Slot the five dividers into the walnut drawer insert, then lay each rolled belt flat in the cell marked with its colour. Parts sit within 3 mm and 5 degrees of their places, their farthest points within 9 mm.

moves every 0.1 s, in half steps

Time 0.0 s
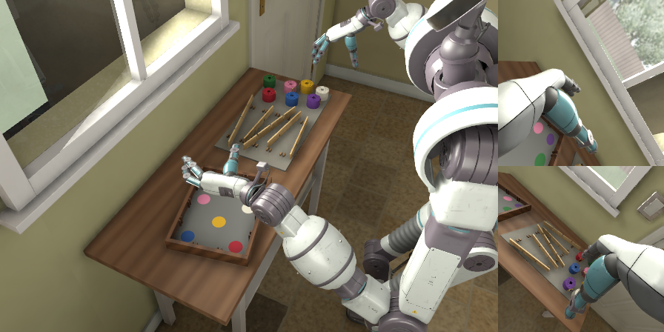C546 R583709585500600501402499521119t521486652i530630654m506630655e704716571 L478707461478508597596485523119t521513652i530370654m506370654e601761365

hold
B497502500
B489509500
B479517500
B469525500
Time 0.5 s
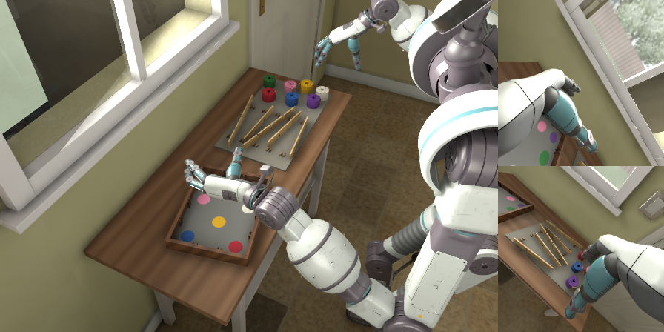C546 R587710581500600500402500521119t521486652i530630654m506630655e707716567 L482708457479509597596485523119t521513652i530370654m506370654e604761361

B463530500
B461533500
B463531500
B469526500
B478518500
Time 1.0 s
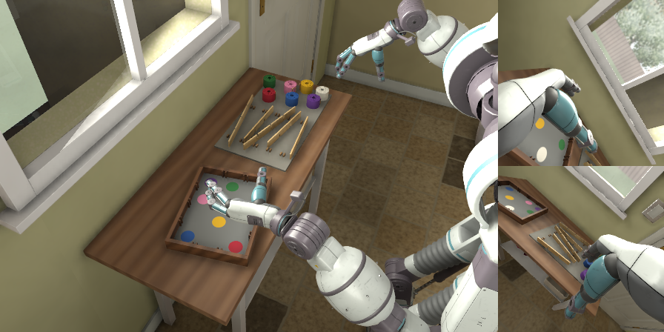C546 R603708561499600501402499521119t521486652i530630654m506630655e722716548 L498707437478508597596485523119t521513652i530370654m506370654e618761342

B489509500
hold
hold
hold
hold
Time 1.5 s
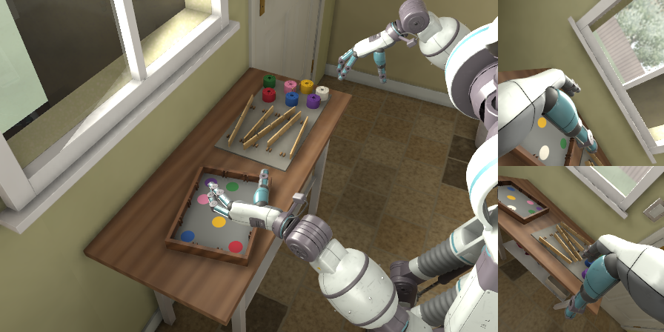C546 R603709560500600501402500521119t521486652i530630654m506630655e724716546 L498708437478508597596485523119t521514652i530370654m506370654e620761339

hold
hold
hold
hold
hold
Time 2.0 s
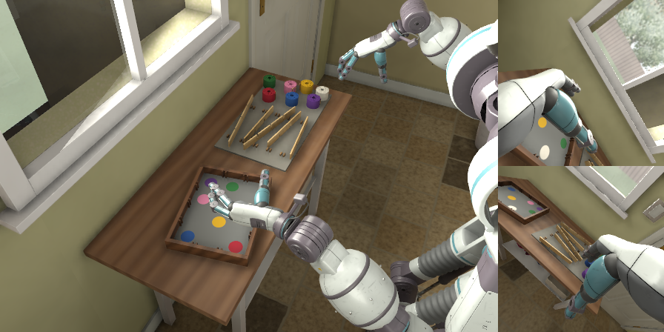C546 R603709560500600501402499521119t521486652i530630654m506630655e724716545 L498707436478508597596485523119t521514652i530370654m506370654e621761339

Ri501500500
Ri502500500m501500500
Ri503500500m502500500
Rm503500500
hold
hold
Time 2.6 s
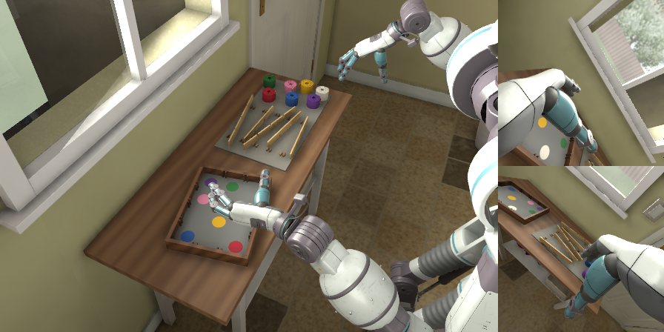C546 R603709560500600501402499521119t521486652i533629654m509630655e724716545 L498707436478508597596485523119t521514652i530370654m506370654e621761339

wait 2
R488500500t500502501i501495501m500498500 L500500488500496500500
R473500502t500505501i501491501m500494500 L500498472500492500500
R449502503500502502500t500509501i500489500m500491500 L498496443500486500500
R427502504t500511501i500490500m500490500 L497494421500480500500
R406502505502504502500t500511501i500491500m500489500 L495494400500476500500
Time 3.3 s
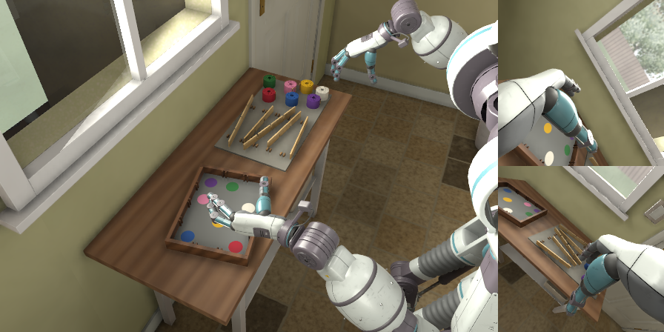C546 R594709560499600500402499522104t521494653i533617654m509621654e718713553 L498707425470508595594485531119t521514652i530370654m506370654e626761339

R396502508502504502500i500490500m500489500 L494494392500472500500
R390504507501504504500i500489500m500489500 L495492388500472500500e550502501
R390504507t500502498i500489500m500489500 L495492388500470500500e546502502
R390502505501504504500t500505499i500490500m500489500 L495492388500470500500e539502507
R390502507501504506500t500508500i500490500m500489500 L495494388500470500500
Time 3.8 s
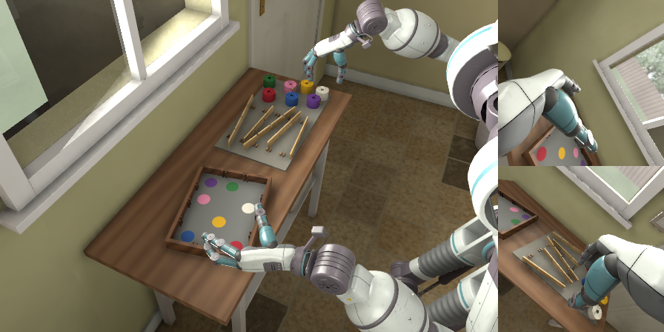C546 R567710562498600501403497525077t522504653i534600655m509603655e698700573 L495705397448508585583485553119t521514652i530370654m506370654e638762339

R390502507t500510500i500489500m500489500 L495492388500470500500
R394502506501502506500t500511500i500489500m500489500 L494494392500472500500e524498501
R410500506t500510500i500489500m500489500e433416547 L495494415500478500500e516496486
R429502503501502504500t500510500i500489500m500490500e447426535 L497496435500482500500e509494477
R439502500499502504500t500510500i500489500m500490500e454430530 L499496449500486500500e508498489
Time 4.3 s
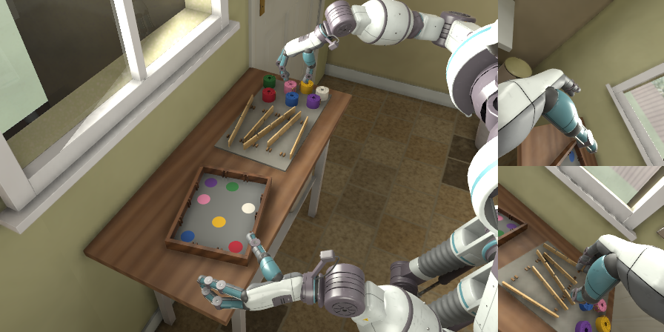C546 R543711564495600503404495527045t522520654i534583655m509586655e680679586 L493703373431508572570485569119t521514652i530370654m506370654e644761337

R445500503499502504500t500511500i500495500e456434524 L498496457500488500500e506500501
R449500505499502504500t500512500i500496500m500495500e456480510 L498496469500492500500e503500506
R453502504499502504500t500512500m500495500e456540496 L499500480500494500500e503502506
R454504500t500505500m500499500e452578485 L500500486500496500500e501502504
R457500502t500509497i499495498m500494498e450574483 L500498488500496500500e499502504
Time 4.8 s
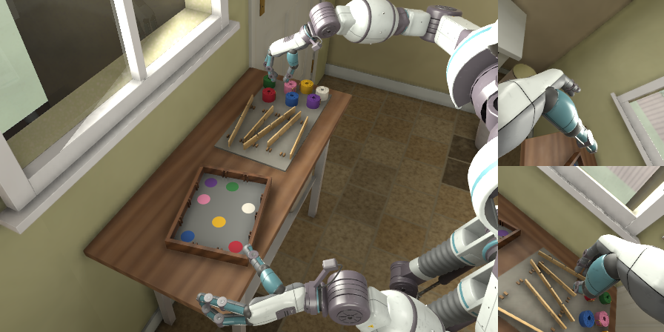C546 R531711565494600502404493529020t522536654i534576655m509577655e668679588 L493703365426509567566485574119t521514652i530370654m506370654e645761337

R462498501t500502500i500500499m500499500 Le499500504
R472500500502502502500t500502500i500500499m500499500
R484498498t501508498i500497499m500497498
R496500499t500499500i500503501m500501500 L500500500
Rt499500500i500503501m500501500
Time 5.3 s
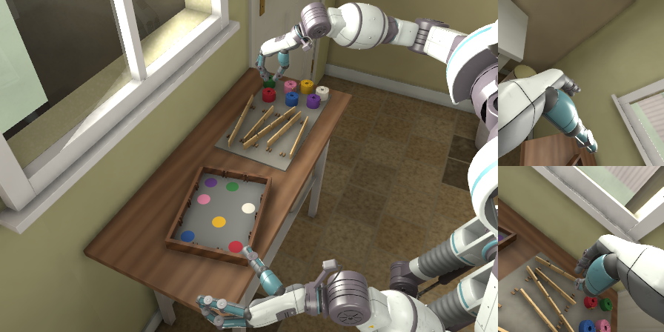C546 R524711565493600503405492530010t522543652i533573653m509573653e661687586 L492703364426509566565485575119t521514652i530370654m506370654e644761338

Rt500505499i500501500m500498500
Rt501514496i499495498m500494498
R496506501i499494498m500494498
R490512503t499493502i501502501m500504501
R477528505m500506502
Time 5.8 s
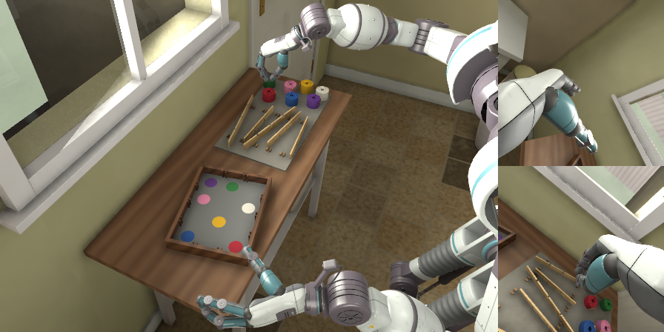C546 R524712566492600503405492529000t522551650i533571653m509570652e661688586 L493702364426509566565485575119t521514652i530370654m506370654e644761338

R464544509i501504502
R452560512
R442572514
R437576516
R437578516
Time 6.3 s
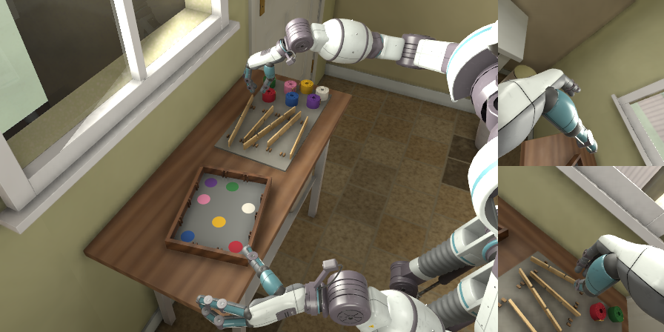C546 R512727569493600502405493529015t521540653i534576655m509575654e651699580 L492703364425509566565485575119t521514652i530370654m506370654e644761338

R439576516502502502500
R444578515
R454572512
R464566509
R481550506
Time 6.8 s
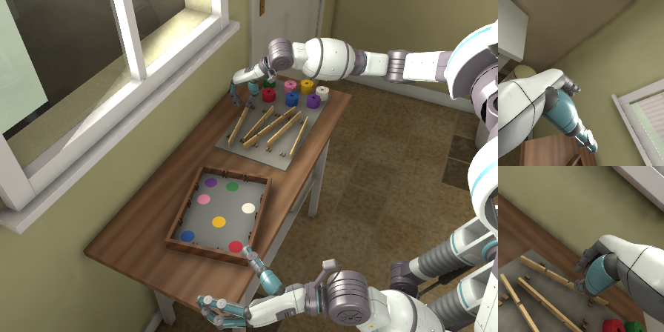C546 R500744572493600503405493530015t521540653i534576655m509576654e641710573 L492703364425509566565485575119t521514652i530370654m506370654e644761338

R494536503500500502500
R500518500
R500508500
hold
hold
R502510500502500500500
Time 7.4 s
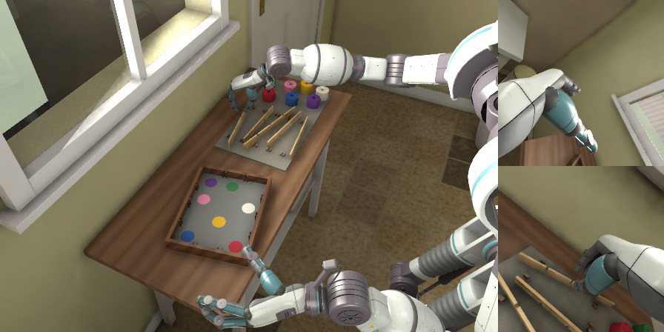C546 R498751573492600502405492530015t521540653i534576655m509576654e641712572 L492702364426509566565485575119t521514652i530370654m506370654e644761338

R502522500504500501500
R502532500
R502534500502500502500
R502534500
R500528500t500501501i500498500m500499501
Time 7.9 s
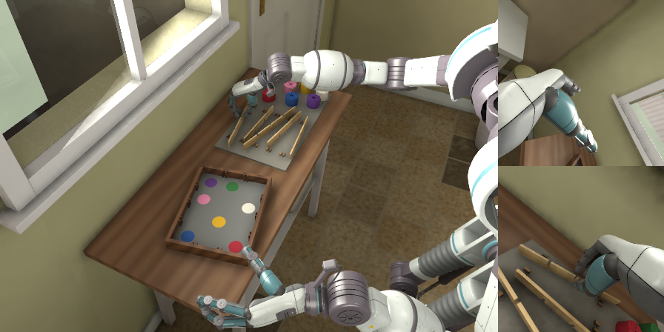C546 R498758573491600504405490530015t521540653i534576655m509576654e642715570 L492703364426509566565485575119t521514652i530370654m506370654e644761338

R500518500t500504501i500495500m500496501
R500510500t500505500i500494500
Rt500507500i500494500m500494500
Rt500506500i500494500m500494500
Rt500505500i500494500m500494500
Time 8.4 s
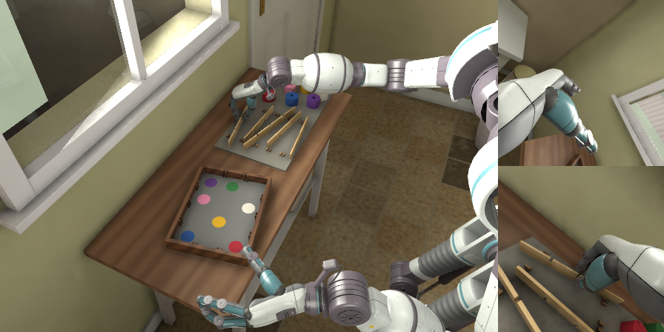C546 R498761573491599505405490530003t521546654i534569655m509569655e642716569 L492702364426509566565485575119t521514652i530370654m506370654e644761338

Rt501506497i499496498m500497498
Rt502519493i497491496m499493495
R500496500t504531487i496487494m499488493
R500482500t504533485i497485493m499486492
R500462500i497484493m499485492
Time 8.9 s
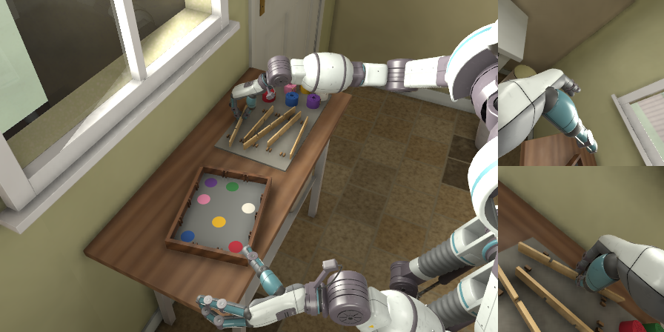C546 R498759573491599505405490530000t521548653i533567655m509568654e642715570 L492703364426509566565485575119t521514652i530370654m506370654e644761338

R500444500
R498432488t504531486
R492428467
R487438436
R480454410500498498500e459506486
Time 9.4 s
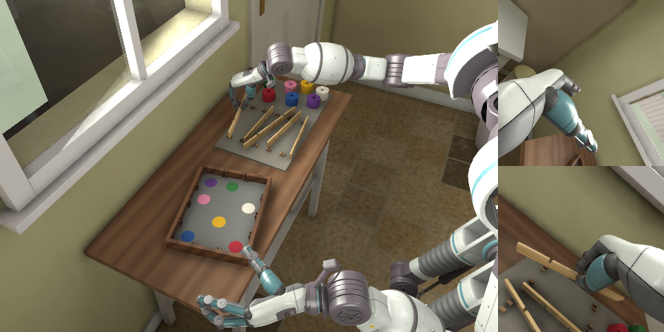C546 R497744567491599504405490530000t521548653i534567654m510568654e639712571 L493702364425508566565485575119t521514652i530370654m506370654e644761338

R476472392e453518477
R475484388
R477498384500498500500
R475498386
R477502386500498500500
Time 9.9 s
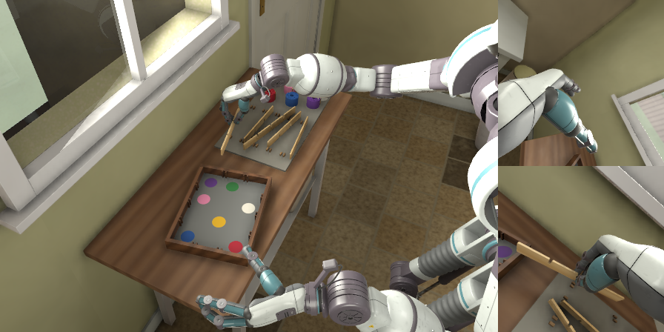C546 R491740539491599505405490529000t521548653i534567654m510568654e626719563 L492702364425509566565485575119t521514652i530370654m506370654e644761338

R475502386
R475502386500498500500
R475504384e443524446
R475502386500498500500e443520446
R477502386e443520442
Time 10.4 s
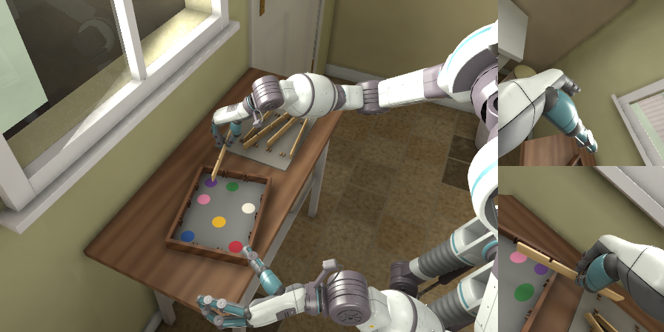C546 R484741510491599505404490527000t521548653i534567654m510568654e612726549 L492702364425509566565485575119t521514652i530370654m506370654e644761338

R477504386500498500500
R477502386
R477504388500498500500
R478506394500498500500
R480510409e459508444
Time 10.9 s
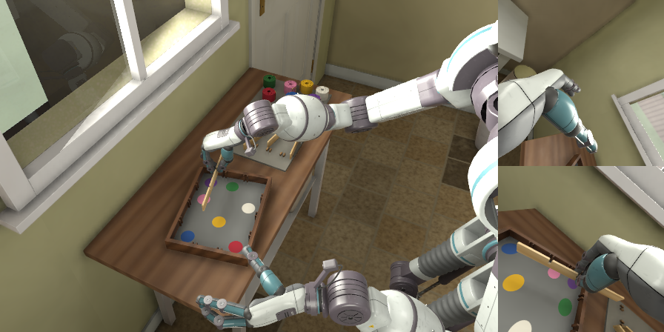C546 R478742481491600504404490526000t521548653i534567654m510568654e598731532 L492702364425509566565485575119t521514652i530370654m506370654e644761338

R484510425t505531486
R486512442
R491522448
R492524457
R494524467
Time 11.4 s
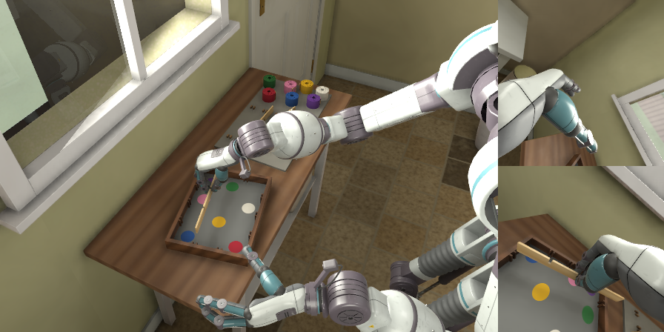C546 R475746466491600504404490526000t521548653i534567654m510568654e592733521 L492703364425509566565485575119t521514652i530370654m506370654e644761338

R496516481
R499508494
hold
hold
hold
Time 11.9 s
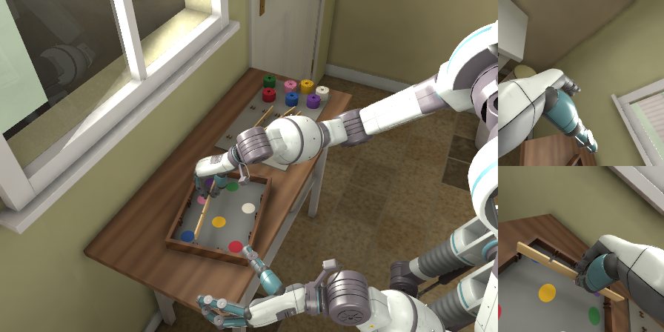C546 R474748463491600504404490526000t521548653i534567654m510568654e592734519 L492702364426509566565485575119t521514652i530370654m506370654e644761338

R500506500
R500514500498502500500
R500520500498506500500
R500518500498506502500
R500516500
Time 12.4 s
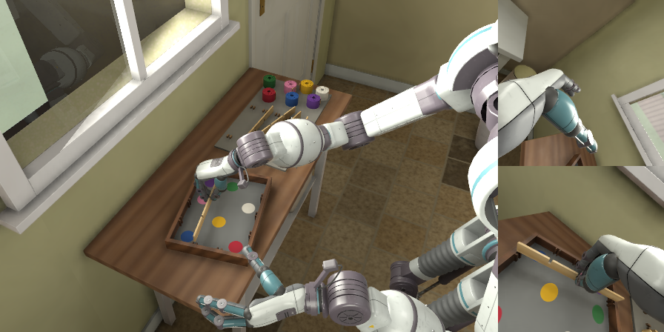C546 R474752463491600503405490529000t521548653i534567654m510568654e593736518 L492703364426509566565485575119t521514652i530370654m506370654e644761338

R500514500
R500514500
R500514500
R500514500
R500512500
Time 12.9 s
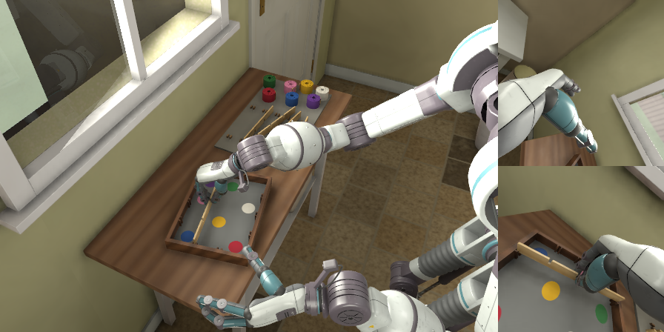C546 R474755463491600503405490529000t522548653i534567655m510568654e594737518 L493702364426509566565485575119t521514652i530370654m506370654e644761338

Re499498504
hold
hold
hold
R500506500
R500512500
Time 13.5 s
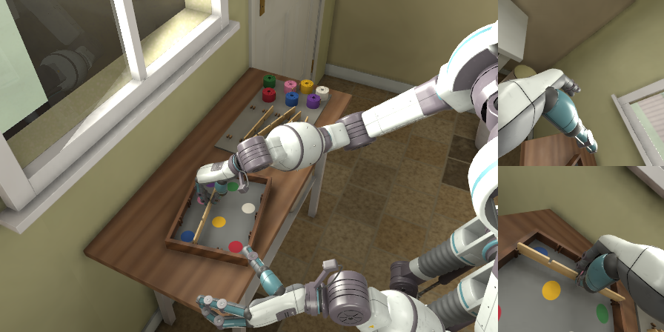C546 R474756463491600503405490529000t522548653i534567655m510568654e594737518 L493702364426509566565485575119t521514652i530370654m506370654e644761338

R500516500
R500518500
R500518500
R500518500
R500516502498500500500
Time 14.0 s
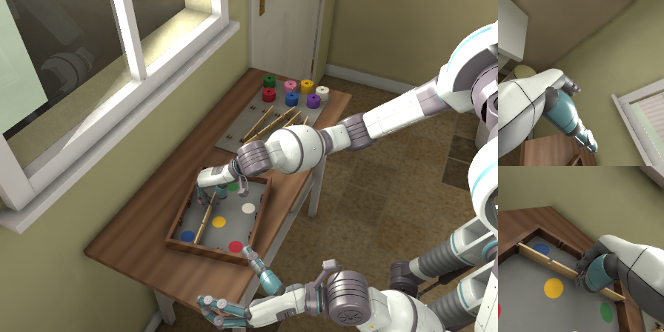C546 R474760463491600503405490529000t522548653i534567655m510568654e596738518 L492703364426509566565485575119t521514652i530370654m506370654e644761338

R500514502
R500510502
R500510500
hold
hold
R500508500t503516494i498492497m498492496
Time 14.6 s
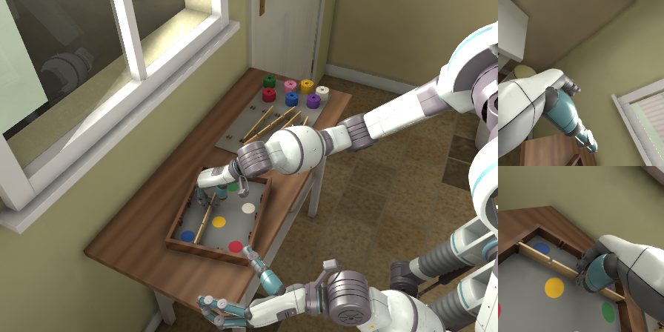C546 R474761463491600502405490529000t522548653i534567655m510568654e596738518 L493703364426509566565485575119t521514652i530370654m506370654e644761338

R500506500t500501500i500499500m500499500
R500504500t500499500i500501500m500501500
hold
R500502500t500500499i500501500m500501500
R500498500t500499500i500501500m500501500
R500488500t500496500i500505500m500505500
R502474502t500493500i500509500m500507500
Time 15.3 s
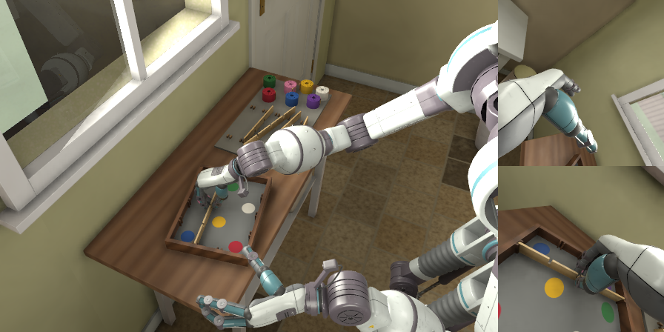C546 R474761463491600503405491529006t521545653i534570655m510571654e596738518 L492703364426509566565485575119t521514652i530370654m506370654e644761338

R505452511500504500500t500495500i500506500m499505500e486486510
R513438524500508500500e489482519
R526436550500510500500
R540450574500512498500i499499500
R550470594502514498500
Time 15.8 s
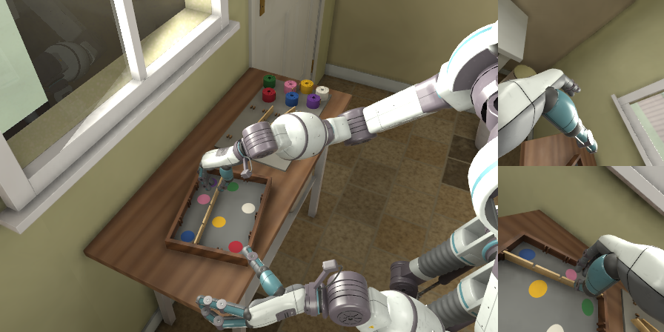C546 R479747472491600503407490535016t521540653i534576655m509576654e597735524 L492703364426508566565485575119t521514652i530370654m506370654e644761338

R551482598502514498500
R553494600500514500500e558496562
R553502600500516500500e562496563
R553506600500516498500e564494561
R551506598500514498500e565492555
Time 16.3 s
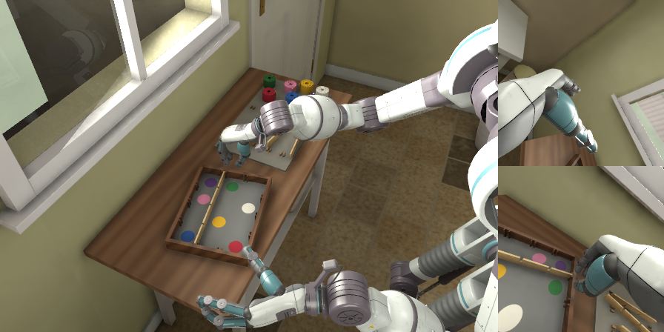C546 R493745497491600505412490547016t521540653i533575655m509576654e612735539 L493703364426509566565485575119t521514652i530370654m506370654e644761338

R551506598500514498500e567490554
R553508598502514498500e570488552
R553506598502514500500e570486552
R551504600502514500500e572480550
R553506598500514498500e570478548
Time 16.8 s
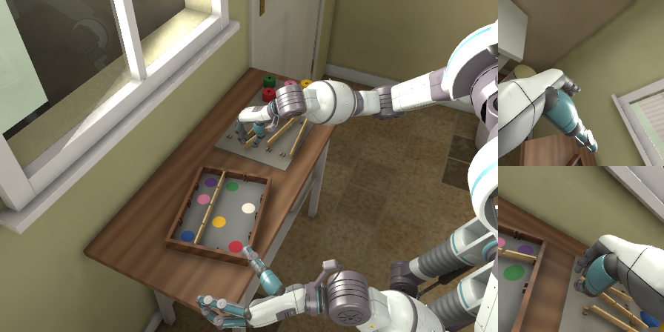C546 R506746522492599506418490557016t521540653i533575655m509576654e630731553 L493703364426509566565485575119t521514652i530370654m506370654e644761337

R551506598500516498500e570474546
R553510598500516498500
R551506598500514500500
R546508589500510500500
R542508578502508500500
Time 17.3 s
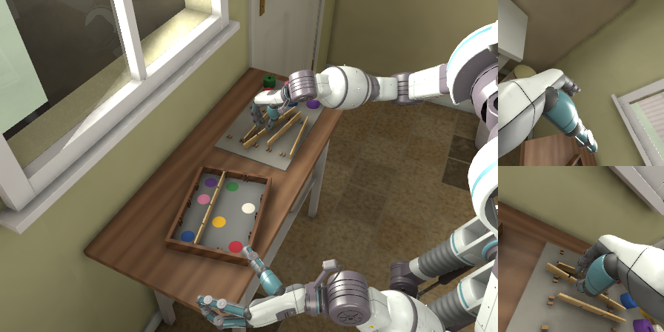C546 R520748547493600507426490566016t521540653i533575655m509576654e649724563 L493702364426509566565485575119t521514652i530370654m506370654e644761338

R536512565e555470530
R530514559e549470529
R522516543
R516514528
R506506513
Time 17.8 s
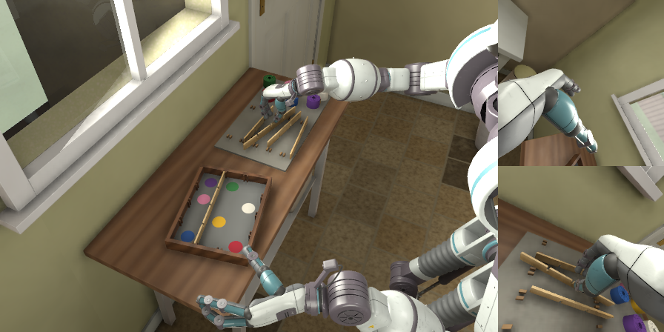C546 R527751559493599508427490567016t521540653i533575655m509576654e660719569 L493702364426509566565485575119t521514652i530370654m506370654e644761338

hold
R500502500
hold
hold
hold
R500510500
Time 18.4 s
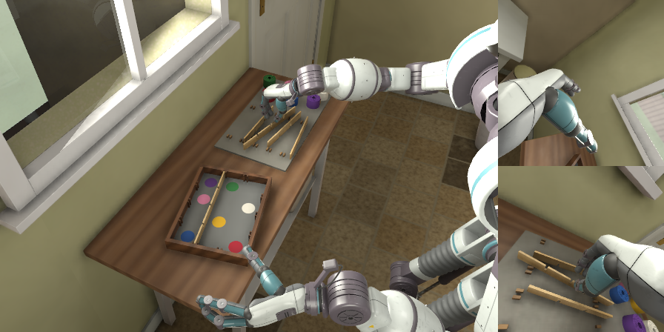C546 R527751560493599508427490568016t521540653i533575655m509576654e660718569 L493702364426509566565485575119t521514652i530370654m506370654e644761338

R498520498500500498500
R500530498
R498532500
R500532500
R500528500t500501500i500498500m500498500
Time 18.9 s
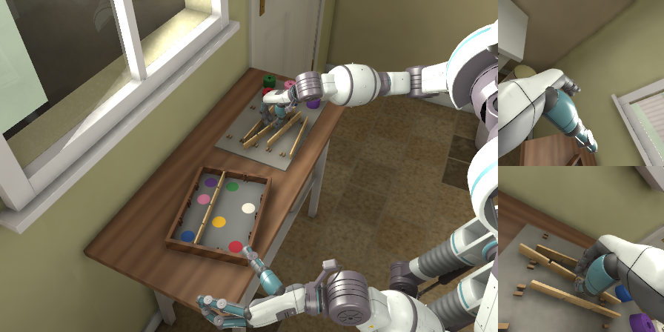C546 R527759560494600508427490567016t521540653i533575655m509576654e661721567 L492702364426509566565485575119t521514652i530370654m506370654e644761338

R502518500t500504500i500494500m500495500
R500510500
Rt500504500i500494500m500495500
Rt500504500i500494500m500495500
Rt500504500m500495500
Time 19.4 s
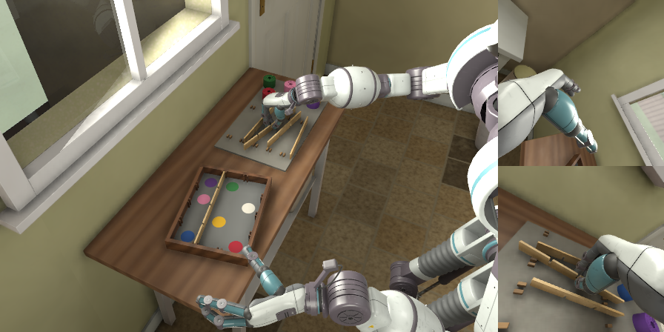C546 R527761560494599508427490568003t521545653i534568656m509569655e661722566 L492702364426509566565485575119t521514652i530370654m506370654e644761338

Rt500499500i500498499m500495500
Rt501511496i499493497m500496497
R500494500t503523491i497488495m499492495
R500484500t504533486i496484494m498488493
R500466500t504531487i496484493
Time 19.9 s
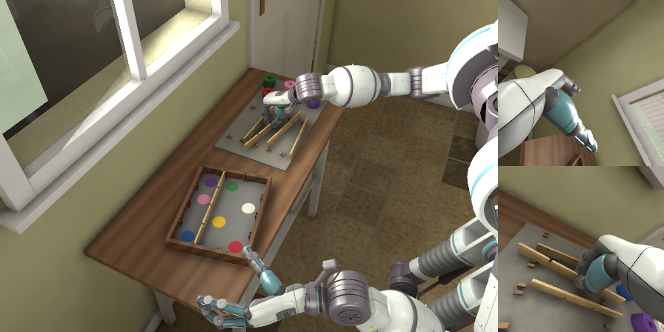C546 R527759560494599508427490567000t521547652i533566655m508567654e661721567 L492702364426509566565485575119t521514652i530370654m506370654e644761338

R500448500m499487493e490478515
R497434490500498500500
R490430470498492500500i497484493
R481442445498488498500
R473454418500486498500
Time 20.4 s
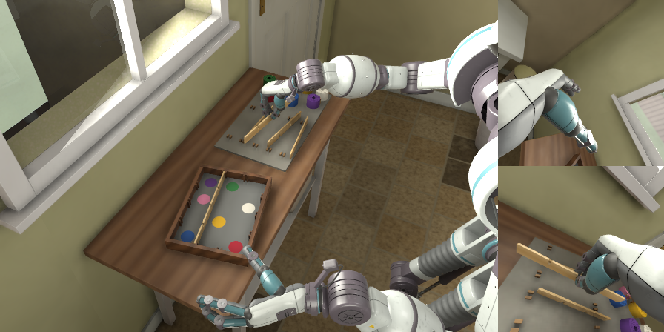C546 R524743552494600507423491563000t521547652i533565655m509567654e656718569 L493702364425509566565485575119t521514652i530370654m506370654e644761338

R467472401500484500500
R464486392500484500500e436530469
R464496392500484500500e434530465
R464500392500484500500e435532461
R466504392498484500500e437534457
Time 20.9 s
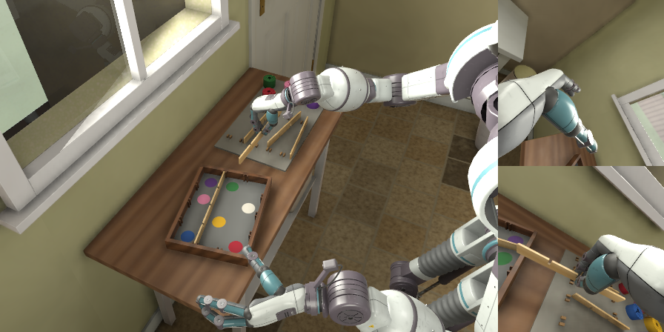C546 R515741526493600507415490552000t521547652i533565655m509567654e640725561 L492703364425509566565485575119t521514652i530370654m506370654e644761338

R466504392498484500500e438530453
R464504392498484500500e438528451
R464502392500484500500
R466506392500484500500
R464504392500484502500
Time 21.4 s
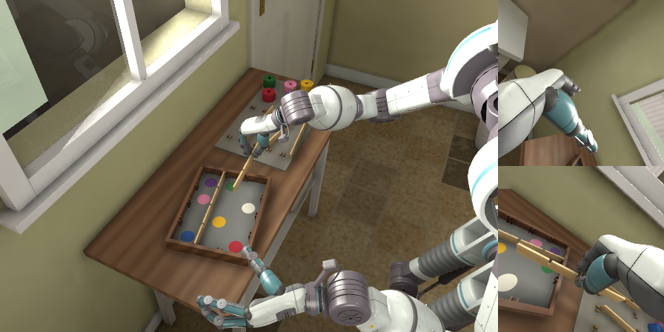C546 R506742498492600505409491540000t521547652i533565655m509567654e623733548 L492703364425509566565485575119t521514652i530370654m506370654e644761338

R464504394498484502500e441518446
R466506394498484500500e441514446
R468506397498484500500e443512446
R469508401500484500500e449510445
R473508416500488502500e458510450
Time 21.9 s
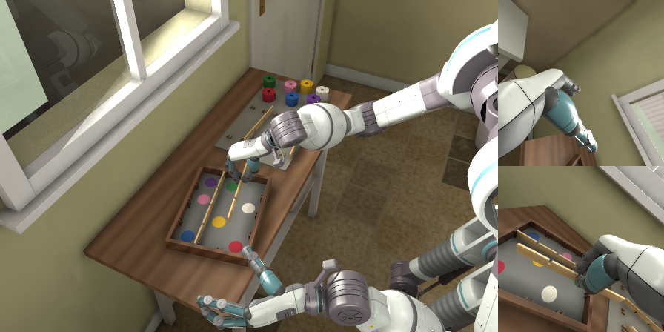C546 R497744472492600504404491527000t521547652i533565655m509567654e608736534 L492702364425509566565485575119t521514652i530370654m506370654e644761338

R477510432e468508455
R483516445
R484520453
R489524460
R492524473
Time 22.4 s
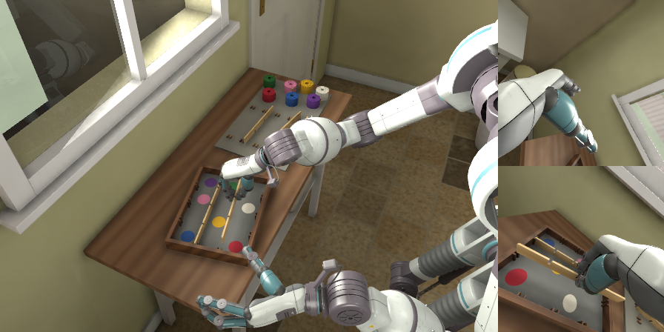C546 R493749459491600504404491526000t521547652i533565655m509567654e602739524 L492703364425509566565485575119t521514652i530370654m506370654e644761338

R494516483
R497508494
hold
hold
R502506502500504502500
R502512502499508504500
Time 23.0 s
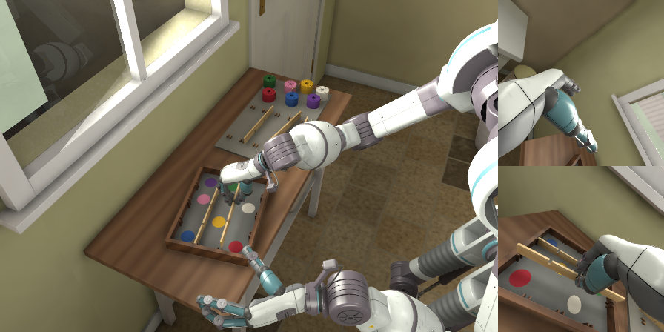C546 R493750458491600503404490527000t521547652i533565655m509567654e602740522 L492702364426509566565485575119t521514652i530370654m506370654e644761338

R500516500500508502500
R498512500
R500512500
R500514500
R500512500
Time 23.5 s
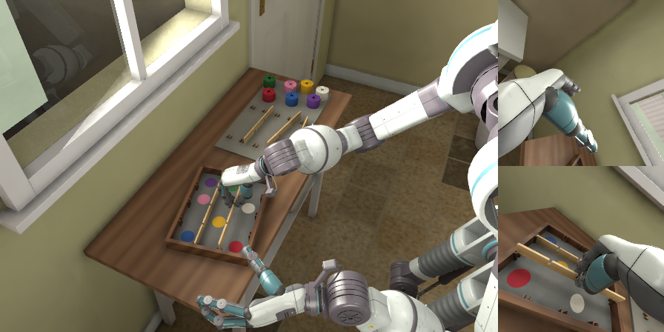C546 R493754458490599504405490530000t521547652i533565655m509567654e604742521 L492702364426509566565485575119t521514652i530370654m506370654e644761338

R500510500
hold
hold
hold
R500502500
R498502500500498500500
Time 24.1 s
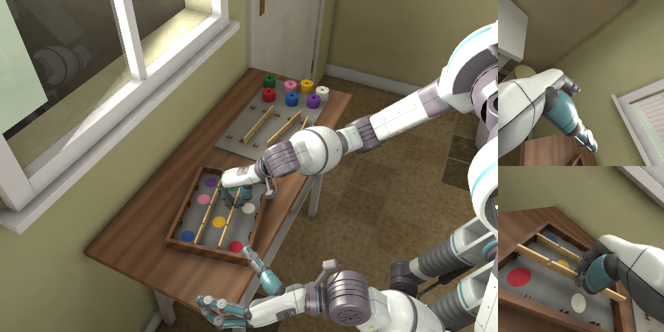C546 R492755458490599504405489530000t521547652i533565655m509567654e604742521 L492702364426509566565485575119t521514652i530370654m506370654e644761338

hold
R498500500
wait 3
R498500500500498502500
hold
hold
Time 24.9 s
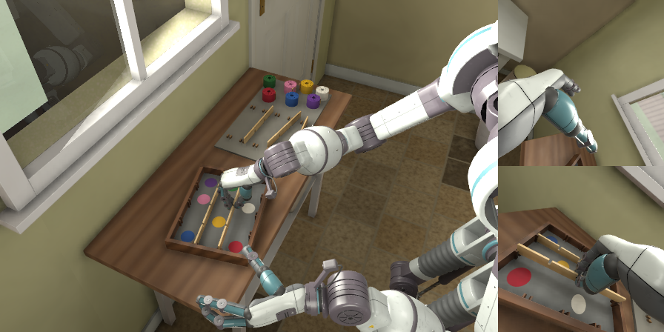C546 R492755458489599504405489529000t521547652i533566655m509567654e604742521 L492702364426509566565485575119t521514652i530370654m506370654e644761338

hold
R498506500
R500512500
R500518500e503500505
R500520502
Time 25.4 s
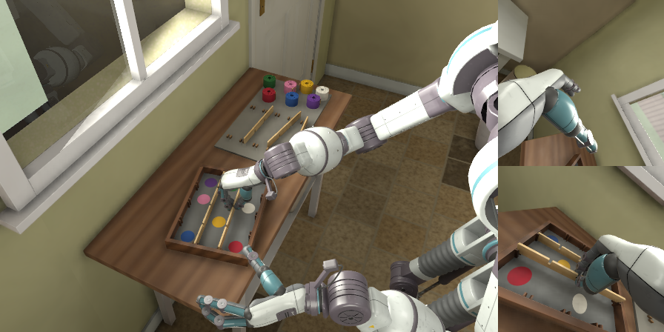C546 R492757458489599504405489529000t521547652i533566655m509567654e605742521 L493702364426509566565485575119t521514652i530370654m506370654e644761338

R498520502
R500520500
R498518500
R498516500500500500500
hold
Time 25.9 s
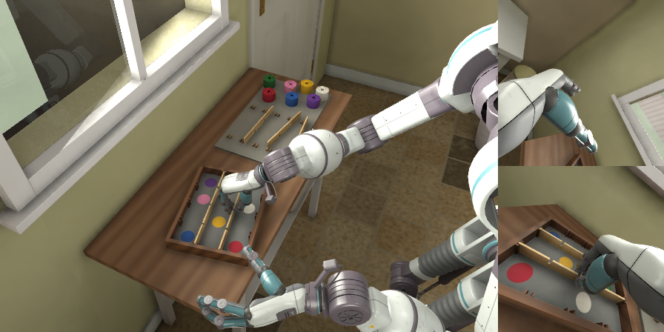C546 R492761458489599503405489529000t521547652i533565655m509567654e606743521 L493702364426508566565485575119t521514652i530370654m506370654e644761338

hold
hold
hold
Rt503516495i499492497m499493497
R500506500t501500500i500499500m500499500
R500504500t500499500i500501500m500501500
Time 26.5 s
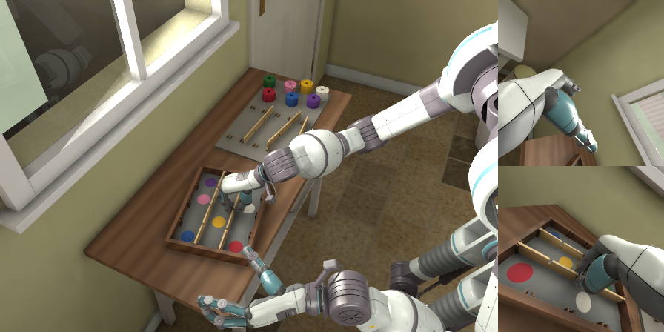C546 R492761458489599503405489529001t521546653i534567655m509567654e606743521 L493703364426509566565485575119t521514652i530370654m506370654e644761338

R498504500
R498500500t500500499i499501500m500501500
R500496500t500499500m500501500
R500486500t500496500i500506500m500506500
R502472502t500494500i500510499m500507500
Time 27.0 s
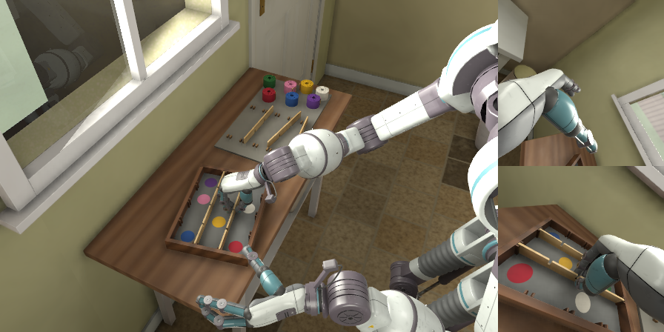C546 R492760458490599503405489529008t521542653i533570655m509572654e606743521 L492702364426509566565485575119t521514652i530370654m506370654e644761338

R508450513i501508499
R518434529500502498500t501498501i501504500e492482527
R537438555t501501500e510480548
R552452578500504498500t500502500i500499500e536482563
R562474593t500501500i500499500e561486575
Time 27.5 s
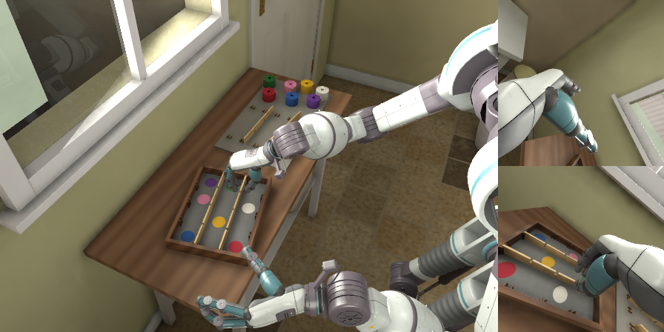C546 R500746470490599504405489530016t521540653i534576654m509576654e608739530 L492703364426508566565485575119t521514652i530370654m506370654e644761338

R566484596e574484579
R567498598500502498500e584484578
R565504598500504498500e589478577
R565508598500504498500e593472575
R565506598500504498500e595464575
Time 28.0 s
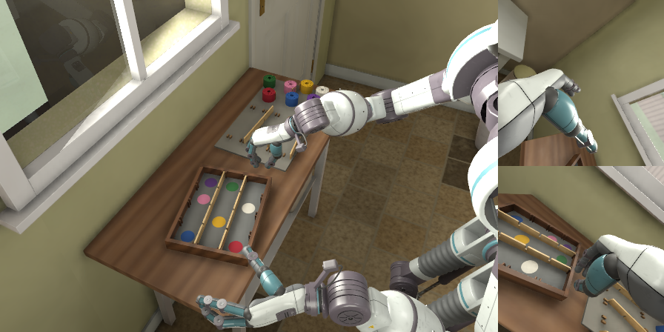C546 R517745495490599504406490532015t521540653i534576655m509576654e630734549 L492702364426508566565485575119t521514652i530370654m506370654e644761337

R567506598500504498500e599456574
R566506596500504498500e601448572
R566508596e603438571
R565508598500504498500e604428569
R565508598
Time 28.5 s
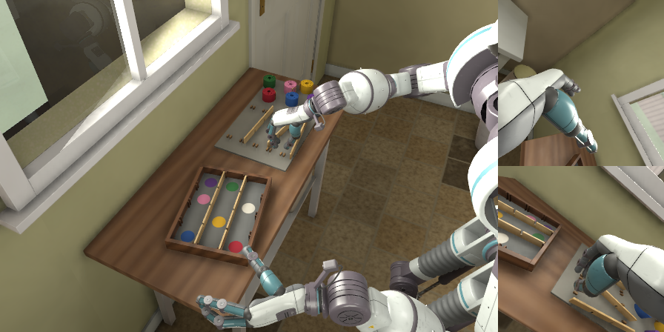C546 R534747519491600504407490535015t521540653i534576655m509576654e656720568 L492702364426508566565485575119t521514652i530370654m506370654e644761337

R566506596500504500500
R561508589
R556510580500502498500
R547512571500502498500
R540514560e550410531
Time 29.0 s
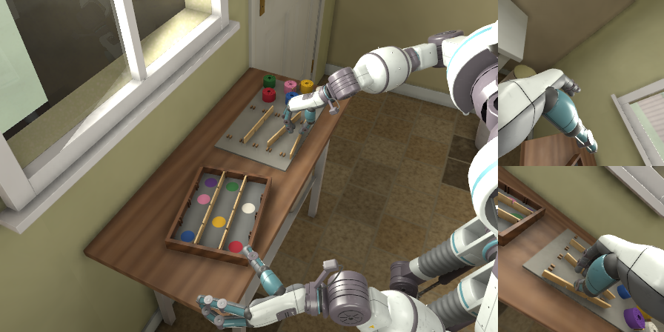C546 R548749539492600504407491537015t521540653i534576655m509576654e679696581 L493702364426508566565485575119t521514652i530370654m506370654e644761337

R528516544e536434521
R520516529e520456513
R510512514
hold
hold
R500500500
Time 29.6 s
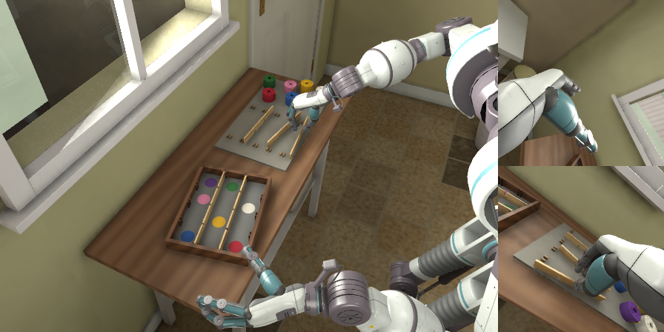C546 R552751544492600505407491537015t521540653i534576655m509576654e684685584 L492702364426509566565485575119t521514652i530370654m506370654e644761338

hold
R500504500
R498514498
R498524498
R498532498
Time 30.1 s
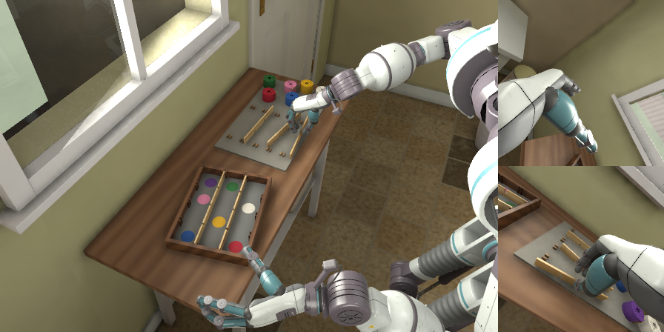C546 R551755544492600505407491537015t521540653i534576655m509576654e684688583 L492703364426509566565485575119t521514652i530370654m506370654e644761338

R500532500
R500532500
R500522500502498500500t500503500i500497500m500497500
R500512498t500504500i500495500m500496500
R500504500t500504500i500495500m500496500
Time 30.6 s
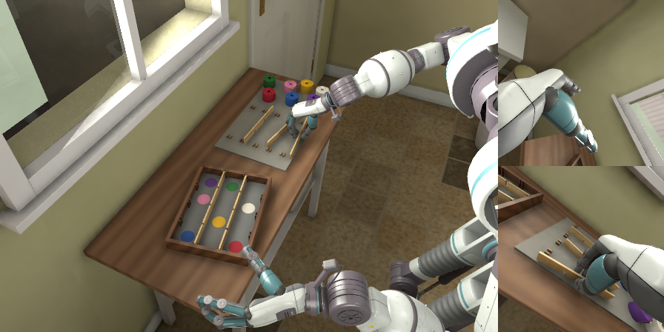C546 R551760544492600505407491536011t521542653i534573655m509573654e685693581 L492702364426509566565485575119t521514652i530370654m506370654e644761338

Rt500504500i500495500m500495500
Rt500504500i500495500m500495500
Rt500504500i500495500m500495500
Rt500499500i500499500m500498500
R500500500t501511496i498495497m499496497
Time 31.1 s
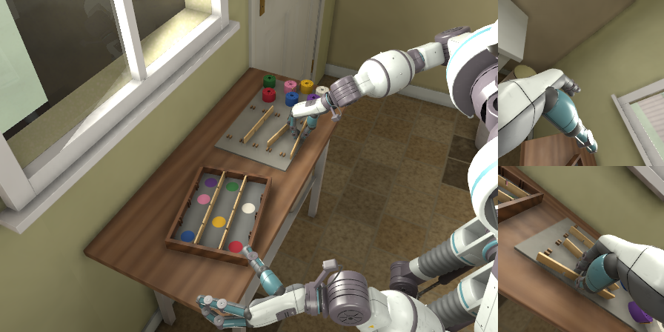C546 R551760544492600505407491536003t521545654i534568655m510568655e685693581 L492702364426509566565485575119t521514652i530370654m506370654e644761338

R500490500t503524491i497489495m498491495
R500476500t504532486i497485494m498487493
R500454500
R498438498500498500500i497485494m499486493
R488432482500486500500e481444524
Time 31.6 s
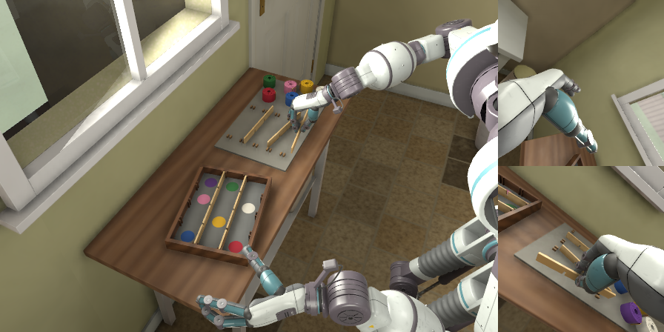C546 R551750544492600505407490535000t521548652i534567655m508567654e684687583 L492702364426508566565485575119t521514652i530370654m506370654e644761338

R475436464500474500500e471460520
R459450444498464498500e464522499
R451466431498460498500e452564485
R444478422498460500500e438572482
R444490420500460500500
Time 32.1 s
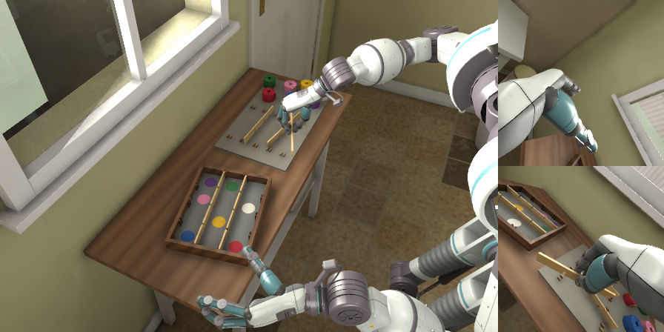C546 R540741528492600503400491504000t521548652i534567655m509567654e673692583 L493703364425509566565485575119t521514652i530370654m506370654e644761338

R442496420500460500500
R442500420498458500500
R442502420498460500500
R444502420498460500500
R444504420498460500500
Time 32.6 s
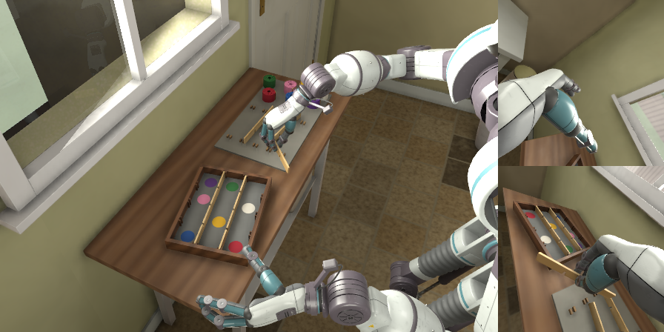C546 R526741508492600500405493469000t521548652i534567655m509567654e652707577 L492702364425509566565485575119t521514652i530370654m506370654e644761338

R444502420498460500500
R444502420498460500500
R444504420498460500500
R444504422500460500500
R444502422500460500500i496484493
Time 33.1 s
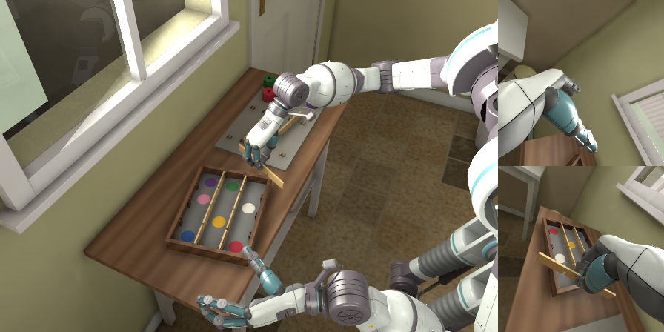C546 R511742487493600497422493438000t521548652i534567655m509567654e629715567 L492702364425509566565485575119t521514652i530370654m506370654e644761338

R444502422498460500500
R444502420498460500500
R444502420498460500500
R442502420500462500500
R442504422500462500500
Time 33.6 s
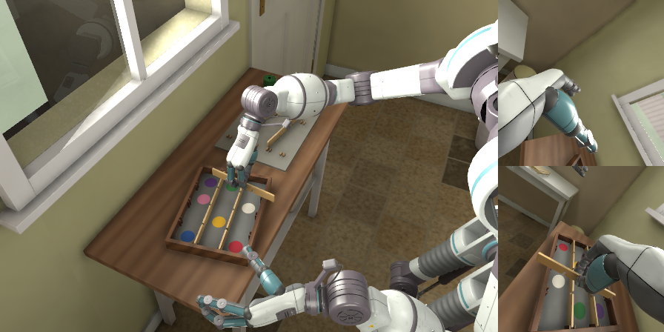C546 R497743467496600495448493415000t521548652i534566654m509567654e604717553 L492702364425509566565485575119t521514652i530370654m506370654e644761338

R444504420500460500500
R446504422500460500500
R448506424500464500500
R454508435500476500500
R463510447
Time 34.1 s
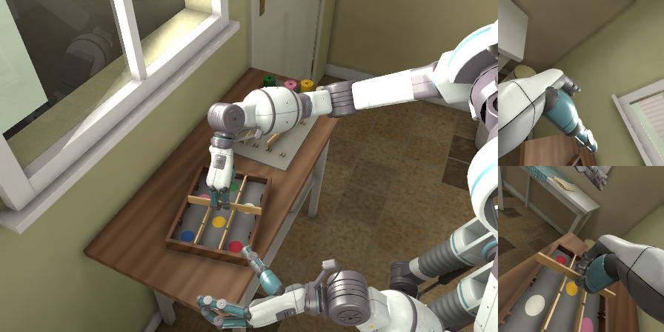C546 R484745449498600494474493404000t521548652i534566654m509567654e582715535 L492703364425509566565485575119t521514652i530370654m506370654e644761338

R470518456
R473522462
R478524469
R485520478500500502500
R493514489
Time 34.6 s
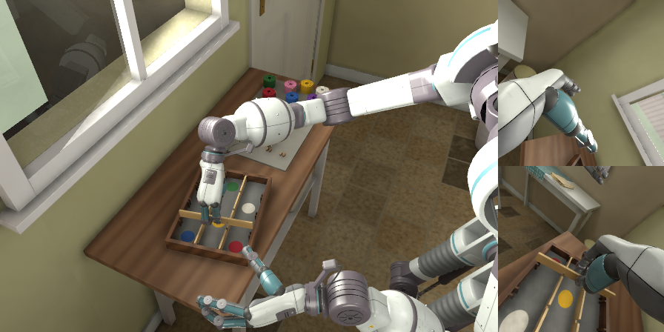C546 R478750441498600494474493404000t521548652i534566654m509567654e577716526 L492703364425509566565485575119t521514652i530370654m506370654e644761338

hold
hold
hold
hold
R494504499498504500500
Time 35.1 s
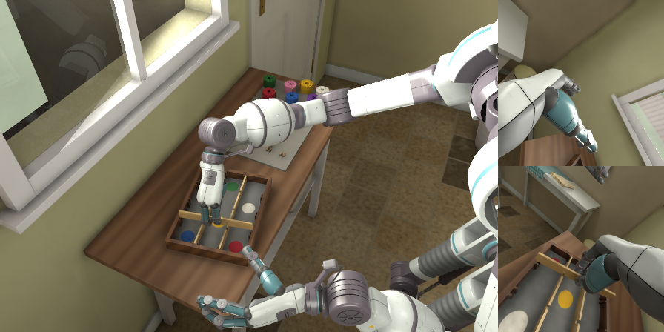C546 R478750440497600493474493404000t521548652i534566654m509567654e577717526 L492702364426509566565485575119t521514652i530370654m506370654e644761338

R492510501496506499500
R492514501496504499500
R496514499
R498514500
R500516500
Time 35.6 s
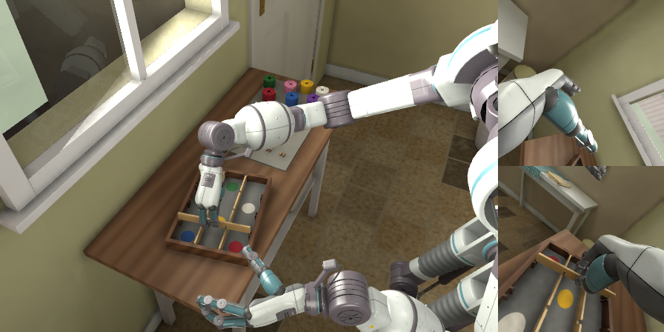C546 R477754440497600491471491405000t522548652i535566654m509567654e578718525 L492702364426509566565485575119t521514652i530370654m506370654e644761338

R500514500
R500512500
R500510502
hold
hold
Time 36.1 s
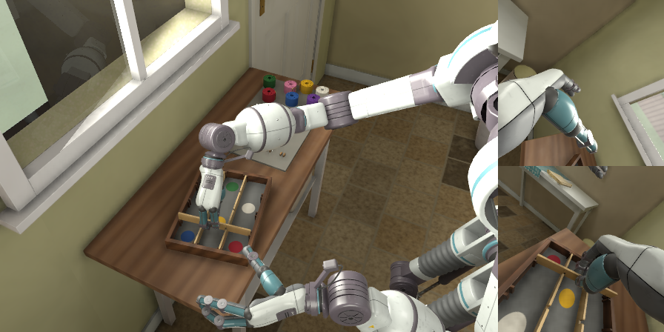C546 R477755440497600492472491405000t522548652i535566654m509567654e578719524 L493702364426509566565485575119t521514652i530370654m506370654e644761338

Rt503529487i495483492m499487493
hold
R498506502
R498512502
R498518502
R498520502
R498522502
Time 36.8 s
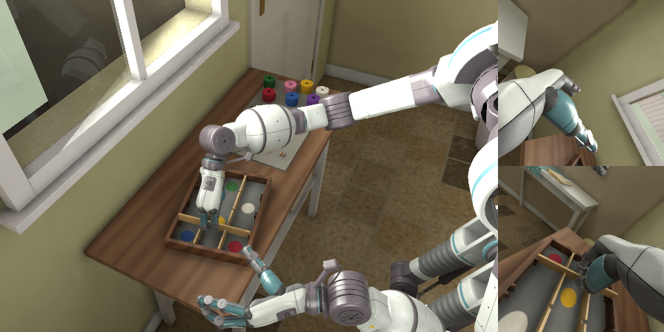C546 R477758441497600492472491405000t521548652i533567654m509567653e579720524 L493702364426509566565485575119t521514652i530370654m506370654e644761338

R498520500
R500518500
R500518500
R500514500
hold
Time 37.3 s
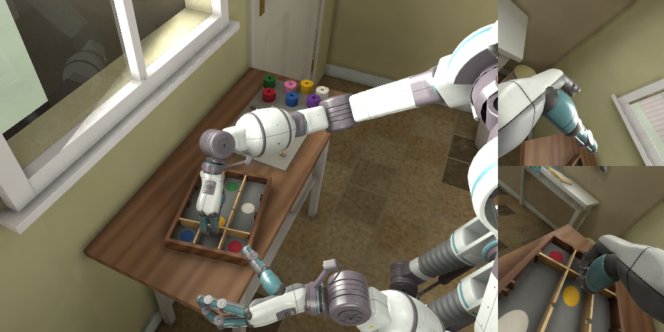C546 R477761440497600491471491405000t521548652i533566654m509567653e579721523 L493702364426508566565485575119t521514652i530370654m506370654e644761338

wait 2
R500506500t502522492i498488495m499490496
R500504500t501508498i499496499m500497499
Rt500499500i499500500m500500499
R500504500i500501500m500501500
R500502500
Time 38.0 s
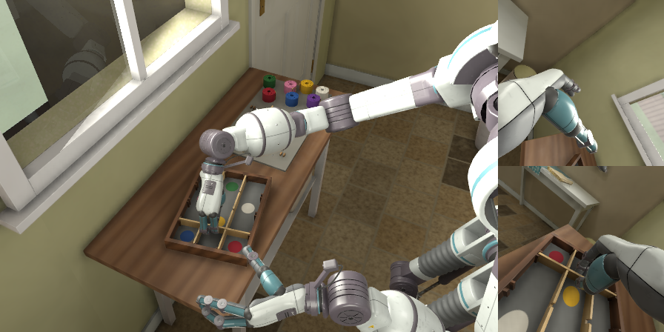C546 R477761440497600492471491405002t521545653i533568655m509569654e579721523 L493702364426509566565485575119t521514652i530370654m506370654e644761338

R500496502t500500499i500501500m500501500
R500486502t500498500i500503500m500503500
R502472502498502500500t500495500i500508500m500506500e498488512
R504450513498514500500t501495500m500506500
R510436530500526500500t501497501i501504500m500504501
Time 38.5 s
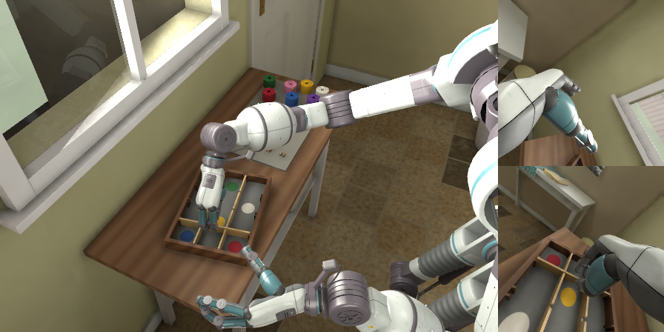C546 R477754442497600491466491407014t521541653i533576655m509575654e579719526 L492702364426508566565485575119t521514652i530370654m506370654e644761338

R519440553500534500500
R524454574500538500500
R527472586500542500500
R526484588500542500500
R528494591500540500500
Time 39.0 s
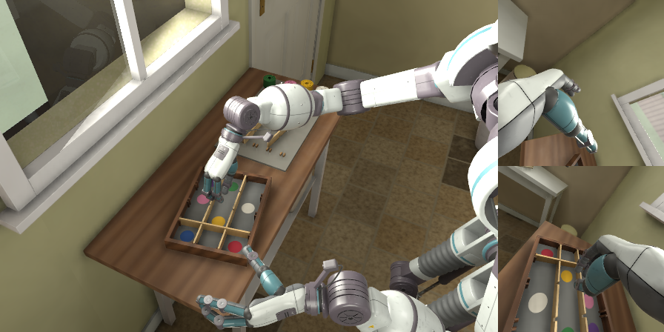C546 R483745462494600493436491424015t521540653i534576655m509576655e592719542 L493702364426508566565485575119t521514652i530370654m506370654e644761338

R528500591500540500500
R528502591502542500500
R528504591502542500500
R528504591502540500500
R528506591500540500500
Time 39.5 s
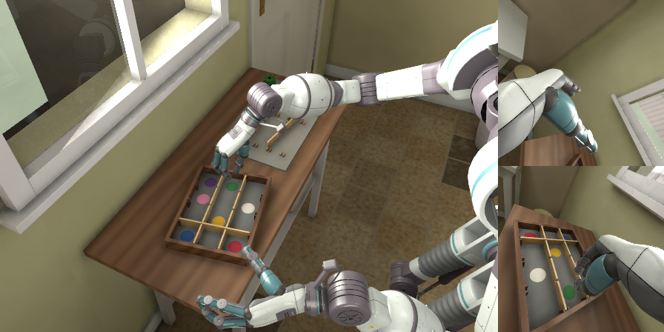C546 R491745485492600496413491451015t521540653i534576655m509576655e611720555 L493702364426508566565485575119t521514652i530370654m506370654e644761338

R526504590500540500500
R526504590502542500500
R528504591502542500500
R528506591502542500500
R528506591502540500500
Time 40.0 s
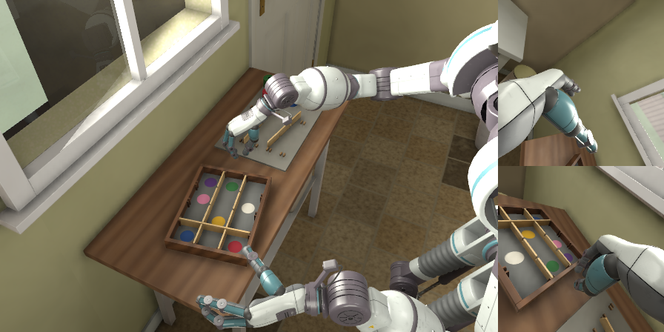C546 R498746508490600499401490486015t521540653i534576655m509576655e627720562 L493702364426508566565485575119t521514652i530370654m506370654e644761338

R526504590502540500500
R526504590500540498500
R528504591500542498500
R528504591502542500500
R528506591502542500500
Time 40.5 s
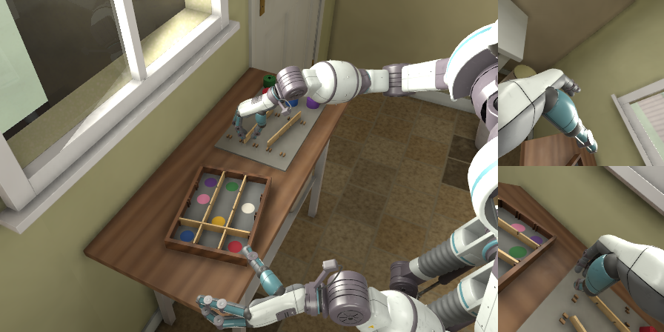C546 R505746532490600502403490521015t521540653i534576655m509576655e639719567 L492702364426509566565485575119t521514652i530370654m506370654e644761338

R526506590502540498500e533492512
R526506590502540498500e529490512
R524506590502536498500e529490512
R525510584502530500500e529490512
R524512578502518500500
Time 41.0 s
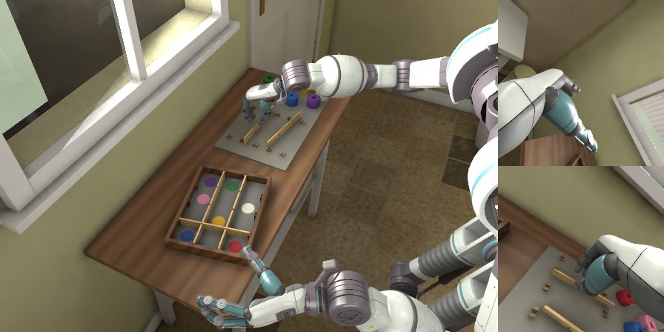C546 R512748554492600505414490550015t521540653i534576655m509576655e648716570 L492703364426509566565485575119t521514652i530370654m506370654e644761338

R523514568
R515514552
R510516534
R504510517
hold
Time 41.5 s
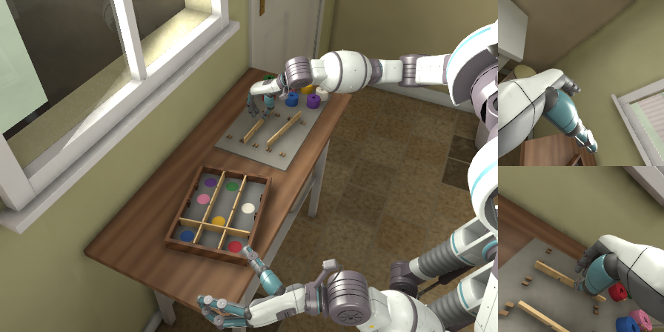C546 R515751564492599506414490551015t521540653i534576655m509576655e654713573 L492702364426509566565485575119t521514652i530370654m506370654e644761338

hold
hold
R500512500
R500522500
R502532500500500498500
R500532500
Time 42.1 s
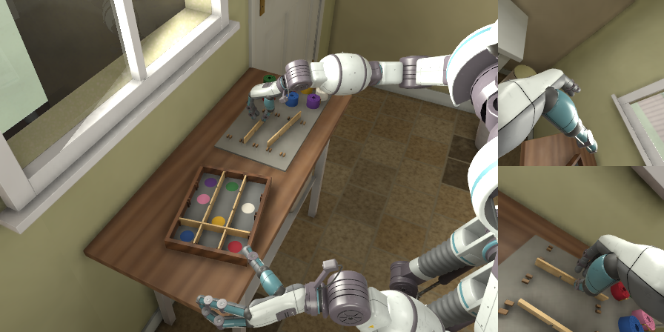C546 R515755564492600506414490551015t521540653i534576655m509576655e654714572 L492703364426509566565485575119t521514652i530370654m506370654e644761338

R500532500
R500528500t500503500i500498500m500498500
R500518500t500506500i500495500m500495500
R500510500t500506500i500495500m500495500
Rt500506500i500494500m500495500
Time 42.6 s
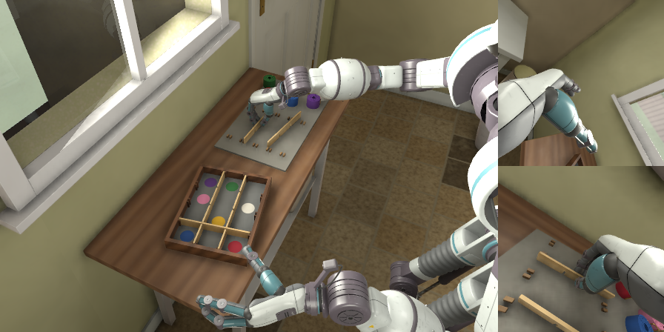C546 R515760564493600506414491550006t522545654i534572655m509572655e655716571 L492702364426509566565485575119t521514652i530370654m506370654e644761338

Rt500505500i500494500m500495500
Rt500500499i500496500m500495500
Rt500507497i499497498m500497498
Rt502520492i498492496m499493495
Rt504532487i497488494m499489493
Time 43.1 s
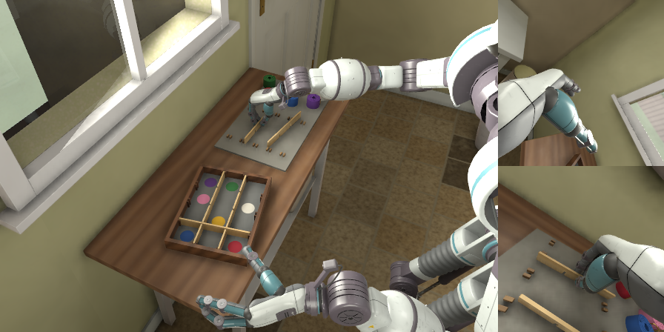C546 R515761564493600506414491550000t521547653i534568654m509568654e655716571 L492703364426509566565485575119t521514652i530370654m506370654e644761338

R500498500t504533486i497486494m499487493
R500488500t504531486
R500474500i496485494
R500454500m498486493
R498440498500498500500
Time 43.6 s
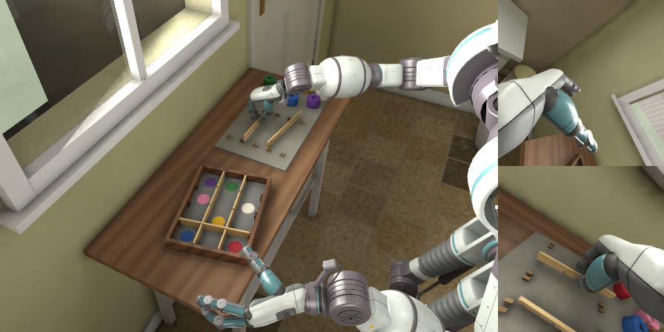C546 R515756564493600506414491550000t521549653i533569654m509569654e655715572 L492702364426509566565485575119t521514652i530370654m506370654e644761338

R494434485500486500500e491466521
R490438468500472500500
R486452452500464500500
R482468437500460500500
R479480431498460498500
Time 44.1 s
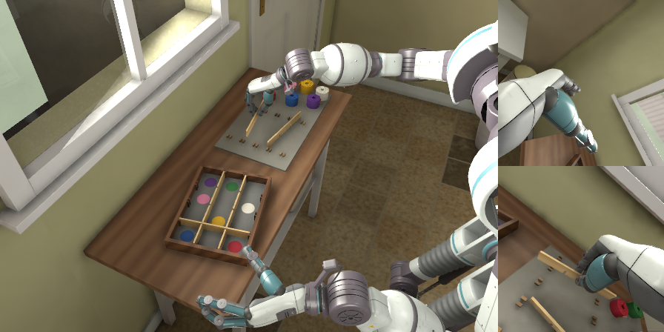C546 R512742555491599505405490530000t521550652i533569655m509568654e652708576 L493703364425509566565485575119t521514652i530370654m506370654e644761338

R477486428498460498500
R475492428498460500500
R478498426498458500500
R478500426498460500500
R476502426498460500500
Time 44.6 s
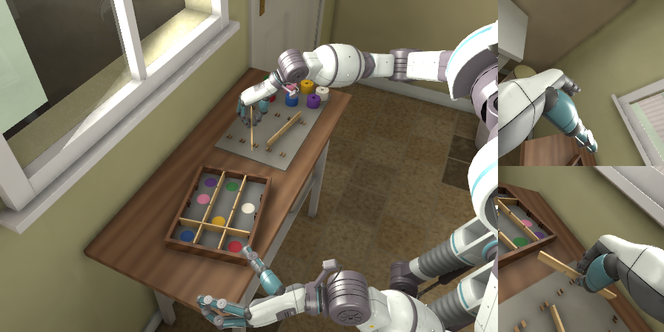C546 R507740536491600502400491495000t521550652i533569655m509568654e643708575 L492702364425509566565485575119t521514652i530370654m506370654e644761338

R476506426498460500500
R476504426498460500500
R478502426498460500500
R477502428500460500500
R477502428500460500500
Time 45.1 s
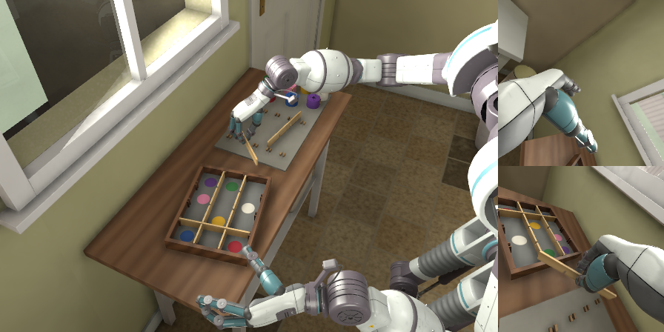C546 R501741518492600499408492461000t521550652i533569655m509568654e631711570 L492702364425509566565485575119t521514652i530370654m506370654e644761338

R477504428498460500500
R478502426498460500500
R478504426498460500500
R477502428498460500500
R477502428500460500500
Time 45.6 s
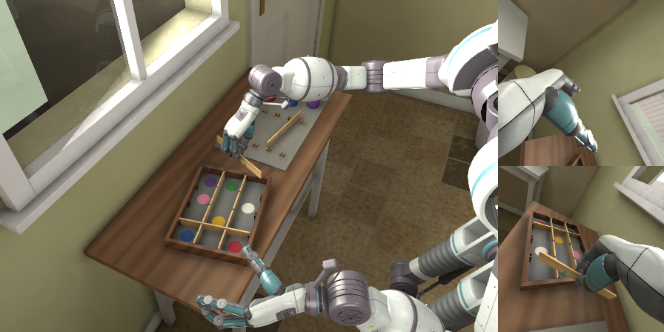C546 R495743499493600496427492432000t521550652i533569655m509568654e617713563 L492702364425509566565485575119t521514652i530370654m506370654e644761338

R475502428500460500500
R476504426500460498500t504529487
R478504426500460498500
R477502428500462500500
R477504428498462500500
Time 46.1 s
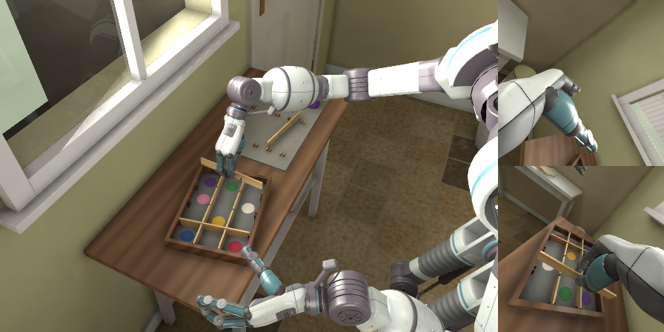C546 R489743481495600494455493411000t521549652i533569655m509568654e599714552 L492703364425509566565485575119t521514652i530370654m506370654e644761338

R477506428498464500500
R479508433500474500500
R482512441e460498464
R485518449500498500500
R486522456500500500500
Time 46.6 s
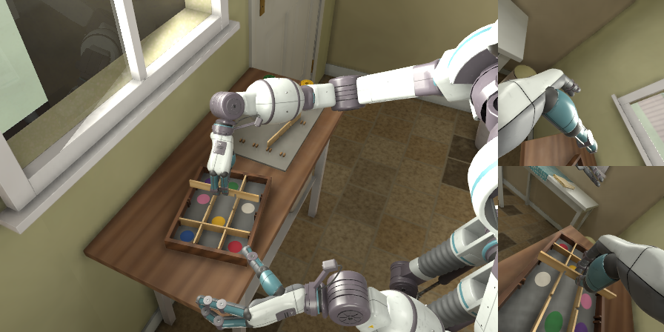C546 R484746464497600493472492404000t521549652i533569655m509568654e587714541 L492703364425509566565485575119t521514652i530370654m506370654e644761338

R489524464
R491522475
hold
R501504496
hold
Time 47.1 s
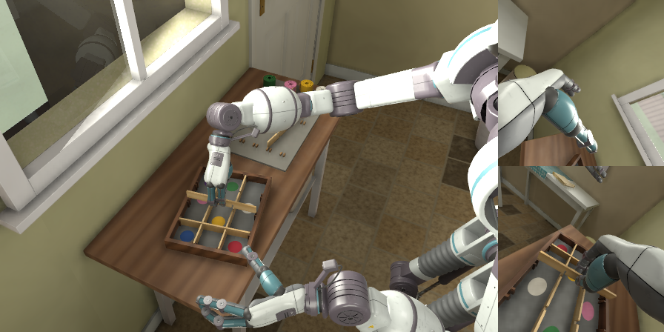C546 R482750459497600493473493404000t521549652i533569655m509568654e585716537 L492702364426509566565485575119t521514652i530370654m506370654e644761338

hold
hold
R498506502498498500500
R498512502496496499500
R498516502
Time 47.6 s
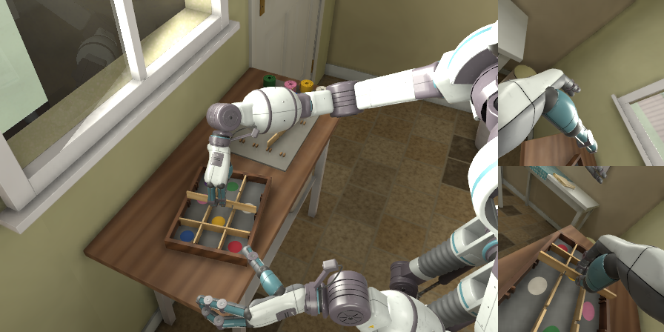C546 R482752459497600492474491404000t521549652i533569655m509568654e585717537 L492702364426509566565485575119t521514652i530370654m506370654e644761338

R500516500
R500514500
R500514500
R500512500
R500512500
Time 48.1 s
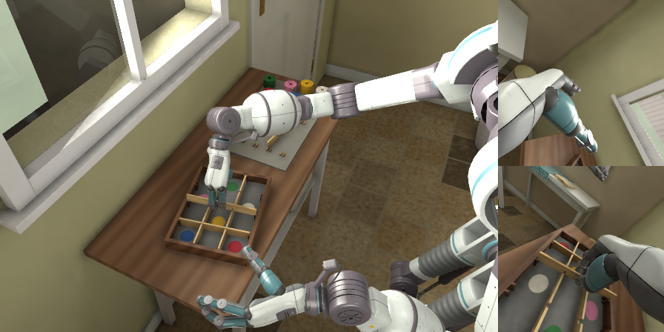C546 R482755459497600491474491404000t521549653i533569655m509568654e586718536 L493702364426509566565485575119t521514652i530370654m506370654e644761338

R500508500
hold
R498502500
hold
hold
R498506500
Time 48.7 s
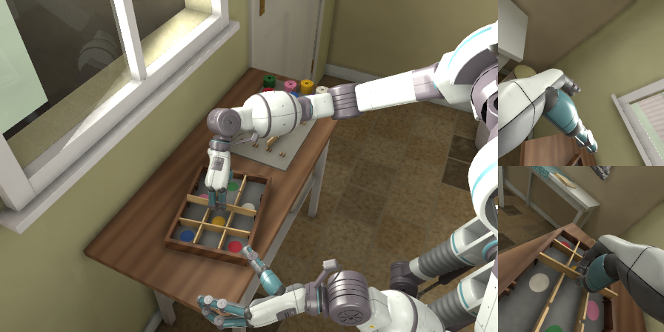C546 R482756459497600491474491404000t521549653i533569655m509568654e586718536 L493702364426509566565485575119t521514652i530370654m506370654e644761338

R498512500t503529487
R498518500
R500518500
R500518500
R500516500
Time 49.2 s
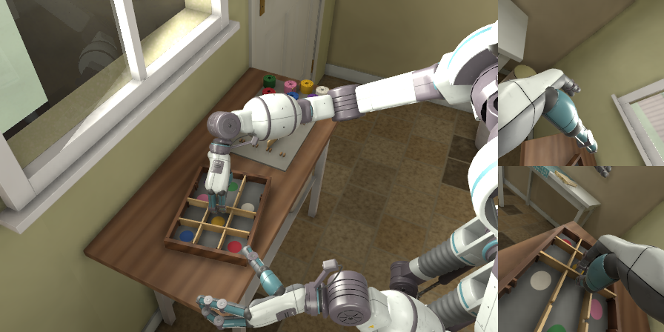C546 R482760459497600491474491404000t521549652i533569655m509568654e587720535 L492703364426509566565485575119t521514652i530370654m506370654e644761338

R500516500
R500514498
R500510500
hold
hold
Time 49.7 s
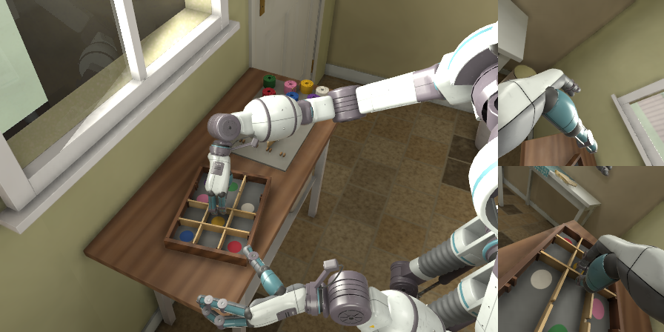C546 R482761459497600491474491404000t521549652i533569655m509568654e587720535 L493702364426509566565485575119t521514652i530370654m506370654e644761338

hold
R500508500t501515495i499492497m499493497
R500506500t499500500i500499500m500499500
R500504500t500499500i500501500m500501500
R500504500
R500502500t500500499i500501500m500501500
R500496500i500501500m500501500
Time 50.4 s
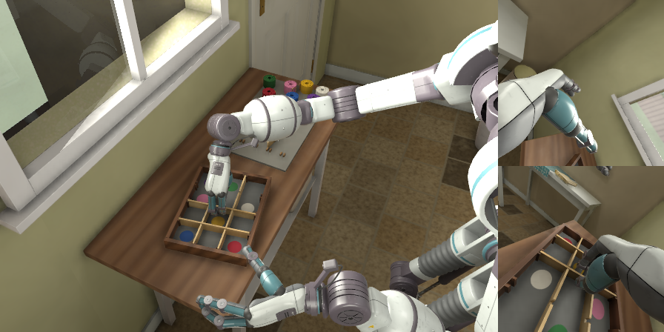C546 R482761459497600491474491404003t521547653i533570655m509570654e587720535 L493702364426509566565485575119t521514652i530370654m506370654e644761338

R500486500t500495500i499505500m500505500
R502472502500502500500t500493501i500507500m500507500
R507452509500514500500i501504500m500505500
R513442520500526500500t501497500m500501500
R523444537500536500500
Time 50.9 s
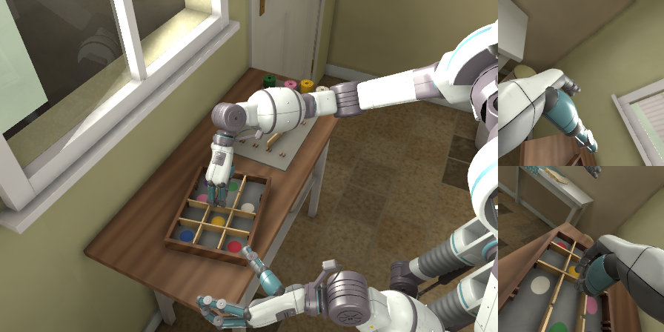C546 R483751462496600492463491408015t521540653i534576655m509576654e589719539 L492702364426508566565485575119t521514652i530370654m506370654e644761338

R530458550500540500500
R534472559500540500500
R538480562500540500500
R540488564500542500500
R540494566500542500500
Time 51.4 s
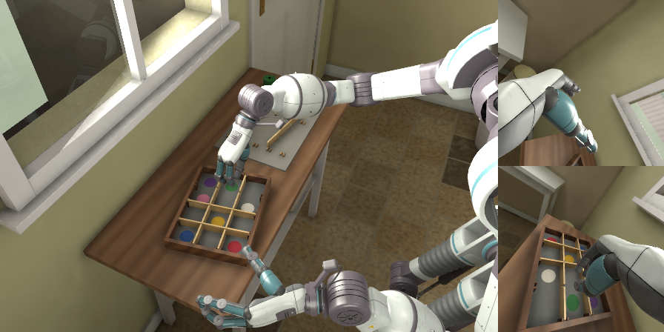C546 R492744477493600494432491427015t522540653i534576655m509576654e605718552 L492702364426508566565485575119t521514652i530370654m506370654e644761338

R538500566500540500500
R538502566500540500500
R538504566500540500500
R540504566500542500500
R540504566500542500500
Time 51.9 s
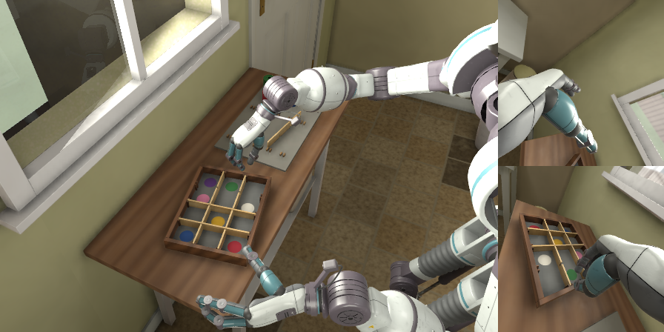C546 R502745494491600496411490456015t522540653i534576655m509576654e624719562 L492702364426508566565485575119t521514652i530370654m506370654e644761338

R540504566502540500500
R540506566502540500500
R538506566502542500500
R538506566500542500500
R538504566500540498500e552492517
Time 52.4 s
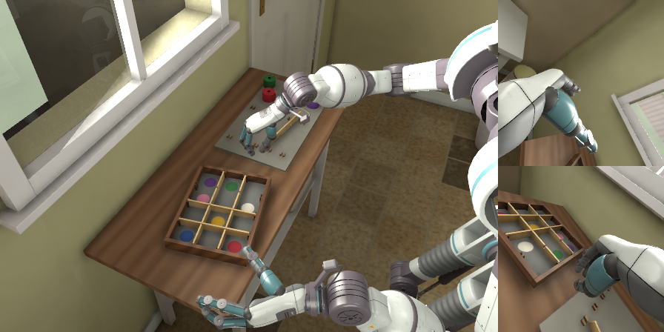C546 R512746511490599499401490490015t522540653i534576655m509576654e640718567 L492702364426508566565485575119t521514652i530370654m506370654e644761338

R540504566502540498500e550490517
R538504566502542498500
R538504566502542500500
R538504566502542500500
R540504566502540498500
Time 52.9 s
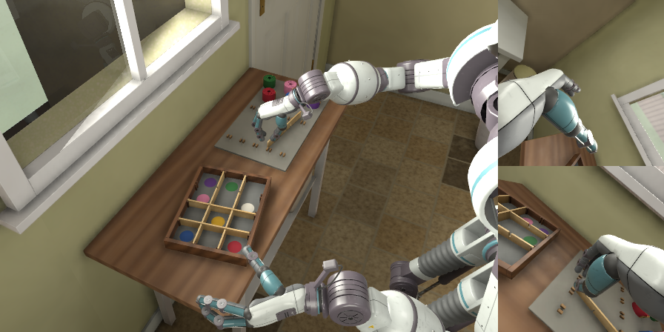C546 R522746528490599503404490526015t522540653i534576655m509576654e653717570 L493702364426508566565485575119t521514652i530370654m506370654e644761338

R540506566502540498500
R538506566502542498500
R538508566502542500500
R538506566502536500500
R538508564500530498500e535484511
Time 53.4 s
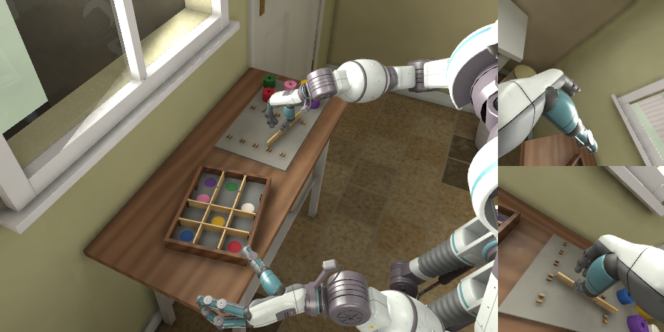C546 R532747545492599506418490556015t522540653i534576655m509576654e663716570 L492702364426509566565485575119t521514652i530370654m506370654e644761338

R538512564500518498500
R534514561
R528516546
R518514531
R508510515
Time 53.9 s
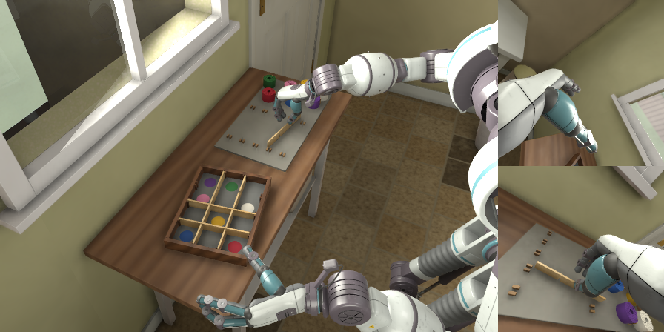C546 R539751556493600507421490561015t522540653i534576655m509576654e673709574 L493702364426509566565485575119t521514652i530370654m506370654e644761338

R501504506
R500502500
hold
hold
hold
R500510500
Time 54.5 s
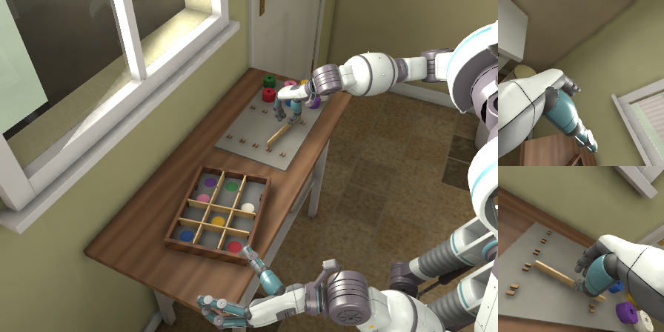C546 R539751557493599507421490561015t522540653i534576655m509576654e673708575 L493702364426509566565485575119t521514652i530370654m506370654e644761338

R500520500
R500530500500500498500
R500532500
R500534500
R500528500t500501501i500498500
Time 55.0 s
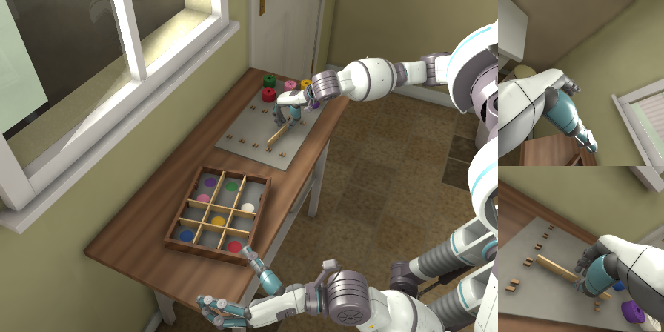C546 R539758557494600507421491561015t522540653i534576655m509576654e674711573 L492703364426509566565485575119t521514652i530370654m506370654e644761338

R500518500t500504501i500495500m500496501
R500508500t500505500i500494500
Rt500506500i500494500m500495500
Rt500506500i500494500m500494500
Rt500505500i500494500m500494500
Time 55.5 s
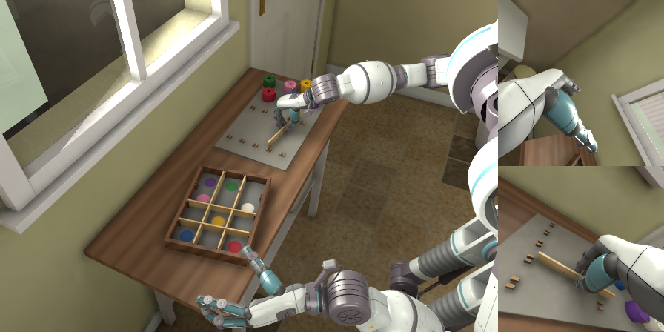C546 R539760557494600507421491561003t522546654i534569655m509570655e674713572 L492702364426509566565485575119t521514652i530370654m506370654e644761338

Rt500500499i500499499m500498499
Rt501513495i498494497m500495497
R500496500t503526490i497489495m499491494
R500484500t504534485i496484493m499486492
R500464500t504532486
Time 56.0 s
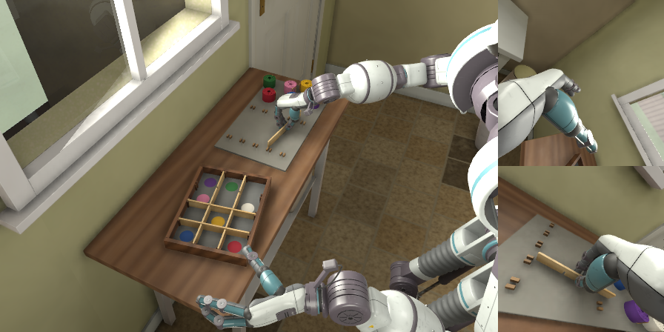C546 R539759557494600507421491561000t522548653i534567655m509568654e674712572 L492702364426509566565485575119t521514652i530370654m506370654e644761338

R500446500e494474517
R497438495500492500500e493462525
R490442486500478500500
R483454474500466500500
R477460465500462500500
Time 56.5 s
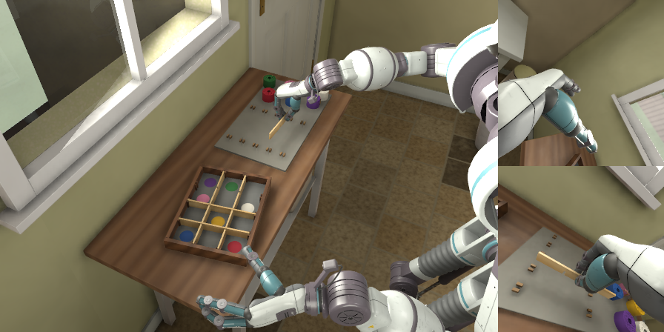C546 R537746554492599507414490550000t522548653i533567655m510568654e672703578 L492702364426508566565485575119t521514652i530370654m506370654e644761338

R471472458500460500500
R468482453498460500500
R466488451498460500500
R467492449498460500500
R467494449498460500500
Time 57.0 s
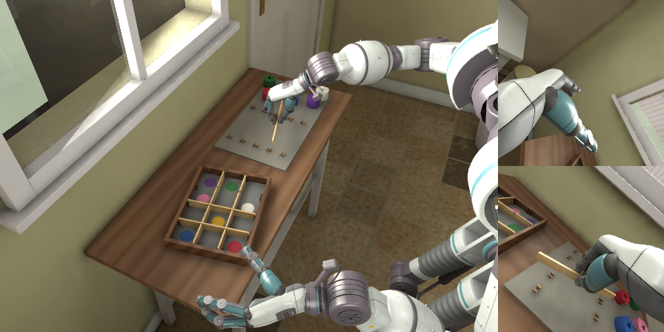C546 R529741542492600504402491518000t522548653i533567655m510568654e666700580 L492702364425509566565485575119t521514652i530370654m506370654e644761338

R467498449498460500500
R465500449498460502500
R465502449498460502500
R467502449500460500500
R467504449500460500500
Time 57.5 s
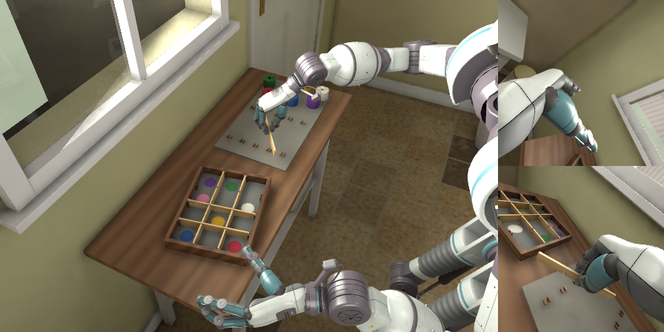C546 R521741529491600501402491483000t522548653i533567655m510568654e655703579 L492702364425509566565485575119t521514652i530370654m506370654e644761338

R467504449498460500500
R467504449498460500500
R467502449498460500500
R467502449498460500500
R467502449498460500500
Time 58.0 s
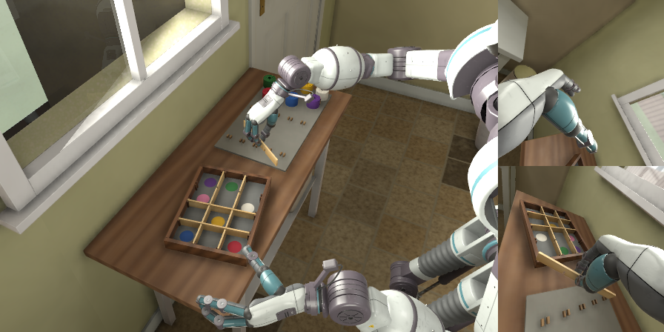C546 R512742516492600498414492450000t522548653i533567655m510568654e641707575 L492702364425509566565485575119t521514652i530370654m506370654e644761338

R467502449500460500500
R466502451500460500500
R466502451500462500500
R467504449498462500500
R467504449498460500500
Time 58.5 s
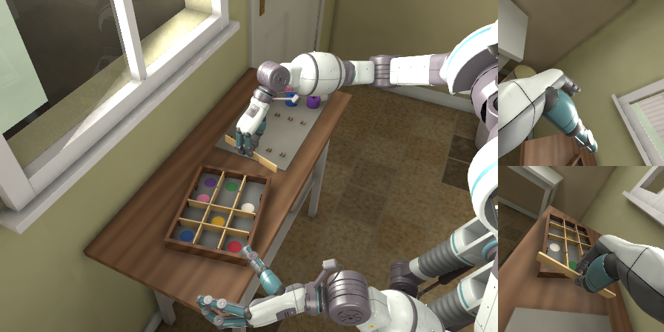C546 R504743503493600495435492424000t522548653i533567655m510568654e624711568 L492702364425509566565485575119t521514652i530370654m506370654e644761338

R467504449500460500500
R467502449500462500500
R467504449500462498500
R466504451500460498500
R466506451500468500500
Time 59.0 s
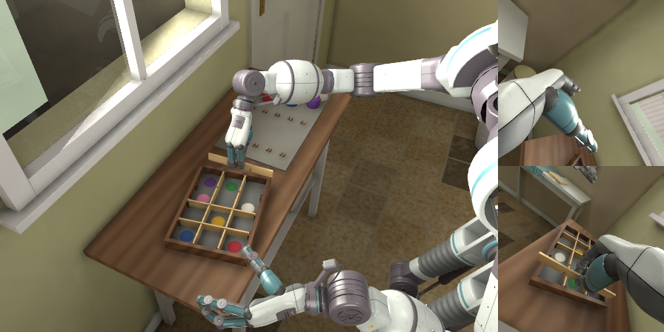C546 R495744490496600493466492406000t522548653i533567655m510568654e605713557 L492702364425509566565485575119t521514652i530370654m506370654e644761338

R468508451500484500500
R472514454e462502469
R473520458e470504472
R477524465
R483526474
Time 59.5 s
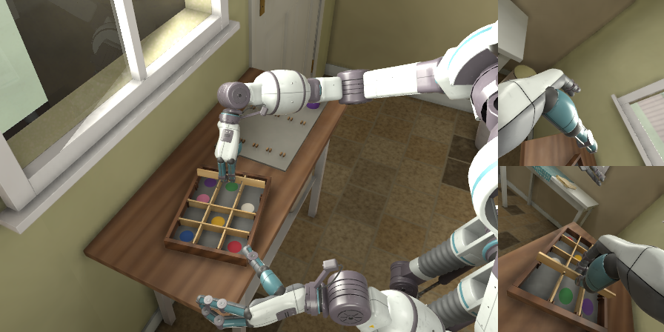C546 R488748479497600493472492404000t522548653i533567655m510568654e595714549 L493703364425509566565485575119t521514652i530370654m506370654e644761338

R490516485500500502500
hold
hold
hold
R500500500
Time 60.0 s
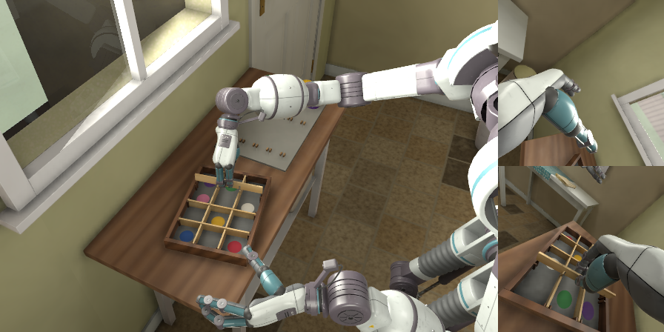C546 R487750477496600492472492404000t522548653i533567655m510568654e594715547 L493702364426509566565485575119t521514652i530370654m506370654e644761338

R498502500
R496506499500500498500
R496512501
R496514499
R498514500
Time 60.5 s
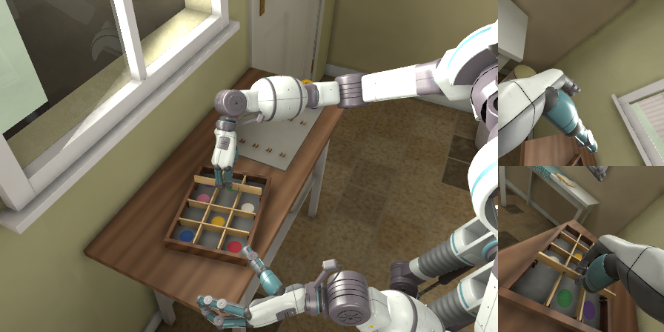C546 R486753477497600492472492404000t522548653i533567655m510568654e594715546 L492703364426509566565485575119t521514652i530370654m506370654e644761338

R500512500
R500514502
R500514500
R500512500
R500510500
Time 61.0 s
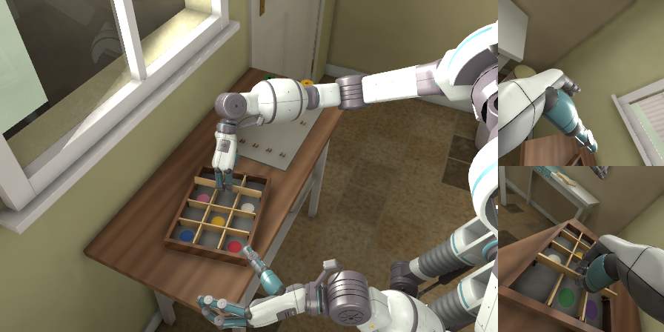C546 R486755477497600493473492404000t522548653i533567655m510567654e594716546 L493702364426509566565485575119t521514652i530370654m506370654e644761338

hold
hold
hold
R500502502
R502502502500502498500
hold
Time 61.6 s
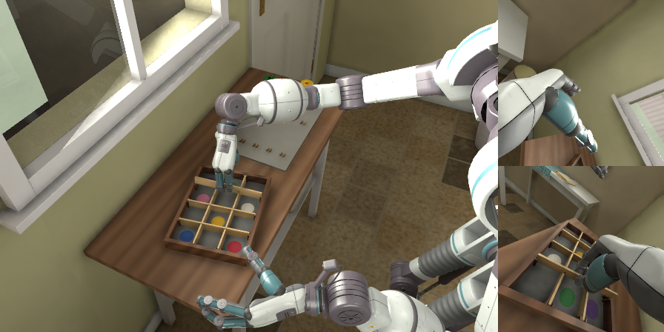C546 R486755477497600493472492404000t522548653i533567655m510568654e594717546 L493703364426509566565485575119t521514652i530370654m506370654e644761338

R502502500
hold
hold
hold
R500506500
R500512500
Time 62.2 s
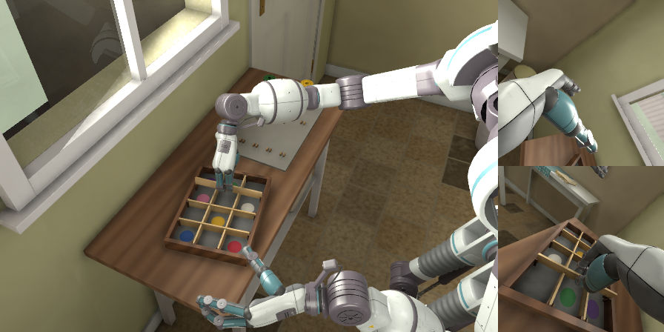C546 R487756477497600493472492404000t522548653i533567655m510568654e595717546 L492702364426509566565485575119t521514652i530370654m506370654e644761338

R500518500
R500518500
R500518500t505531487i497485494m497485493
R500518500
R500516500
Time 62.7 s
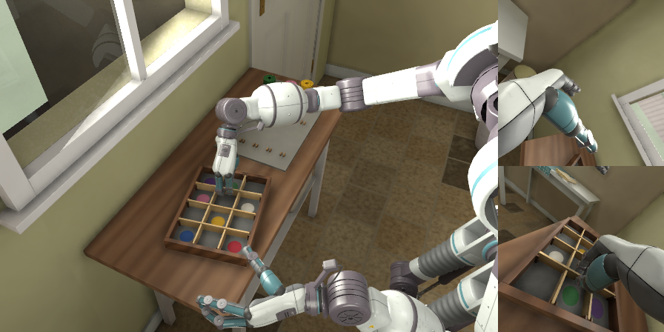C546 R487760477498600493472492404000t521549653i533568655m507568654e595718545 L493702364426509566565485575119t521514652i530370654m506370654e644761338

R500516500m500486493
hold
hold
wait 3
Rt502516494i499492497m500493496
R500506500t501500500i500499500m500499500
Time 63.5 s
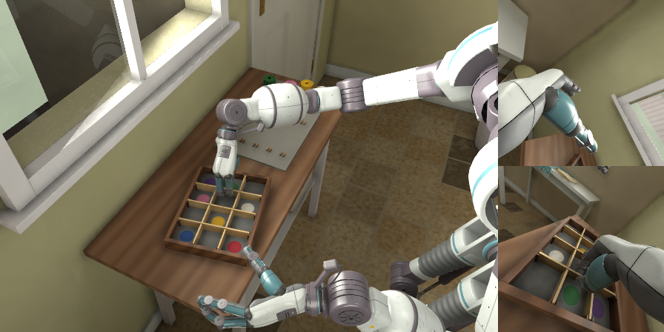C546 R486761477497600493472492404000t521548653i534568655m509568654e595718545 L493702364426509566565485575119t521514652i530370654m506370654e644761338

Rt500499500i500501500m500501500
R502504500
R502502502t500500499i500501500m500501500
R500496502i500501500m500501500
R500490500t500496500i500505500m500505500
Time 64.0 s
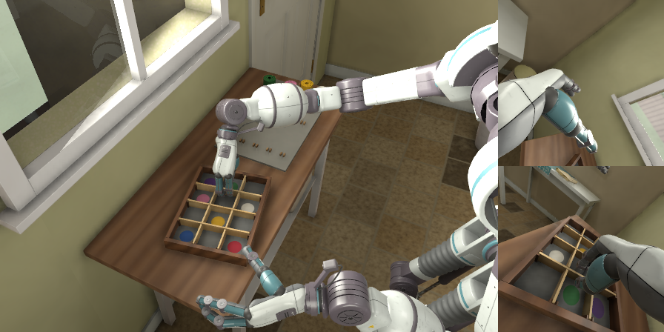C546 R487761477498600493472492404004t521546653i534570655m509571655e595718545 L492702364426509566565485575119t521514652i530370654m506370654e644761338

R500480500t500493501i500509500m500507500
R504462503496506501500i500506500
R507448509494514501500t500497500i500502500m500502500
R519452525490524499500
R531462539488528498500
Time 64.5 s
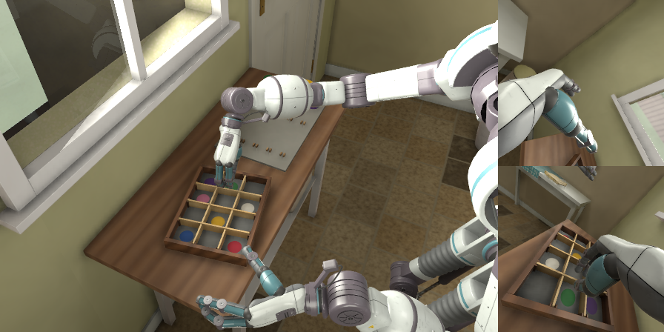C546 R489750480496599489461488409016t521540653i534576655m509576654e599717549 L492702364426508566565485575119t521514652i530370654m506370654e644761338

R542478550488530500500
R540484550488528500500e576500551
R531492537490520499500
R519494523494512499500
R507498509
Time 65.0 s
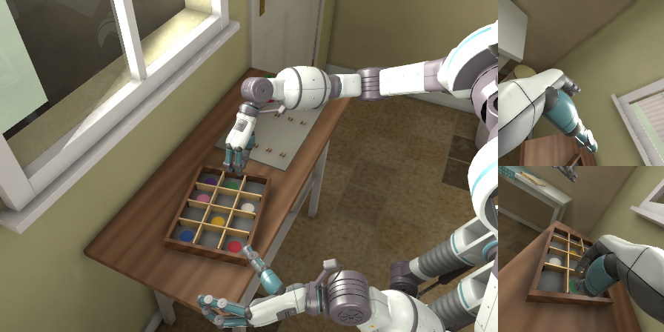C546 R497747489493598482445481418016t521540653i534576655m509576654e614717559 L493702364426509566565485575119t521514652i530370654m506370654e644761338

R501500504500502500500
R500502500
hold
hold
Rt500499501i500503501m500499500
Rt500488503i499516503m499491493
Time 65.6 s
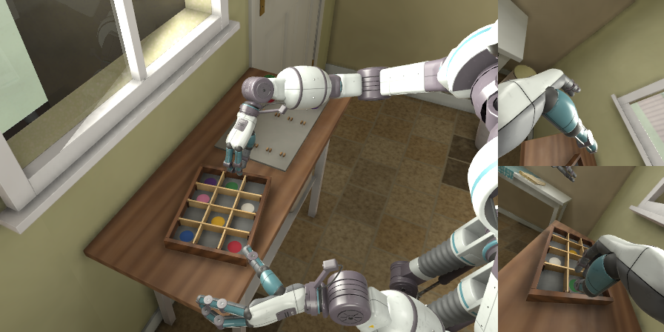C546 R497747489493598482445481419017t521539654i534578656m509575654e615717559 L492702364426509566565485575119t521514652i530370654m506370654e644761338

Rt499469503i496533503m498478471
Rt500456499i493541499m499481453
Rt501462497i490536495m500492454
Rt501475496m501499473
Ri495509497m501498489
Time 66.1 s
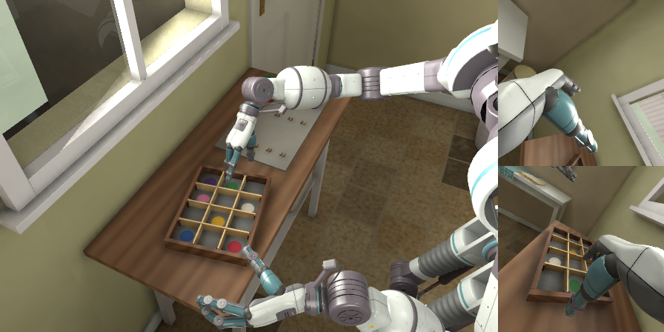C546 R497747489493598482445481419082t522489653i523628653m508555598e615717559 L492702364426509566565485575119t521514652i530370654m506370654e644761338

Rm501499494
hold
hold
R507496507498506500500
R516490518494514499500
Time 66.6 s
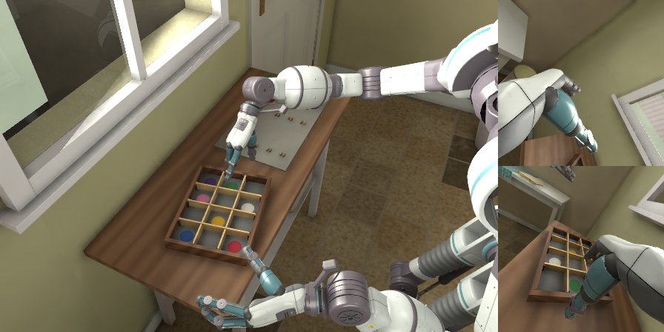C546 R497746490493598481443481420085t522486652i522629653m509554593e616717560 L492703364426509566565485575119t521514652i530370654m506370654e644761338

R529488536490524501500
R540490550488530500500t500506501i500498500
R549496557486534500500t500509501i500495501
R549498559484536500500t500511501i500493502
R549500559484538500500t500511500i500491501
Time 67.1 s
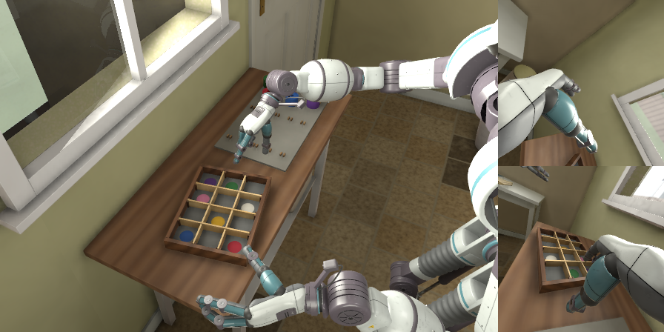C546 R508744503486595473423472442071t522497653i522623654m509554593e636716568 L493702364426508566565485575119t521514652i530370654m506370654e644761337

R549502557486538500500t500511500i500490501
R549502557486538500500t500511500i500490500
R549504557486538500500t499511500i499490500
R549504559486536500500t499507500i499489500
R549506557486536500500t500504500i500489500
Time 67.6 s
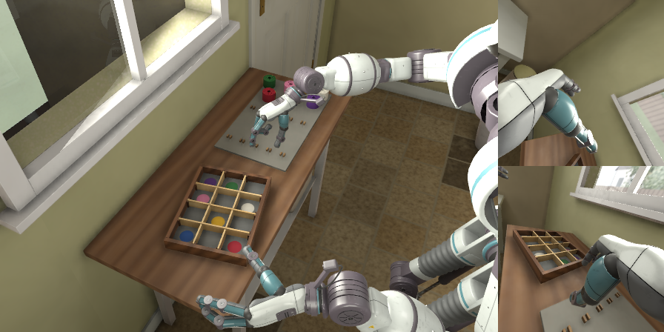C546 R520744517476591467409467474047t521512653i521605655m509554593e661709575 L493702364426508566565485575119t521514652i530370654m506370654e644761337

R549506557486538500500t500503500i500496500
R549506557484538500500t500503500i500497500
R549504557486536500500t500506500i500494500m500500499e589498486
R549504557486536498500t500499500i500499500
R549504555486538498500t500504500i500496500
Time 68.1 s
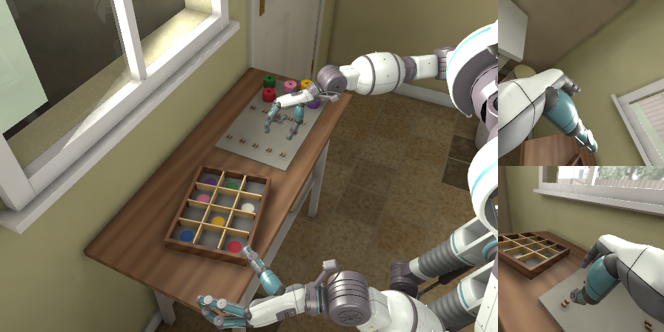C546 R530745530466587464406465505039t521517653i521598655m509554593e684706574 L493702364426508566565485575119t521514652i530370654m506370654e644761337

R547506557486538500500t500499500i500502500
R547506557486538500500
R549504557486538498500m500500501
R549504555486538498500
R549506555488538498500
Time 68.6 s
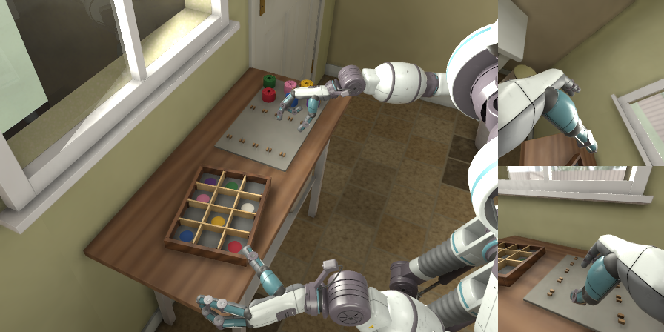C546 R544745546454582466415469542041t521516653i521600655m509554593e704718557 L493702364426508566565485575119t521514652i530370654m506370654e644761337

R547506555486538500500
R547504555486538500500
R547506555486538498500
R547506553486538498500
R545506553486536498500
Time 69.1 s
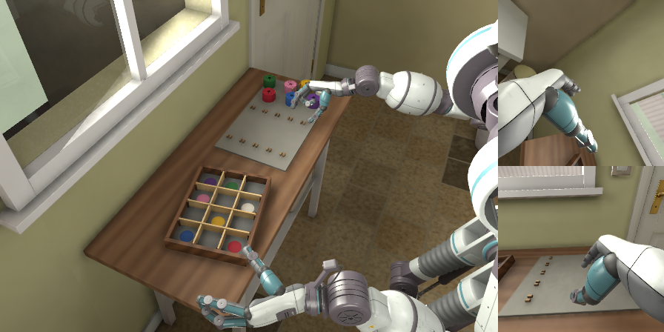C546 R556746560444578473434477571041t521516653i521600655m509554593e714731536 L493702364426509566565485575119t521514652i530370654m506370654e644761338

R545506553486536498500
R545504553486538498500
R545506553486538500500
R546506551486538500500
R546506551486538498500
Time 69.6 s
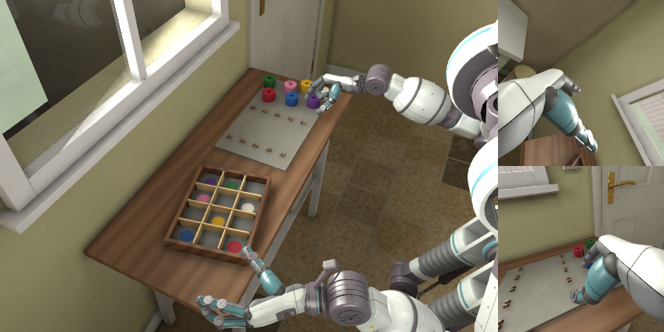C546 R568746574436575483460487591041t521516653i521600655m509554593e716741518 L493702364426509566565485575119t521514652i530370654m506370654e644761338

R543504552486538498500
R543506552486536498500
R543508552486532498500
R541510552490524499500
R541512552494514499500
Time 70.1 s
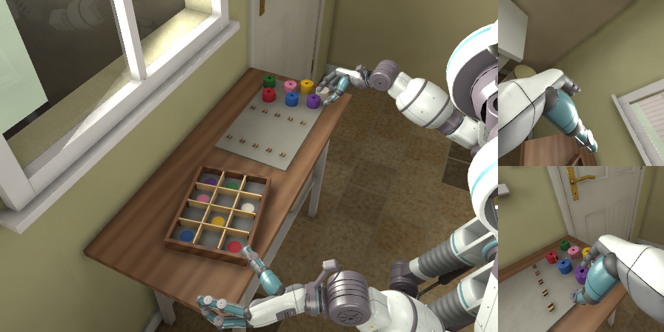C546 R580747588433574492485497599041t521516653i521600655m509554593e712748508 L492702364426509566565485575119t521514652i530370654m506370654e644761338

R540516550
R531516539
R521514525
R511510512
hold
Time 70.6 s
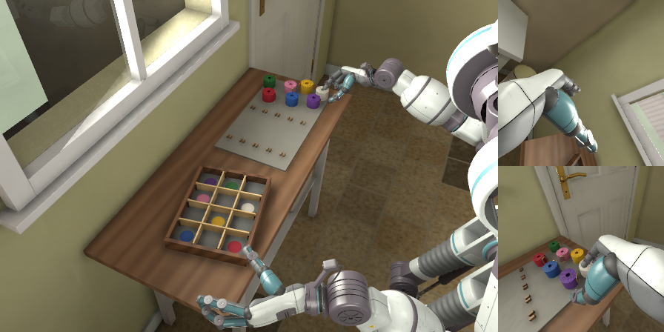C546 R586750596433574492486498599041t521516653i521600655m509554593e716745509 L493702364426509566565485575119t521514652i530370654m506370654e644761338

hold
hold
R490502503
R475506505
R456512510500500498500
R444516513501500496500
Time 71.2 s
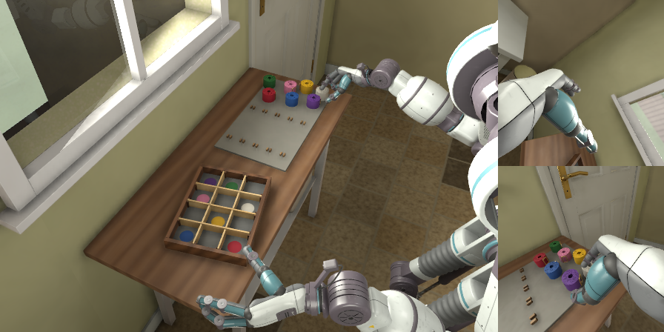C546 R581752596433574493487498599041t521516653i521600655m509554593e712747510 L493702364426509566565485575119t521514652i530370654m506370654e644761338

R448520513
R461522507t500502500i500499500
R478524501t500505500i500495500
R486520496t500505500
R494514499t500504500i500495500
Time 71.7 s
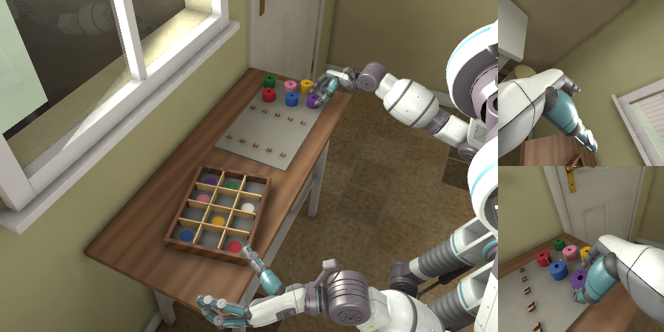C546 R573757598434575493486498599035t521520653i521597655m509554593e704750513 L492702364426509566565485575119t521514652i530370654m506370654e644761338

Rt500504500i501494500
R500500500t500499500i501494500
Rt500501500i500498500
Rt500505499i500495499m500500498
Rt501509499i501493499m500499496
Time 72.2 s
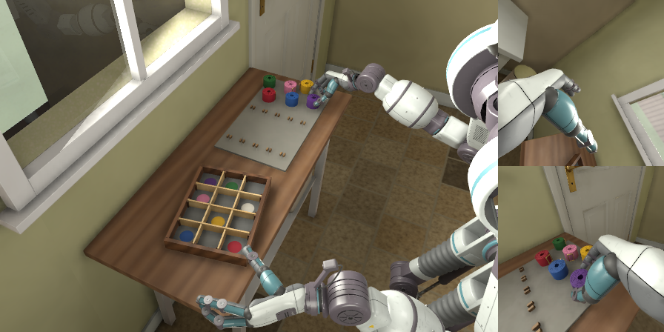C546 R572758598434575493487498599033t521520653i522593655m509554593e703750512 L492702364426509566565485575119t521514652i530370654m506370654e644761338

Rt501510499i501491499
R500494500t500511499i501490499m500500496
R500482500m500500496
R500462500m500500496e501490520
R498444500t501510499i501489498m500500496e500486530
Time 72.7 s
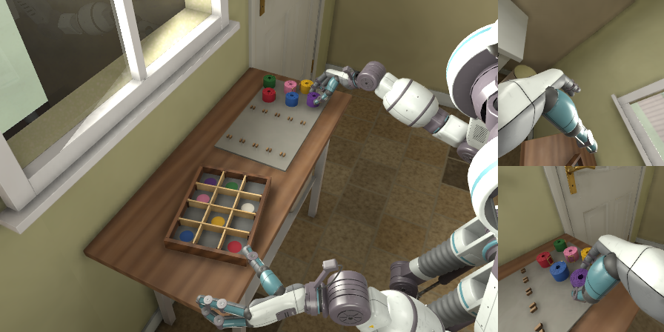C546 R572754598434575493487498599031t521522653i522593655m509553586e703750514 L492702364426509566565485575119t521514652i530370654m506370654e644761338

R488432486500498500500
R466432465500494500500m500500496
R444444440500492500500
R427462426500492500500i501490499m500501497
R420480417500490500500
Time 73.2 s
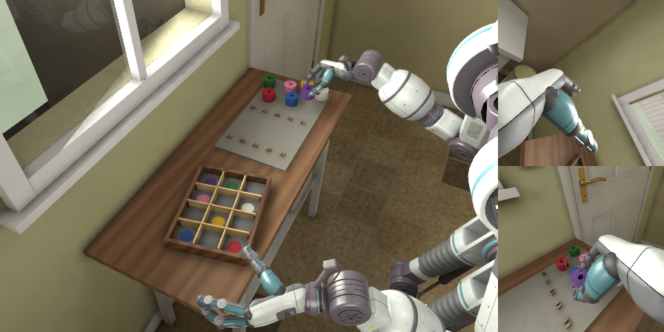C546 R562740588435575490483498598031t521521653i522592655m509554581e696750519 L493702364425509566565485575119t521514652i530370654m506370654e644761338

R419492412500490500500e443518502
R419498412498490500500m500501498
R419500412500490500500
R419500414500490502500
R419504412500490500500
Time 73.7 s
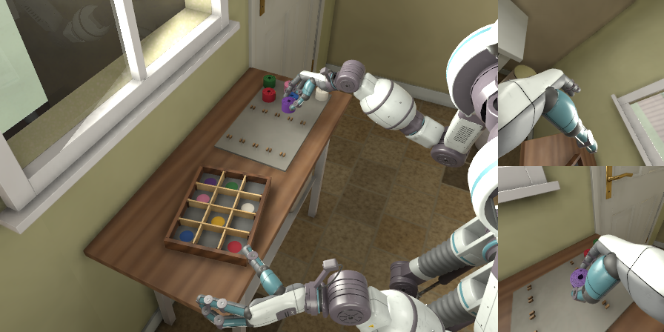C546 R544739568436575486475497597032t521521653i522593655m509555579e680755518 L493702364425509566565485575119t521514652i530370654m506370654e644761338

R419502414498490500500e433516485
R419502414500490500500e431514485
R419502414500490502500e430512480
R419504412500490502500
R419500412500490502500
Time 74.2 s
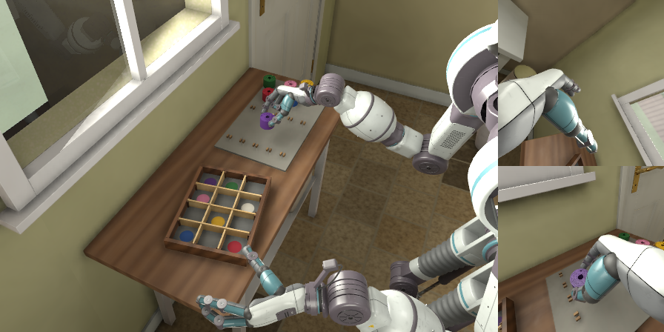C546 R521740543437575479467498594032t521521653i522593655m509555578e662759512 L492702364425509566565485575119t521514652i530370654m506370654e644761338

R419500412500490500500
R419500412498490500500e425506472
R419502414498490500500e427502472
R421502415500490502500e430502468
R419502412500490502500e431498473
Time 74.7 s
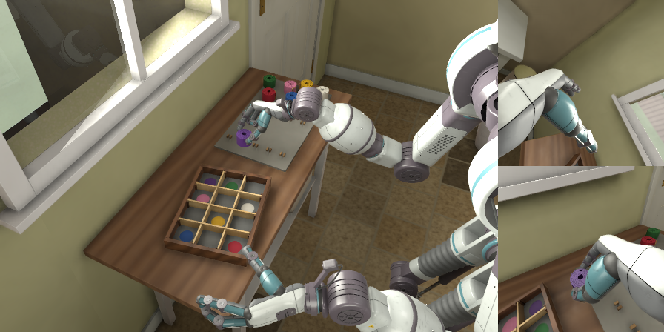C546 R500740521439575474459498591032t521521653i522592655m509555578e643761504 L492702364425509566565485575119t521514652i530370654m506370654e644761338

R419504412500490500500e435488505
R420502417500492500500e434484507
R428506424500492500500e440484508
R438508433e450484513
R449508445500496502500e458486509
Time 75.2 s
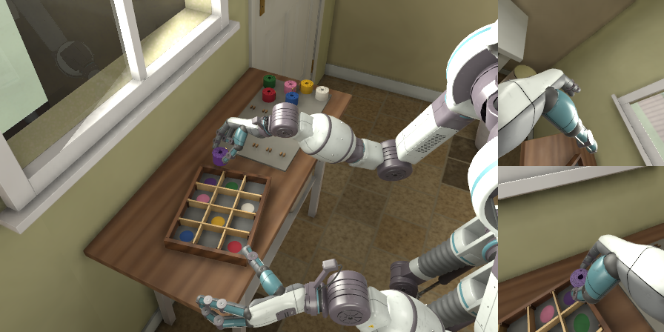C546 R480742501441575470453498588032t521521653i522592655m509555578e627757505 L492703364425509566565485575119t521514652i530370654m506370654e644761338

R458514454e466492497
R465518461e474494497
R475520472e483490510
R486514484e492490517
R495508495e496494514
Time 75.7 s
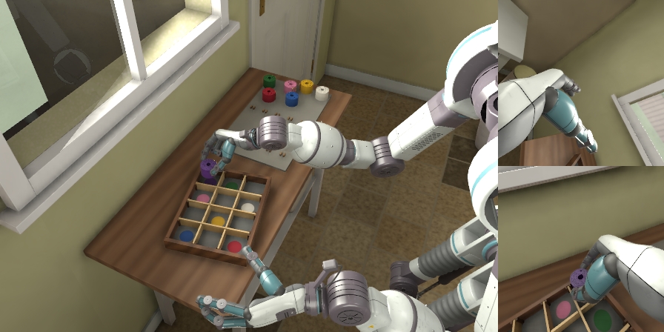C546 R472746492441574469452498588032t521521653i522592655m509555578e621755506 L492702364425509566565485575119t521514652i530370654m506370654e644761338

hold
hold
hold
R502508500
R504516501
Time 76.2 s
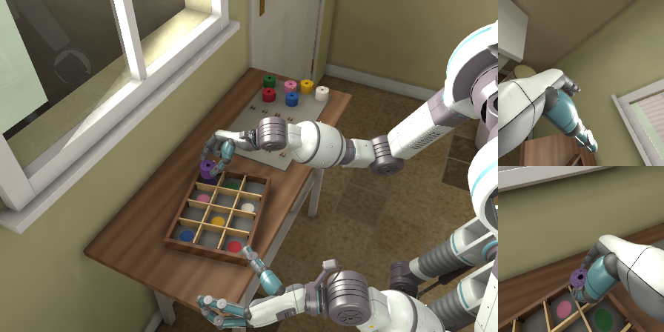C546 R472747492440574469452498588032t521521653i522592655m509555578e621755507 L492702364426509566565485575119t521514652i530370654m506370654e644761338

R506526499t502510499
R506528499
R504530499
R502526500
R500526500
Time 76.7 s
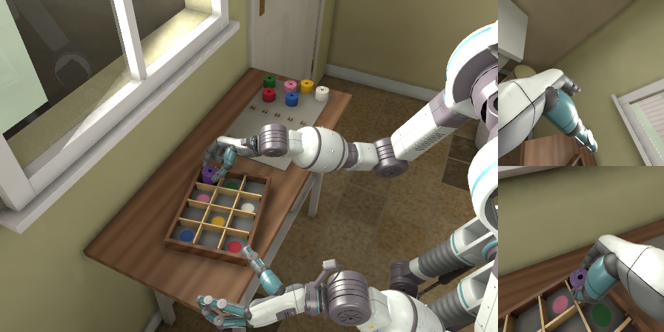C546 R473754492441574469452498588032t522521653i522592655m509555578e624756506 L492702364426509566565485575119t521514652i530370654m506370654e644761338

R500524500t501508499i501493499
R500514500t500503500i500498500
Rt500499500i500501500
hold
Rt500499500
Rt500499500i500501500
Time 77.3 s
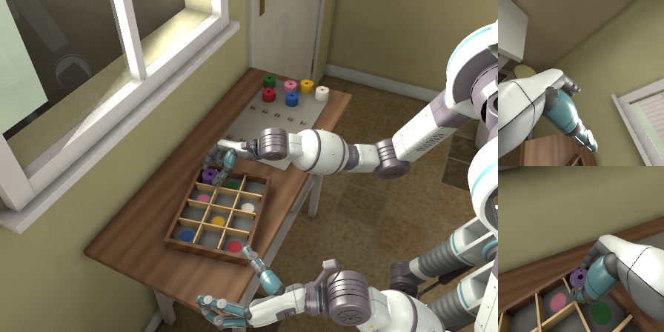C546 R473757492440574469452498588035t522520653i521594655m509555578e625757505 L492702364426509566565485575119t521514652i530370654m506370654e644761338

Rt500497500i500503500
Rt500495500i500504500
Ri500502500
Rt500495500
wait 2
Rt500495500
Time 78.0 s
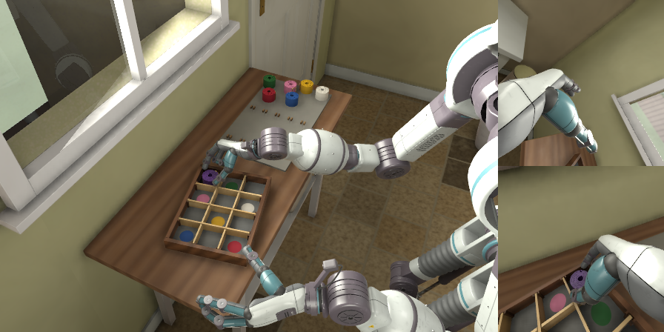C546 R473756492441574469452498588039t522517653i521598655m509555578e625757506 L492702364426509566565485575119t521514652i530370654m506370654e644761338

R500496498e497498506
R500484498e493496507
R507468507500504500500e493496505
R522450519500508500500t500501500i500501500m500499504e499498504
R543448538500514500500i500503500m500499508e515502508
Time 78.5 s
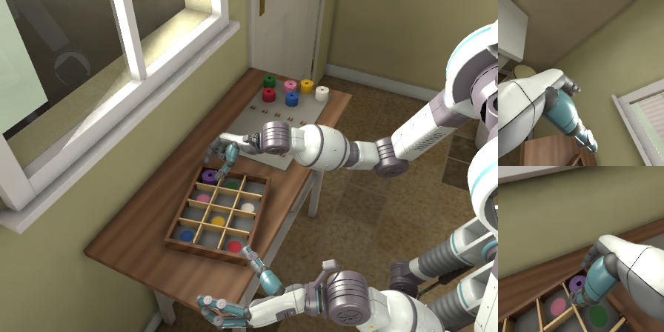C546 R476749494439574471455498589042t522514653i521598655m509555581e625756507 L492703364426509566565485575119t521514652i530370654m506370654e644761338

R563460555500518500500t499502500m500498509e537506513
R577476569500520500500m500500508e554510515
R583486576500522500500m500500506e564510517
R584498578500522500500t500501500m500501504e571508516
R585502576500522500500e571506514
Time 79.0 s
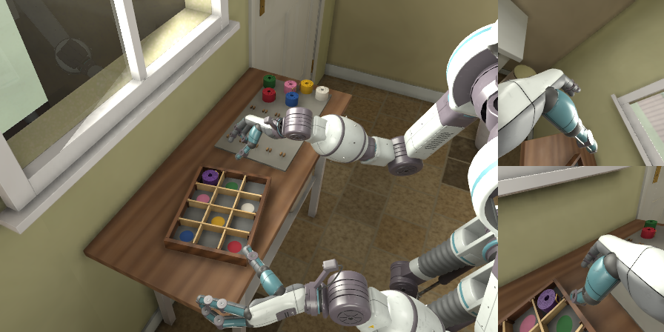C546 R496744512435574482472498596042t521515653i521600655m509554592e639758511 L492702364426508566565485575119t521514652i530370654m506370654e644761338

R585504576500522498500m500500501e571506512
R585504576500522498500m500500501e569504511
R583504576500522500500e569502509
R585506576500522500500e572500508
R584504578500524498500e570498507
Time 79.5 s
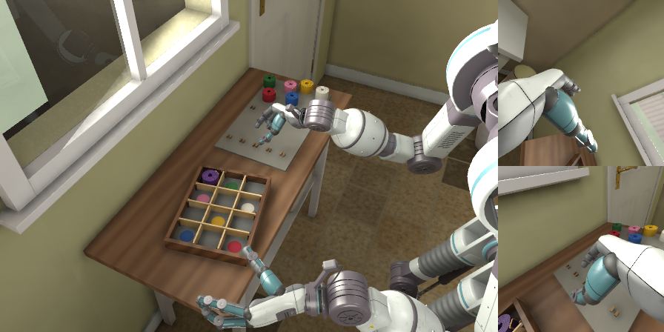C546 R517745531433574494490498599042t521515653i521600655m509554593e657759513 L492702364426509566565485575119t521514652i530370654m506370654e644761337

R584504578502524498500e568496505
R583506576502522498500e568494503
R585506576500522500500e568494501
R583502576500524500500e564492501
R585506576500524498500e563492498
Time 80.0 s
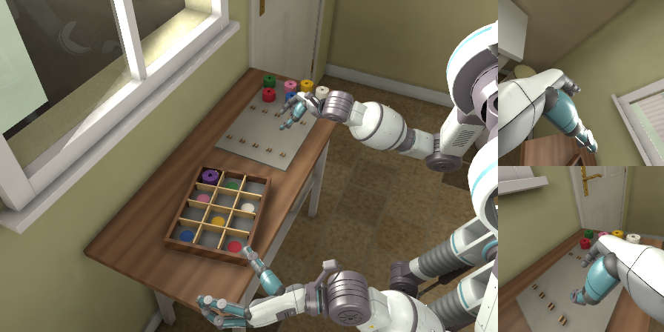C546 R539745551433574508509498600042t521515653i521600655m509554593e675757514 L493702364426509566565485575119t521514652i530370654m506370654e644761338

R583504576500522498500e559490498
R583506576500522498500e559492496
R583504576500522500500e555490495
R583504576500524500500e553490493
R583504576502524500500e547490492
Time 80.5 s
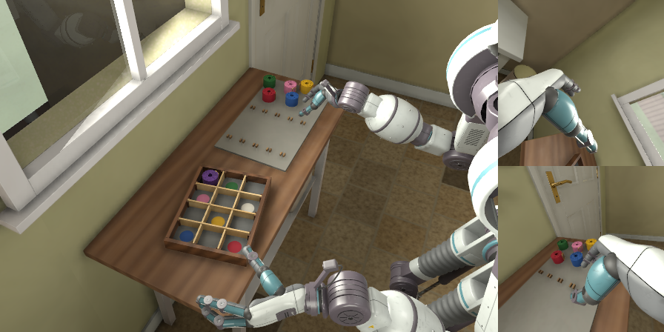C546 R560746571435574520528499596042t521515653i521600655m509554593e689755513 L493702364426508566565485575119t521514652i530370654m506370654e644761338

R583504576502524498500e546490490
R583506574500522498500e542490490
R581502575500522500500e538488491
R577506571500520500500e537490493
R570506566502516498500e535488495
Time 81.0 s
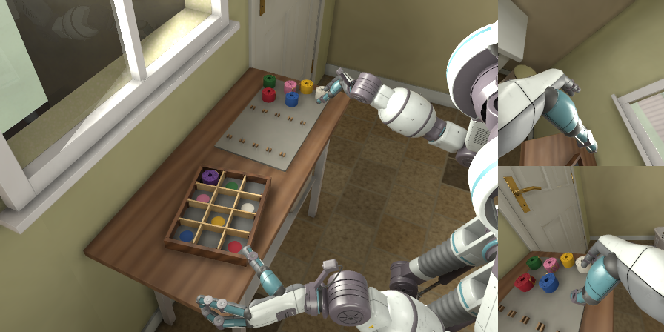C546 R581747590440574531544499590042t521515653i521600655m509554593e701752511 L493703364426509566565485575119t521514652i530370654m506370654e644761338

R561510557502512498500e535486497
R554512550
R545514540
R532514529
R518512517
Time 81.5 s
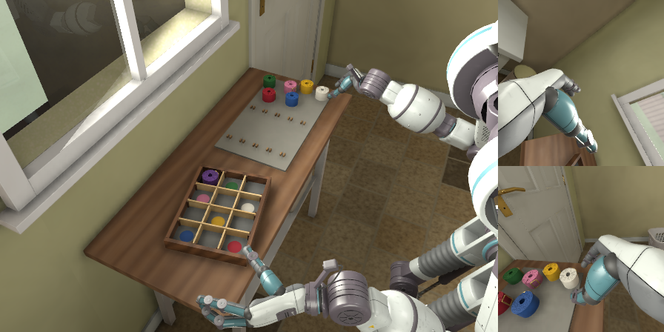C546 R592750600442574533548498588042t521515653i521600655m509554593e709748510 L493702364426509566565485575119t521514652i530370654m506370654e644761338

hold
hold
hold
hold
R493502507
R483506518
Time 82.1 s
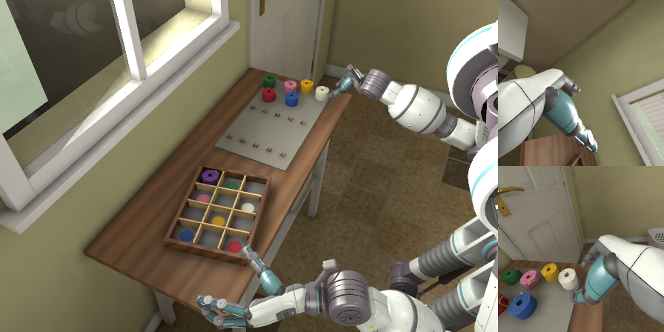C546 R593751601442574534548498588042t521515653i521600655m509554593e709748510 L492702364426509566565485575119t521514652i530370654m506370654e644761338

R469510534498498500500e473500535
R460514543e466500544
R462518539e467502536
R472522527t500502500i500499500
R482522514t500505500i500495500
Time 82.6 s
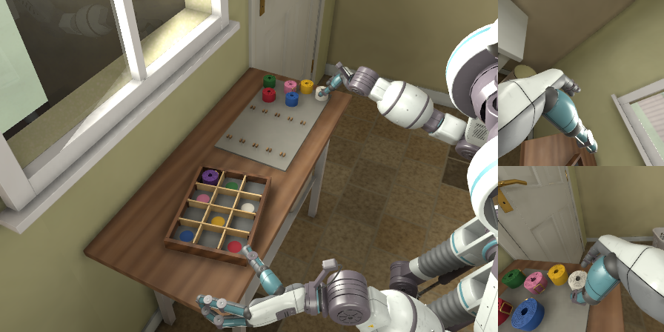C546 R584755610442574532547499588041t521516653i521600655m509554593e702749517 L492703364426509566565485575119t521514652i530370654m506370654e644761338

R489520507
R494514501t500504500i500495500
R498506500t500504500i501494500
Ri500498500
Rt500501500i500497500
Rt500504499i500494499m500500498
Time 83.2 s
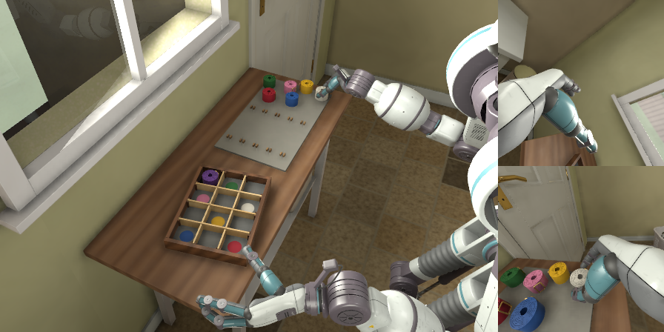C546 R583758610441574533547498588034t522521653i522595655m509554593e700750517 L492702364426509566565485575119t521514652i530370654m506370654e644761338

Rt500508499i501490498m500499496
Rt500509499i501490498
R500494500t500510499i501490499m500500496
R500482500m500500496
R500462500m500500496e500492518
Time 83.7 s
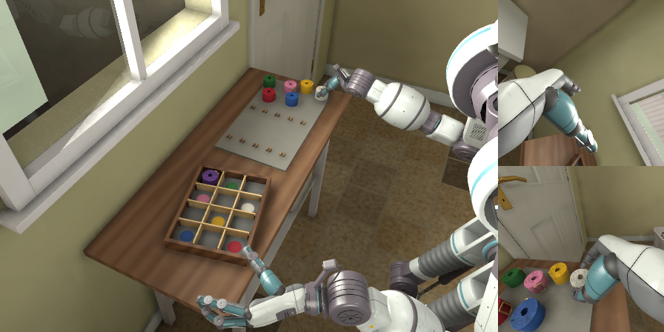C546 R583756610441574533547498588032t521521653i522593655m509554587e700750517 L492703364426509566565485575119t521514652i530370654m506370654e644761338

R500444500500498498500m500500496e498488528
R492434485500494498500e498486530
R479432461500486500500m500500496e499488524
R465444433500480500500e502492516
R455462413500476500500t501511499m500501497e501496508
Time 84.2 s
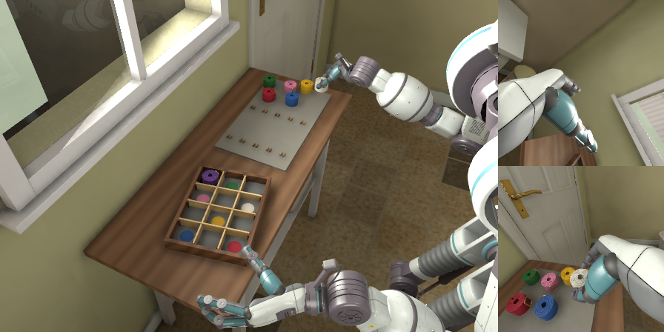C546 R579741603439574528540498592032t521521653i522593655m509554581e700747523 L492703364426509566565485575119t521514652i530370654m506370654e644761338

R449480402500476500500e498500502
R447490400500476500500e495504495
R445498400500476500500t501510499m500501499e491506495
R445502398498476500500e489508494
R445504398498474502500e486508496
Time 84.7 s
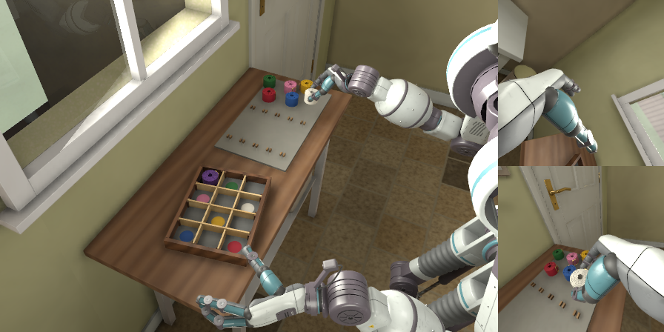C546 R565739577435575516520497598033t522521653i522593655m509556579e698748523 L492703364425509566565485575119t521514652i530370654m506370654e644761338

R447502398498474502500e484508496
R447502398500474500500e478508497
R445500400500476500500e472508498
R445504400498476500500e470512500
R445504400498474502500e466512497
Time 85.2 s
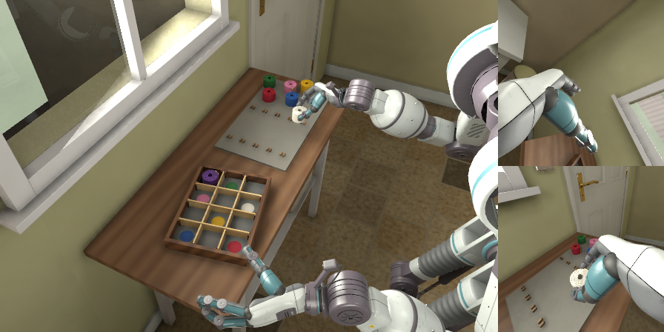C546 R551739551434575502500497600033t522521653i522593655m509556579e691751522 L492702364425509566565485575119t521514652i530370654m506370654e644761338

R445504398498474500500e462514497
R445500400500474500500e456512496
R445500400500474500500e454514496
R445502400498476502500e453514492
R445502398498476502500e447514489
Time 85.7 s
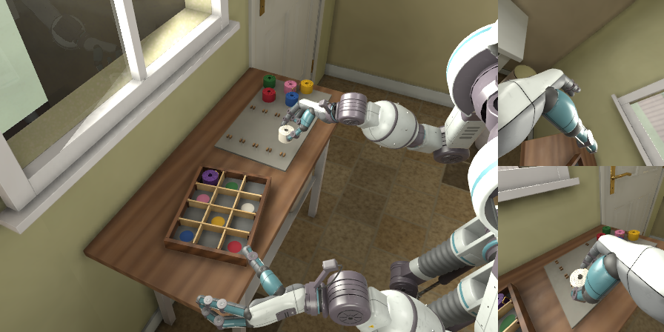C546 R537740525435575488478497598033t522521653i522593655m509556579e680754520 L492703364425509566565485575119t521514652i530370654m506370654e644761338

R445502398498474500500e445514489
R445504398500474500500e443514486
R445502400500474502500e439512486
R445502400498476502500e438512482
R445502400498476500500e436510479
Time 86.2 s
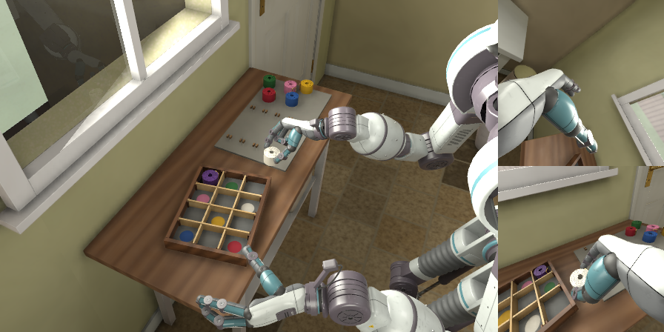C546 R523741498439575474458498591033t522521653i522593655m509556579e664758516 L492703364425509566565485575119t521514652i530370654m506370654e644761338

R443500399500476500500e434508479
R445504400500474500500e436506477
R450508408498478500500e443506474
R458506422498486500500e451506471
R466508435498492502500e462508467
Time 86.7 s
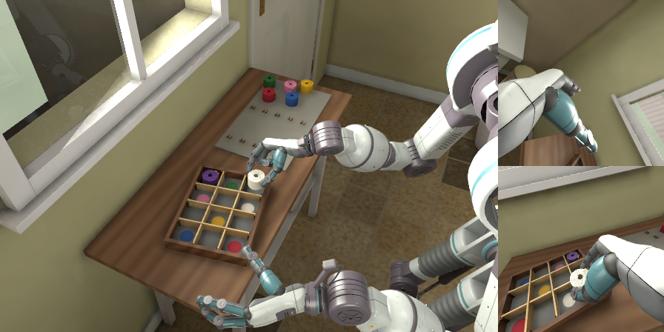C546 R510742474445575463443498582033t522521653i522593655m509556579e649760509 L492702364425509566565485575119t521514652i530370654m506370654e644761338

R471514444e471510464
R476520454e480508467
R482518467500500500500
R491514481
R497508492
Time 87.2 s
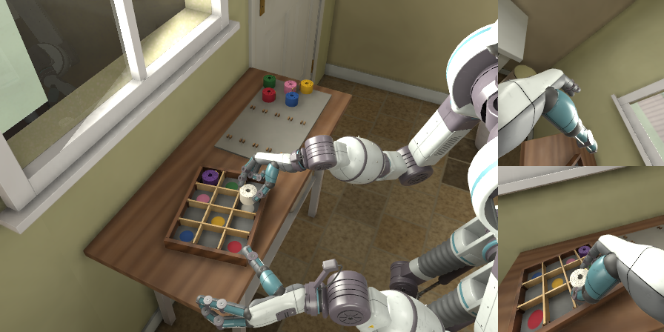C546 R504746464445575462441498581033t522521653i522593655m509556579e644761502 L492703364425509566565485575119t521514652i530370654m506370654e644761338

hold
hold
hold
R500508502
R499516504
R499524504
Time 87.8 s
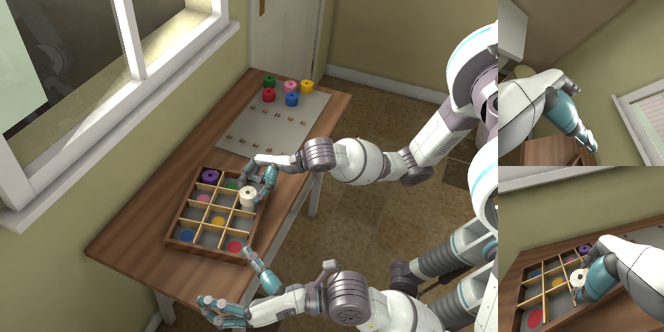C546 R504748464445575462441498581033t522521653i522593655m509556579e645762502 L492703364426509566565485575119t521514652i530370654m506370654e644761338

R501528504
R502530502
R500528500
R500526500e512500504
R500522500t500508499i501493499e509498505
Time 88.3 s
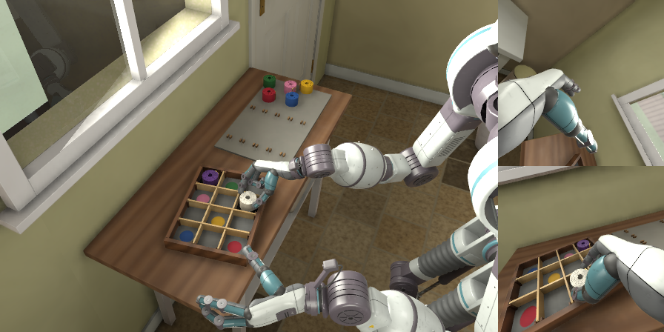C546 R504755464445575462441498581033t522521653i522593655m509556579e648762502 L492702364426509566565485575119t521514652i530370654m506370654e644761338

R500514500t500503500i500498500
R500504500t500499500i500501500
hold
Rt500499500
Rt500499500i500501500
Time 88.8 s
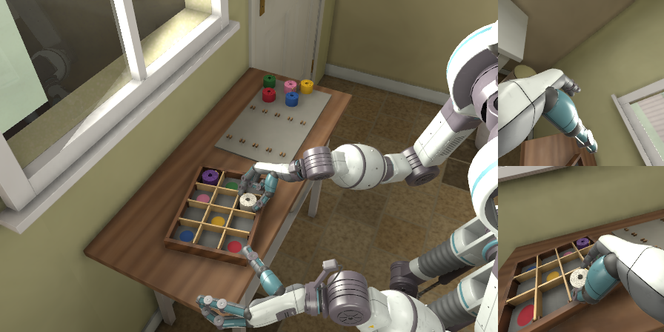C546 R504757464445575462441498581035t521519653i521595655m509556579e649762502 L492703364426509566565485575119t521514652i530370654m506370654e644761338

Rt500497500i500503500
Rt500496500i500503500
hold
Rt501496500
Rt501495500
hold
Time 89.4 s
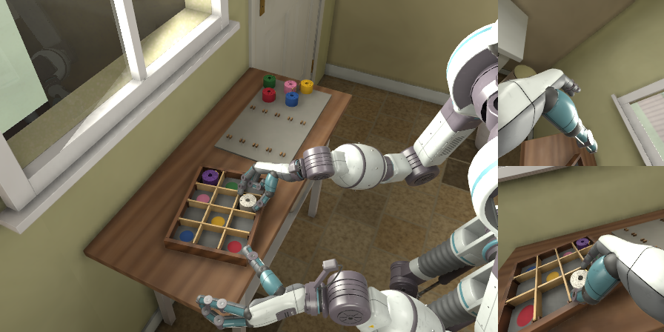C546 R504757464445575462441498581038t522518653i521597655m509556579e649762502 L492702364426509566565485575119t521514652i530370654m506370654e644761338

Rt500495500
Rt500495500
hold
Rt500494500
R500494498
R500484498
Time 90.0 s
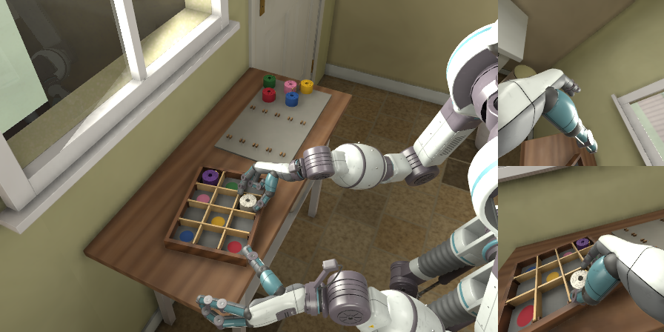C546 R505756464445575462441498581042t522514653i521597655m509556579e649762502 L492703364426509566565485575119t521514652i530370654m506370654e644761338

R505466509500504500500t500495500
R512450528500510500500t500502500i500501500m500499504
R523446552500516500500i500503500m500500507e501500506
R536460576500522500500m500500507e520498517
R544478595500526500500m500500508e537498521
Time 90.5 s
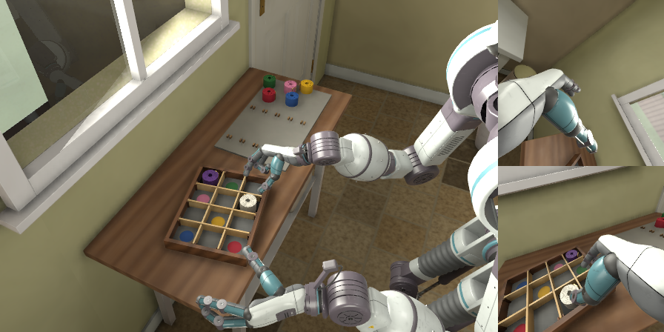C546 R510745476441574469452498588043t522515653i521600655m509555586e649762503 L492703364426508566565485575119t521514652i530370654m506370654e644761338

R547490603500526500500m500499506e548498519
R547498603502526500500m500499505e550496519
R547502603502526500500e550496517
R547504603500528500500m500500502e548494517
R547504603500528498500e546494514
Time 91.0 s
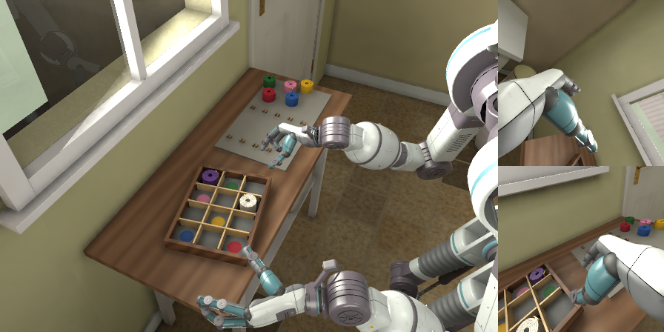C546 R522745503435574483473499596042t522515653i521600655m509554593e662761508 L492702364426509566565485575119t521514652i530370654m506370654e644761338

R545504603500528498500e543492512
R545506603502526500500e541492512
R547506601502526500500e541494512
R547504601502528500500e535494509
R545502603500528500500e529492508
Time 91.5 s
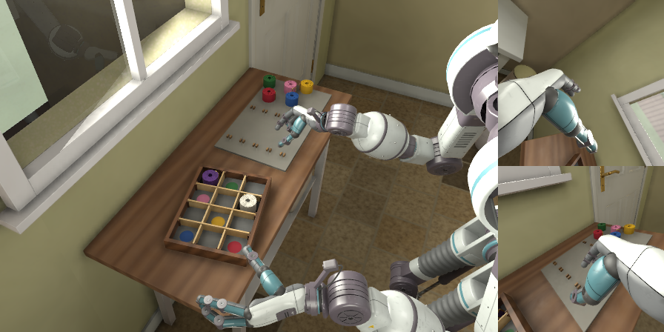C546 R534745529433574498496498600042t522515653i521600655m509554593e673759512 L493702364426508566565485575119t521514652i530370654m506370654e644761338

R545506603500528498500e527492508
R545506603500528498500e523494507
R545504601502528500500e521494507
R545504603502526500500e517494506
R545504603502526498500e513496508
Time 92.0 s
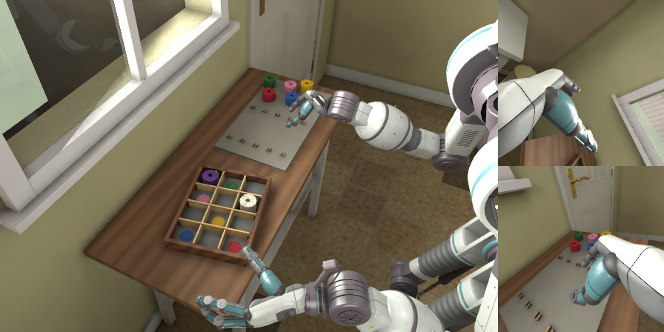C546 R545746556434574514518498598042t522515653i521600655m509554593e680757514 L493702364426509566565485575119t521514652i530370654m506370654e644761338

R545504603500528498500e507496509
R543506601500528500500e505496509
R541506596500524500500e505494511
R539508588502520498500e509494511
R534510577502514498500e512492514
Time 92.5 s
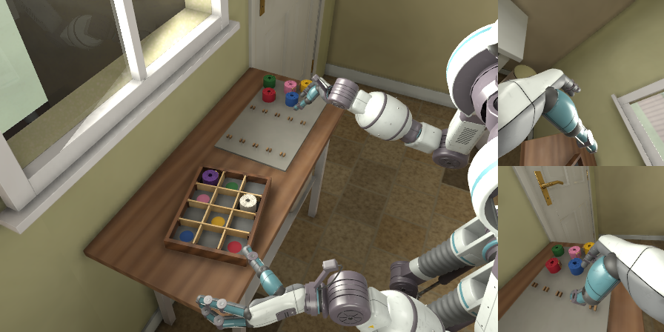C546 R556748581438574526537498593042t522515653i521600655m509554593e682755516 L492702364426509566565485575119t521514652i530370654m506370654e644761338

R529512569e520488517
R525514556e522490515
R517514539e519492509
R509512521
R503504508
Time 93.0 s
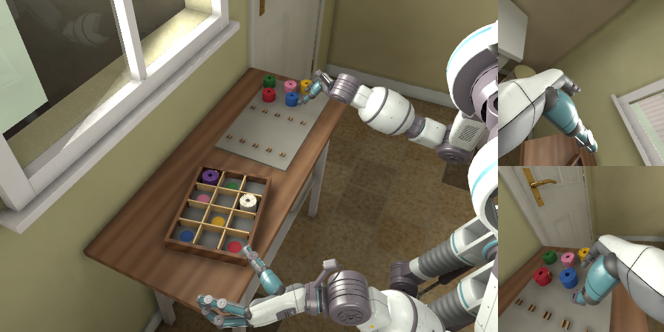C546 R561751592439574528539498592042t522515653i521600655m509554593e686753519 L493702364426508566565485575119t521514652i530370654m506370654e644761338

hold
hold
hold
R493502509
R481506518
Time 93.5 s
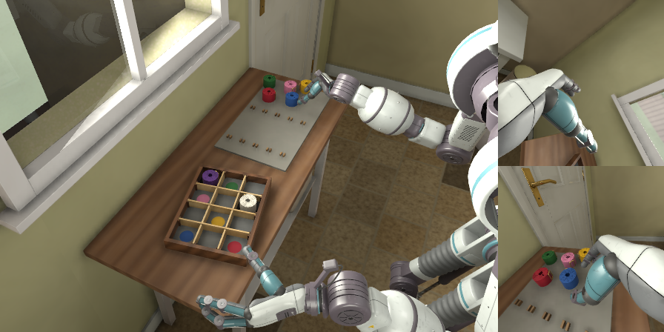C546 R560751593439574528539498592042t522515653i521600655m509554593e686753519 L493702364426509566565485575119t521514652i530370654m506370654e644761338

R467510532
R458516539e462496527
R461518535
R470522524t500502500i500499500
R482524514t500505500i500495500
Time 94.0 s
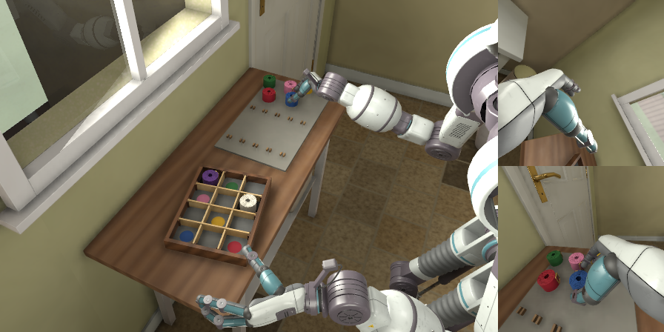C546 R552755600439574528539498592041t522516653i521600655m509554593e678753524 L492703364426509566565485575119t521514652i530370654m506370654e644761338

R489522507500500500500
R496514501t499505500i500495500
Rt499504500i500494500
Ri501494500
R500500500t500502500i500497500m500500499
Rt501506499i501494499m500500497
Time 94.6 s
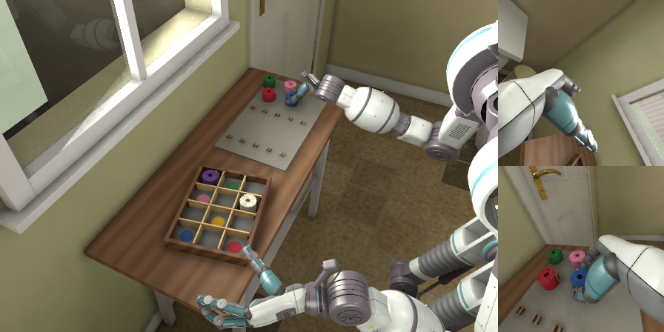C546 R551758601439574528539498592034t521520653i521594655m509554592e677753523 L493702364426509566565485575119t521514652i530370654m506370654e644761338

Rt501509499i501491498m500499496
Rm500500496
R500494500t500511499i501490499m500500496
R500482500m500500496
R500464500m500500496e494492515
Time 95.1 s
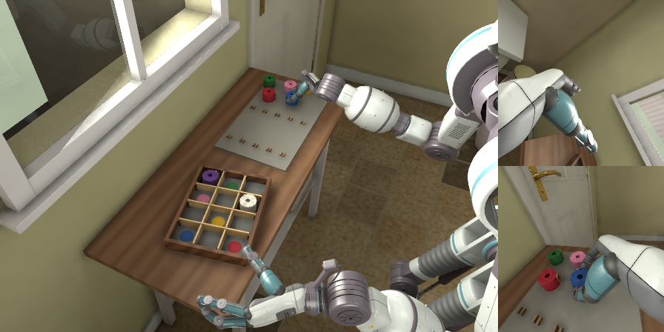C546 R551757601439574528539498592032t521521653i521593655m509554586e676753524 L492702364426509566565485575119t521514652i530370654m506370654e644761338

R498444500500498500500e491490523
R492434485500494500500t501510499m500500496e487490524
R479432461500490500500e481494522
R464442435500486500500m500500496e474496513
R453460417500484500500e469502502
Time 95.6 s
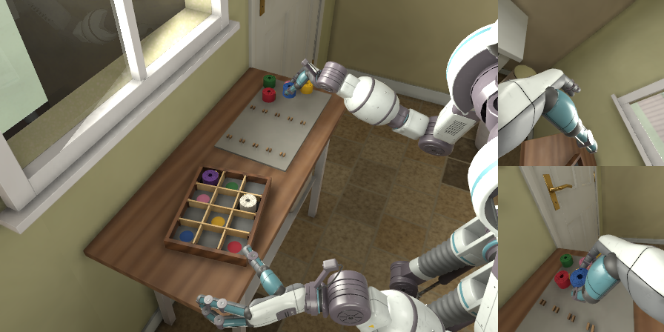C546 R545740592437574523532498595032t521521653i521593655m509554580e673752529 L493702364425508566565485575119t521514652i530370654m506370654e644761338

R446478406500482500500m500501498e469506492
R445492402498480500500e467510488
R443494401498480500500e466510483
R445500400500482500500e466512481
R443500399500482500500e464510481
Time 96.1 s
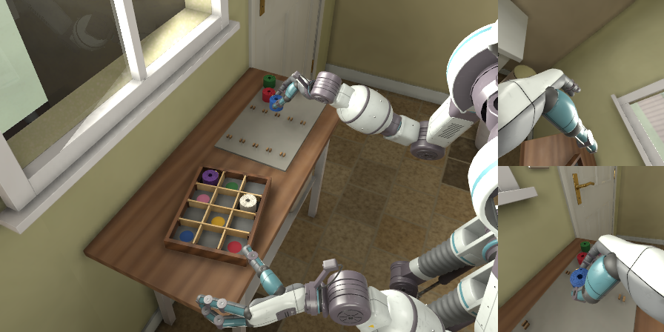C546 R531739566435574513517497599033t521521653i521593655m509555579e664754525 L492702364425509566565485575119t521514652i530370654m506370654e644761338

R445506400500482500500e464512479
R443500401500480502500e461510479
R445502402498480500500e459510476
R443500401498482500500e455508476
R443502399500482500500e455508474
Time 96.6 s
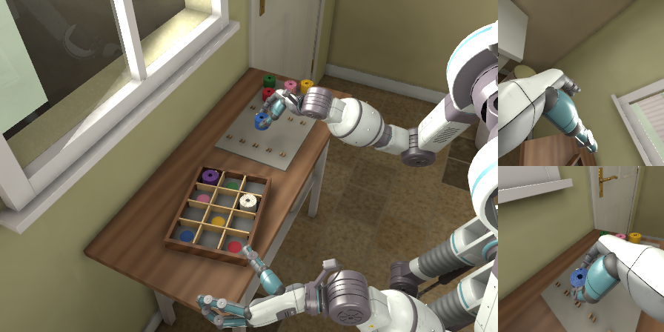C546 R516739541434575503501498600033t521521653i521593655m509555579e653756519 L492702364425509566565485575119t521514652i530370654m506370654e644761338

R443504399500482502500e455508472
R445502400498480502500e456508470
R445500402498480500500e451506471
R445502402500480500500e450504469
R443502401500482500500e450502469
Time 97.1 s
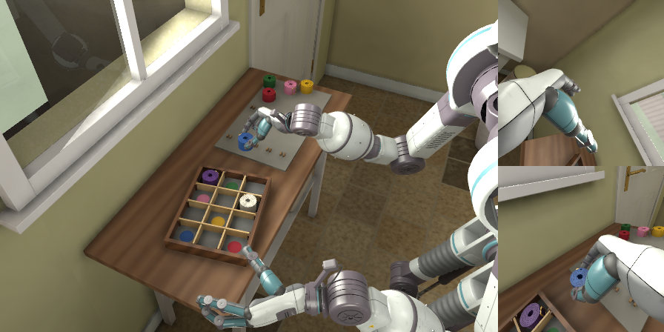C546 R502740515434575492485498599033t521521653i521593655m509555579e641758512 L492703364425509566565485575119t521514652i530370654m506370654e644761338

R443500399500482502500e450500467
R443500401500482502500e450500467
R445502400498482500500e450500465
R445500402498482500500e447494473
R443500399500480500500e441482502
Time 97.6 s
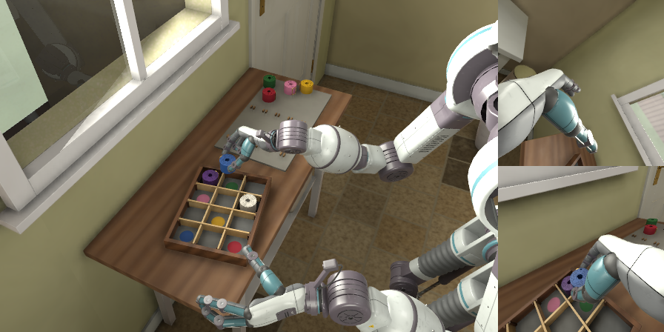C546 R487741489436575482470498595033t521521653i521593655m509555579e627758503 L492702364425508566565485575119t521514652i530370654m506370654e644761338

R443504401500480500500e441480504
R442502403500482502500e436476510
R445502402498482502500e435472505
R445502402498482500500e429466515
R445502402498482500500e428464506
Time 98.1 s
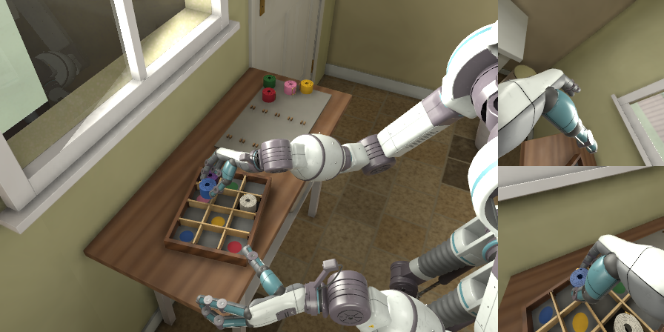C546 R472741463440575472456498590033t521521653i521593655m509555579e610751505 L492702364425509566565485575119t521514652i530370654m506370654e644761338

R444504404500482500500e427460506
R450504410500484500500e433462501
R458506426500488500500e447472487
R466510439e464488471
R471514448e473496462
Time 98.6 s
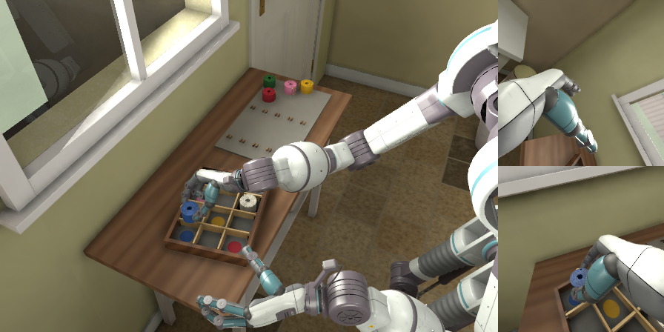C546 R461743443443575467447497585033t521521653i521593655m509555579e595744502 L492703364425509566565485575119t521514652i530370654m506370654e644761338

R476516456e481498465
R482520467e489498474
R488514482
R495508493
Rt502510499m500501500
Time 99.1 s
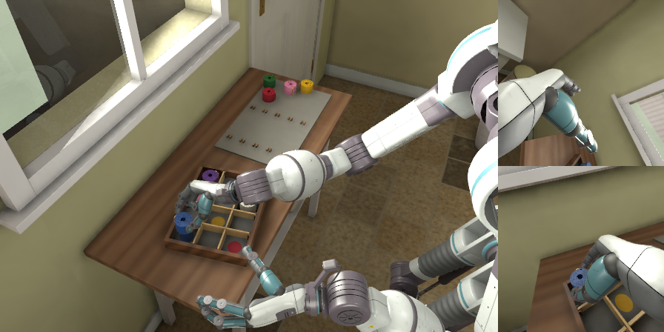C546 R458747437443575466447498585033t521521653i521593655m509555579e592743496 L492702364426509566565485575119t521514652i530370654m506370654e644761338

hold
hold
R502506500
R504514501
R504522501
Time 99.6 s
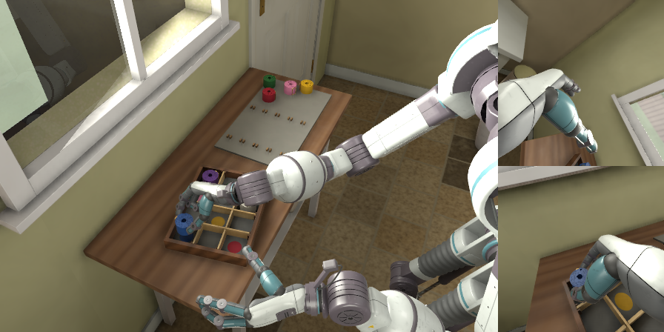C546 R458749437443575466447498585033t523521653i521593655m509556579e593744496 L492703364426509566565485575119t521514652i530370654m506370654e644761338

R502526498
R502528498
R500528498
R500524500
R500522500t500508499i501492499
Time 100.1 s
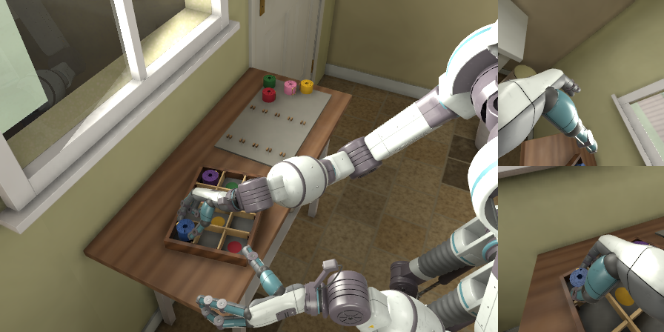C546 R458755437443575466447498585033t522521653i521593655m509556579e595745495 L492702364426509566565485575119t521514652i530370654m506370654e644761338

Rt500503500i500497500
Rt500499500i500501500
hold
Rt500499500i500501500
Rt500499500i500501500
Rt500497500i500503500
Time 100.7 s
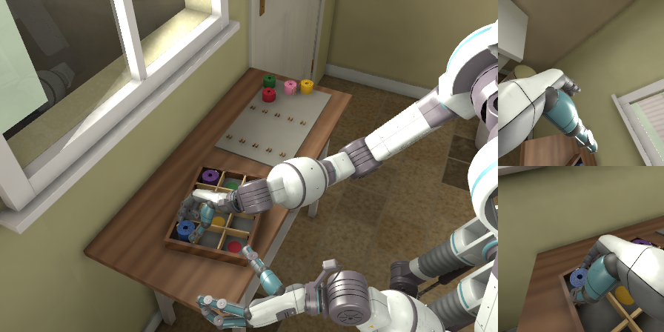C546 R458756437443575466447498585037t522519654i521596655m509556579e596746495 L492702364426509566565485575119t521514652i530370654m506370654e644761338

hold
Ri500501500
hold
hold
Rt501498500
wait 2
R500488500e495494507
R502476502t500498500
R510456517500504500500t499500500i500501500m500499505
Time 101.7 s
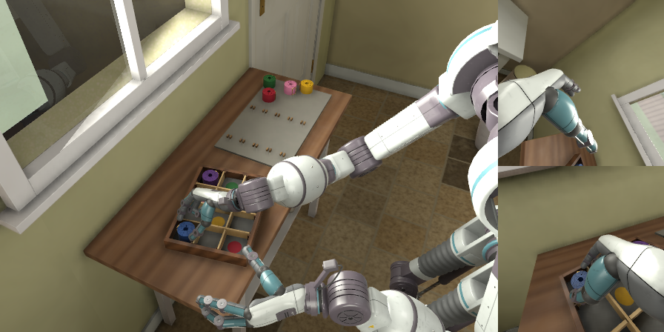C546 R458754437443575466447498585040t523516653i521597655m509556579e595745496 L492702364426508566565485575119t521514652i530370654m506370654e644761338

R525448536500508500500t499500500i500503500m500498509
R544452562500512500500m500498509e523506537
R557468582500516500500m500500507e540512550
R564486593500516500500m500501505e551516555
R564494595500516500500t499500500e557516554
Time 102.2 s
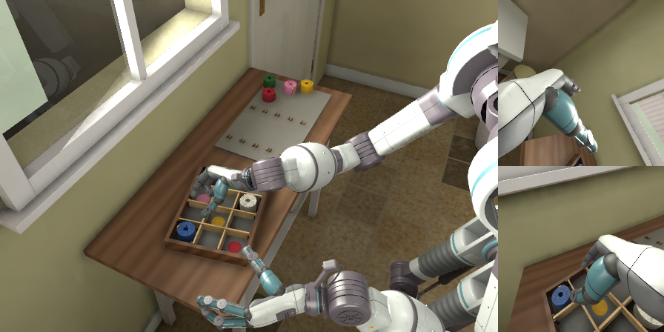C546 R470744453439574472456498590041t522516653i521600655m509554591e602747505 L493703364426509566565485575119t521514652i530370654m506370654e644761338

R565500598500518500500m500500502e561512553
R566502596500518500500e564510551
R566504596500518498500e566508551
R566506596500518498500e566506549
R564504597500518500500e566504549
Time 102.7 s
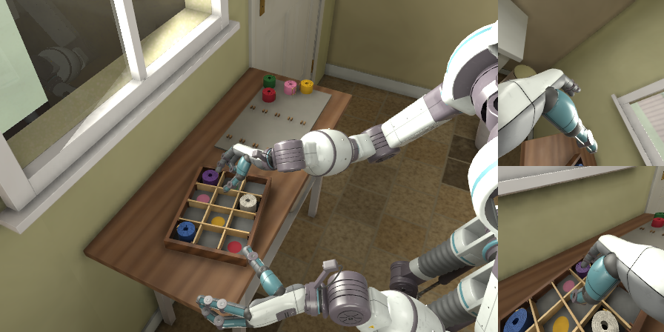C546 R486744477436574481470498595041t521516653i521600655m509554592e619750518 L493702364426508566565485575119t521514652i530370654m506370654e644761338

R565506598500518500500e568502550
R566506596500516498500e568498550
R566502596500516498500e568494548
R565502598500518498500e570490548
R566504596500518500500e570488546
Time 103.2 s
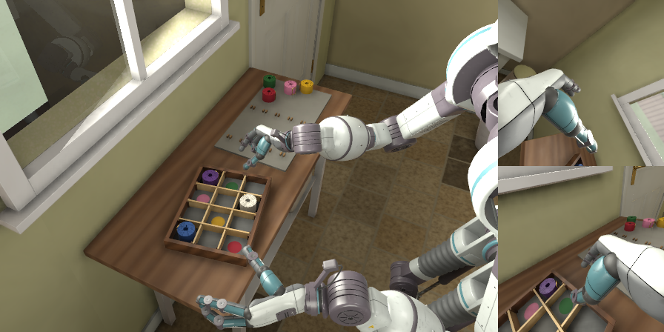C546 R503745502434574490484499599041t521516653i521600655m509554592e637749531 L492703364426509566565485575119t521514652i530370654m506370654e644761337

R564502595502518500500e571486544
R564506595502518500500e571484542
R564502595500518500500e571480542
R564504593500518498500e571478540
R564502593500518498500e570476538
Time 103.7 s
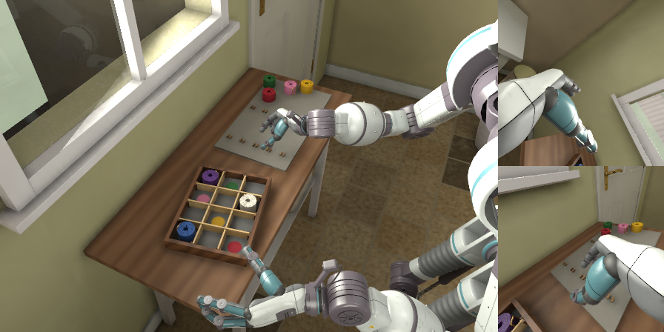C546 R520745526433574500499499600041t521516653i521600655m509554592e655744542 L492702364426508566565485575119t521514652i530370654m506370654e644761338

R564504595500518500500e572472538
R564504595500518500500e572470536
R566502594502518498500e570468532
R564502593502518498500e571468530
R564504595500516500500e569466526
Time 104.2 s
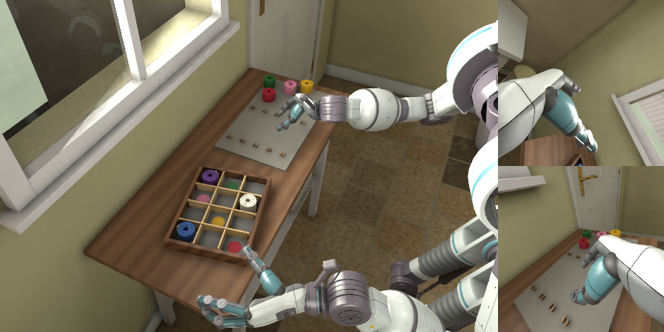C546 R536746551434574511514498599041t521516653i521600655m509554592e674736551 L493702364426508566565485575119t521514652i530370654m506370654e644761338

R564504595500516500500e570466522
R566502596502518500500e566464519
R566502594502518498500e563464515
R564504593500518498500e559468510
R564502595500518500500e556470506
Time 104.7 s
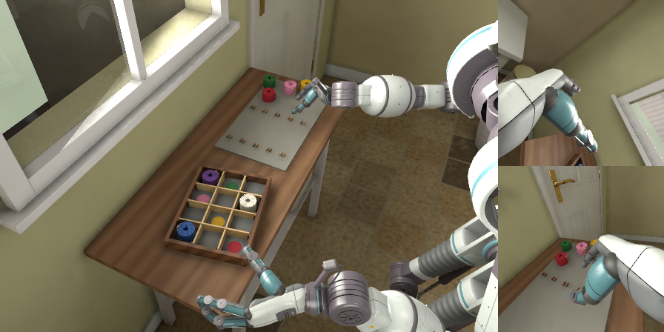C546 R553746575436574519528499596041t521516653i521600655m509554592e691727555 L493702364426508566565485575119t521514652i530370654m506370654e644761338

R564504595500518500500e554474503
R564504593500518498500e550476501
R564502591502518498500e545480496
R559504587502516500500e541482493
R554508578502512500500e539484493
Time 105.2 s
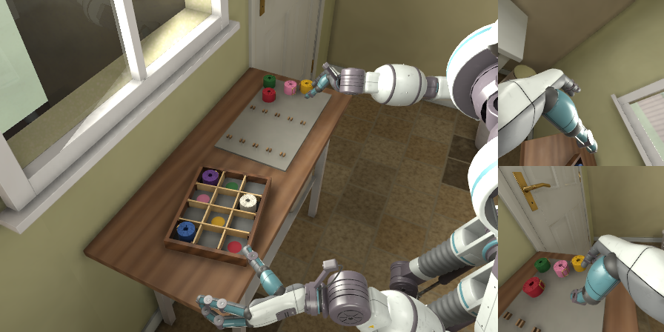C546 R569747599439574528541499591041t521516653i521600655m509554592e705721555 L492702364426509566565485575119t521514652i530370654m506370654e644761338

R545510567e535484493
R539514556e533486492
R529514542e523490493
R520514529e515496494
R510508514e506498497
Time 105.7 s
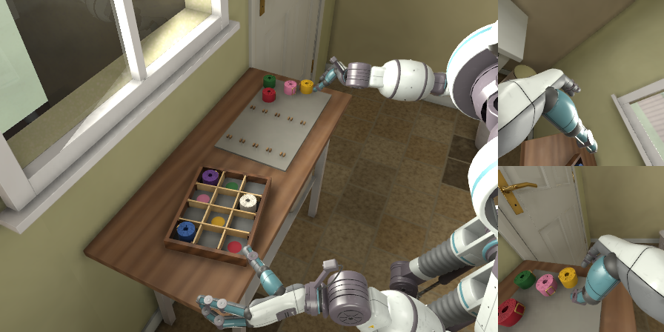C546 R578750612440574530543498590041t521516653i521600655m509554592e712718553 L493702364426508566565485575119t521514652i530370654m506370654e644761338

hold
hold
hold
R500500500
R495502505
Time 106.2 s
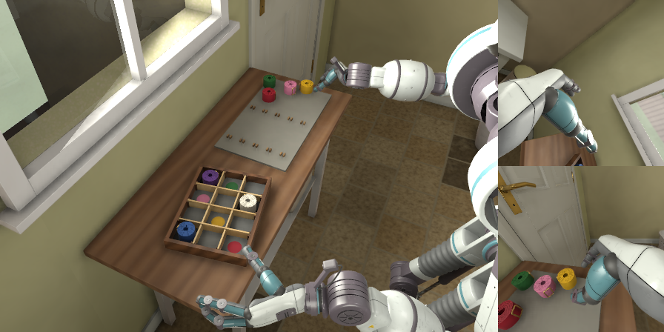C546 R579751613440574531543498590041t521516653i521600655m509554592e712718553 L492702364426509566565485575119t521514652i530370654m506370654e644761338

R486504512
R473506523
R461510537e458500525
R458514541e456498526
R463520531
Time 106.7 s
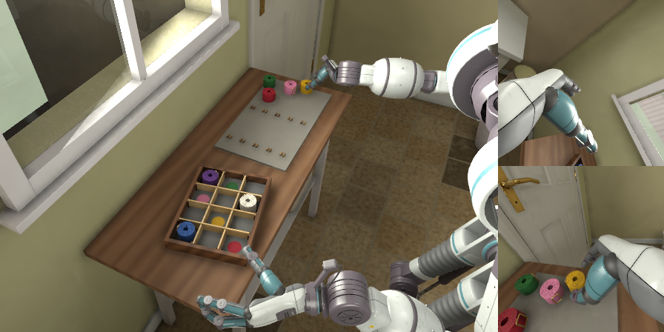C546 R571753620440574531543498590041t521516653i521600655m509554592e705718557 L492702364425509566565485575119t521514652i530370654m506370654e644761338

R475522519t500504500i500497500
R485522508t500505500i500495500
R492516503t500505500i500495500
Rt500504500i500494500
R500502502t500504500i501494500
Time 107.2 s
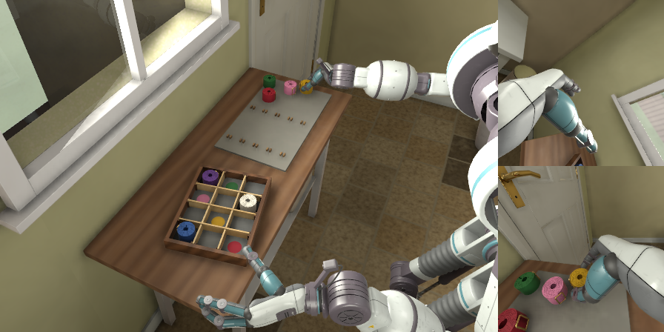C546 R568757622440574531543498590034t521521653i521595655m509554592e700720558 L492702364426509566565485575119t521514652i530370654m506370654e644761338

Rt500501499i500497499
R500502500t501505499i501494499m500500498
Rt501509499i501491499m500499496
hold
R500498500t500510499i501490499m500500496
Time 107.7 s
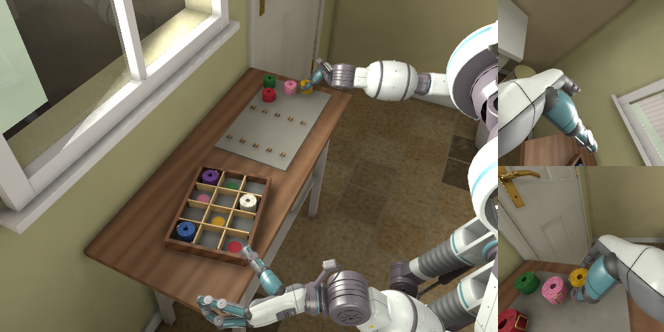C546 R568757622440574531543498590032t522521653i522593655m509553589e701720558 L492702364426509566565485575119t521514652i530370654m506370654e644761338

R500488500m500500496
R500474500m500500496e502484512
R500452500m500500496
R497438494498498498500
R486432470498492498500m500500496e497478520
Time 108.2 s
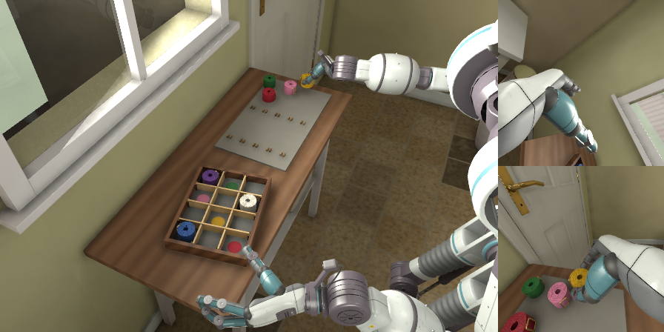C546 R567747621440575530543498590032t521521653i521593655m509554583e701717560 L493702364426509566565485575119t521514652i530370654m506370654e644761338

R471436444500486500500e495478520
R459454418500484500500e488488515
R452470405500482500500m500501498e476498511
R449488398500482500500e471506508
R447498396500482500500e467512506
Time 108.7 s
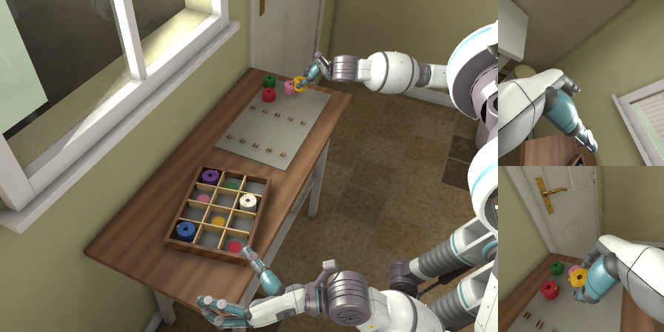C546 R556739599437575521529497596032t521521653i521593655m509555579e697715564 L492703364425509566565485575119t521514652i530370654m506370654e644761338

R445498396498482502500e461514503
R447500396498482500500e460518501
R449502396500480500500e456522498
R447504396500480500500e452528494
R447504396498480502500e449532489
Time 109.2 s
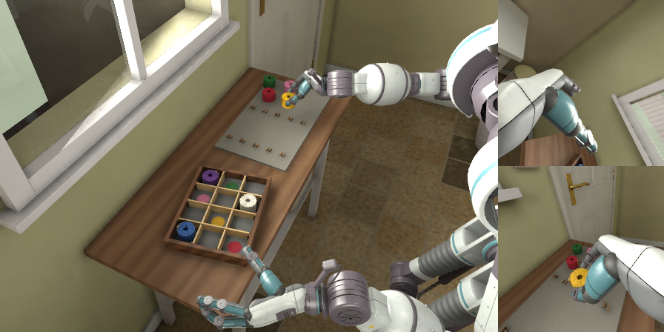C546 R543739572434575511514497599032t521521653i521593655m509555579e686720563 L492703364425509566565485575119t521514652i530370654m506370654e644761338

R447500396498482502500e446534485
R449504396498482500500e442536482
R447500396500482500500e438536478
R447502396500480500500e439538474
R445500396498480502500e438538469
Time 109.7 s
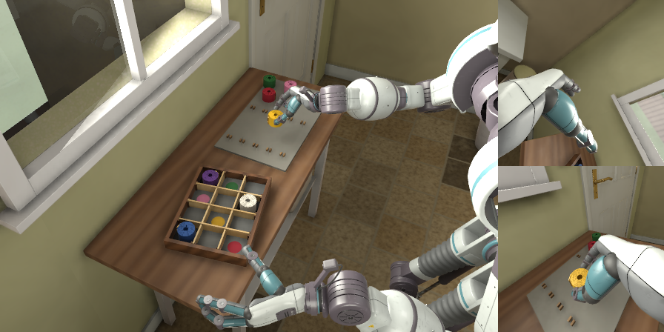C546 R529740545434575501498497600032t521521653i521593655m509555579e670730558 L492702364425509566565485575119t521514652i530370654m506370654e644761338

R447504396498480500500e436538465
R447500398500482500500e434536463
R449502396500482500500e435534461
R447502396498482502500e435532459
R448502394498480502500e435530457
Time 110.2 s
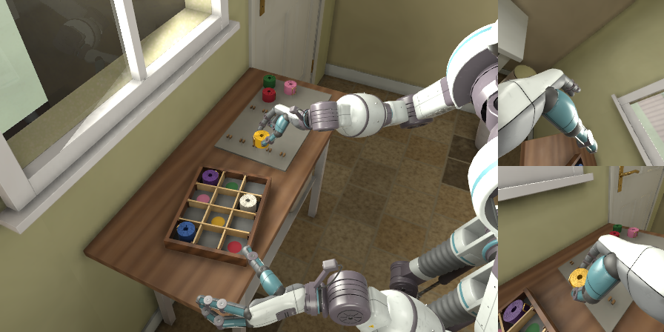C546 R516740518434575490483498599032t521521653i521593655m509555579e653739549 L492703364425509566565485575119t521514652i530370654m506370654e644761338

R447502396500480500500e433528457
R449502396500482500500e433524455
R447500396498482500500e434522453
R447500396498482502500e436518451
R447504396500482500500e436516449
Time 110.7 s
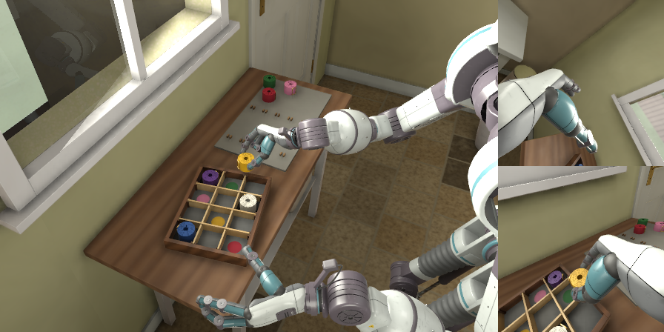C546 R502741491436575480468498595032t521521653i521593655m509555579e635745536 L492703364425509566565485575119t521514652i530370654m506370654e644761338

R447502398500482500500e436514449
R447500398500482500500e436510449
R449504398498482500500e440508450
R451504401500482502500e444506450
R457506411500486502500e452506451
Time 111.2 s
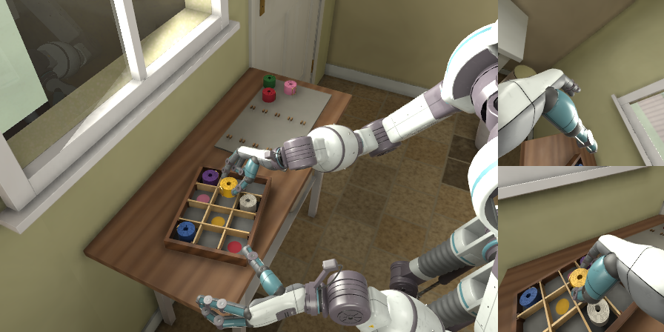C546 R489742465440575471454498589032t521521653i521593655m509555579e619748523 L492703364425509566565485575119t521514652i530370654m506370654e644761338

R466508427500492500500e460504454
R470510439498496500500e467504457
R475516448e475504460
R481522461
R487518474t502510499m500501500
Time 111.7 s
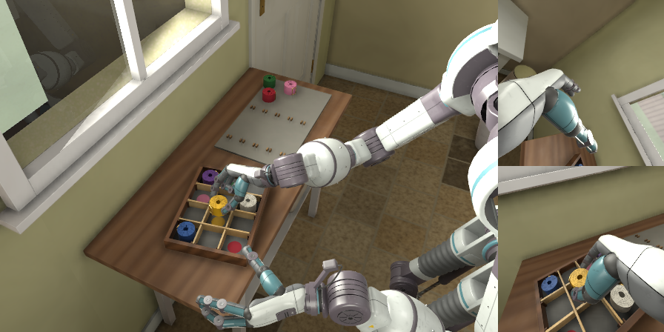C546 R482746452441575469452498587032t521521653i521593655m509555579e610749512 L492702364425509566565485575119t521514652i530370654m506370654e644761338

R494512487
R499504496
hold
hold
hold
R500508500
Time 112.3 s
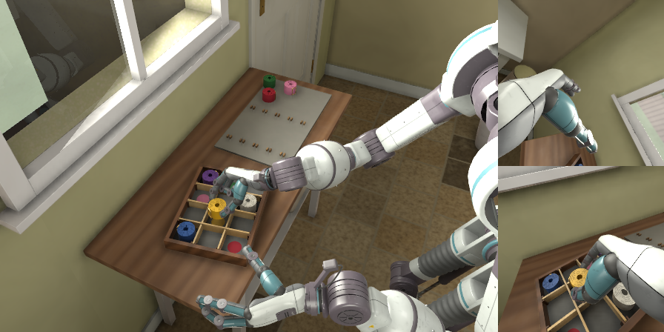C546 R482747451441575469452499587033t522521653i521593655m509556579e610749510 L492702364426509566565485575119t521514652i530370654m506370654e644761338

R500516500
R500524500
R498526500
R498528500e508504503
R500526500e507502505
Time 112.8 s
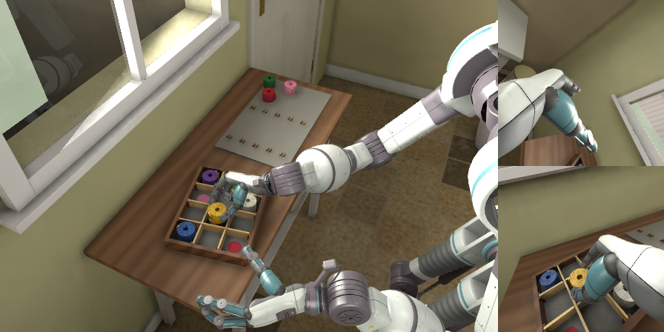C546 R481753450441575469452499587033t522521653i521593655m509556579e612750510 L492702364426509566565485575119t521514652i530370654m506370654e644761338

R500524500e508502503
R500522500t500507499i501493499e508504501
Rt500502500i500498500
Rt500499500i500501500
R500498498
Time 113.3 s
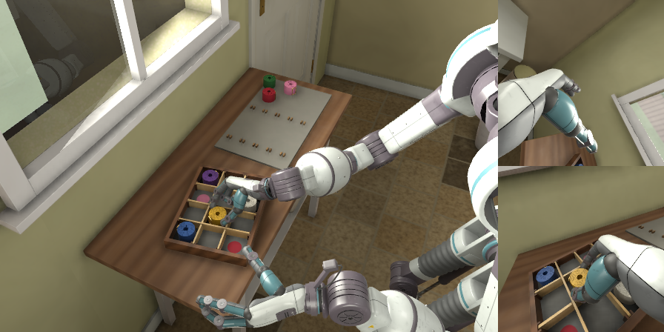C546 R481757451441575469452498587034t522520653i521594655m509556579e614751511 L492702364426509566565485575119t521514652i530370654m506370654e644761338

Rt500499500i500501500
Rt500499500
Rt500497500i500502500
Ri500502500
R500500500
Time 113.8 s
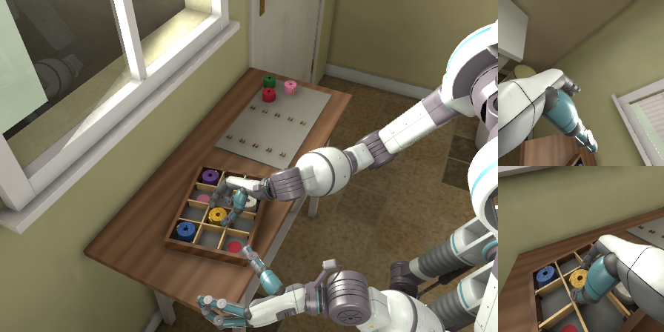C546 R482757450441575469452499587037t522519653i521597655m509556579e614751511 L492702364426509566565485575119t521514652i530370654m506370654e644761338

Rt500497500
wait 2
Rt500498500
hold
Rt500498500
hold
R500494500
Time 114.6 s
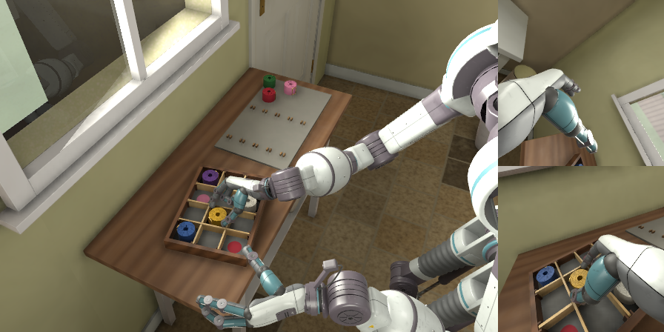C546 R482757450441575469452499587039t522517653i521597655m509556579e614751511 L492702364426509566565485575119t521514652i530370654m506370654e644761338

R500482500
R505464511500502500500t499500500i500501500m500499502
R514448528500508500500t499502500m500499507e496492514
R527448556500512500500t499500500i500503500m500498509e510492528
R539458582500514500500m500499509e529494542
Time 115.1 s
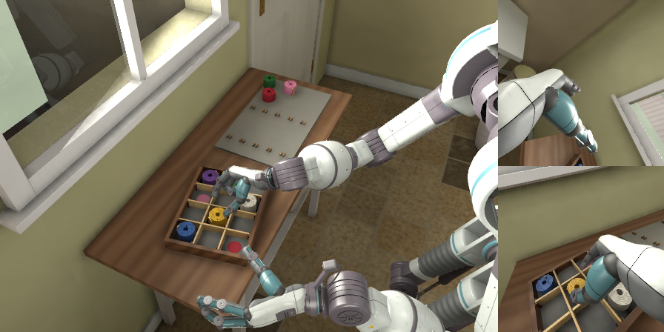C546 R484747456440574471455499589039t521517653i521598655m509554585e613750513 L492702364426508566565485575119t521514652i530370654m506370654e644761338

R549478599502516500500t500499500m500500507e547498553
R553490604502518500500e555498554
R553496604500518500500e559496554
R552502606500518500500e561494553
R550504606500518500500m500500501e563492553
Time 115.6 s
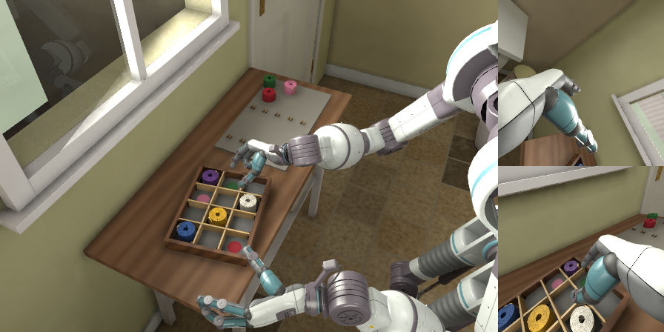C546 R497744482436574480469498595041t521516653i521600655m509554592e628749527 L492703364426509566565485575119t521514652i530370654m506370654e644761338

R550504606500518500500e564488551
R550502606500518498500e564484549
R553504604502518498500e564482549
R553504604502518500500e564480547
R553506604500518500500e565478545
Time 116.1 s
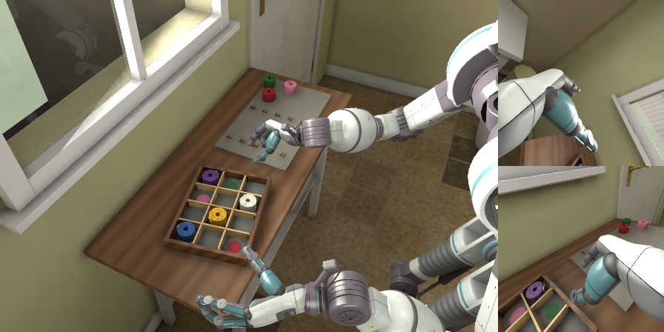C546 R510745509434574490484498599041t521516653i521600655m509554593e645745540 L492703364426509566565485575119t521514652i530370654m506370654e644761338

R551502604500518500500e563476545
R551502604500518498500e563472543
R551504604502518498500e563470541
R550502606502520500500e563468539
R553506604500520500500e564468537
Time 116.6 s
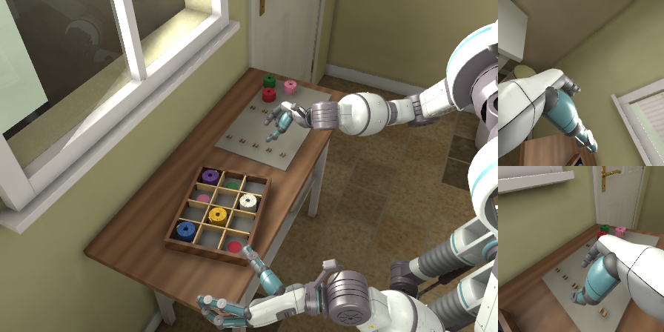C546 R524745536433574501499498600041t521516653i521600655m509554593e662737551 L492702364426509566565485575119t521514652i530370654m506370654e644761338

R551502604500518500500e562466535
R551502604500518498500e560464530
R553504604502518498500e557464528
R553504604502518500500e557464526
R551504604502518500500e553464523
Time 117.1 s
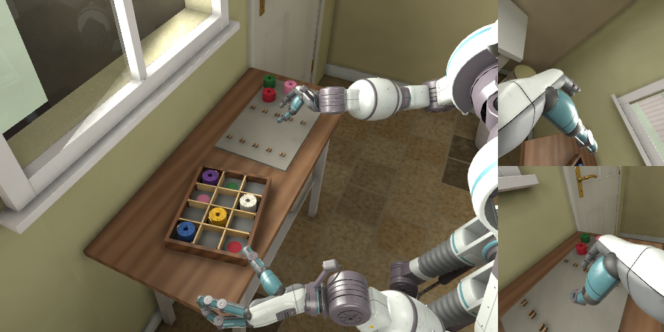C546 R537746563434574511514498599041t521516653i521600655m509554593e678728559 L492703364426509566565485575119t521514652i530370654m506370654e644761337

R550502606500520500500e548464519
R550502606500520498500e546468514
R553506604500518498500e545472512
R551504604502518500500e541474510
R549506599502516500500e537476507
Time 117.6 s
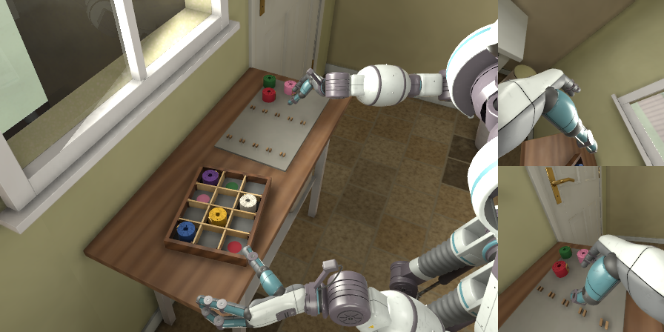C546 R550747589436574520529499596041t521516653i521600655m509554593e690720562 L492703364426509566565485575119t521514652i530370654m506370654e644761337

R544502593502514500500e532478504
R540508580500510498500e530482502
R535512569e528484502
R529516556e526486500
R521516539e518492498
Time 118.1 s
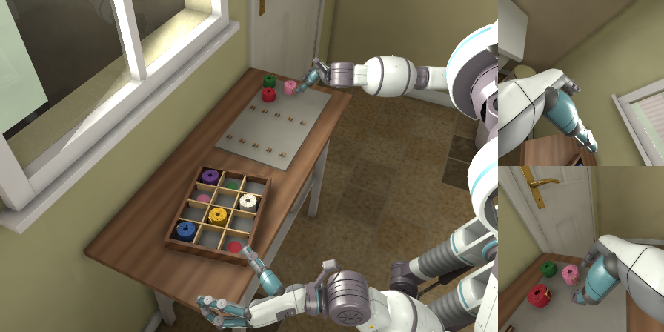C546 R560749609438575525535498594041t521516653i521600655m509554593e698715563 L492703364426509566565485575119t521514652i530370654m506370654e644761338

R511508524e508496497
R505508509e504500499
hold
hold
hold
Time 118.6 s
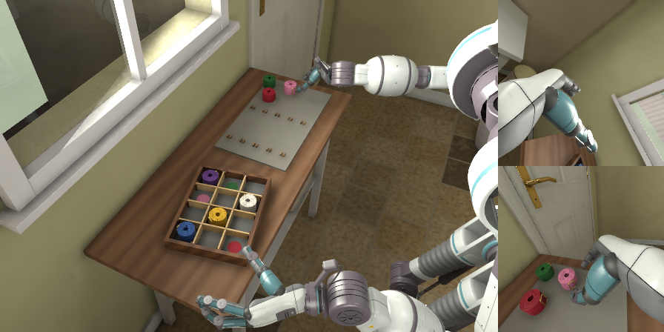C546 R561750612438575525536498593041t521516653i521600655m509554593e699714563 L492702364426509566565485575119t521514652i530370654m506370654e644761338

R491502507
R482506516
R466510530e464502513
R455512536e455502516
R457516535e456506512
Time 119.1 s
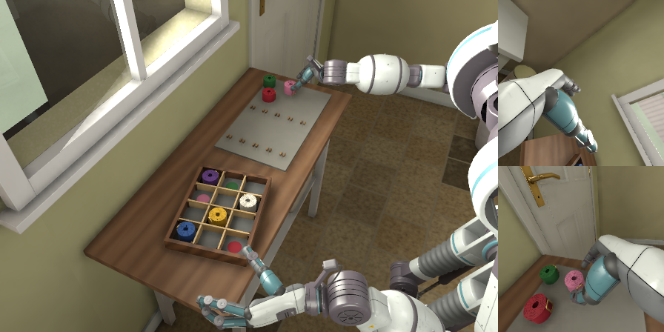C546 R554753619438575525536498593041t521516653i521600655m509554593e693715565 L492702364425509566565485575119t521514652i530370654m506370654e644761338

R468520524t500502500i500499500e467510504
R480522511t500505500i500495500e478512499
R487520504e486510496
R494514501t500504500i500495500e494506497
Rt500504500i501494500
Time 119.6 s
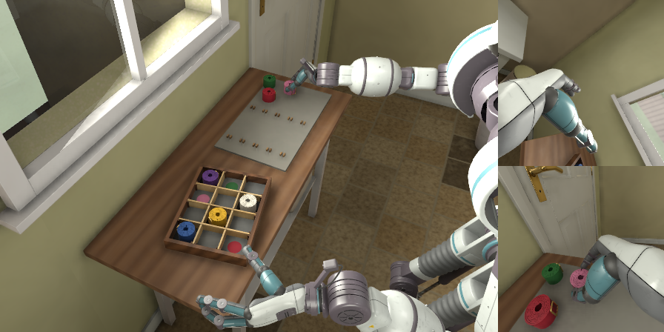C546 R550757621438575525536498593034t521520653i521595655m509554593e687717565 L492702364426508566565485575119t521514652i530370654m506370654e644761338

Rt500499500i500498500
Rt500502500i500496500m500500499
Rt500506499i500493499m500500497
Rt500510499i501491499m500499496
Rm500500496
R500494500t500510499i501489498m500500496
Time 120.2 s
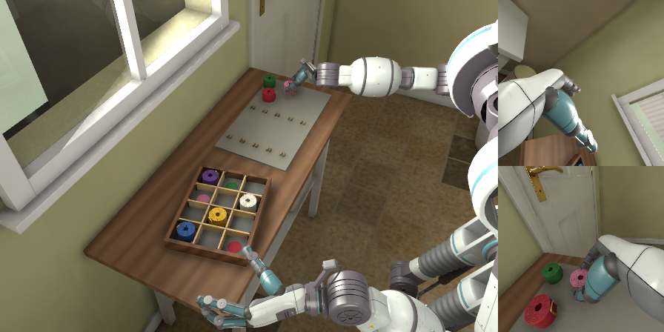C546 R550757621438575525536498593032t521521653i521593655m509554589e687717565 L492703364426509566565485575119t521514652i530370654m506370654e644761338

R500482500m500500496
R500464500t501510499m500500496
R500444500i501490499m500500496e504476517
R492434485500496500500e501472520
R478432457500488500500m500500496e495474520
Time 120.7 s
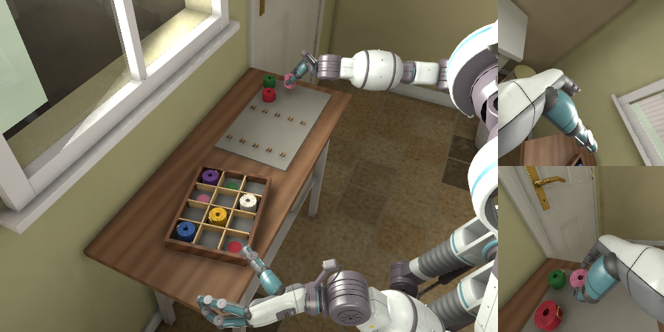C546 R549747620438574525535498594032t521521653i522593655m509554583e688713568 L492702364426508566565485575119t521514652i530370654m506370654e644761338

R463448430500484500500e486486514
R449462412500482500500e475498509
R445482402500482500500m500502498e465510503
R441492399500480500500e462518497
R443500397498480500500e459522492
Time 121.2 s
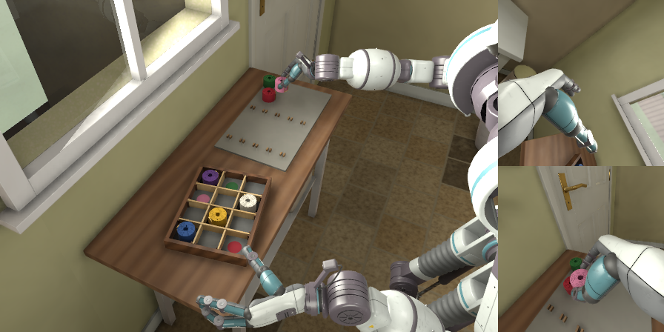C546 R537739598435575516521497598032t521521653i522593655m509556579e681714570 L492703364425509566565485575119t521514652i530370654m506370654e644761338

R443500397498480502500e457526490
R443502397498480500500e455528488
R443502397500480500500e452532483
R441498399500480502500e448532481
R443506397498480500500e448534479
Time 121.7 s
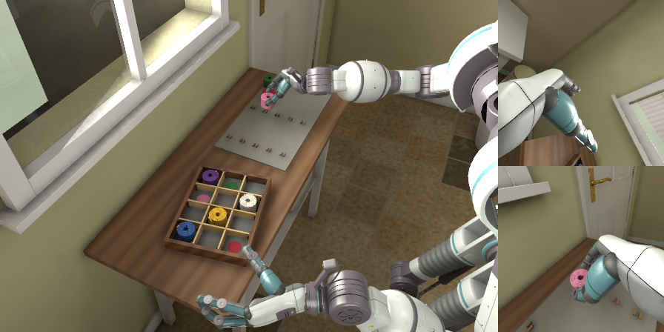C546 R523739572433575504504498600033t521521653i522593655m509556578e668721566 L492702364425509566565485575119t521514652i530370654m506370654e644761338

R443502399500478500500e445534476
R443498399500480502500e443532472
R443504397498480502500e442532470
R443500397498480500500e440530468
R443502397500480500500e438530465
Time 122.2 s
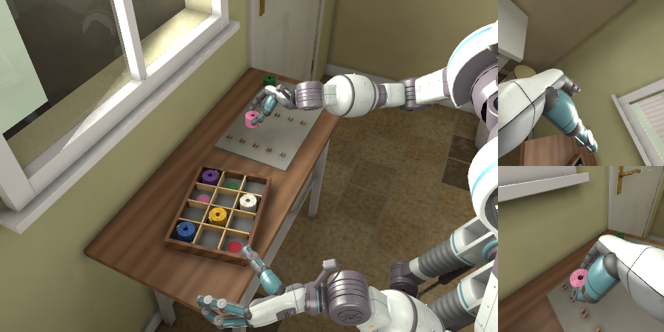C546 R508740545434575493487498599033t521521653i522593655m509556578e653730559 L492703364425509566565485575119t521514652i530370654m506370654e644761338

R443500399500480502500e436528465
R443504397500480500500e436526463
R443502399500480500500e437522461
R441498399500480502500e435520459
R443504397498480500500e437518457
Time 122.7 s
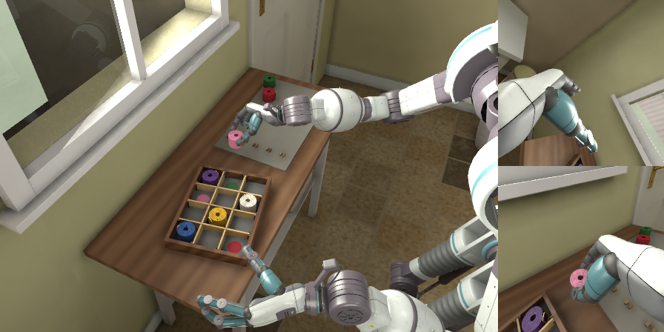C546 R493740519436575482470497595033t521521653i522593655m509556578e636736549 L492702364425509566565485575119t521514652i530370654m506370654e644761338

R443504397498480500500e435516457
R443498399500480502500e435512455
R445506400500480500500e437512455
R445504400500480500500e438508453
R448504408498484500500e444506454
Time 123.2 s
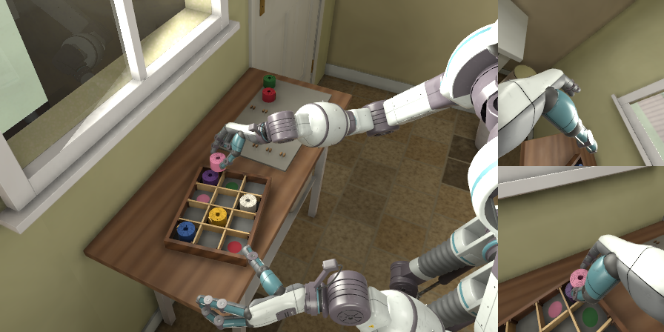C546 R479741493440575471454498589033t521521653i522593655m509556578e619739537 L492702364425509566565485575119t521514652i530370654m506370654e644761338

R456506421498490502500e452506455
R464510435500494502500t502511499
R471516444
R476516456
R482520467
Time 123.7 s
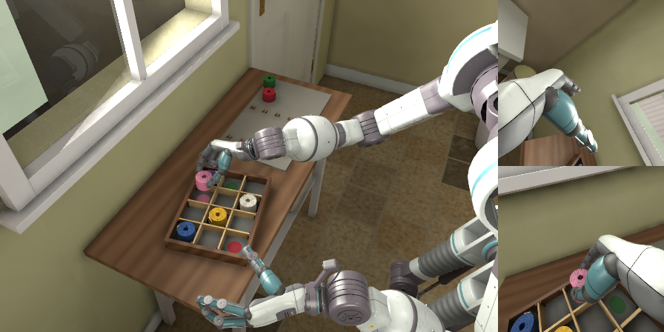C546 R469744476442575468450498586032t522522653i521593655m509556578e609741526 L492702364425509566565485575119t521514652i530370654m506370654e644761338

R491516481
R497508494
hold
R500500500
hold
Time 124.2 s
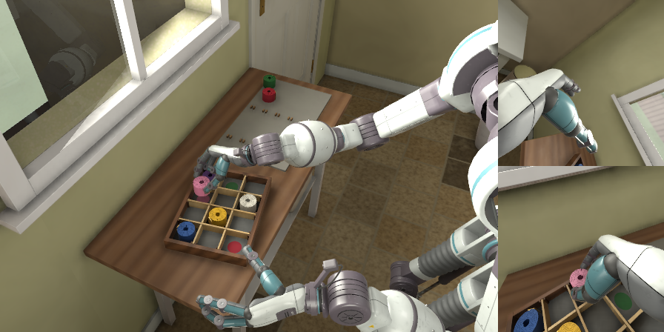C546 R468747474442575468450498586032t522522653i521593655m509556578e608742524 L493702364426509566565485575119t521514652i530370654m506370654e644761338

R500502500
R500508500e501498506
R500514500
R500522500
R500528498
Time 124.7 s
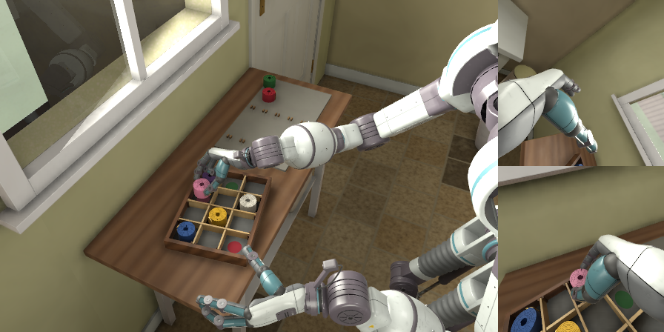C546 R468750474442575468450498586032t522522653i521593655m509556578e608742524 L492702364426509566565485575119t521514652i530370654m506370654e644761338

R500530498
R500526500
R500524500
R500522500t501507499i501492499
Rt500502500i500497500
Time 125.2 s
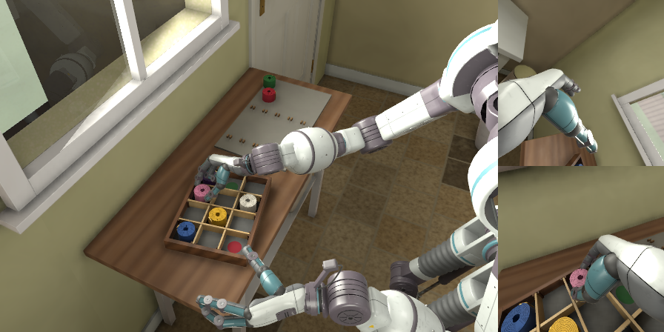C546 R468756474442575468450498586033t522521653i521593655m509556578e611744523 L492702364426509566565485575119t521514652i530370654m506370654e644761338

Rt500499500i500501500
hold
Ri500501500
Rt500499500i500501500
Rt500497500i500503500
Rt500496500i500503500
Rt500498500m500499504
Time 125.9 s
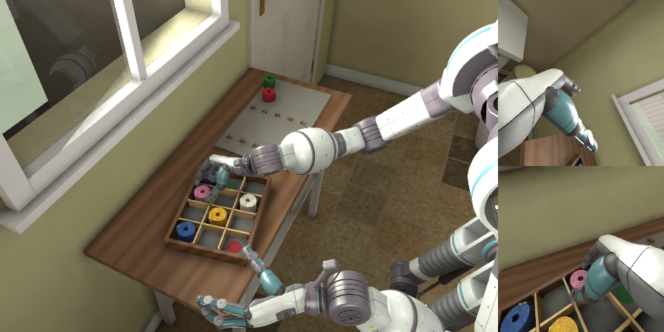C546 R468756474442575468450498586039t522518653i521597655m509556578e611744523 L492702364426509566565485575119t521514652i530370654m506370654e644761338

Rt500501500m500500507
Rt500501500m500500507
Rm500499505
hold
hold
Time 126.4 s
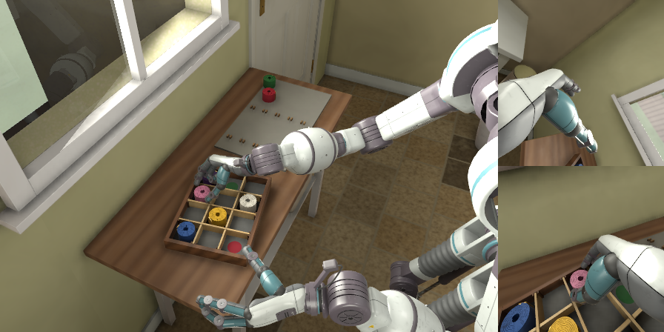C546 R468756474442575468450498586038t522518653i521598655m509554587e611744523 L492702364426509566565485575119t521514652i530370654m506370654e644761338

R500488500e495494507
R502474502e493492509
R511454520500504500500m500500502e498490516
R525448542500510500500t500498500i500501500m500500504e507492523
R539452570500516500500i500502500m500500504e525492536
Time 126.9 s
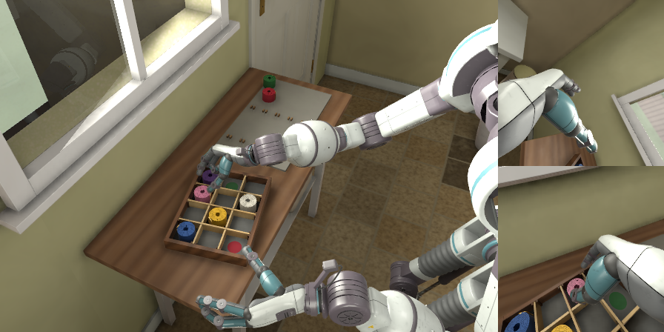C546 R471747479440574471454498589039t522517653i521599655m509554590e611743526 L492703364426508566565485575119t521514652i530370654m506370654e644761338

R550470590500518500500m500500503e542494544
R555484600500518500500e556496550
R556496605500520500500m500500501e562496551
R556502605500520498500e562494547
R557502603500520498500e565490545
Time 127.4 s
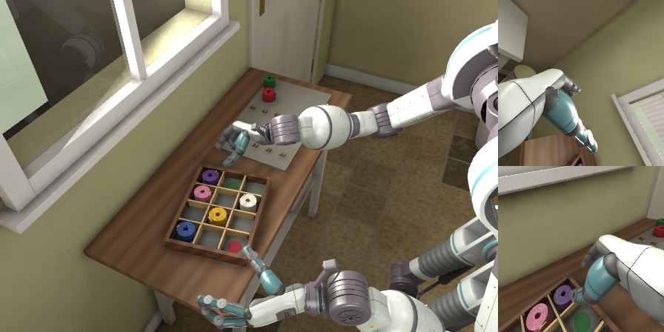C546 R485744505436574480469498595040t522516653i521600655m509554592e624741538 L492702364426508566565485575119t521514652i530370654m506370654e644761338

R557504603500520500500e565488545
R557504603500520500500e567488543
R557506603500518500500e565486541
R557504603500518498500e563482541
R557504603500520498500e561480539
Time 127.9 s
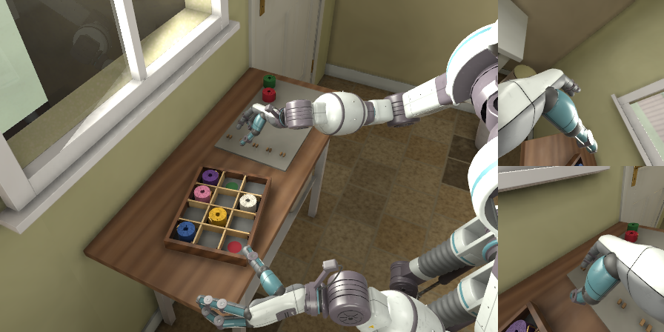C546 R500745531434574491485499599040t522516653i521600655m509554592e642738549 L493703364426509566565485575119t521514652i530370654m506370654e644761338

R557502603500520500500e562478537
R557504603502520500500e562476535
R557506603502520500500e560474534
R557504603500520498500e556472532
R557506601500520498500e557472528
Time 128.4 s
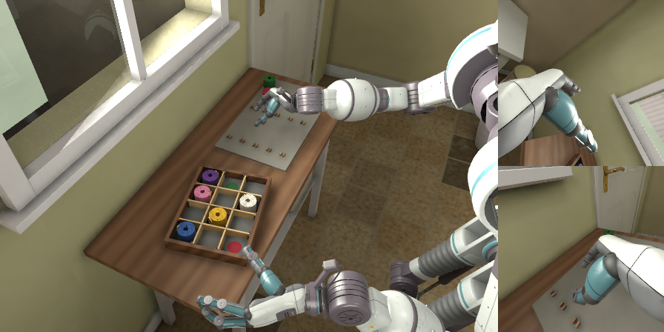C546 R515746558433574502502499600040t522516653i521600655m509554592e657731558 L493702364426509566565485575119t521514652i530370654m506370654e644761338

R555502602500520500500e555470526
R557504603500520500500e553470525
R557504603500520500500e551472523
R557506601502520498500e548472521
R552504594502518498500e544472516
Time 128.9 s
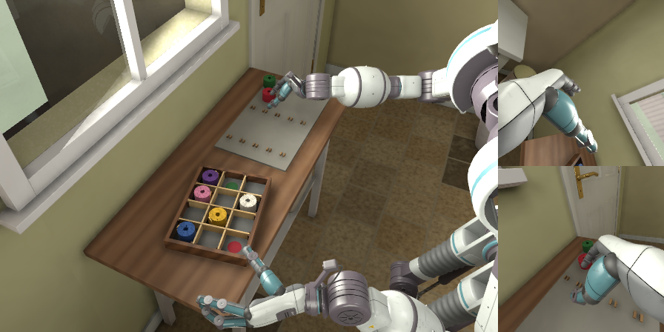C546 R529747584434574513518498598040t522516653i521600655m509554592e671724564 L493702364426508566565485575119t521514652i530370654m506370654e644761337

R547506585500514498500e541474514
R540510574500508500500e541474514
R536514565e539476513
R526516548e529482508
R518514533
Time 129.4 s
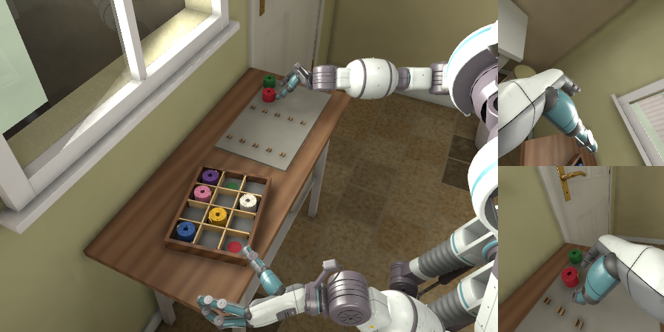C546 R538750600435574516523499597041t522516653i521600655m509554592e681717567 L493702364426508566565485575119t521514652i530370654m506370654e644761338

R508508515
hold
hold
hold
R491504505
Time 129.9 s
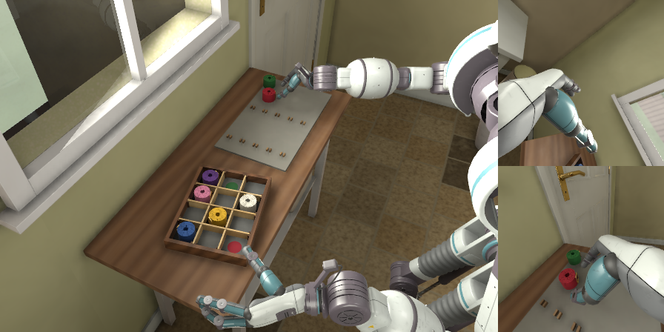C546 R539750601435574516523498597041t522516653i521600655m509554592e682717567 L492702364426509566565485575119t521514652i530370654m506370654e644761338

R478506513
R462510525
R451514532e453508504
R454520528
R465522519t499502500i500498500
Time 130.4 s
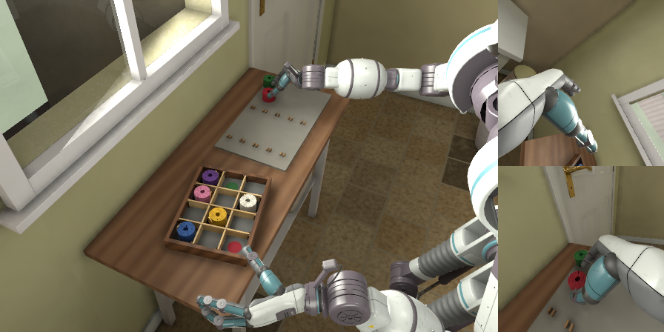C546 R529754608435574516523499597040t522516653i521600655m509554592e673719567 L492703364425509566565485575119t521514652i530370654m506370654e644761338

R479524509t499505500i500495500
R488520502
R494512499t500504500i500494500
Rt500504500i500494500
Rt500504500i500498500
Rt500502499i500496499
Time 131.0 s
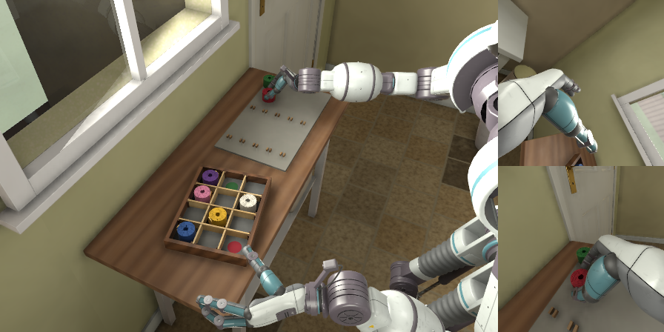C546 R527757608435574516523498597032t521521653i521594655m509554592e670722565 L493702364426509566565485575119t521514652i530370654m506370654e644761338

Rt501505499i501492499m500500497
Rt501508499i502489498m500499496
Rm500500496
R500494500t500510499i501490499m500500496
R500484502t500511499m500500496
R500464502m500500496e500482514
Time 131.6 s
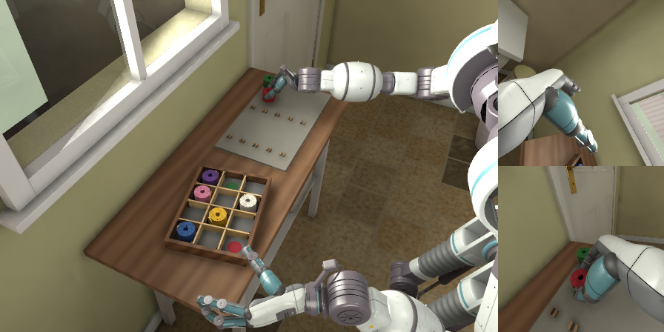C546 R527756608435574516523498597032t521521653i522592655m509554586e670722566 L492702364426509566565485575119t521514652i530370654m506370654e644761338

R500446500
R498434484500496500500m500500496
R494436457500492498500
R489444430500488498500e494486511
R484460407500486500500t501510499m500501498e490498503
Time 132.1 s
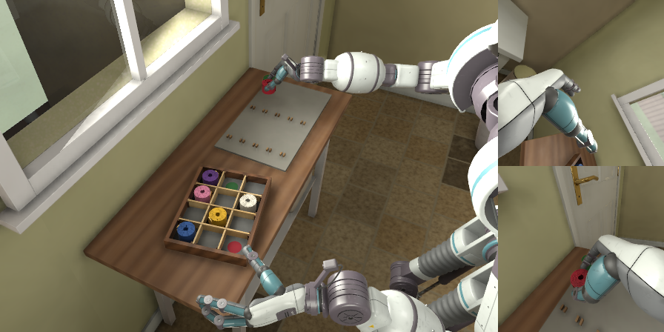C546 R526742601435575514518498598031t521521653i522593655m509554581e670717569 L493702364425509566565485575119t521514652i530370654m506370654e644761338

R480478394500486500500e485510494
R479490388500486500500e480522485
R479496388500486500500m500501499e478526481
R481502388498486500500e477530479
R481500388498486500500e473530476
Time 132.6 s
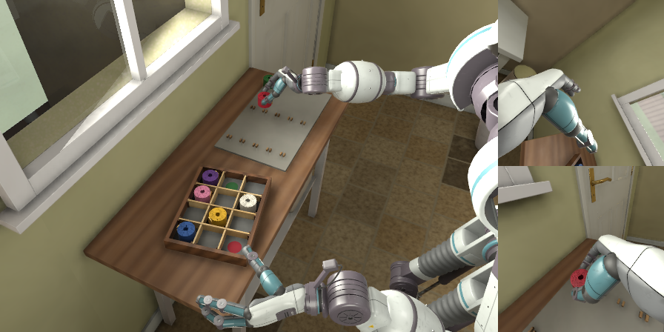C546 R520739573434575506507498600032t521521653i522593655m509555579e665722566 L492702364425509566565485575119t521514652i530370654m506370654e644761338

R481502388500486500500e471532474
R479502388500484500500e470532472
R481504388498484500500e466534469
R481500390498486500500e464534469
R481502390500486500500e460534464
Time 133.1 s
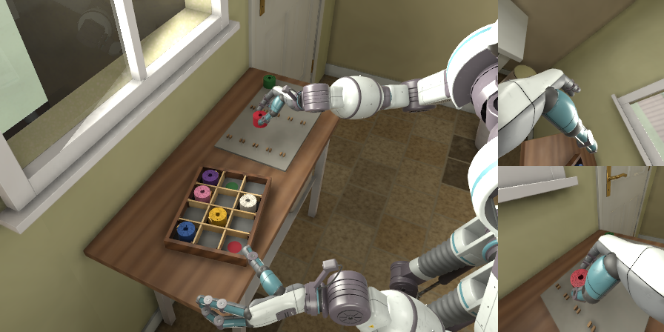C546 R515739544434575498495498600032t521521653i522593655m509556579e656731558 L492703364425509566565485575119t521514652i530370654m506370654e644761338

R479502388500486502500e459532462
R481504388498486500500e459532460
R481502388498486500500e455532458
R481502388500484500500e456532456
R479502388500484500500e454532453
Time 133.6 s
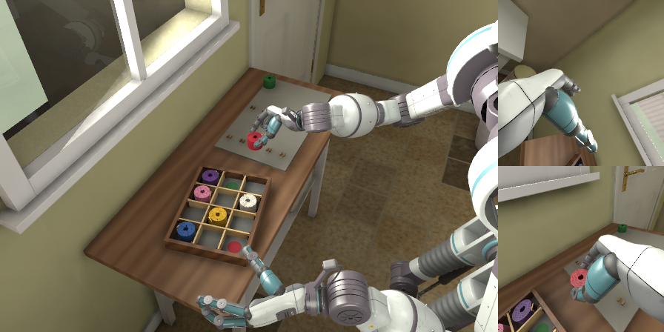C546 R510740516434575490482498598032t521521653i522593655m509556579e645739548 L492703364425509566565485575119t521514652i530370654m506370654e644761338

R481502390500486500500e454530451
R481500390500486500500e452526449
R481502388500486500500e453524447
R479502388498486500500e453522445
R481502388498486500500e453522443
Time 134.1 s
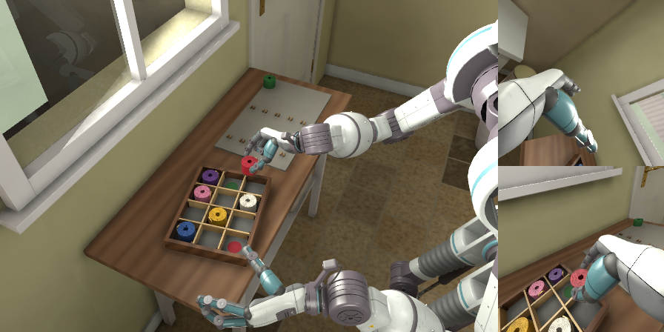C546 R505741487436575482471498596032t521521653i522593655m509556579e632746534 L492702364425509566565485575119t521514652i530370654m506370654e644761338

R481502388498484500500e453520443
R481504388500484500500e455518441
R479500390500486502500e453514441
R481500390500486502500e456512440
R481504390498486500500e458510440
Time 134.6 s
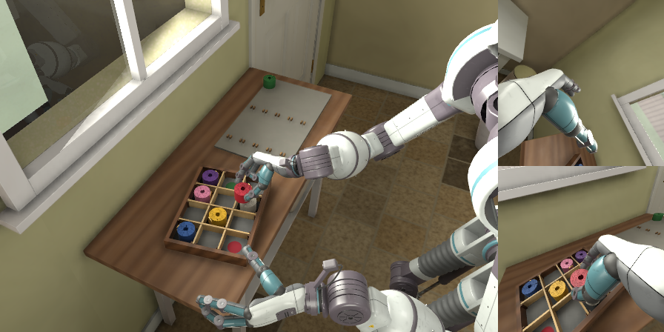C546 R500741459439575475459498591032t521521653i522593655m509556579e620750519 L492703364425509566565485575119t521514652i530370654m506370654e644761338

R483504391498486500500e460508438
R483504401500488500500e463506443
R487508416500492500500e471506448
R487510432e478504453
R490514442e484506457
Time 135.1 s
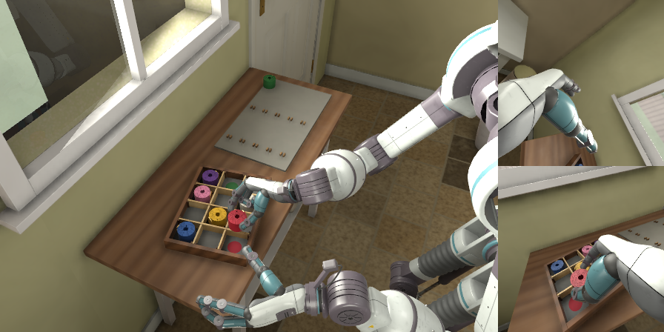C546 R496743435441575470452498588032t521521653i522593655m509556579e611752504 L492702364425509566565485575119t521514652i530370654m506370654e644761338

R492518453
R495520465
R497512479
hold
R500502498500498500500
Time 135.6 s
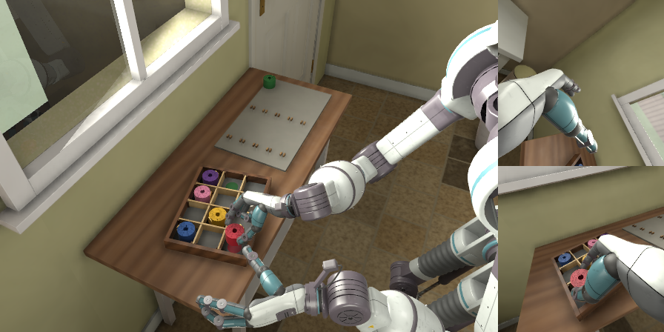C546 R494747427441575469452498588032t521521653i522593655m509556579e610753498 L492702364426509566565485575119t521514652i530370654m506370654e644761338

hold
hold
R500508502
R500516500
R500526500
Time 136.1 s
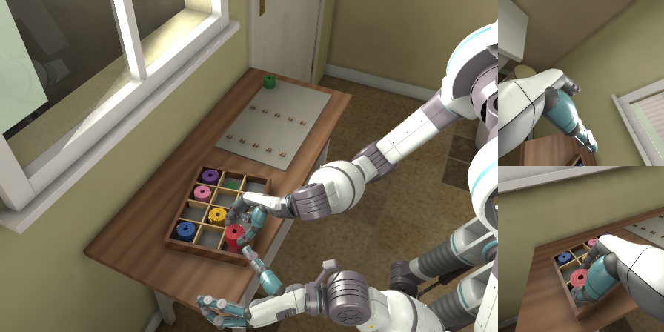C546 R494748427441575469451498587032t521521653i522593655m509556579e610753498 L492703364426509566565485575119t521514652i530370654m506370654e644761338

R500528500e509502505
R500530500e509502507
R500528500e509502505
R500528500e512504502
R500522500t501507499i501492499e510504501
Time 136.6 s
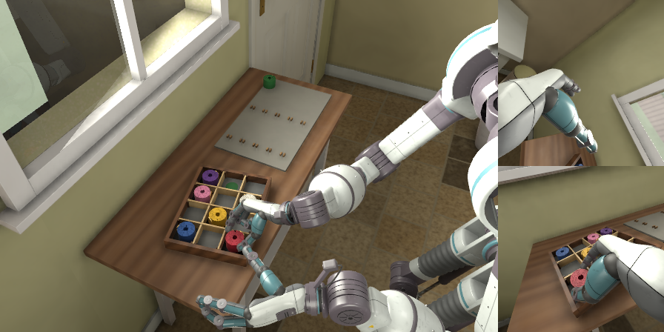C546 R494755427441575469451498587032t521521653i522593655m509556579e613754499 L492702364426509566565485575119t521514652i530370654m506370654e644761338

R500514500t500502500i500497500e506502501
Rt500499500i500501500e502500500
hold
Rt500499500i500501500
Ri500501500
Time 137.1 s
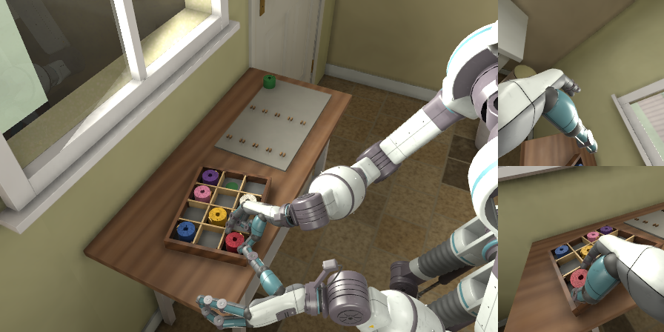C546 R494757427441575469451498587035t521520653i521594655m509556579e614754499 L492703364426509566565485575119t521514652i530370654m506370654e644761338

Rt500497500i500503500
Rt500496500i500503500
Rt500497500
hold
R500500500t500498500
Rt500497500
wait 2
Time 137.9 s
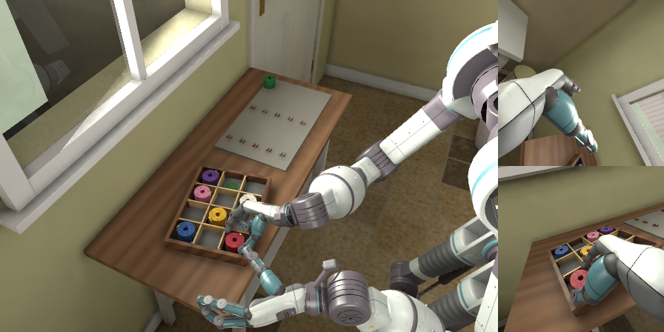C546 R494757427441575469451498587039t521517653i521597655m509556579e614754499 L492702364426509566565485575119t521514652i530370654m506370654e644761338

R500488500
R502474502500502500500
R506454519500504500500t501500500i500501500m500499503e489494507
R510446542500508500500t500499500i500503500m500500507e491494519
R516450573500510500500t500501500m500500507e505494537
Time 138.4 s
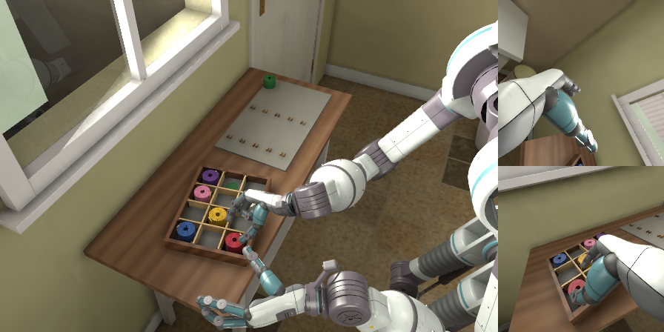C546 R496748432440575471455498589042t522515653i521599655m509555584e612753501 L492703364426508566565485575119t521514652i530370654m506370654e644761338

R521468596500514500500t499500500m500500508e523496552
R525480610500514500500m500500506e536494561
R527492613500514500500m500499505e544494564
R525498612500514500500m500500503e548494565
R525502612500516500500t501500500e550492563
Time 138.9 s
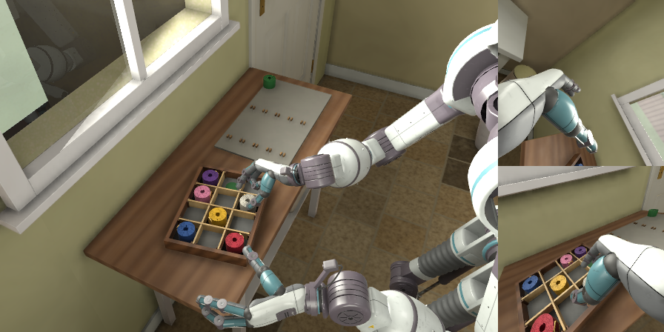C546 R502744461437574478466499594042t521515653i521600655m509554592e621752516 L493703364426509566565485575119t521514652i530370654m506370654e644761338

R525502614502516500500e550488561
R527504613502516500500e552486562
R525504612500516500500e550484561
R525502612500514500500e550482559
R525502612500514498500e551480557
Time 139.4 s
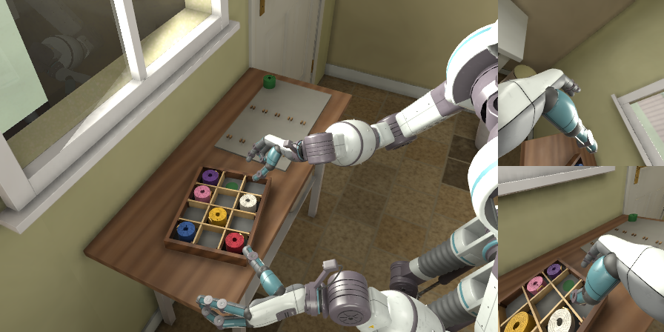C546 R508745487435574485477499597042t521515653i521600655m509555592e635748532 L493703364426509566565485575119t521514652i530370654m506370654e644761338

R527504613502516498500e553476556
R525502612502516500500e551474553
R525504612502514500500e554472552
R525504612500514500500e552472549
R525502612500516500500e550468549
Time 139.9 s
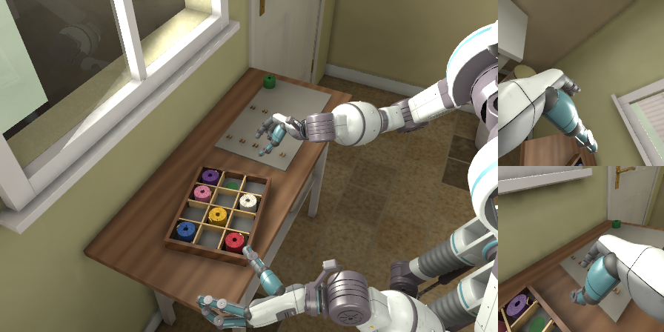C546 R515745519433574495490498600042t522515653i521600655m509555592e649741545 L493702364426508566565485575119t521514652i530370654m506370654e644761338

R527504613500516500500e548466545
R525502612500516500500e549466543
R527504613500514498500e547466541
R525502612502514500500e545464538
R525502612502516500500e542464536
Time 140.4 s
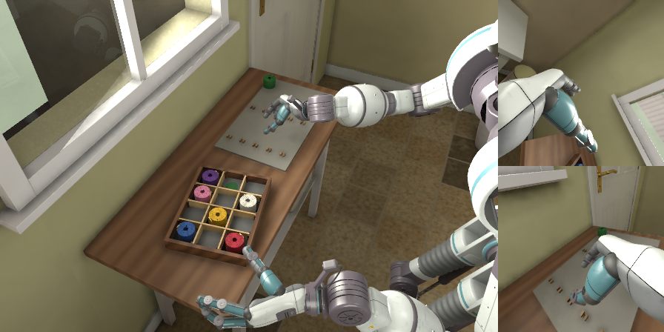C546 R522746547433574503503498600042t522515653i521600655m509555592e661732556 L493702364426509566565485575119t521514652i530370654m506370654e644761338

R525502612502516500500e540464534
R527504613500516500500e538464529
R527502613500516500500e537466527
R525500612500516500500e531466524
R525504612502514498500e529468524
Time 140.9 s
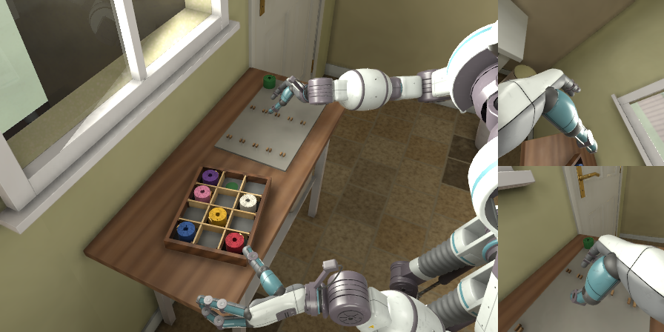C546 R529746576434574512516499599042t522515653i521600655m509555592e671723564 L493702364426509566565485575119t521514652i530370654m506370654e644761338

R525502612502514500500e525470522
R527504611500514500500e524472519
R525502610500516500500e518474517
R525502610500516500500e512476514
R522506604502514498500e511480512
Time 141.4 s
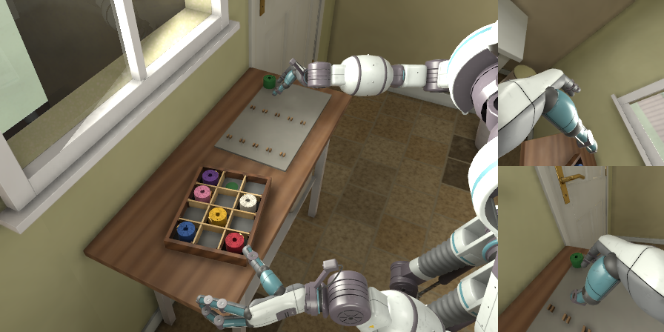C546 R535747605436574520528499596042t522515653i521600655m509555592e677716569 L493702364426509566565485575119t521514652i530370654m506370654e644761338

R522508594502510498500e511482512
R519510581e513482512
R517514569500502500500e513484510
R511512552e509490505
R508512533e506496501
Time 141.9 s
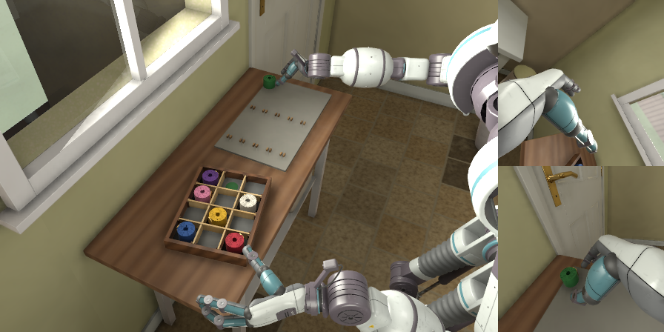C546 R540750623437574522531498595042t522515653i521600655m509555592e679711572 L493702364426509566565485575119t521514652i530370654m506370654e644761338

R504510515e502500498
hold
hold
hold
hold
R491502507
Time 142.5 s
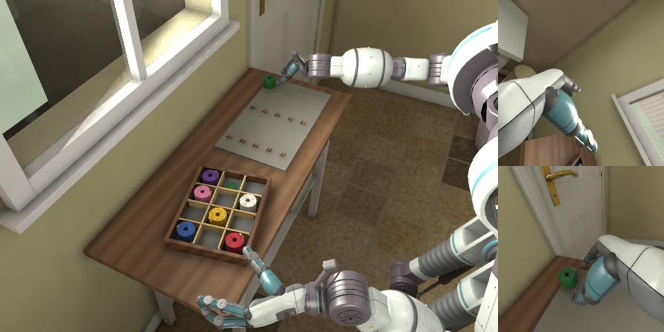C546 R540751624437574522531498595042t522515653i521600655m509555592e680711571 L492702364426509566565485575119t521514652i530370654m506370654e644761338

R480504515
R464510527
R453514536e449512501
R455518532e452512500
R467522522t500502500i500499500e462512495
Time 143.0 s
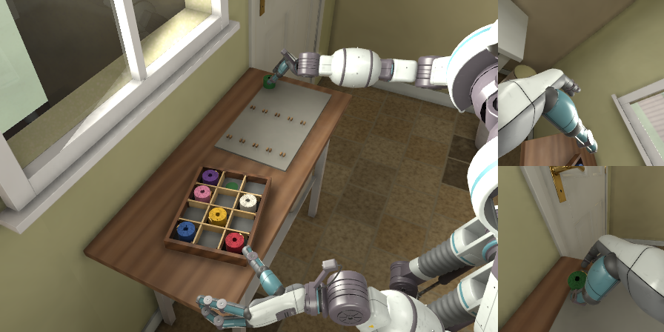C546 R531754631437575522531498595042t522515653i521600655m509555592e670714571 L492703364425509566565485575119t521514652i530370654m506370654e644761338

R481522509t500505500i500495500
R489520505
R494514501t500504500i500495500
Rt500504500i501494500
Rt500504500i501493500
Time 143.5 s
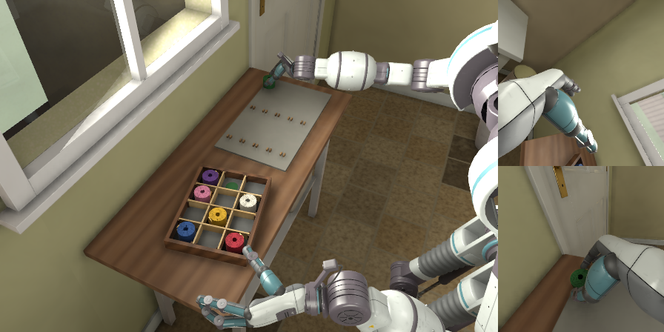C546 R528757633437574522531498595034t521520653i522594655m509555592e666716570 L492702364426509566565485575119t521514652i530370654m506370654e644761338

Rt500501500i500497500
Rt500505499i500495499m500499498
Rt501509499i501491498m500499496
Ri501491498
R500494500t500511499i501490499m500500496
R500482500i501490499m500500496
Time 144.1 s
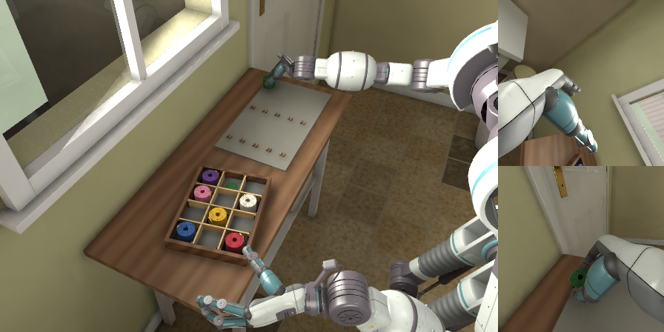C546 R528757632437574522531498595032t522520653i522592655m509554588e666716570 L492703364426509566565485575119t521514652i530370654m506370654e644761338

R502464500m500500496
R502446500m500500496e504476517
R496436485500496500500e507470521
R490434458500490500500t501510499m500500496e509472519
R483446429500484500500e511482512
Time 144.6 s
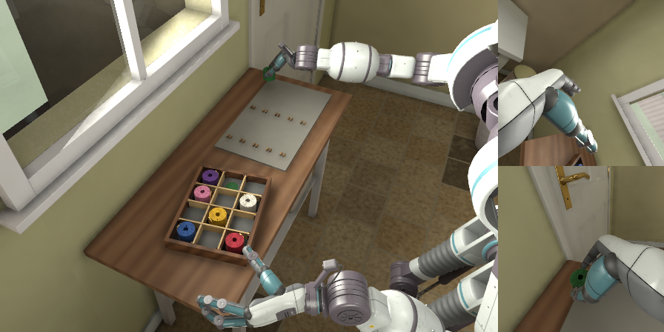C546 R528744629436574520528498596032t521521653i522592655m509554582e668711573 L492703364426509566565485575119t521514652i530370654m506370654e644761338

R478460408500480500500e507492505
R474476396498480500500m500501498e500502498
R472492391498480500500e495510493
R470496391500480500500e491514491
R473504389500480500500e489518488
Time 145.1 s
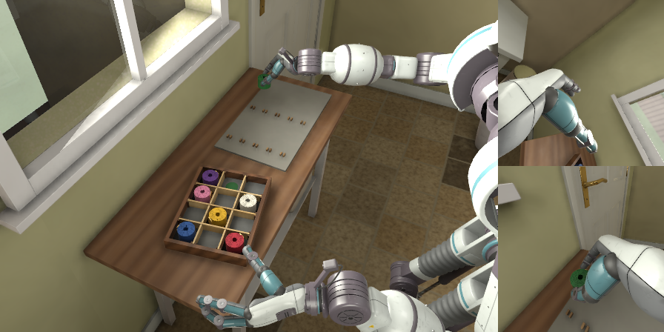C546 R521739603434574510512498599032t521521653i522592655m509555579e668712573 L492702364425509566565485575119t521514652i530370654m506370654e644761338

R473502389500480500500e485520488
R472502391498480500500e484520488
R470504391498478500500e480522485
R470502391498478500500e478524483
R472502391500480500500e474526482
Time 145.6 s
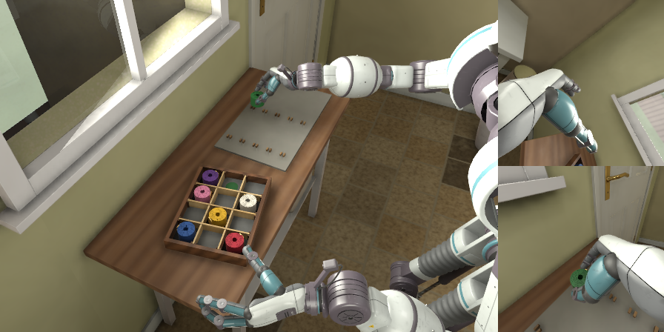C546 R514739575434575498495498600032t521521653i522592655m509555579e663718569 L492702364425509566565485575119t521514652i530370654m506370654e644761338

R472504391500480500500e472528480
R472502391500480502500e468528480
R473502389498480502500e467528477
R473502389498480500500e463528475
R470500391498480500500e459528472
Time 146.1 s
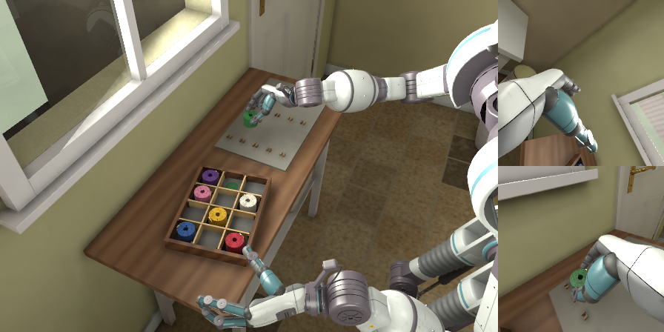C546 R507740546435575487478498598032t521521653i522592655m509555579e654725563 L492702364425509566565485575119t521514652i530370654m506370654e644761338

R470502391500480500500e460528470
R472504391500480500500e458528468
R472502391500480500500e456528466
R472502391498480500500e454526466
R472504391498480500500e454526464
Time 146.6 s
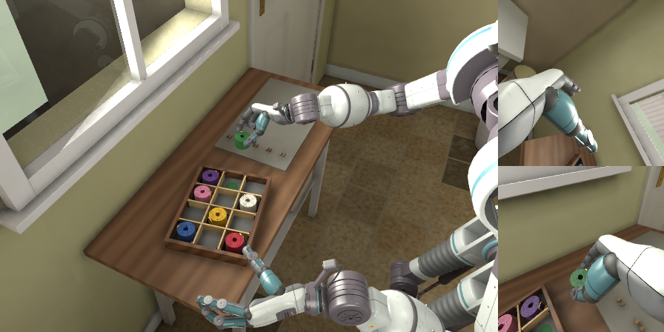C546 R499741518438575476462498592032t521521653i522592655m509555579e643732555 L492703364425509566565485575119t521514652i530370654m506370654e644761338

R472504393500480500500e454524464
R475506402500482500500e459524462
R479508416e463522463
R483510431498494502500
R486514442
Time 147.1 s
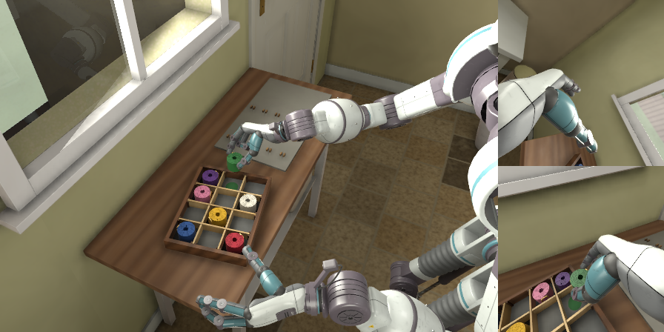C546 R493743495441575469451498587032t521521653i522592655m509555579e632738545 L492702364425509566565485575119t521514652i530370654m506370654e644761338

R488520452
R490518466
R495514479
R499506492
hold
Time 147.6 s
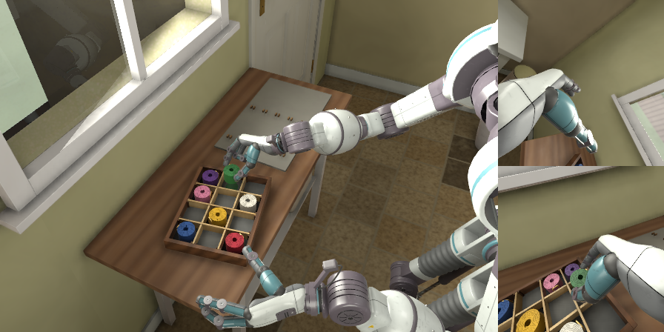C546 R491746487441574468451498587032t521521653i522592655m509555579e629742539 L492702364426509566565485575119t521514652i530370654m506370654e644761338

hold
R500500500
R500502500t502511499m500501500
R500508500
R500516500e502500502
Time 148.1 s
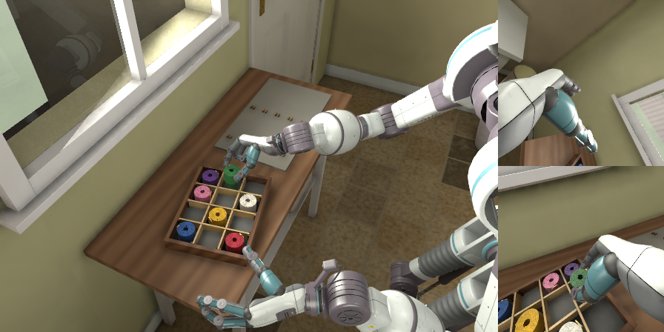C546 R491747487441574468451498587033t522521653i522592655m509556579e630742539 L492703364426509566565485575119t521514652i530370654m506370654e644761338

R500524500e504502501
R500528500e506504499
R500528500e509504495
R500526500e509504495
R500524500e509504495
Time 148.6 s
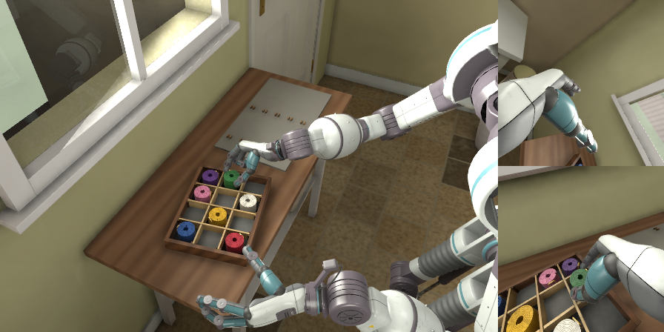C546 R491754487441574468451498587033t523521654i522592655m509556579e632743538 L492702364426509566565485575119t521514652i530370654m506370654e644761338

R500524500t500508499i501492499e506504497
R500514500t500503500i500497500
R500504500t500499500i500501500
hold
Rt500499500i500501500
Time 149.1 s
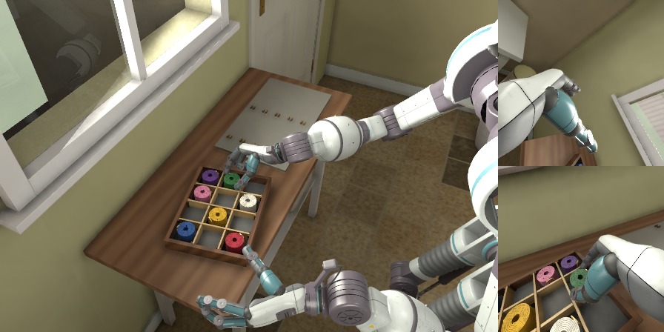C546 R491757487441574468451498587035t522519654i521594655m509556579e633744538 L492702364426509566565485575119t521514652i530370654m506370654e644761338

Rt500499500
Rt500497500i500503500
Rt501496500i500503500
Rt501496500
Rt500496500
Rt500496500
hold
Rt500496500
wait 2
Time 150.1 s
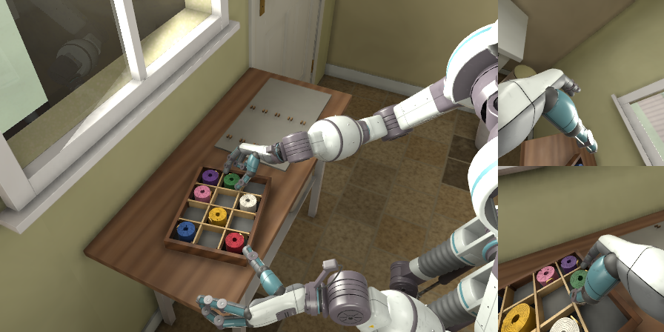C546 R491756487441574468451498587040t523516653i521597655m509556579e633744538 L492702364426509566565485575119t521514652i530370654m506370654e644761338

R500490498
R500476498
R506452497502498498500t499498500m500500501
R517434494505496495500t499503500m500499506e479482517
R538422489505494493500t499504500m500500507e480476526
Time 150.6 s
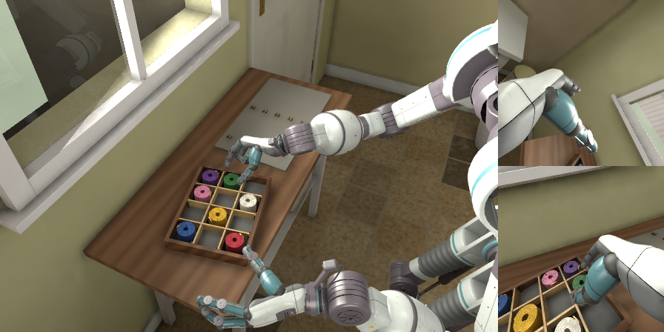C546 R494746486443576469449498586041t522515653i521597655m509555582e630742539 L492702364426508566565485575119t521514652i530370654m506370654e644761338

R555422481505492491500t499504500m500500507e487478524
R570428475505492491500m500500507e493482521
R576430472505492491500m500499506e493484519
R581436471506490489500t500501500m500499505e494486515
R581438471506490489500e490488511
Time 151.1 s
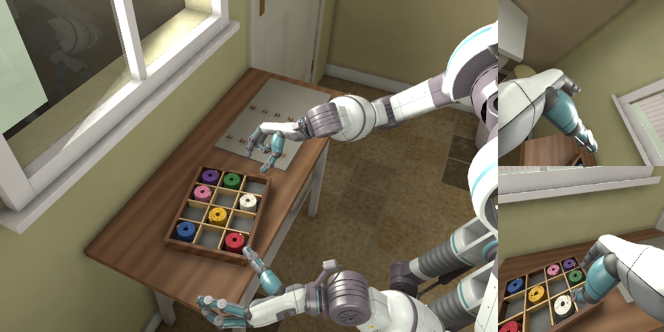C546 R512728479451582468443498582038t521518653i521597655m509554592e629738545 L493702364426508566565485575119t521514652i530370654m506370654e644761338

R574442474505492491500e485488508
R564452476503494490500e481492506
R547466484503494492500
R530478490
R513492496
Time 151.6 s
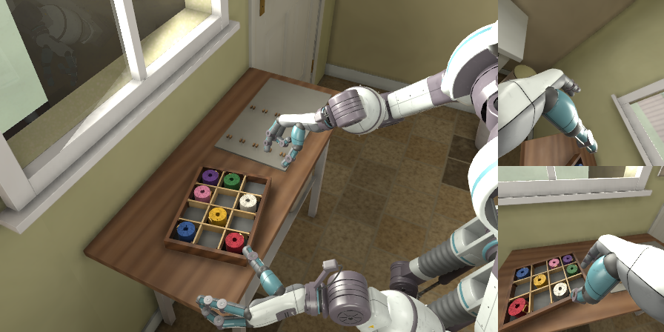C546 R525719475457585469440499580037t521518653i521597655m509554593e626736546 L492703364426509566565485575119t521514652i530370654m506370654e644761338

hold
R500500500
hold
hold
hold
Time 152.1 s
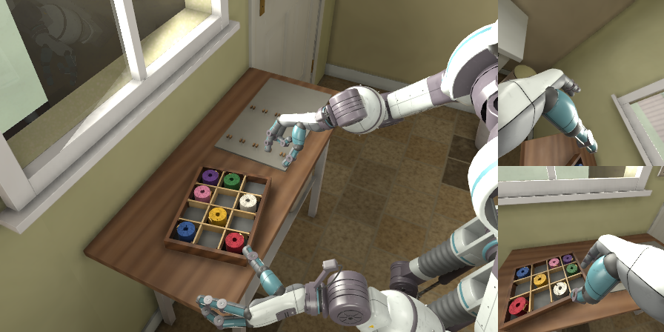C546 R525719475457585469440499580037t521518653i521597655m509554593e625736546 L492702364426509566565485575119t521514652i530370654m506370654e644761338

hold
hold
hold
hold
hold
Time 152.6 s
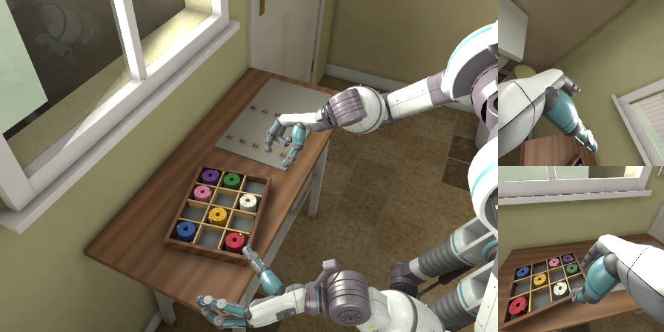C546 R525719475457585468440499580037t521518653i521597655m509554593e625736546 L492702364426509566565485575119t521514652i530370654m506370654e644761338

done
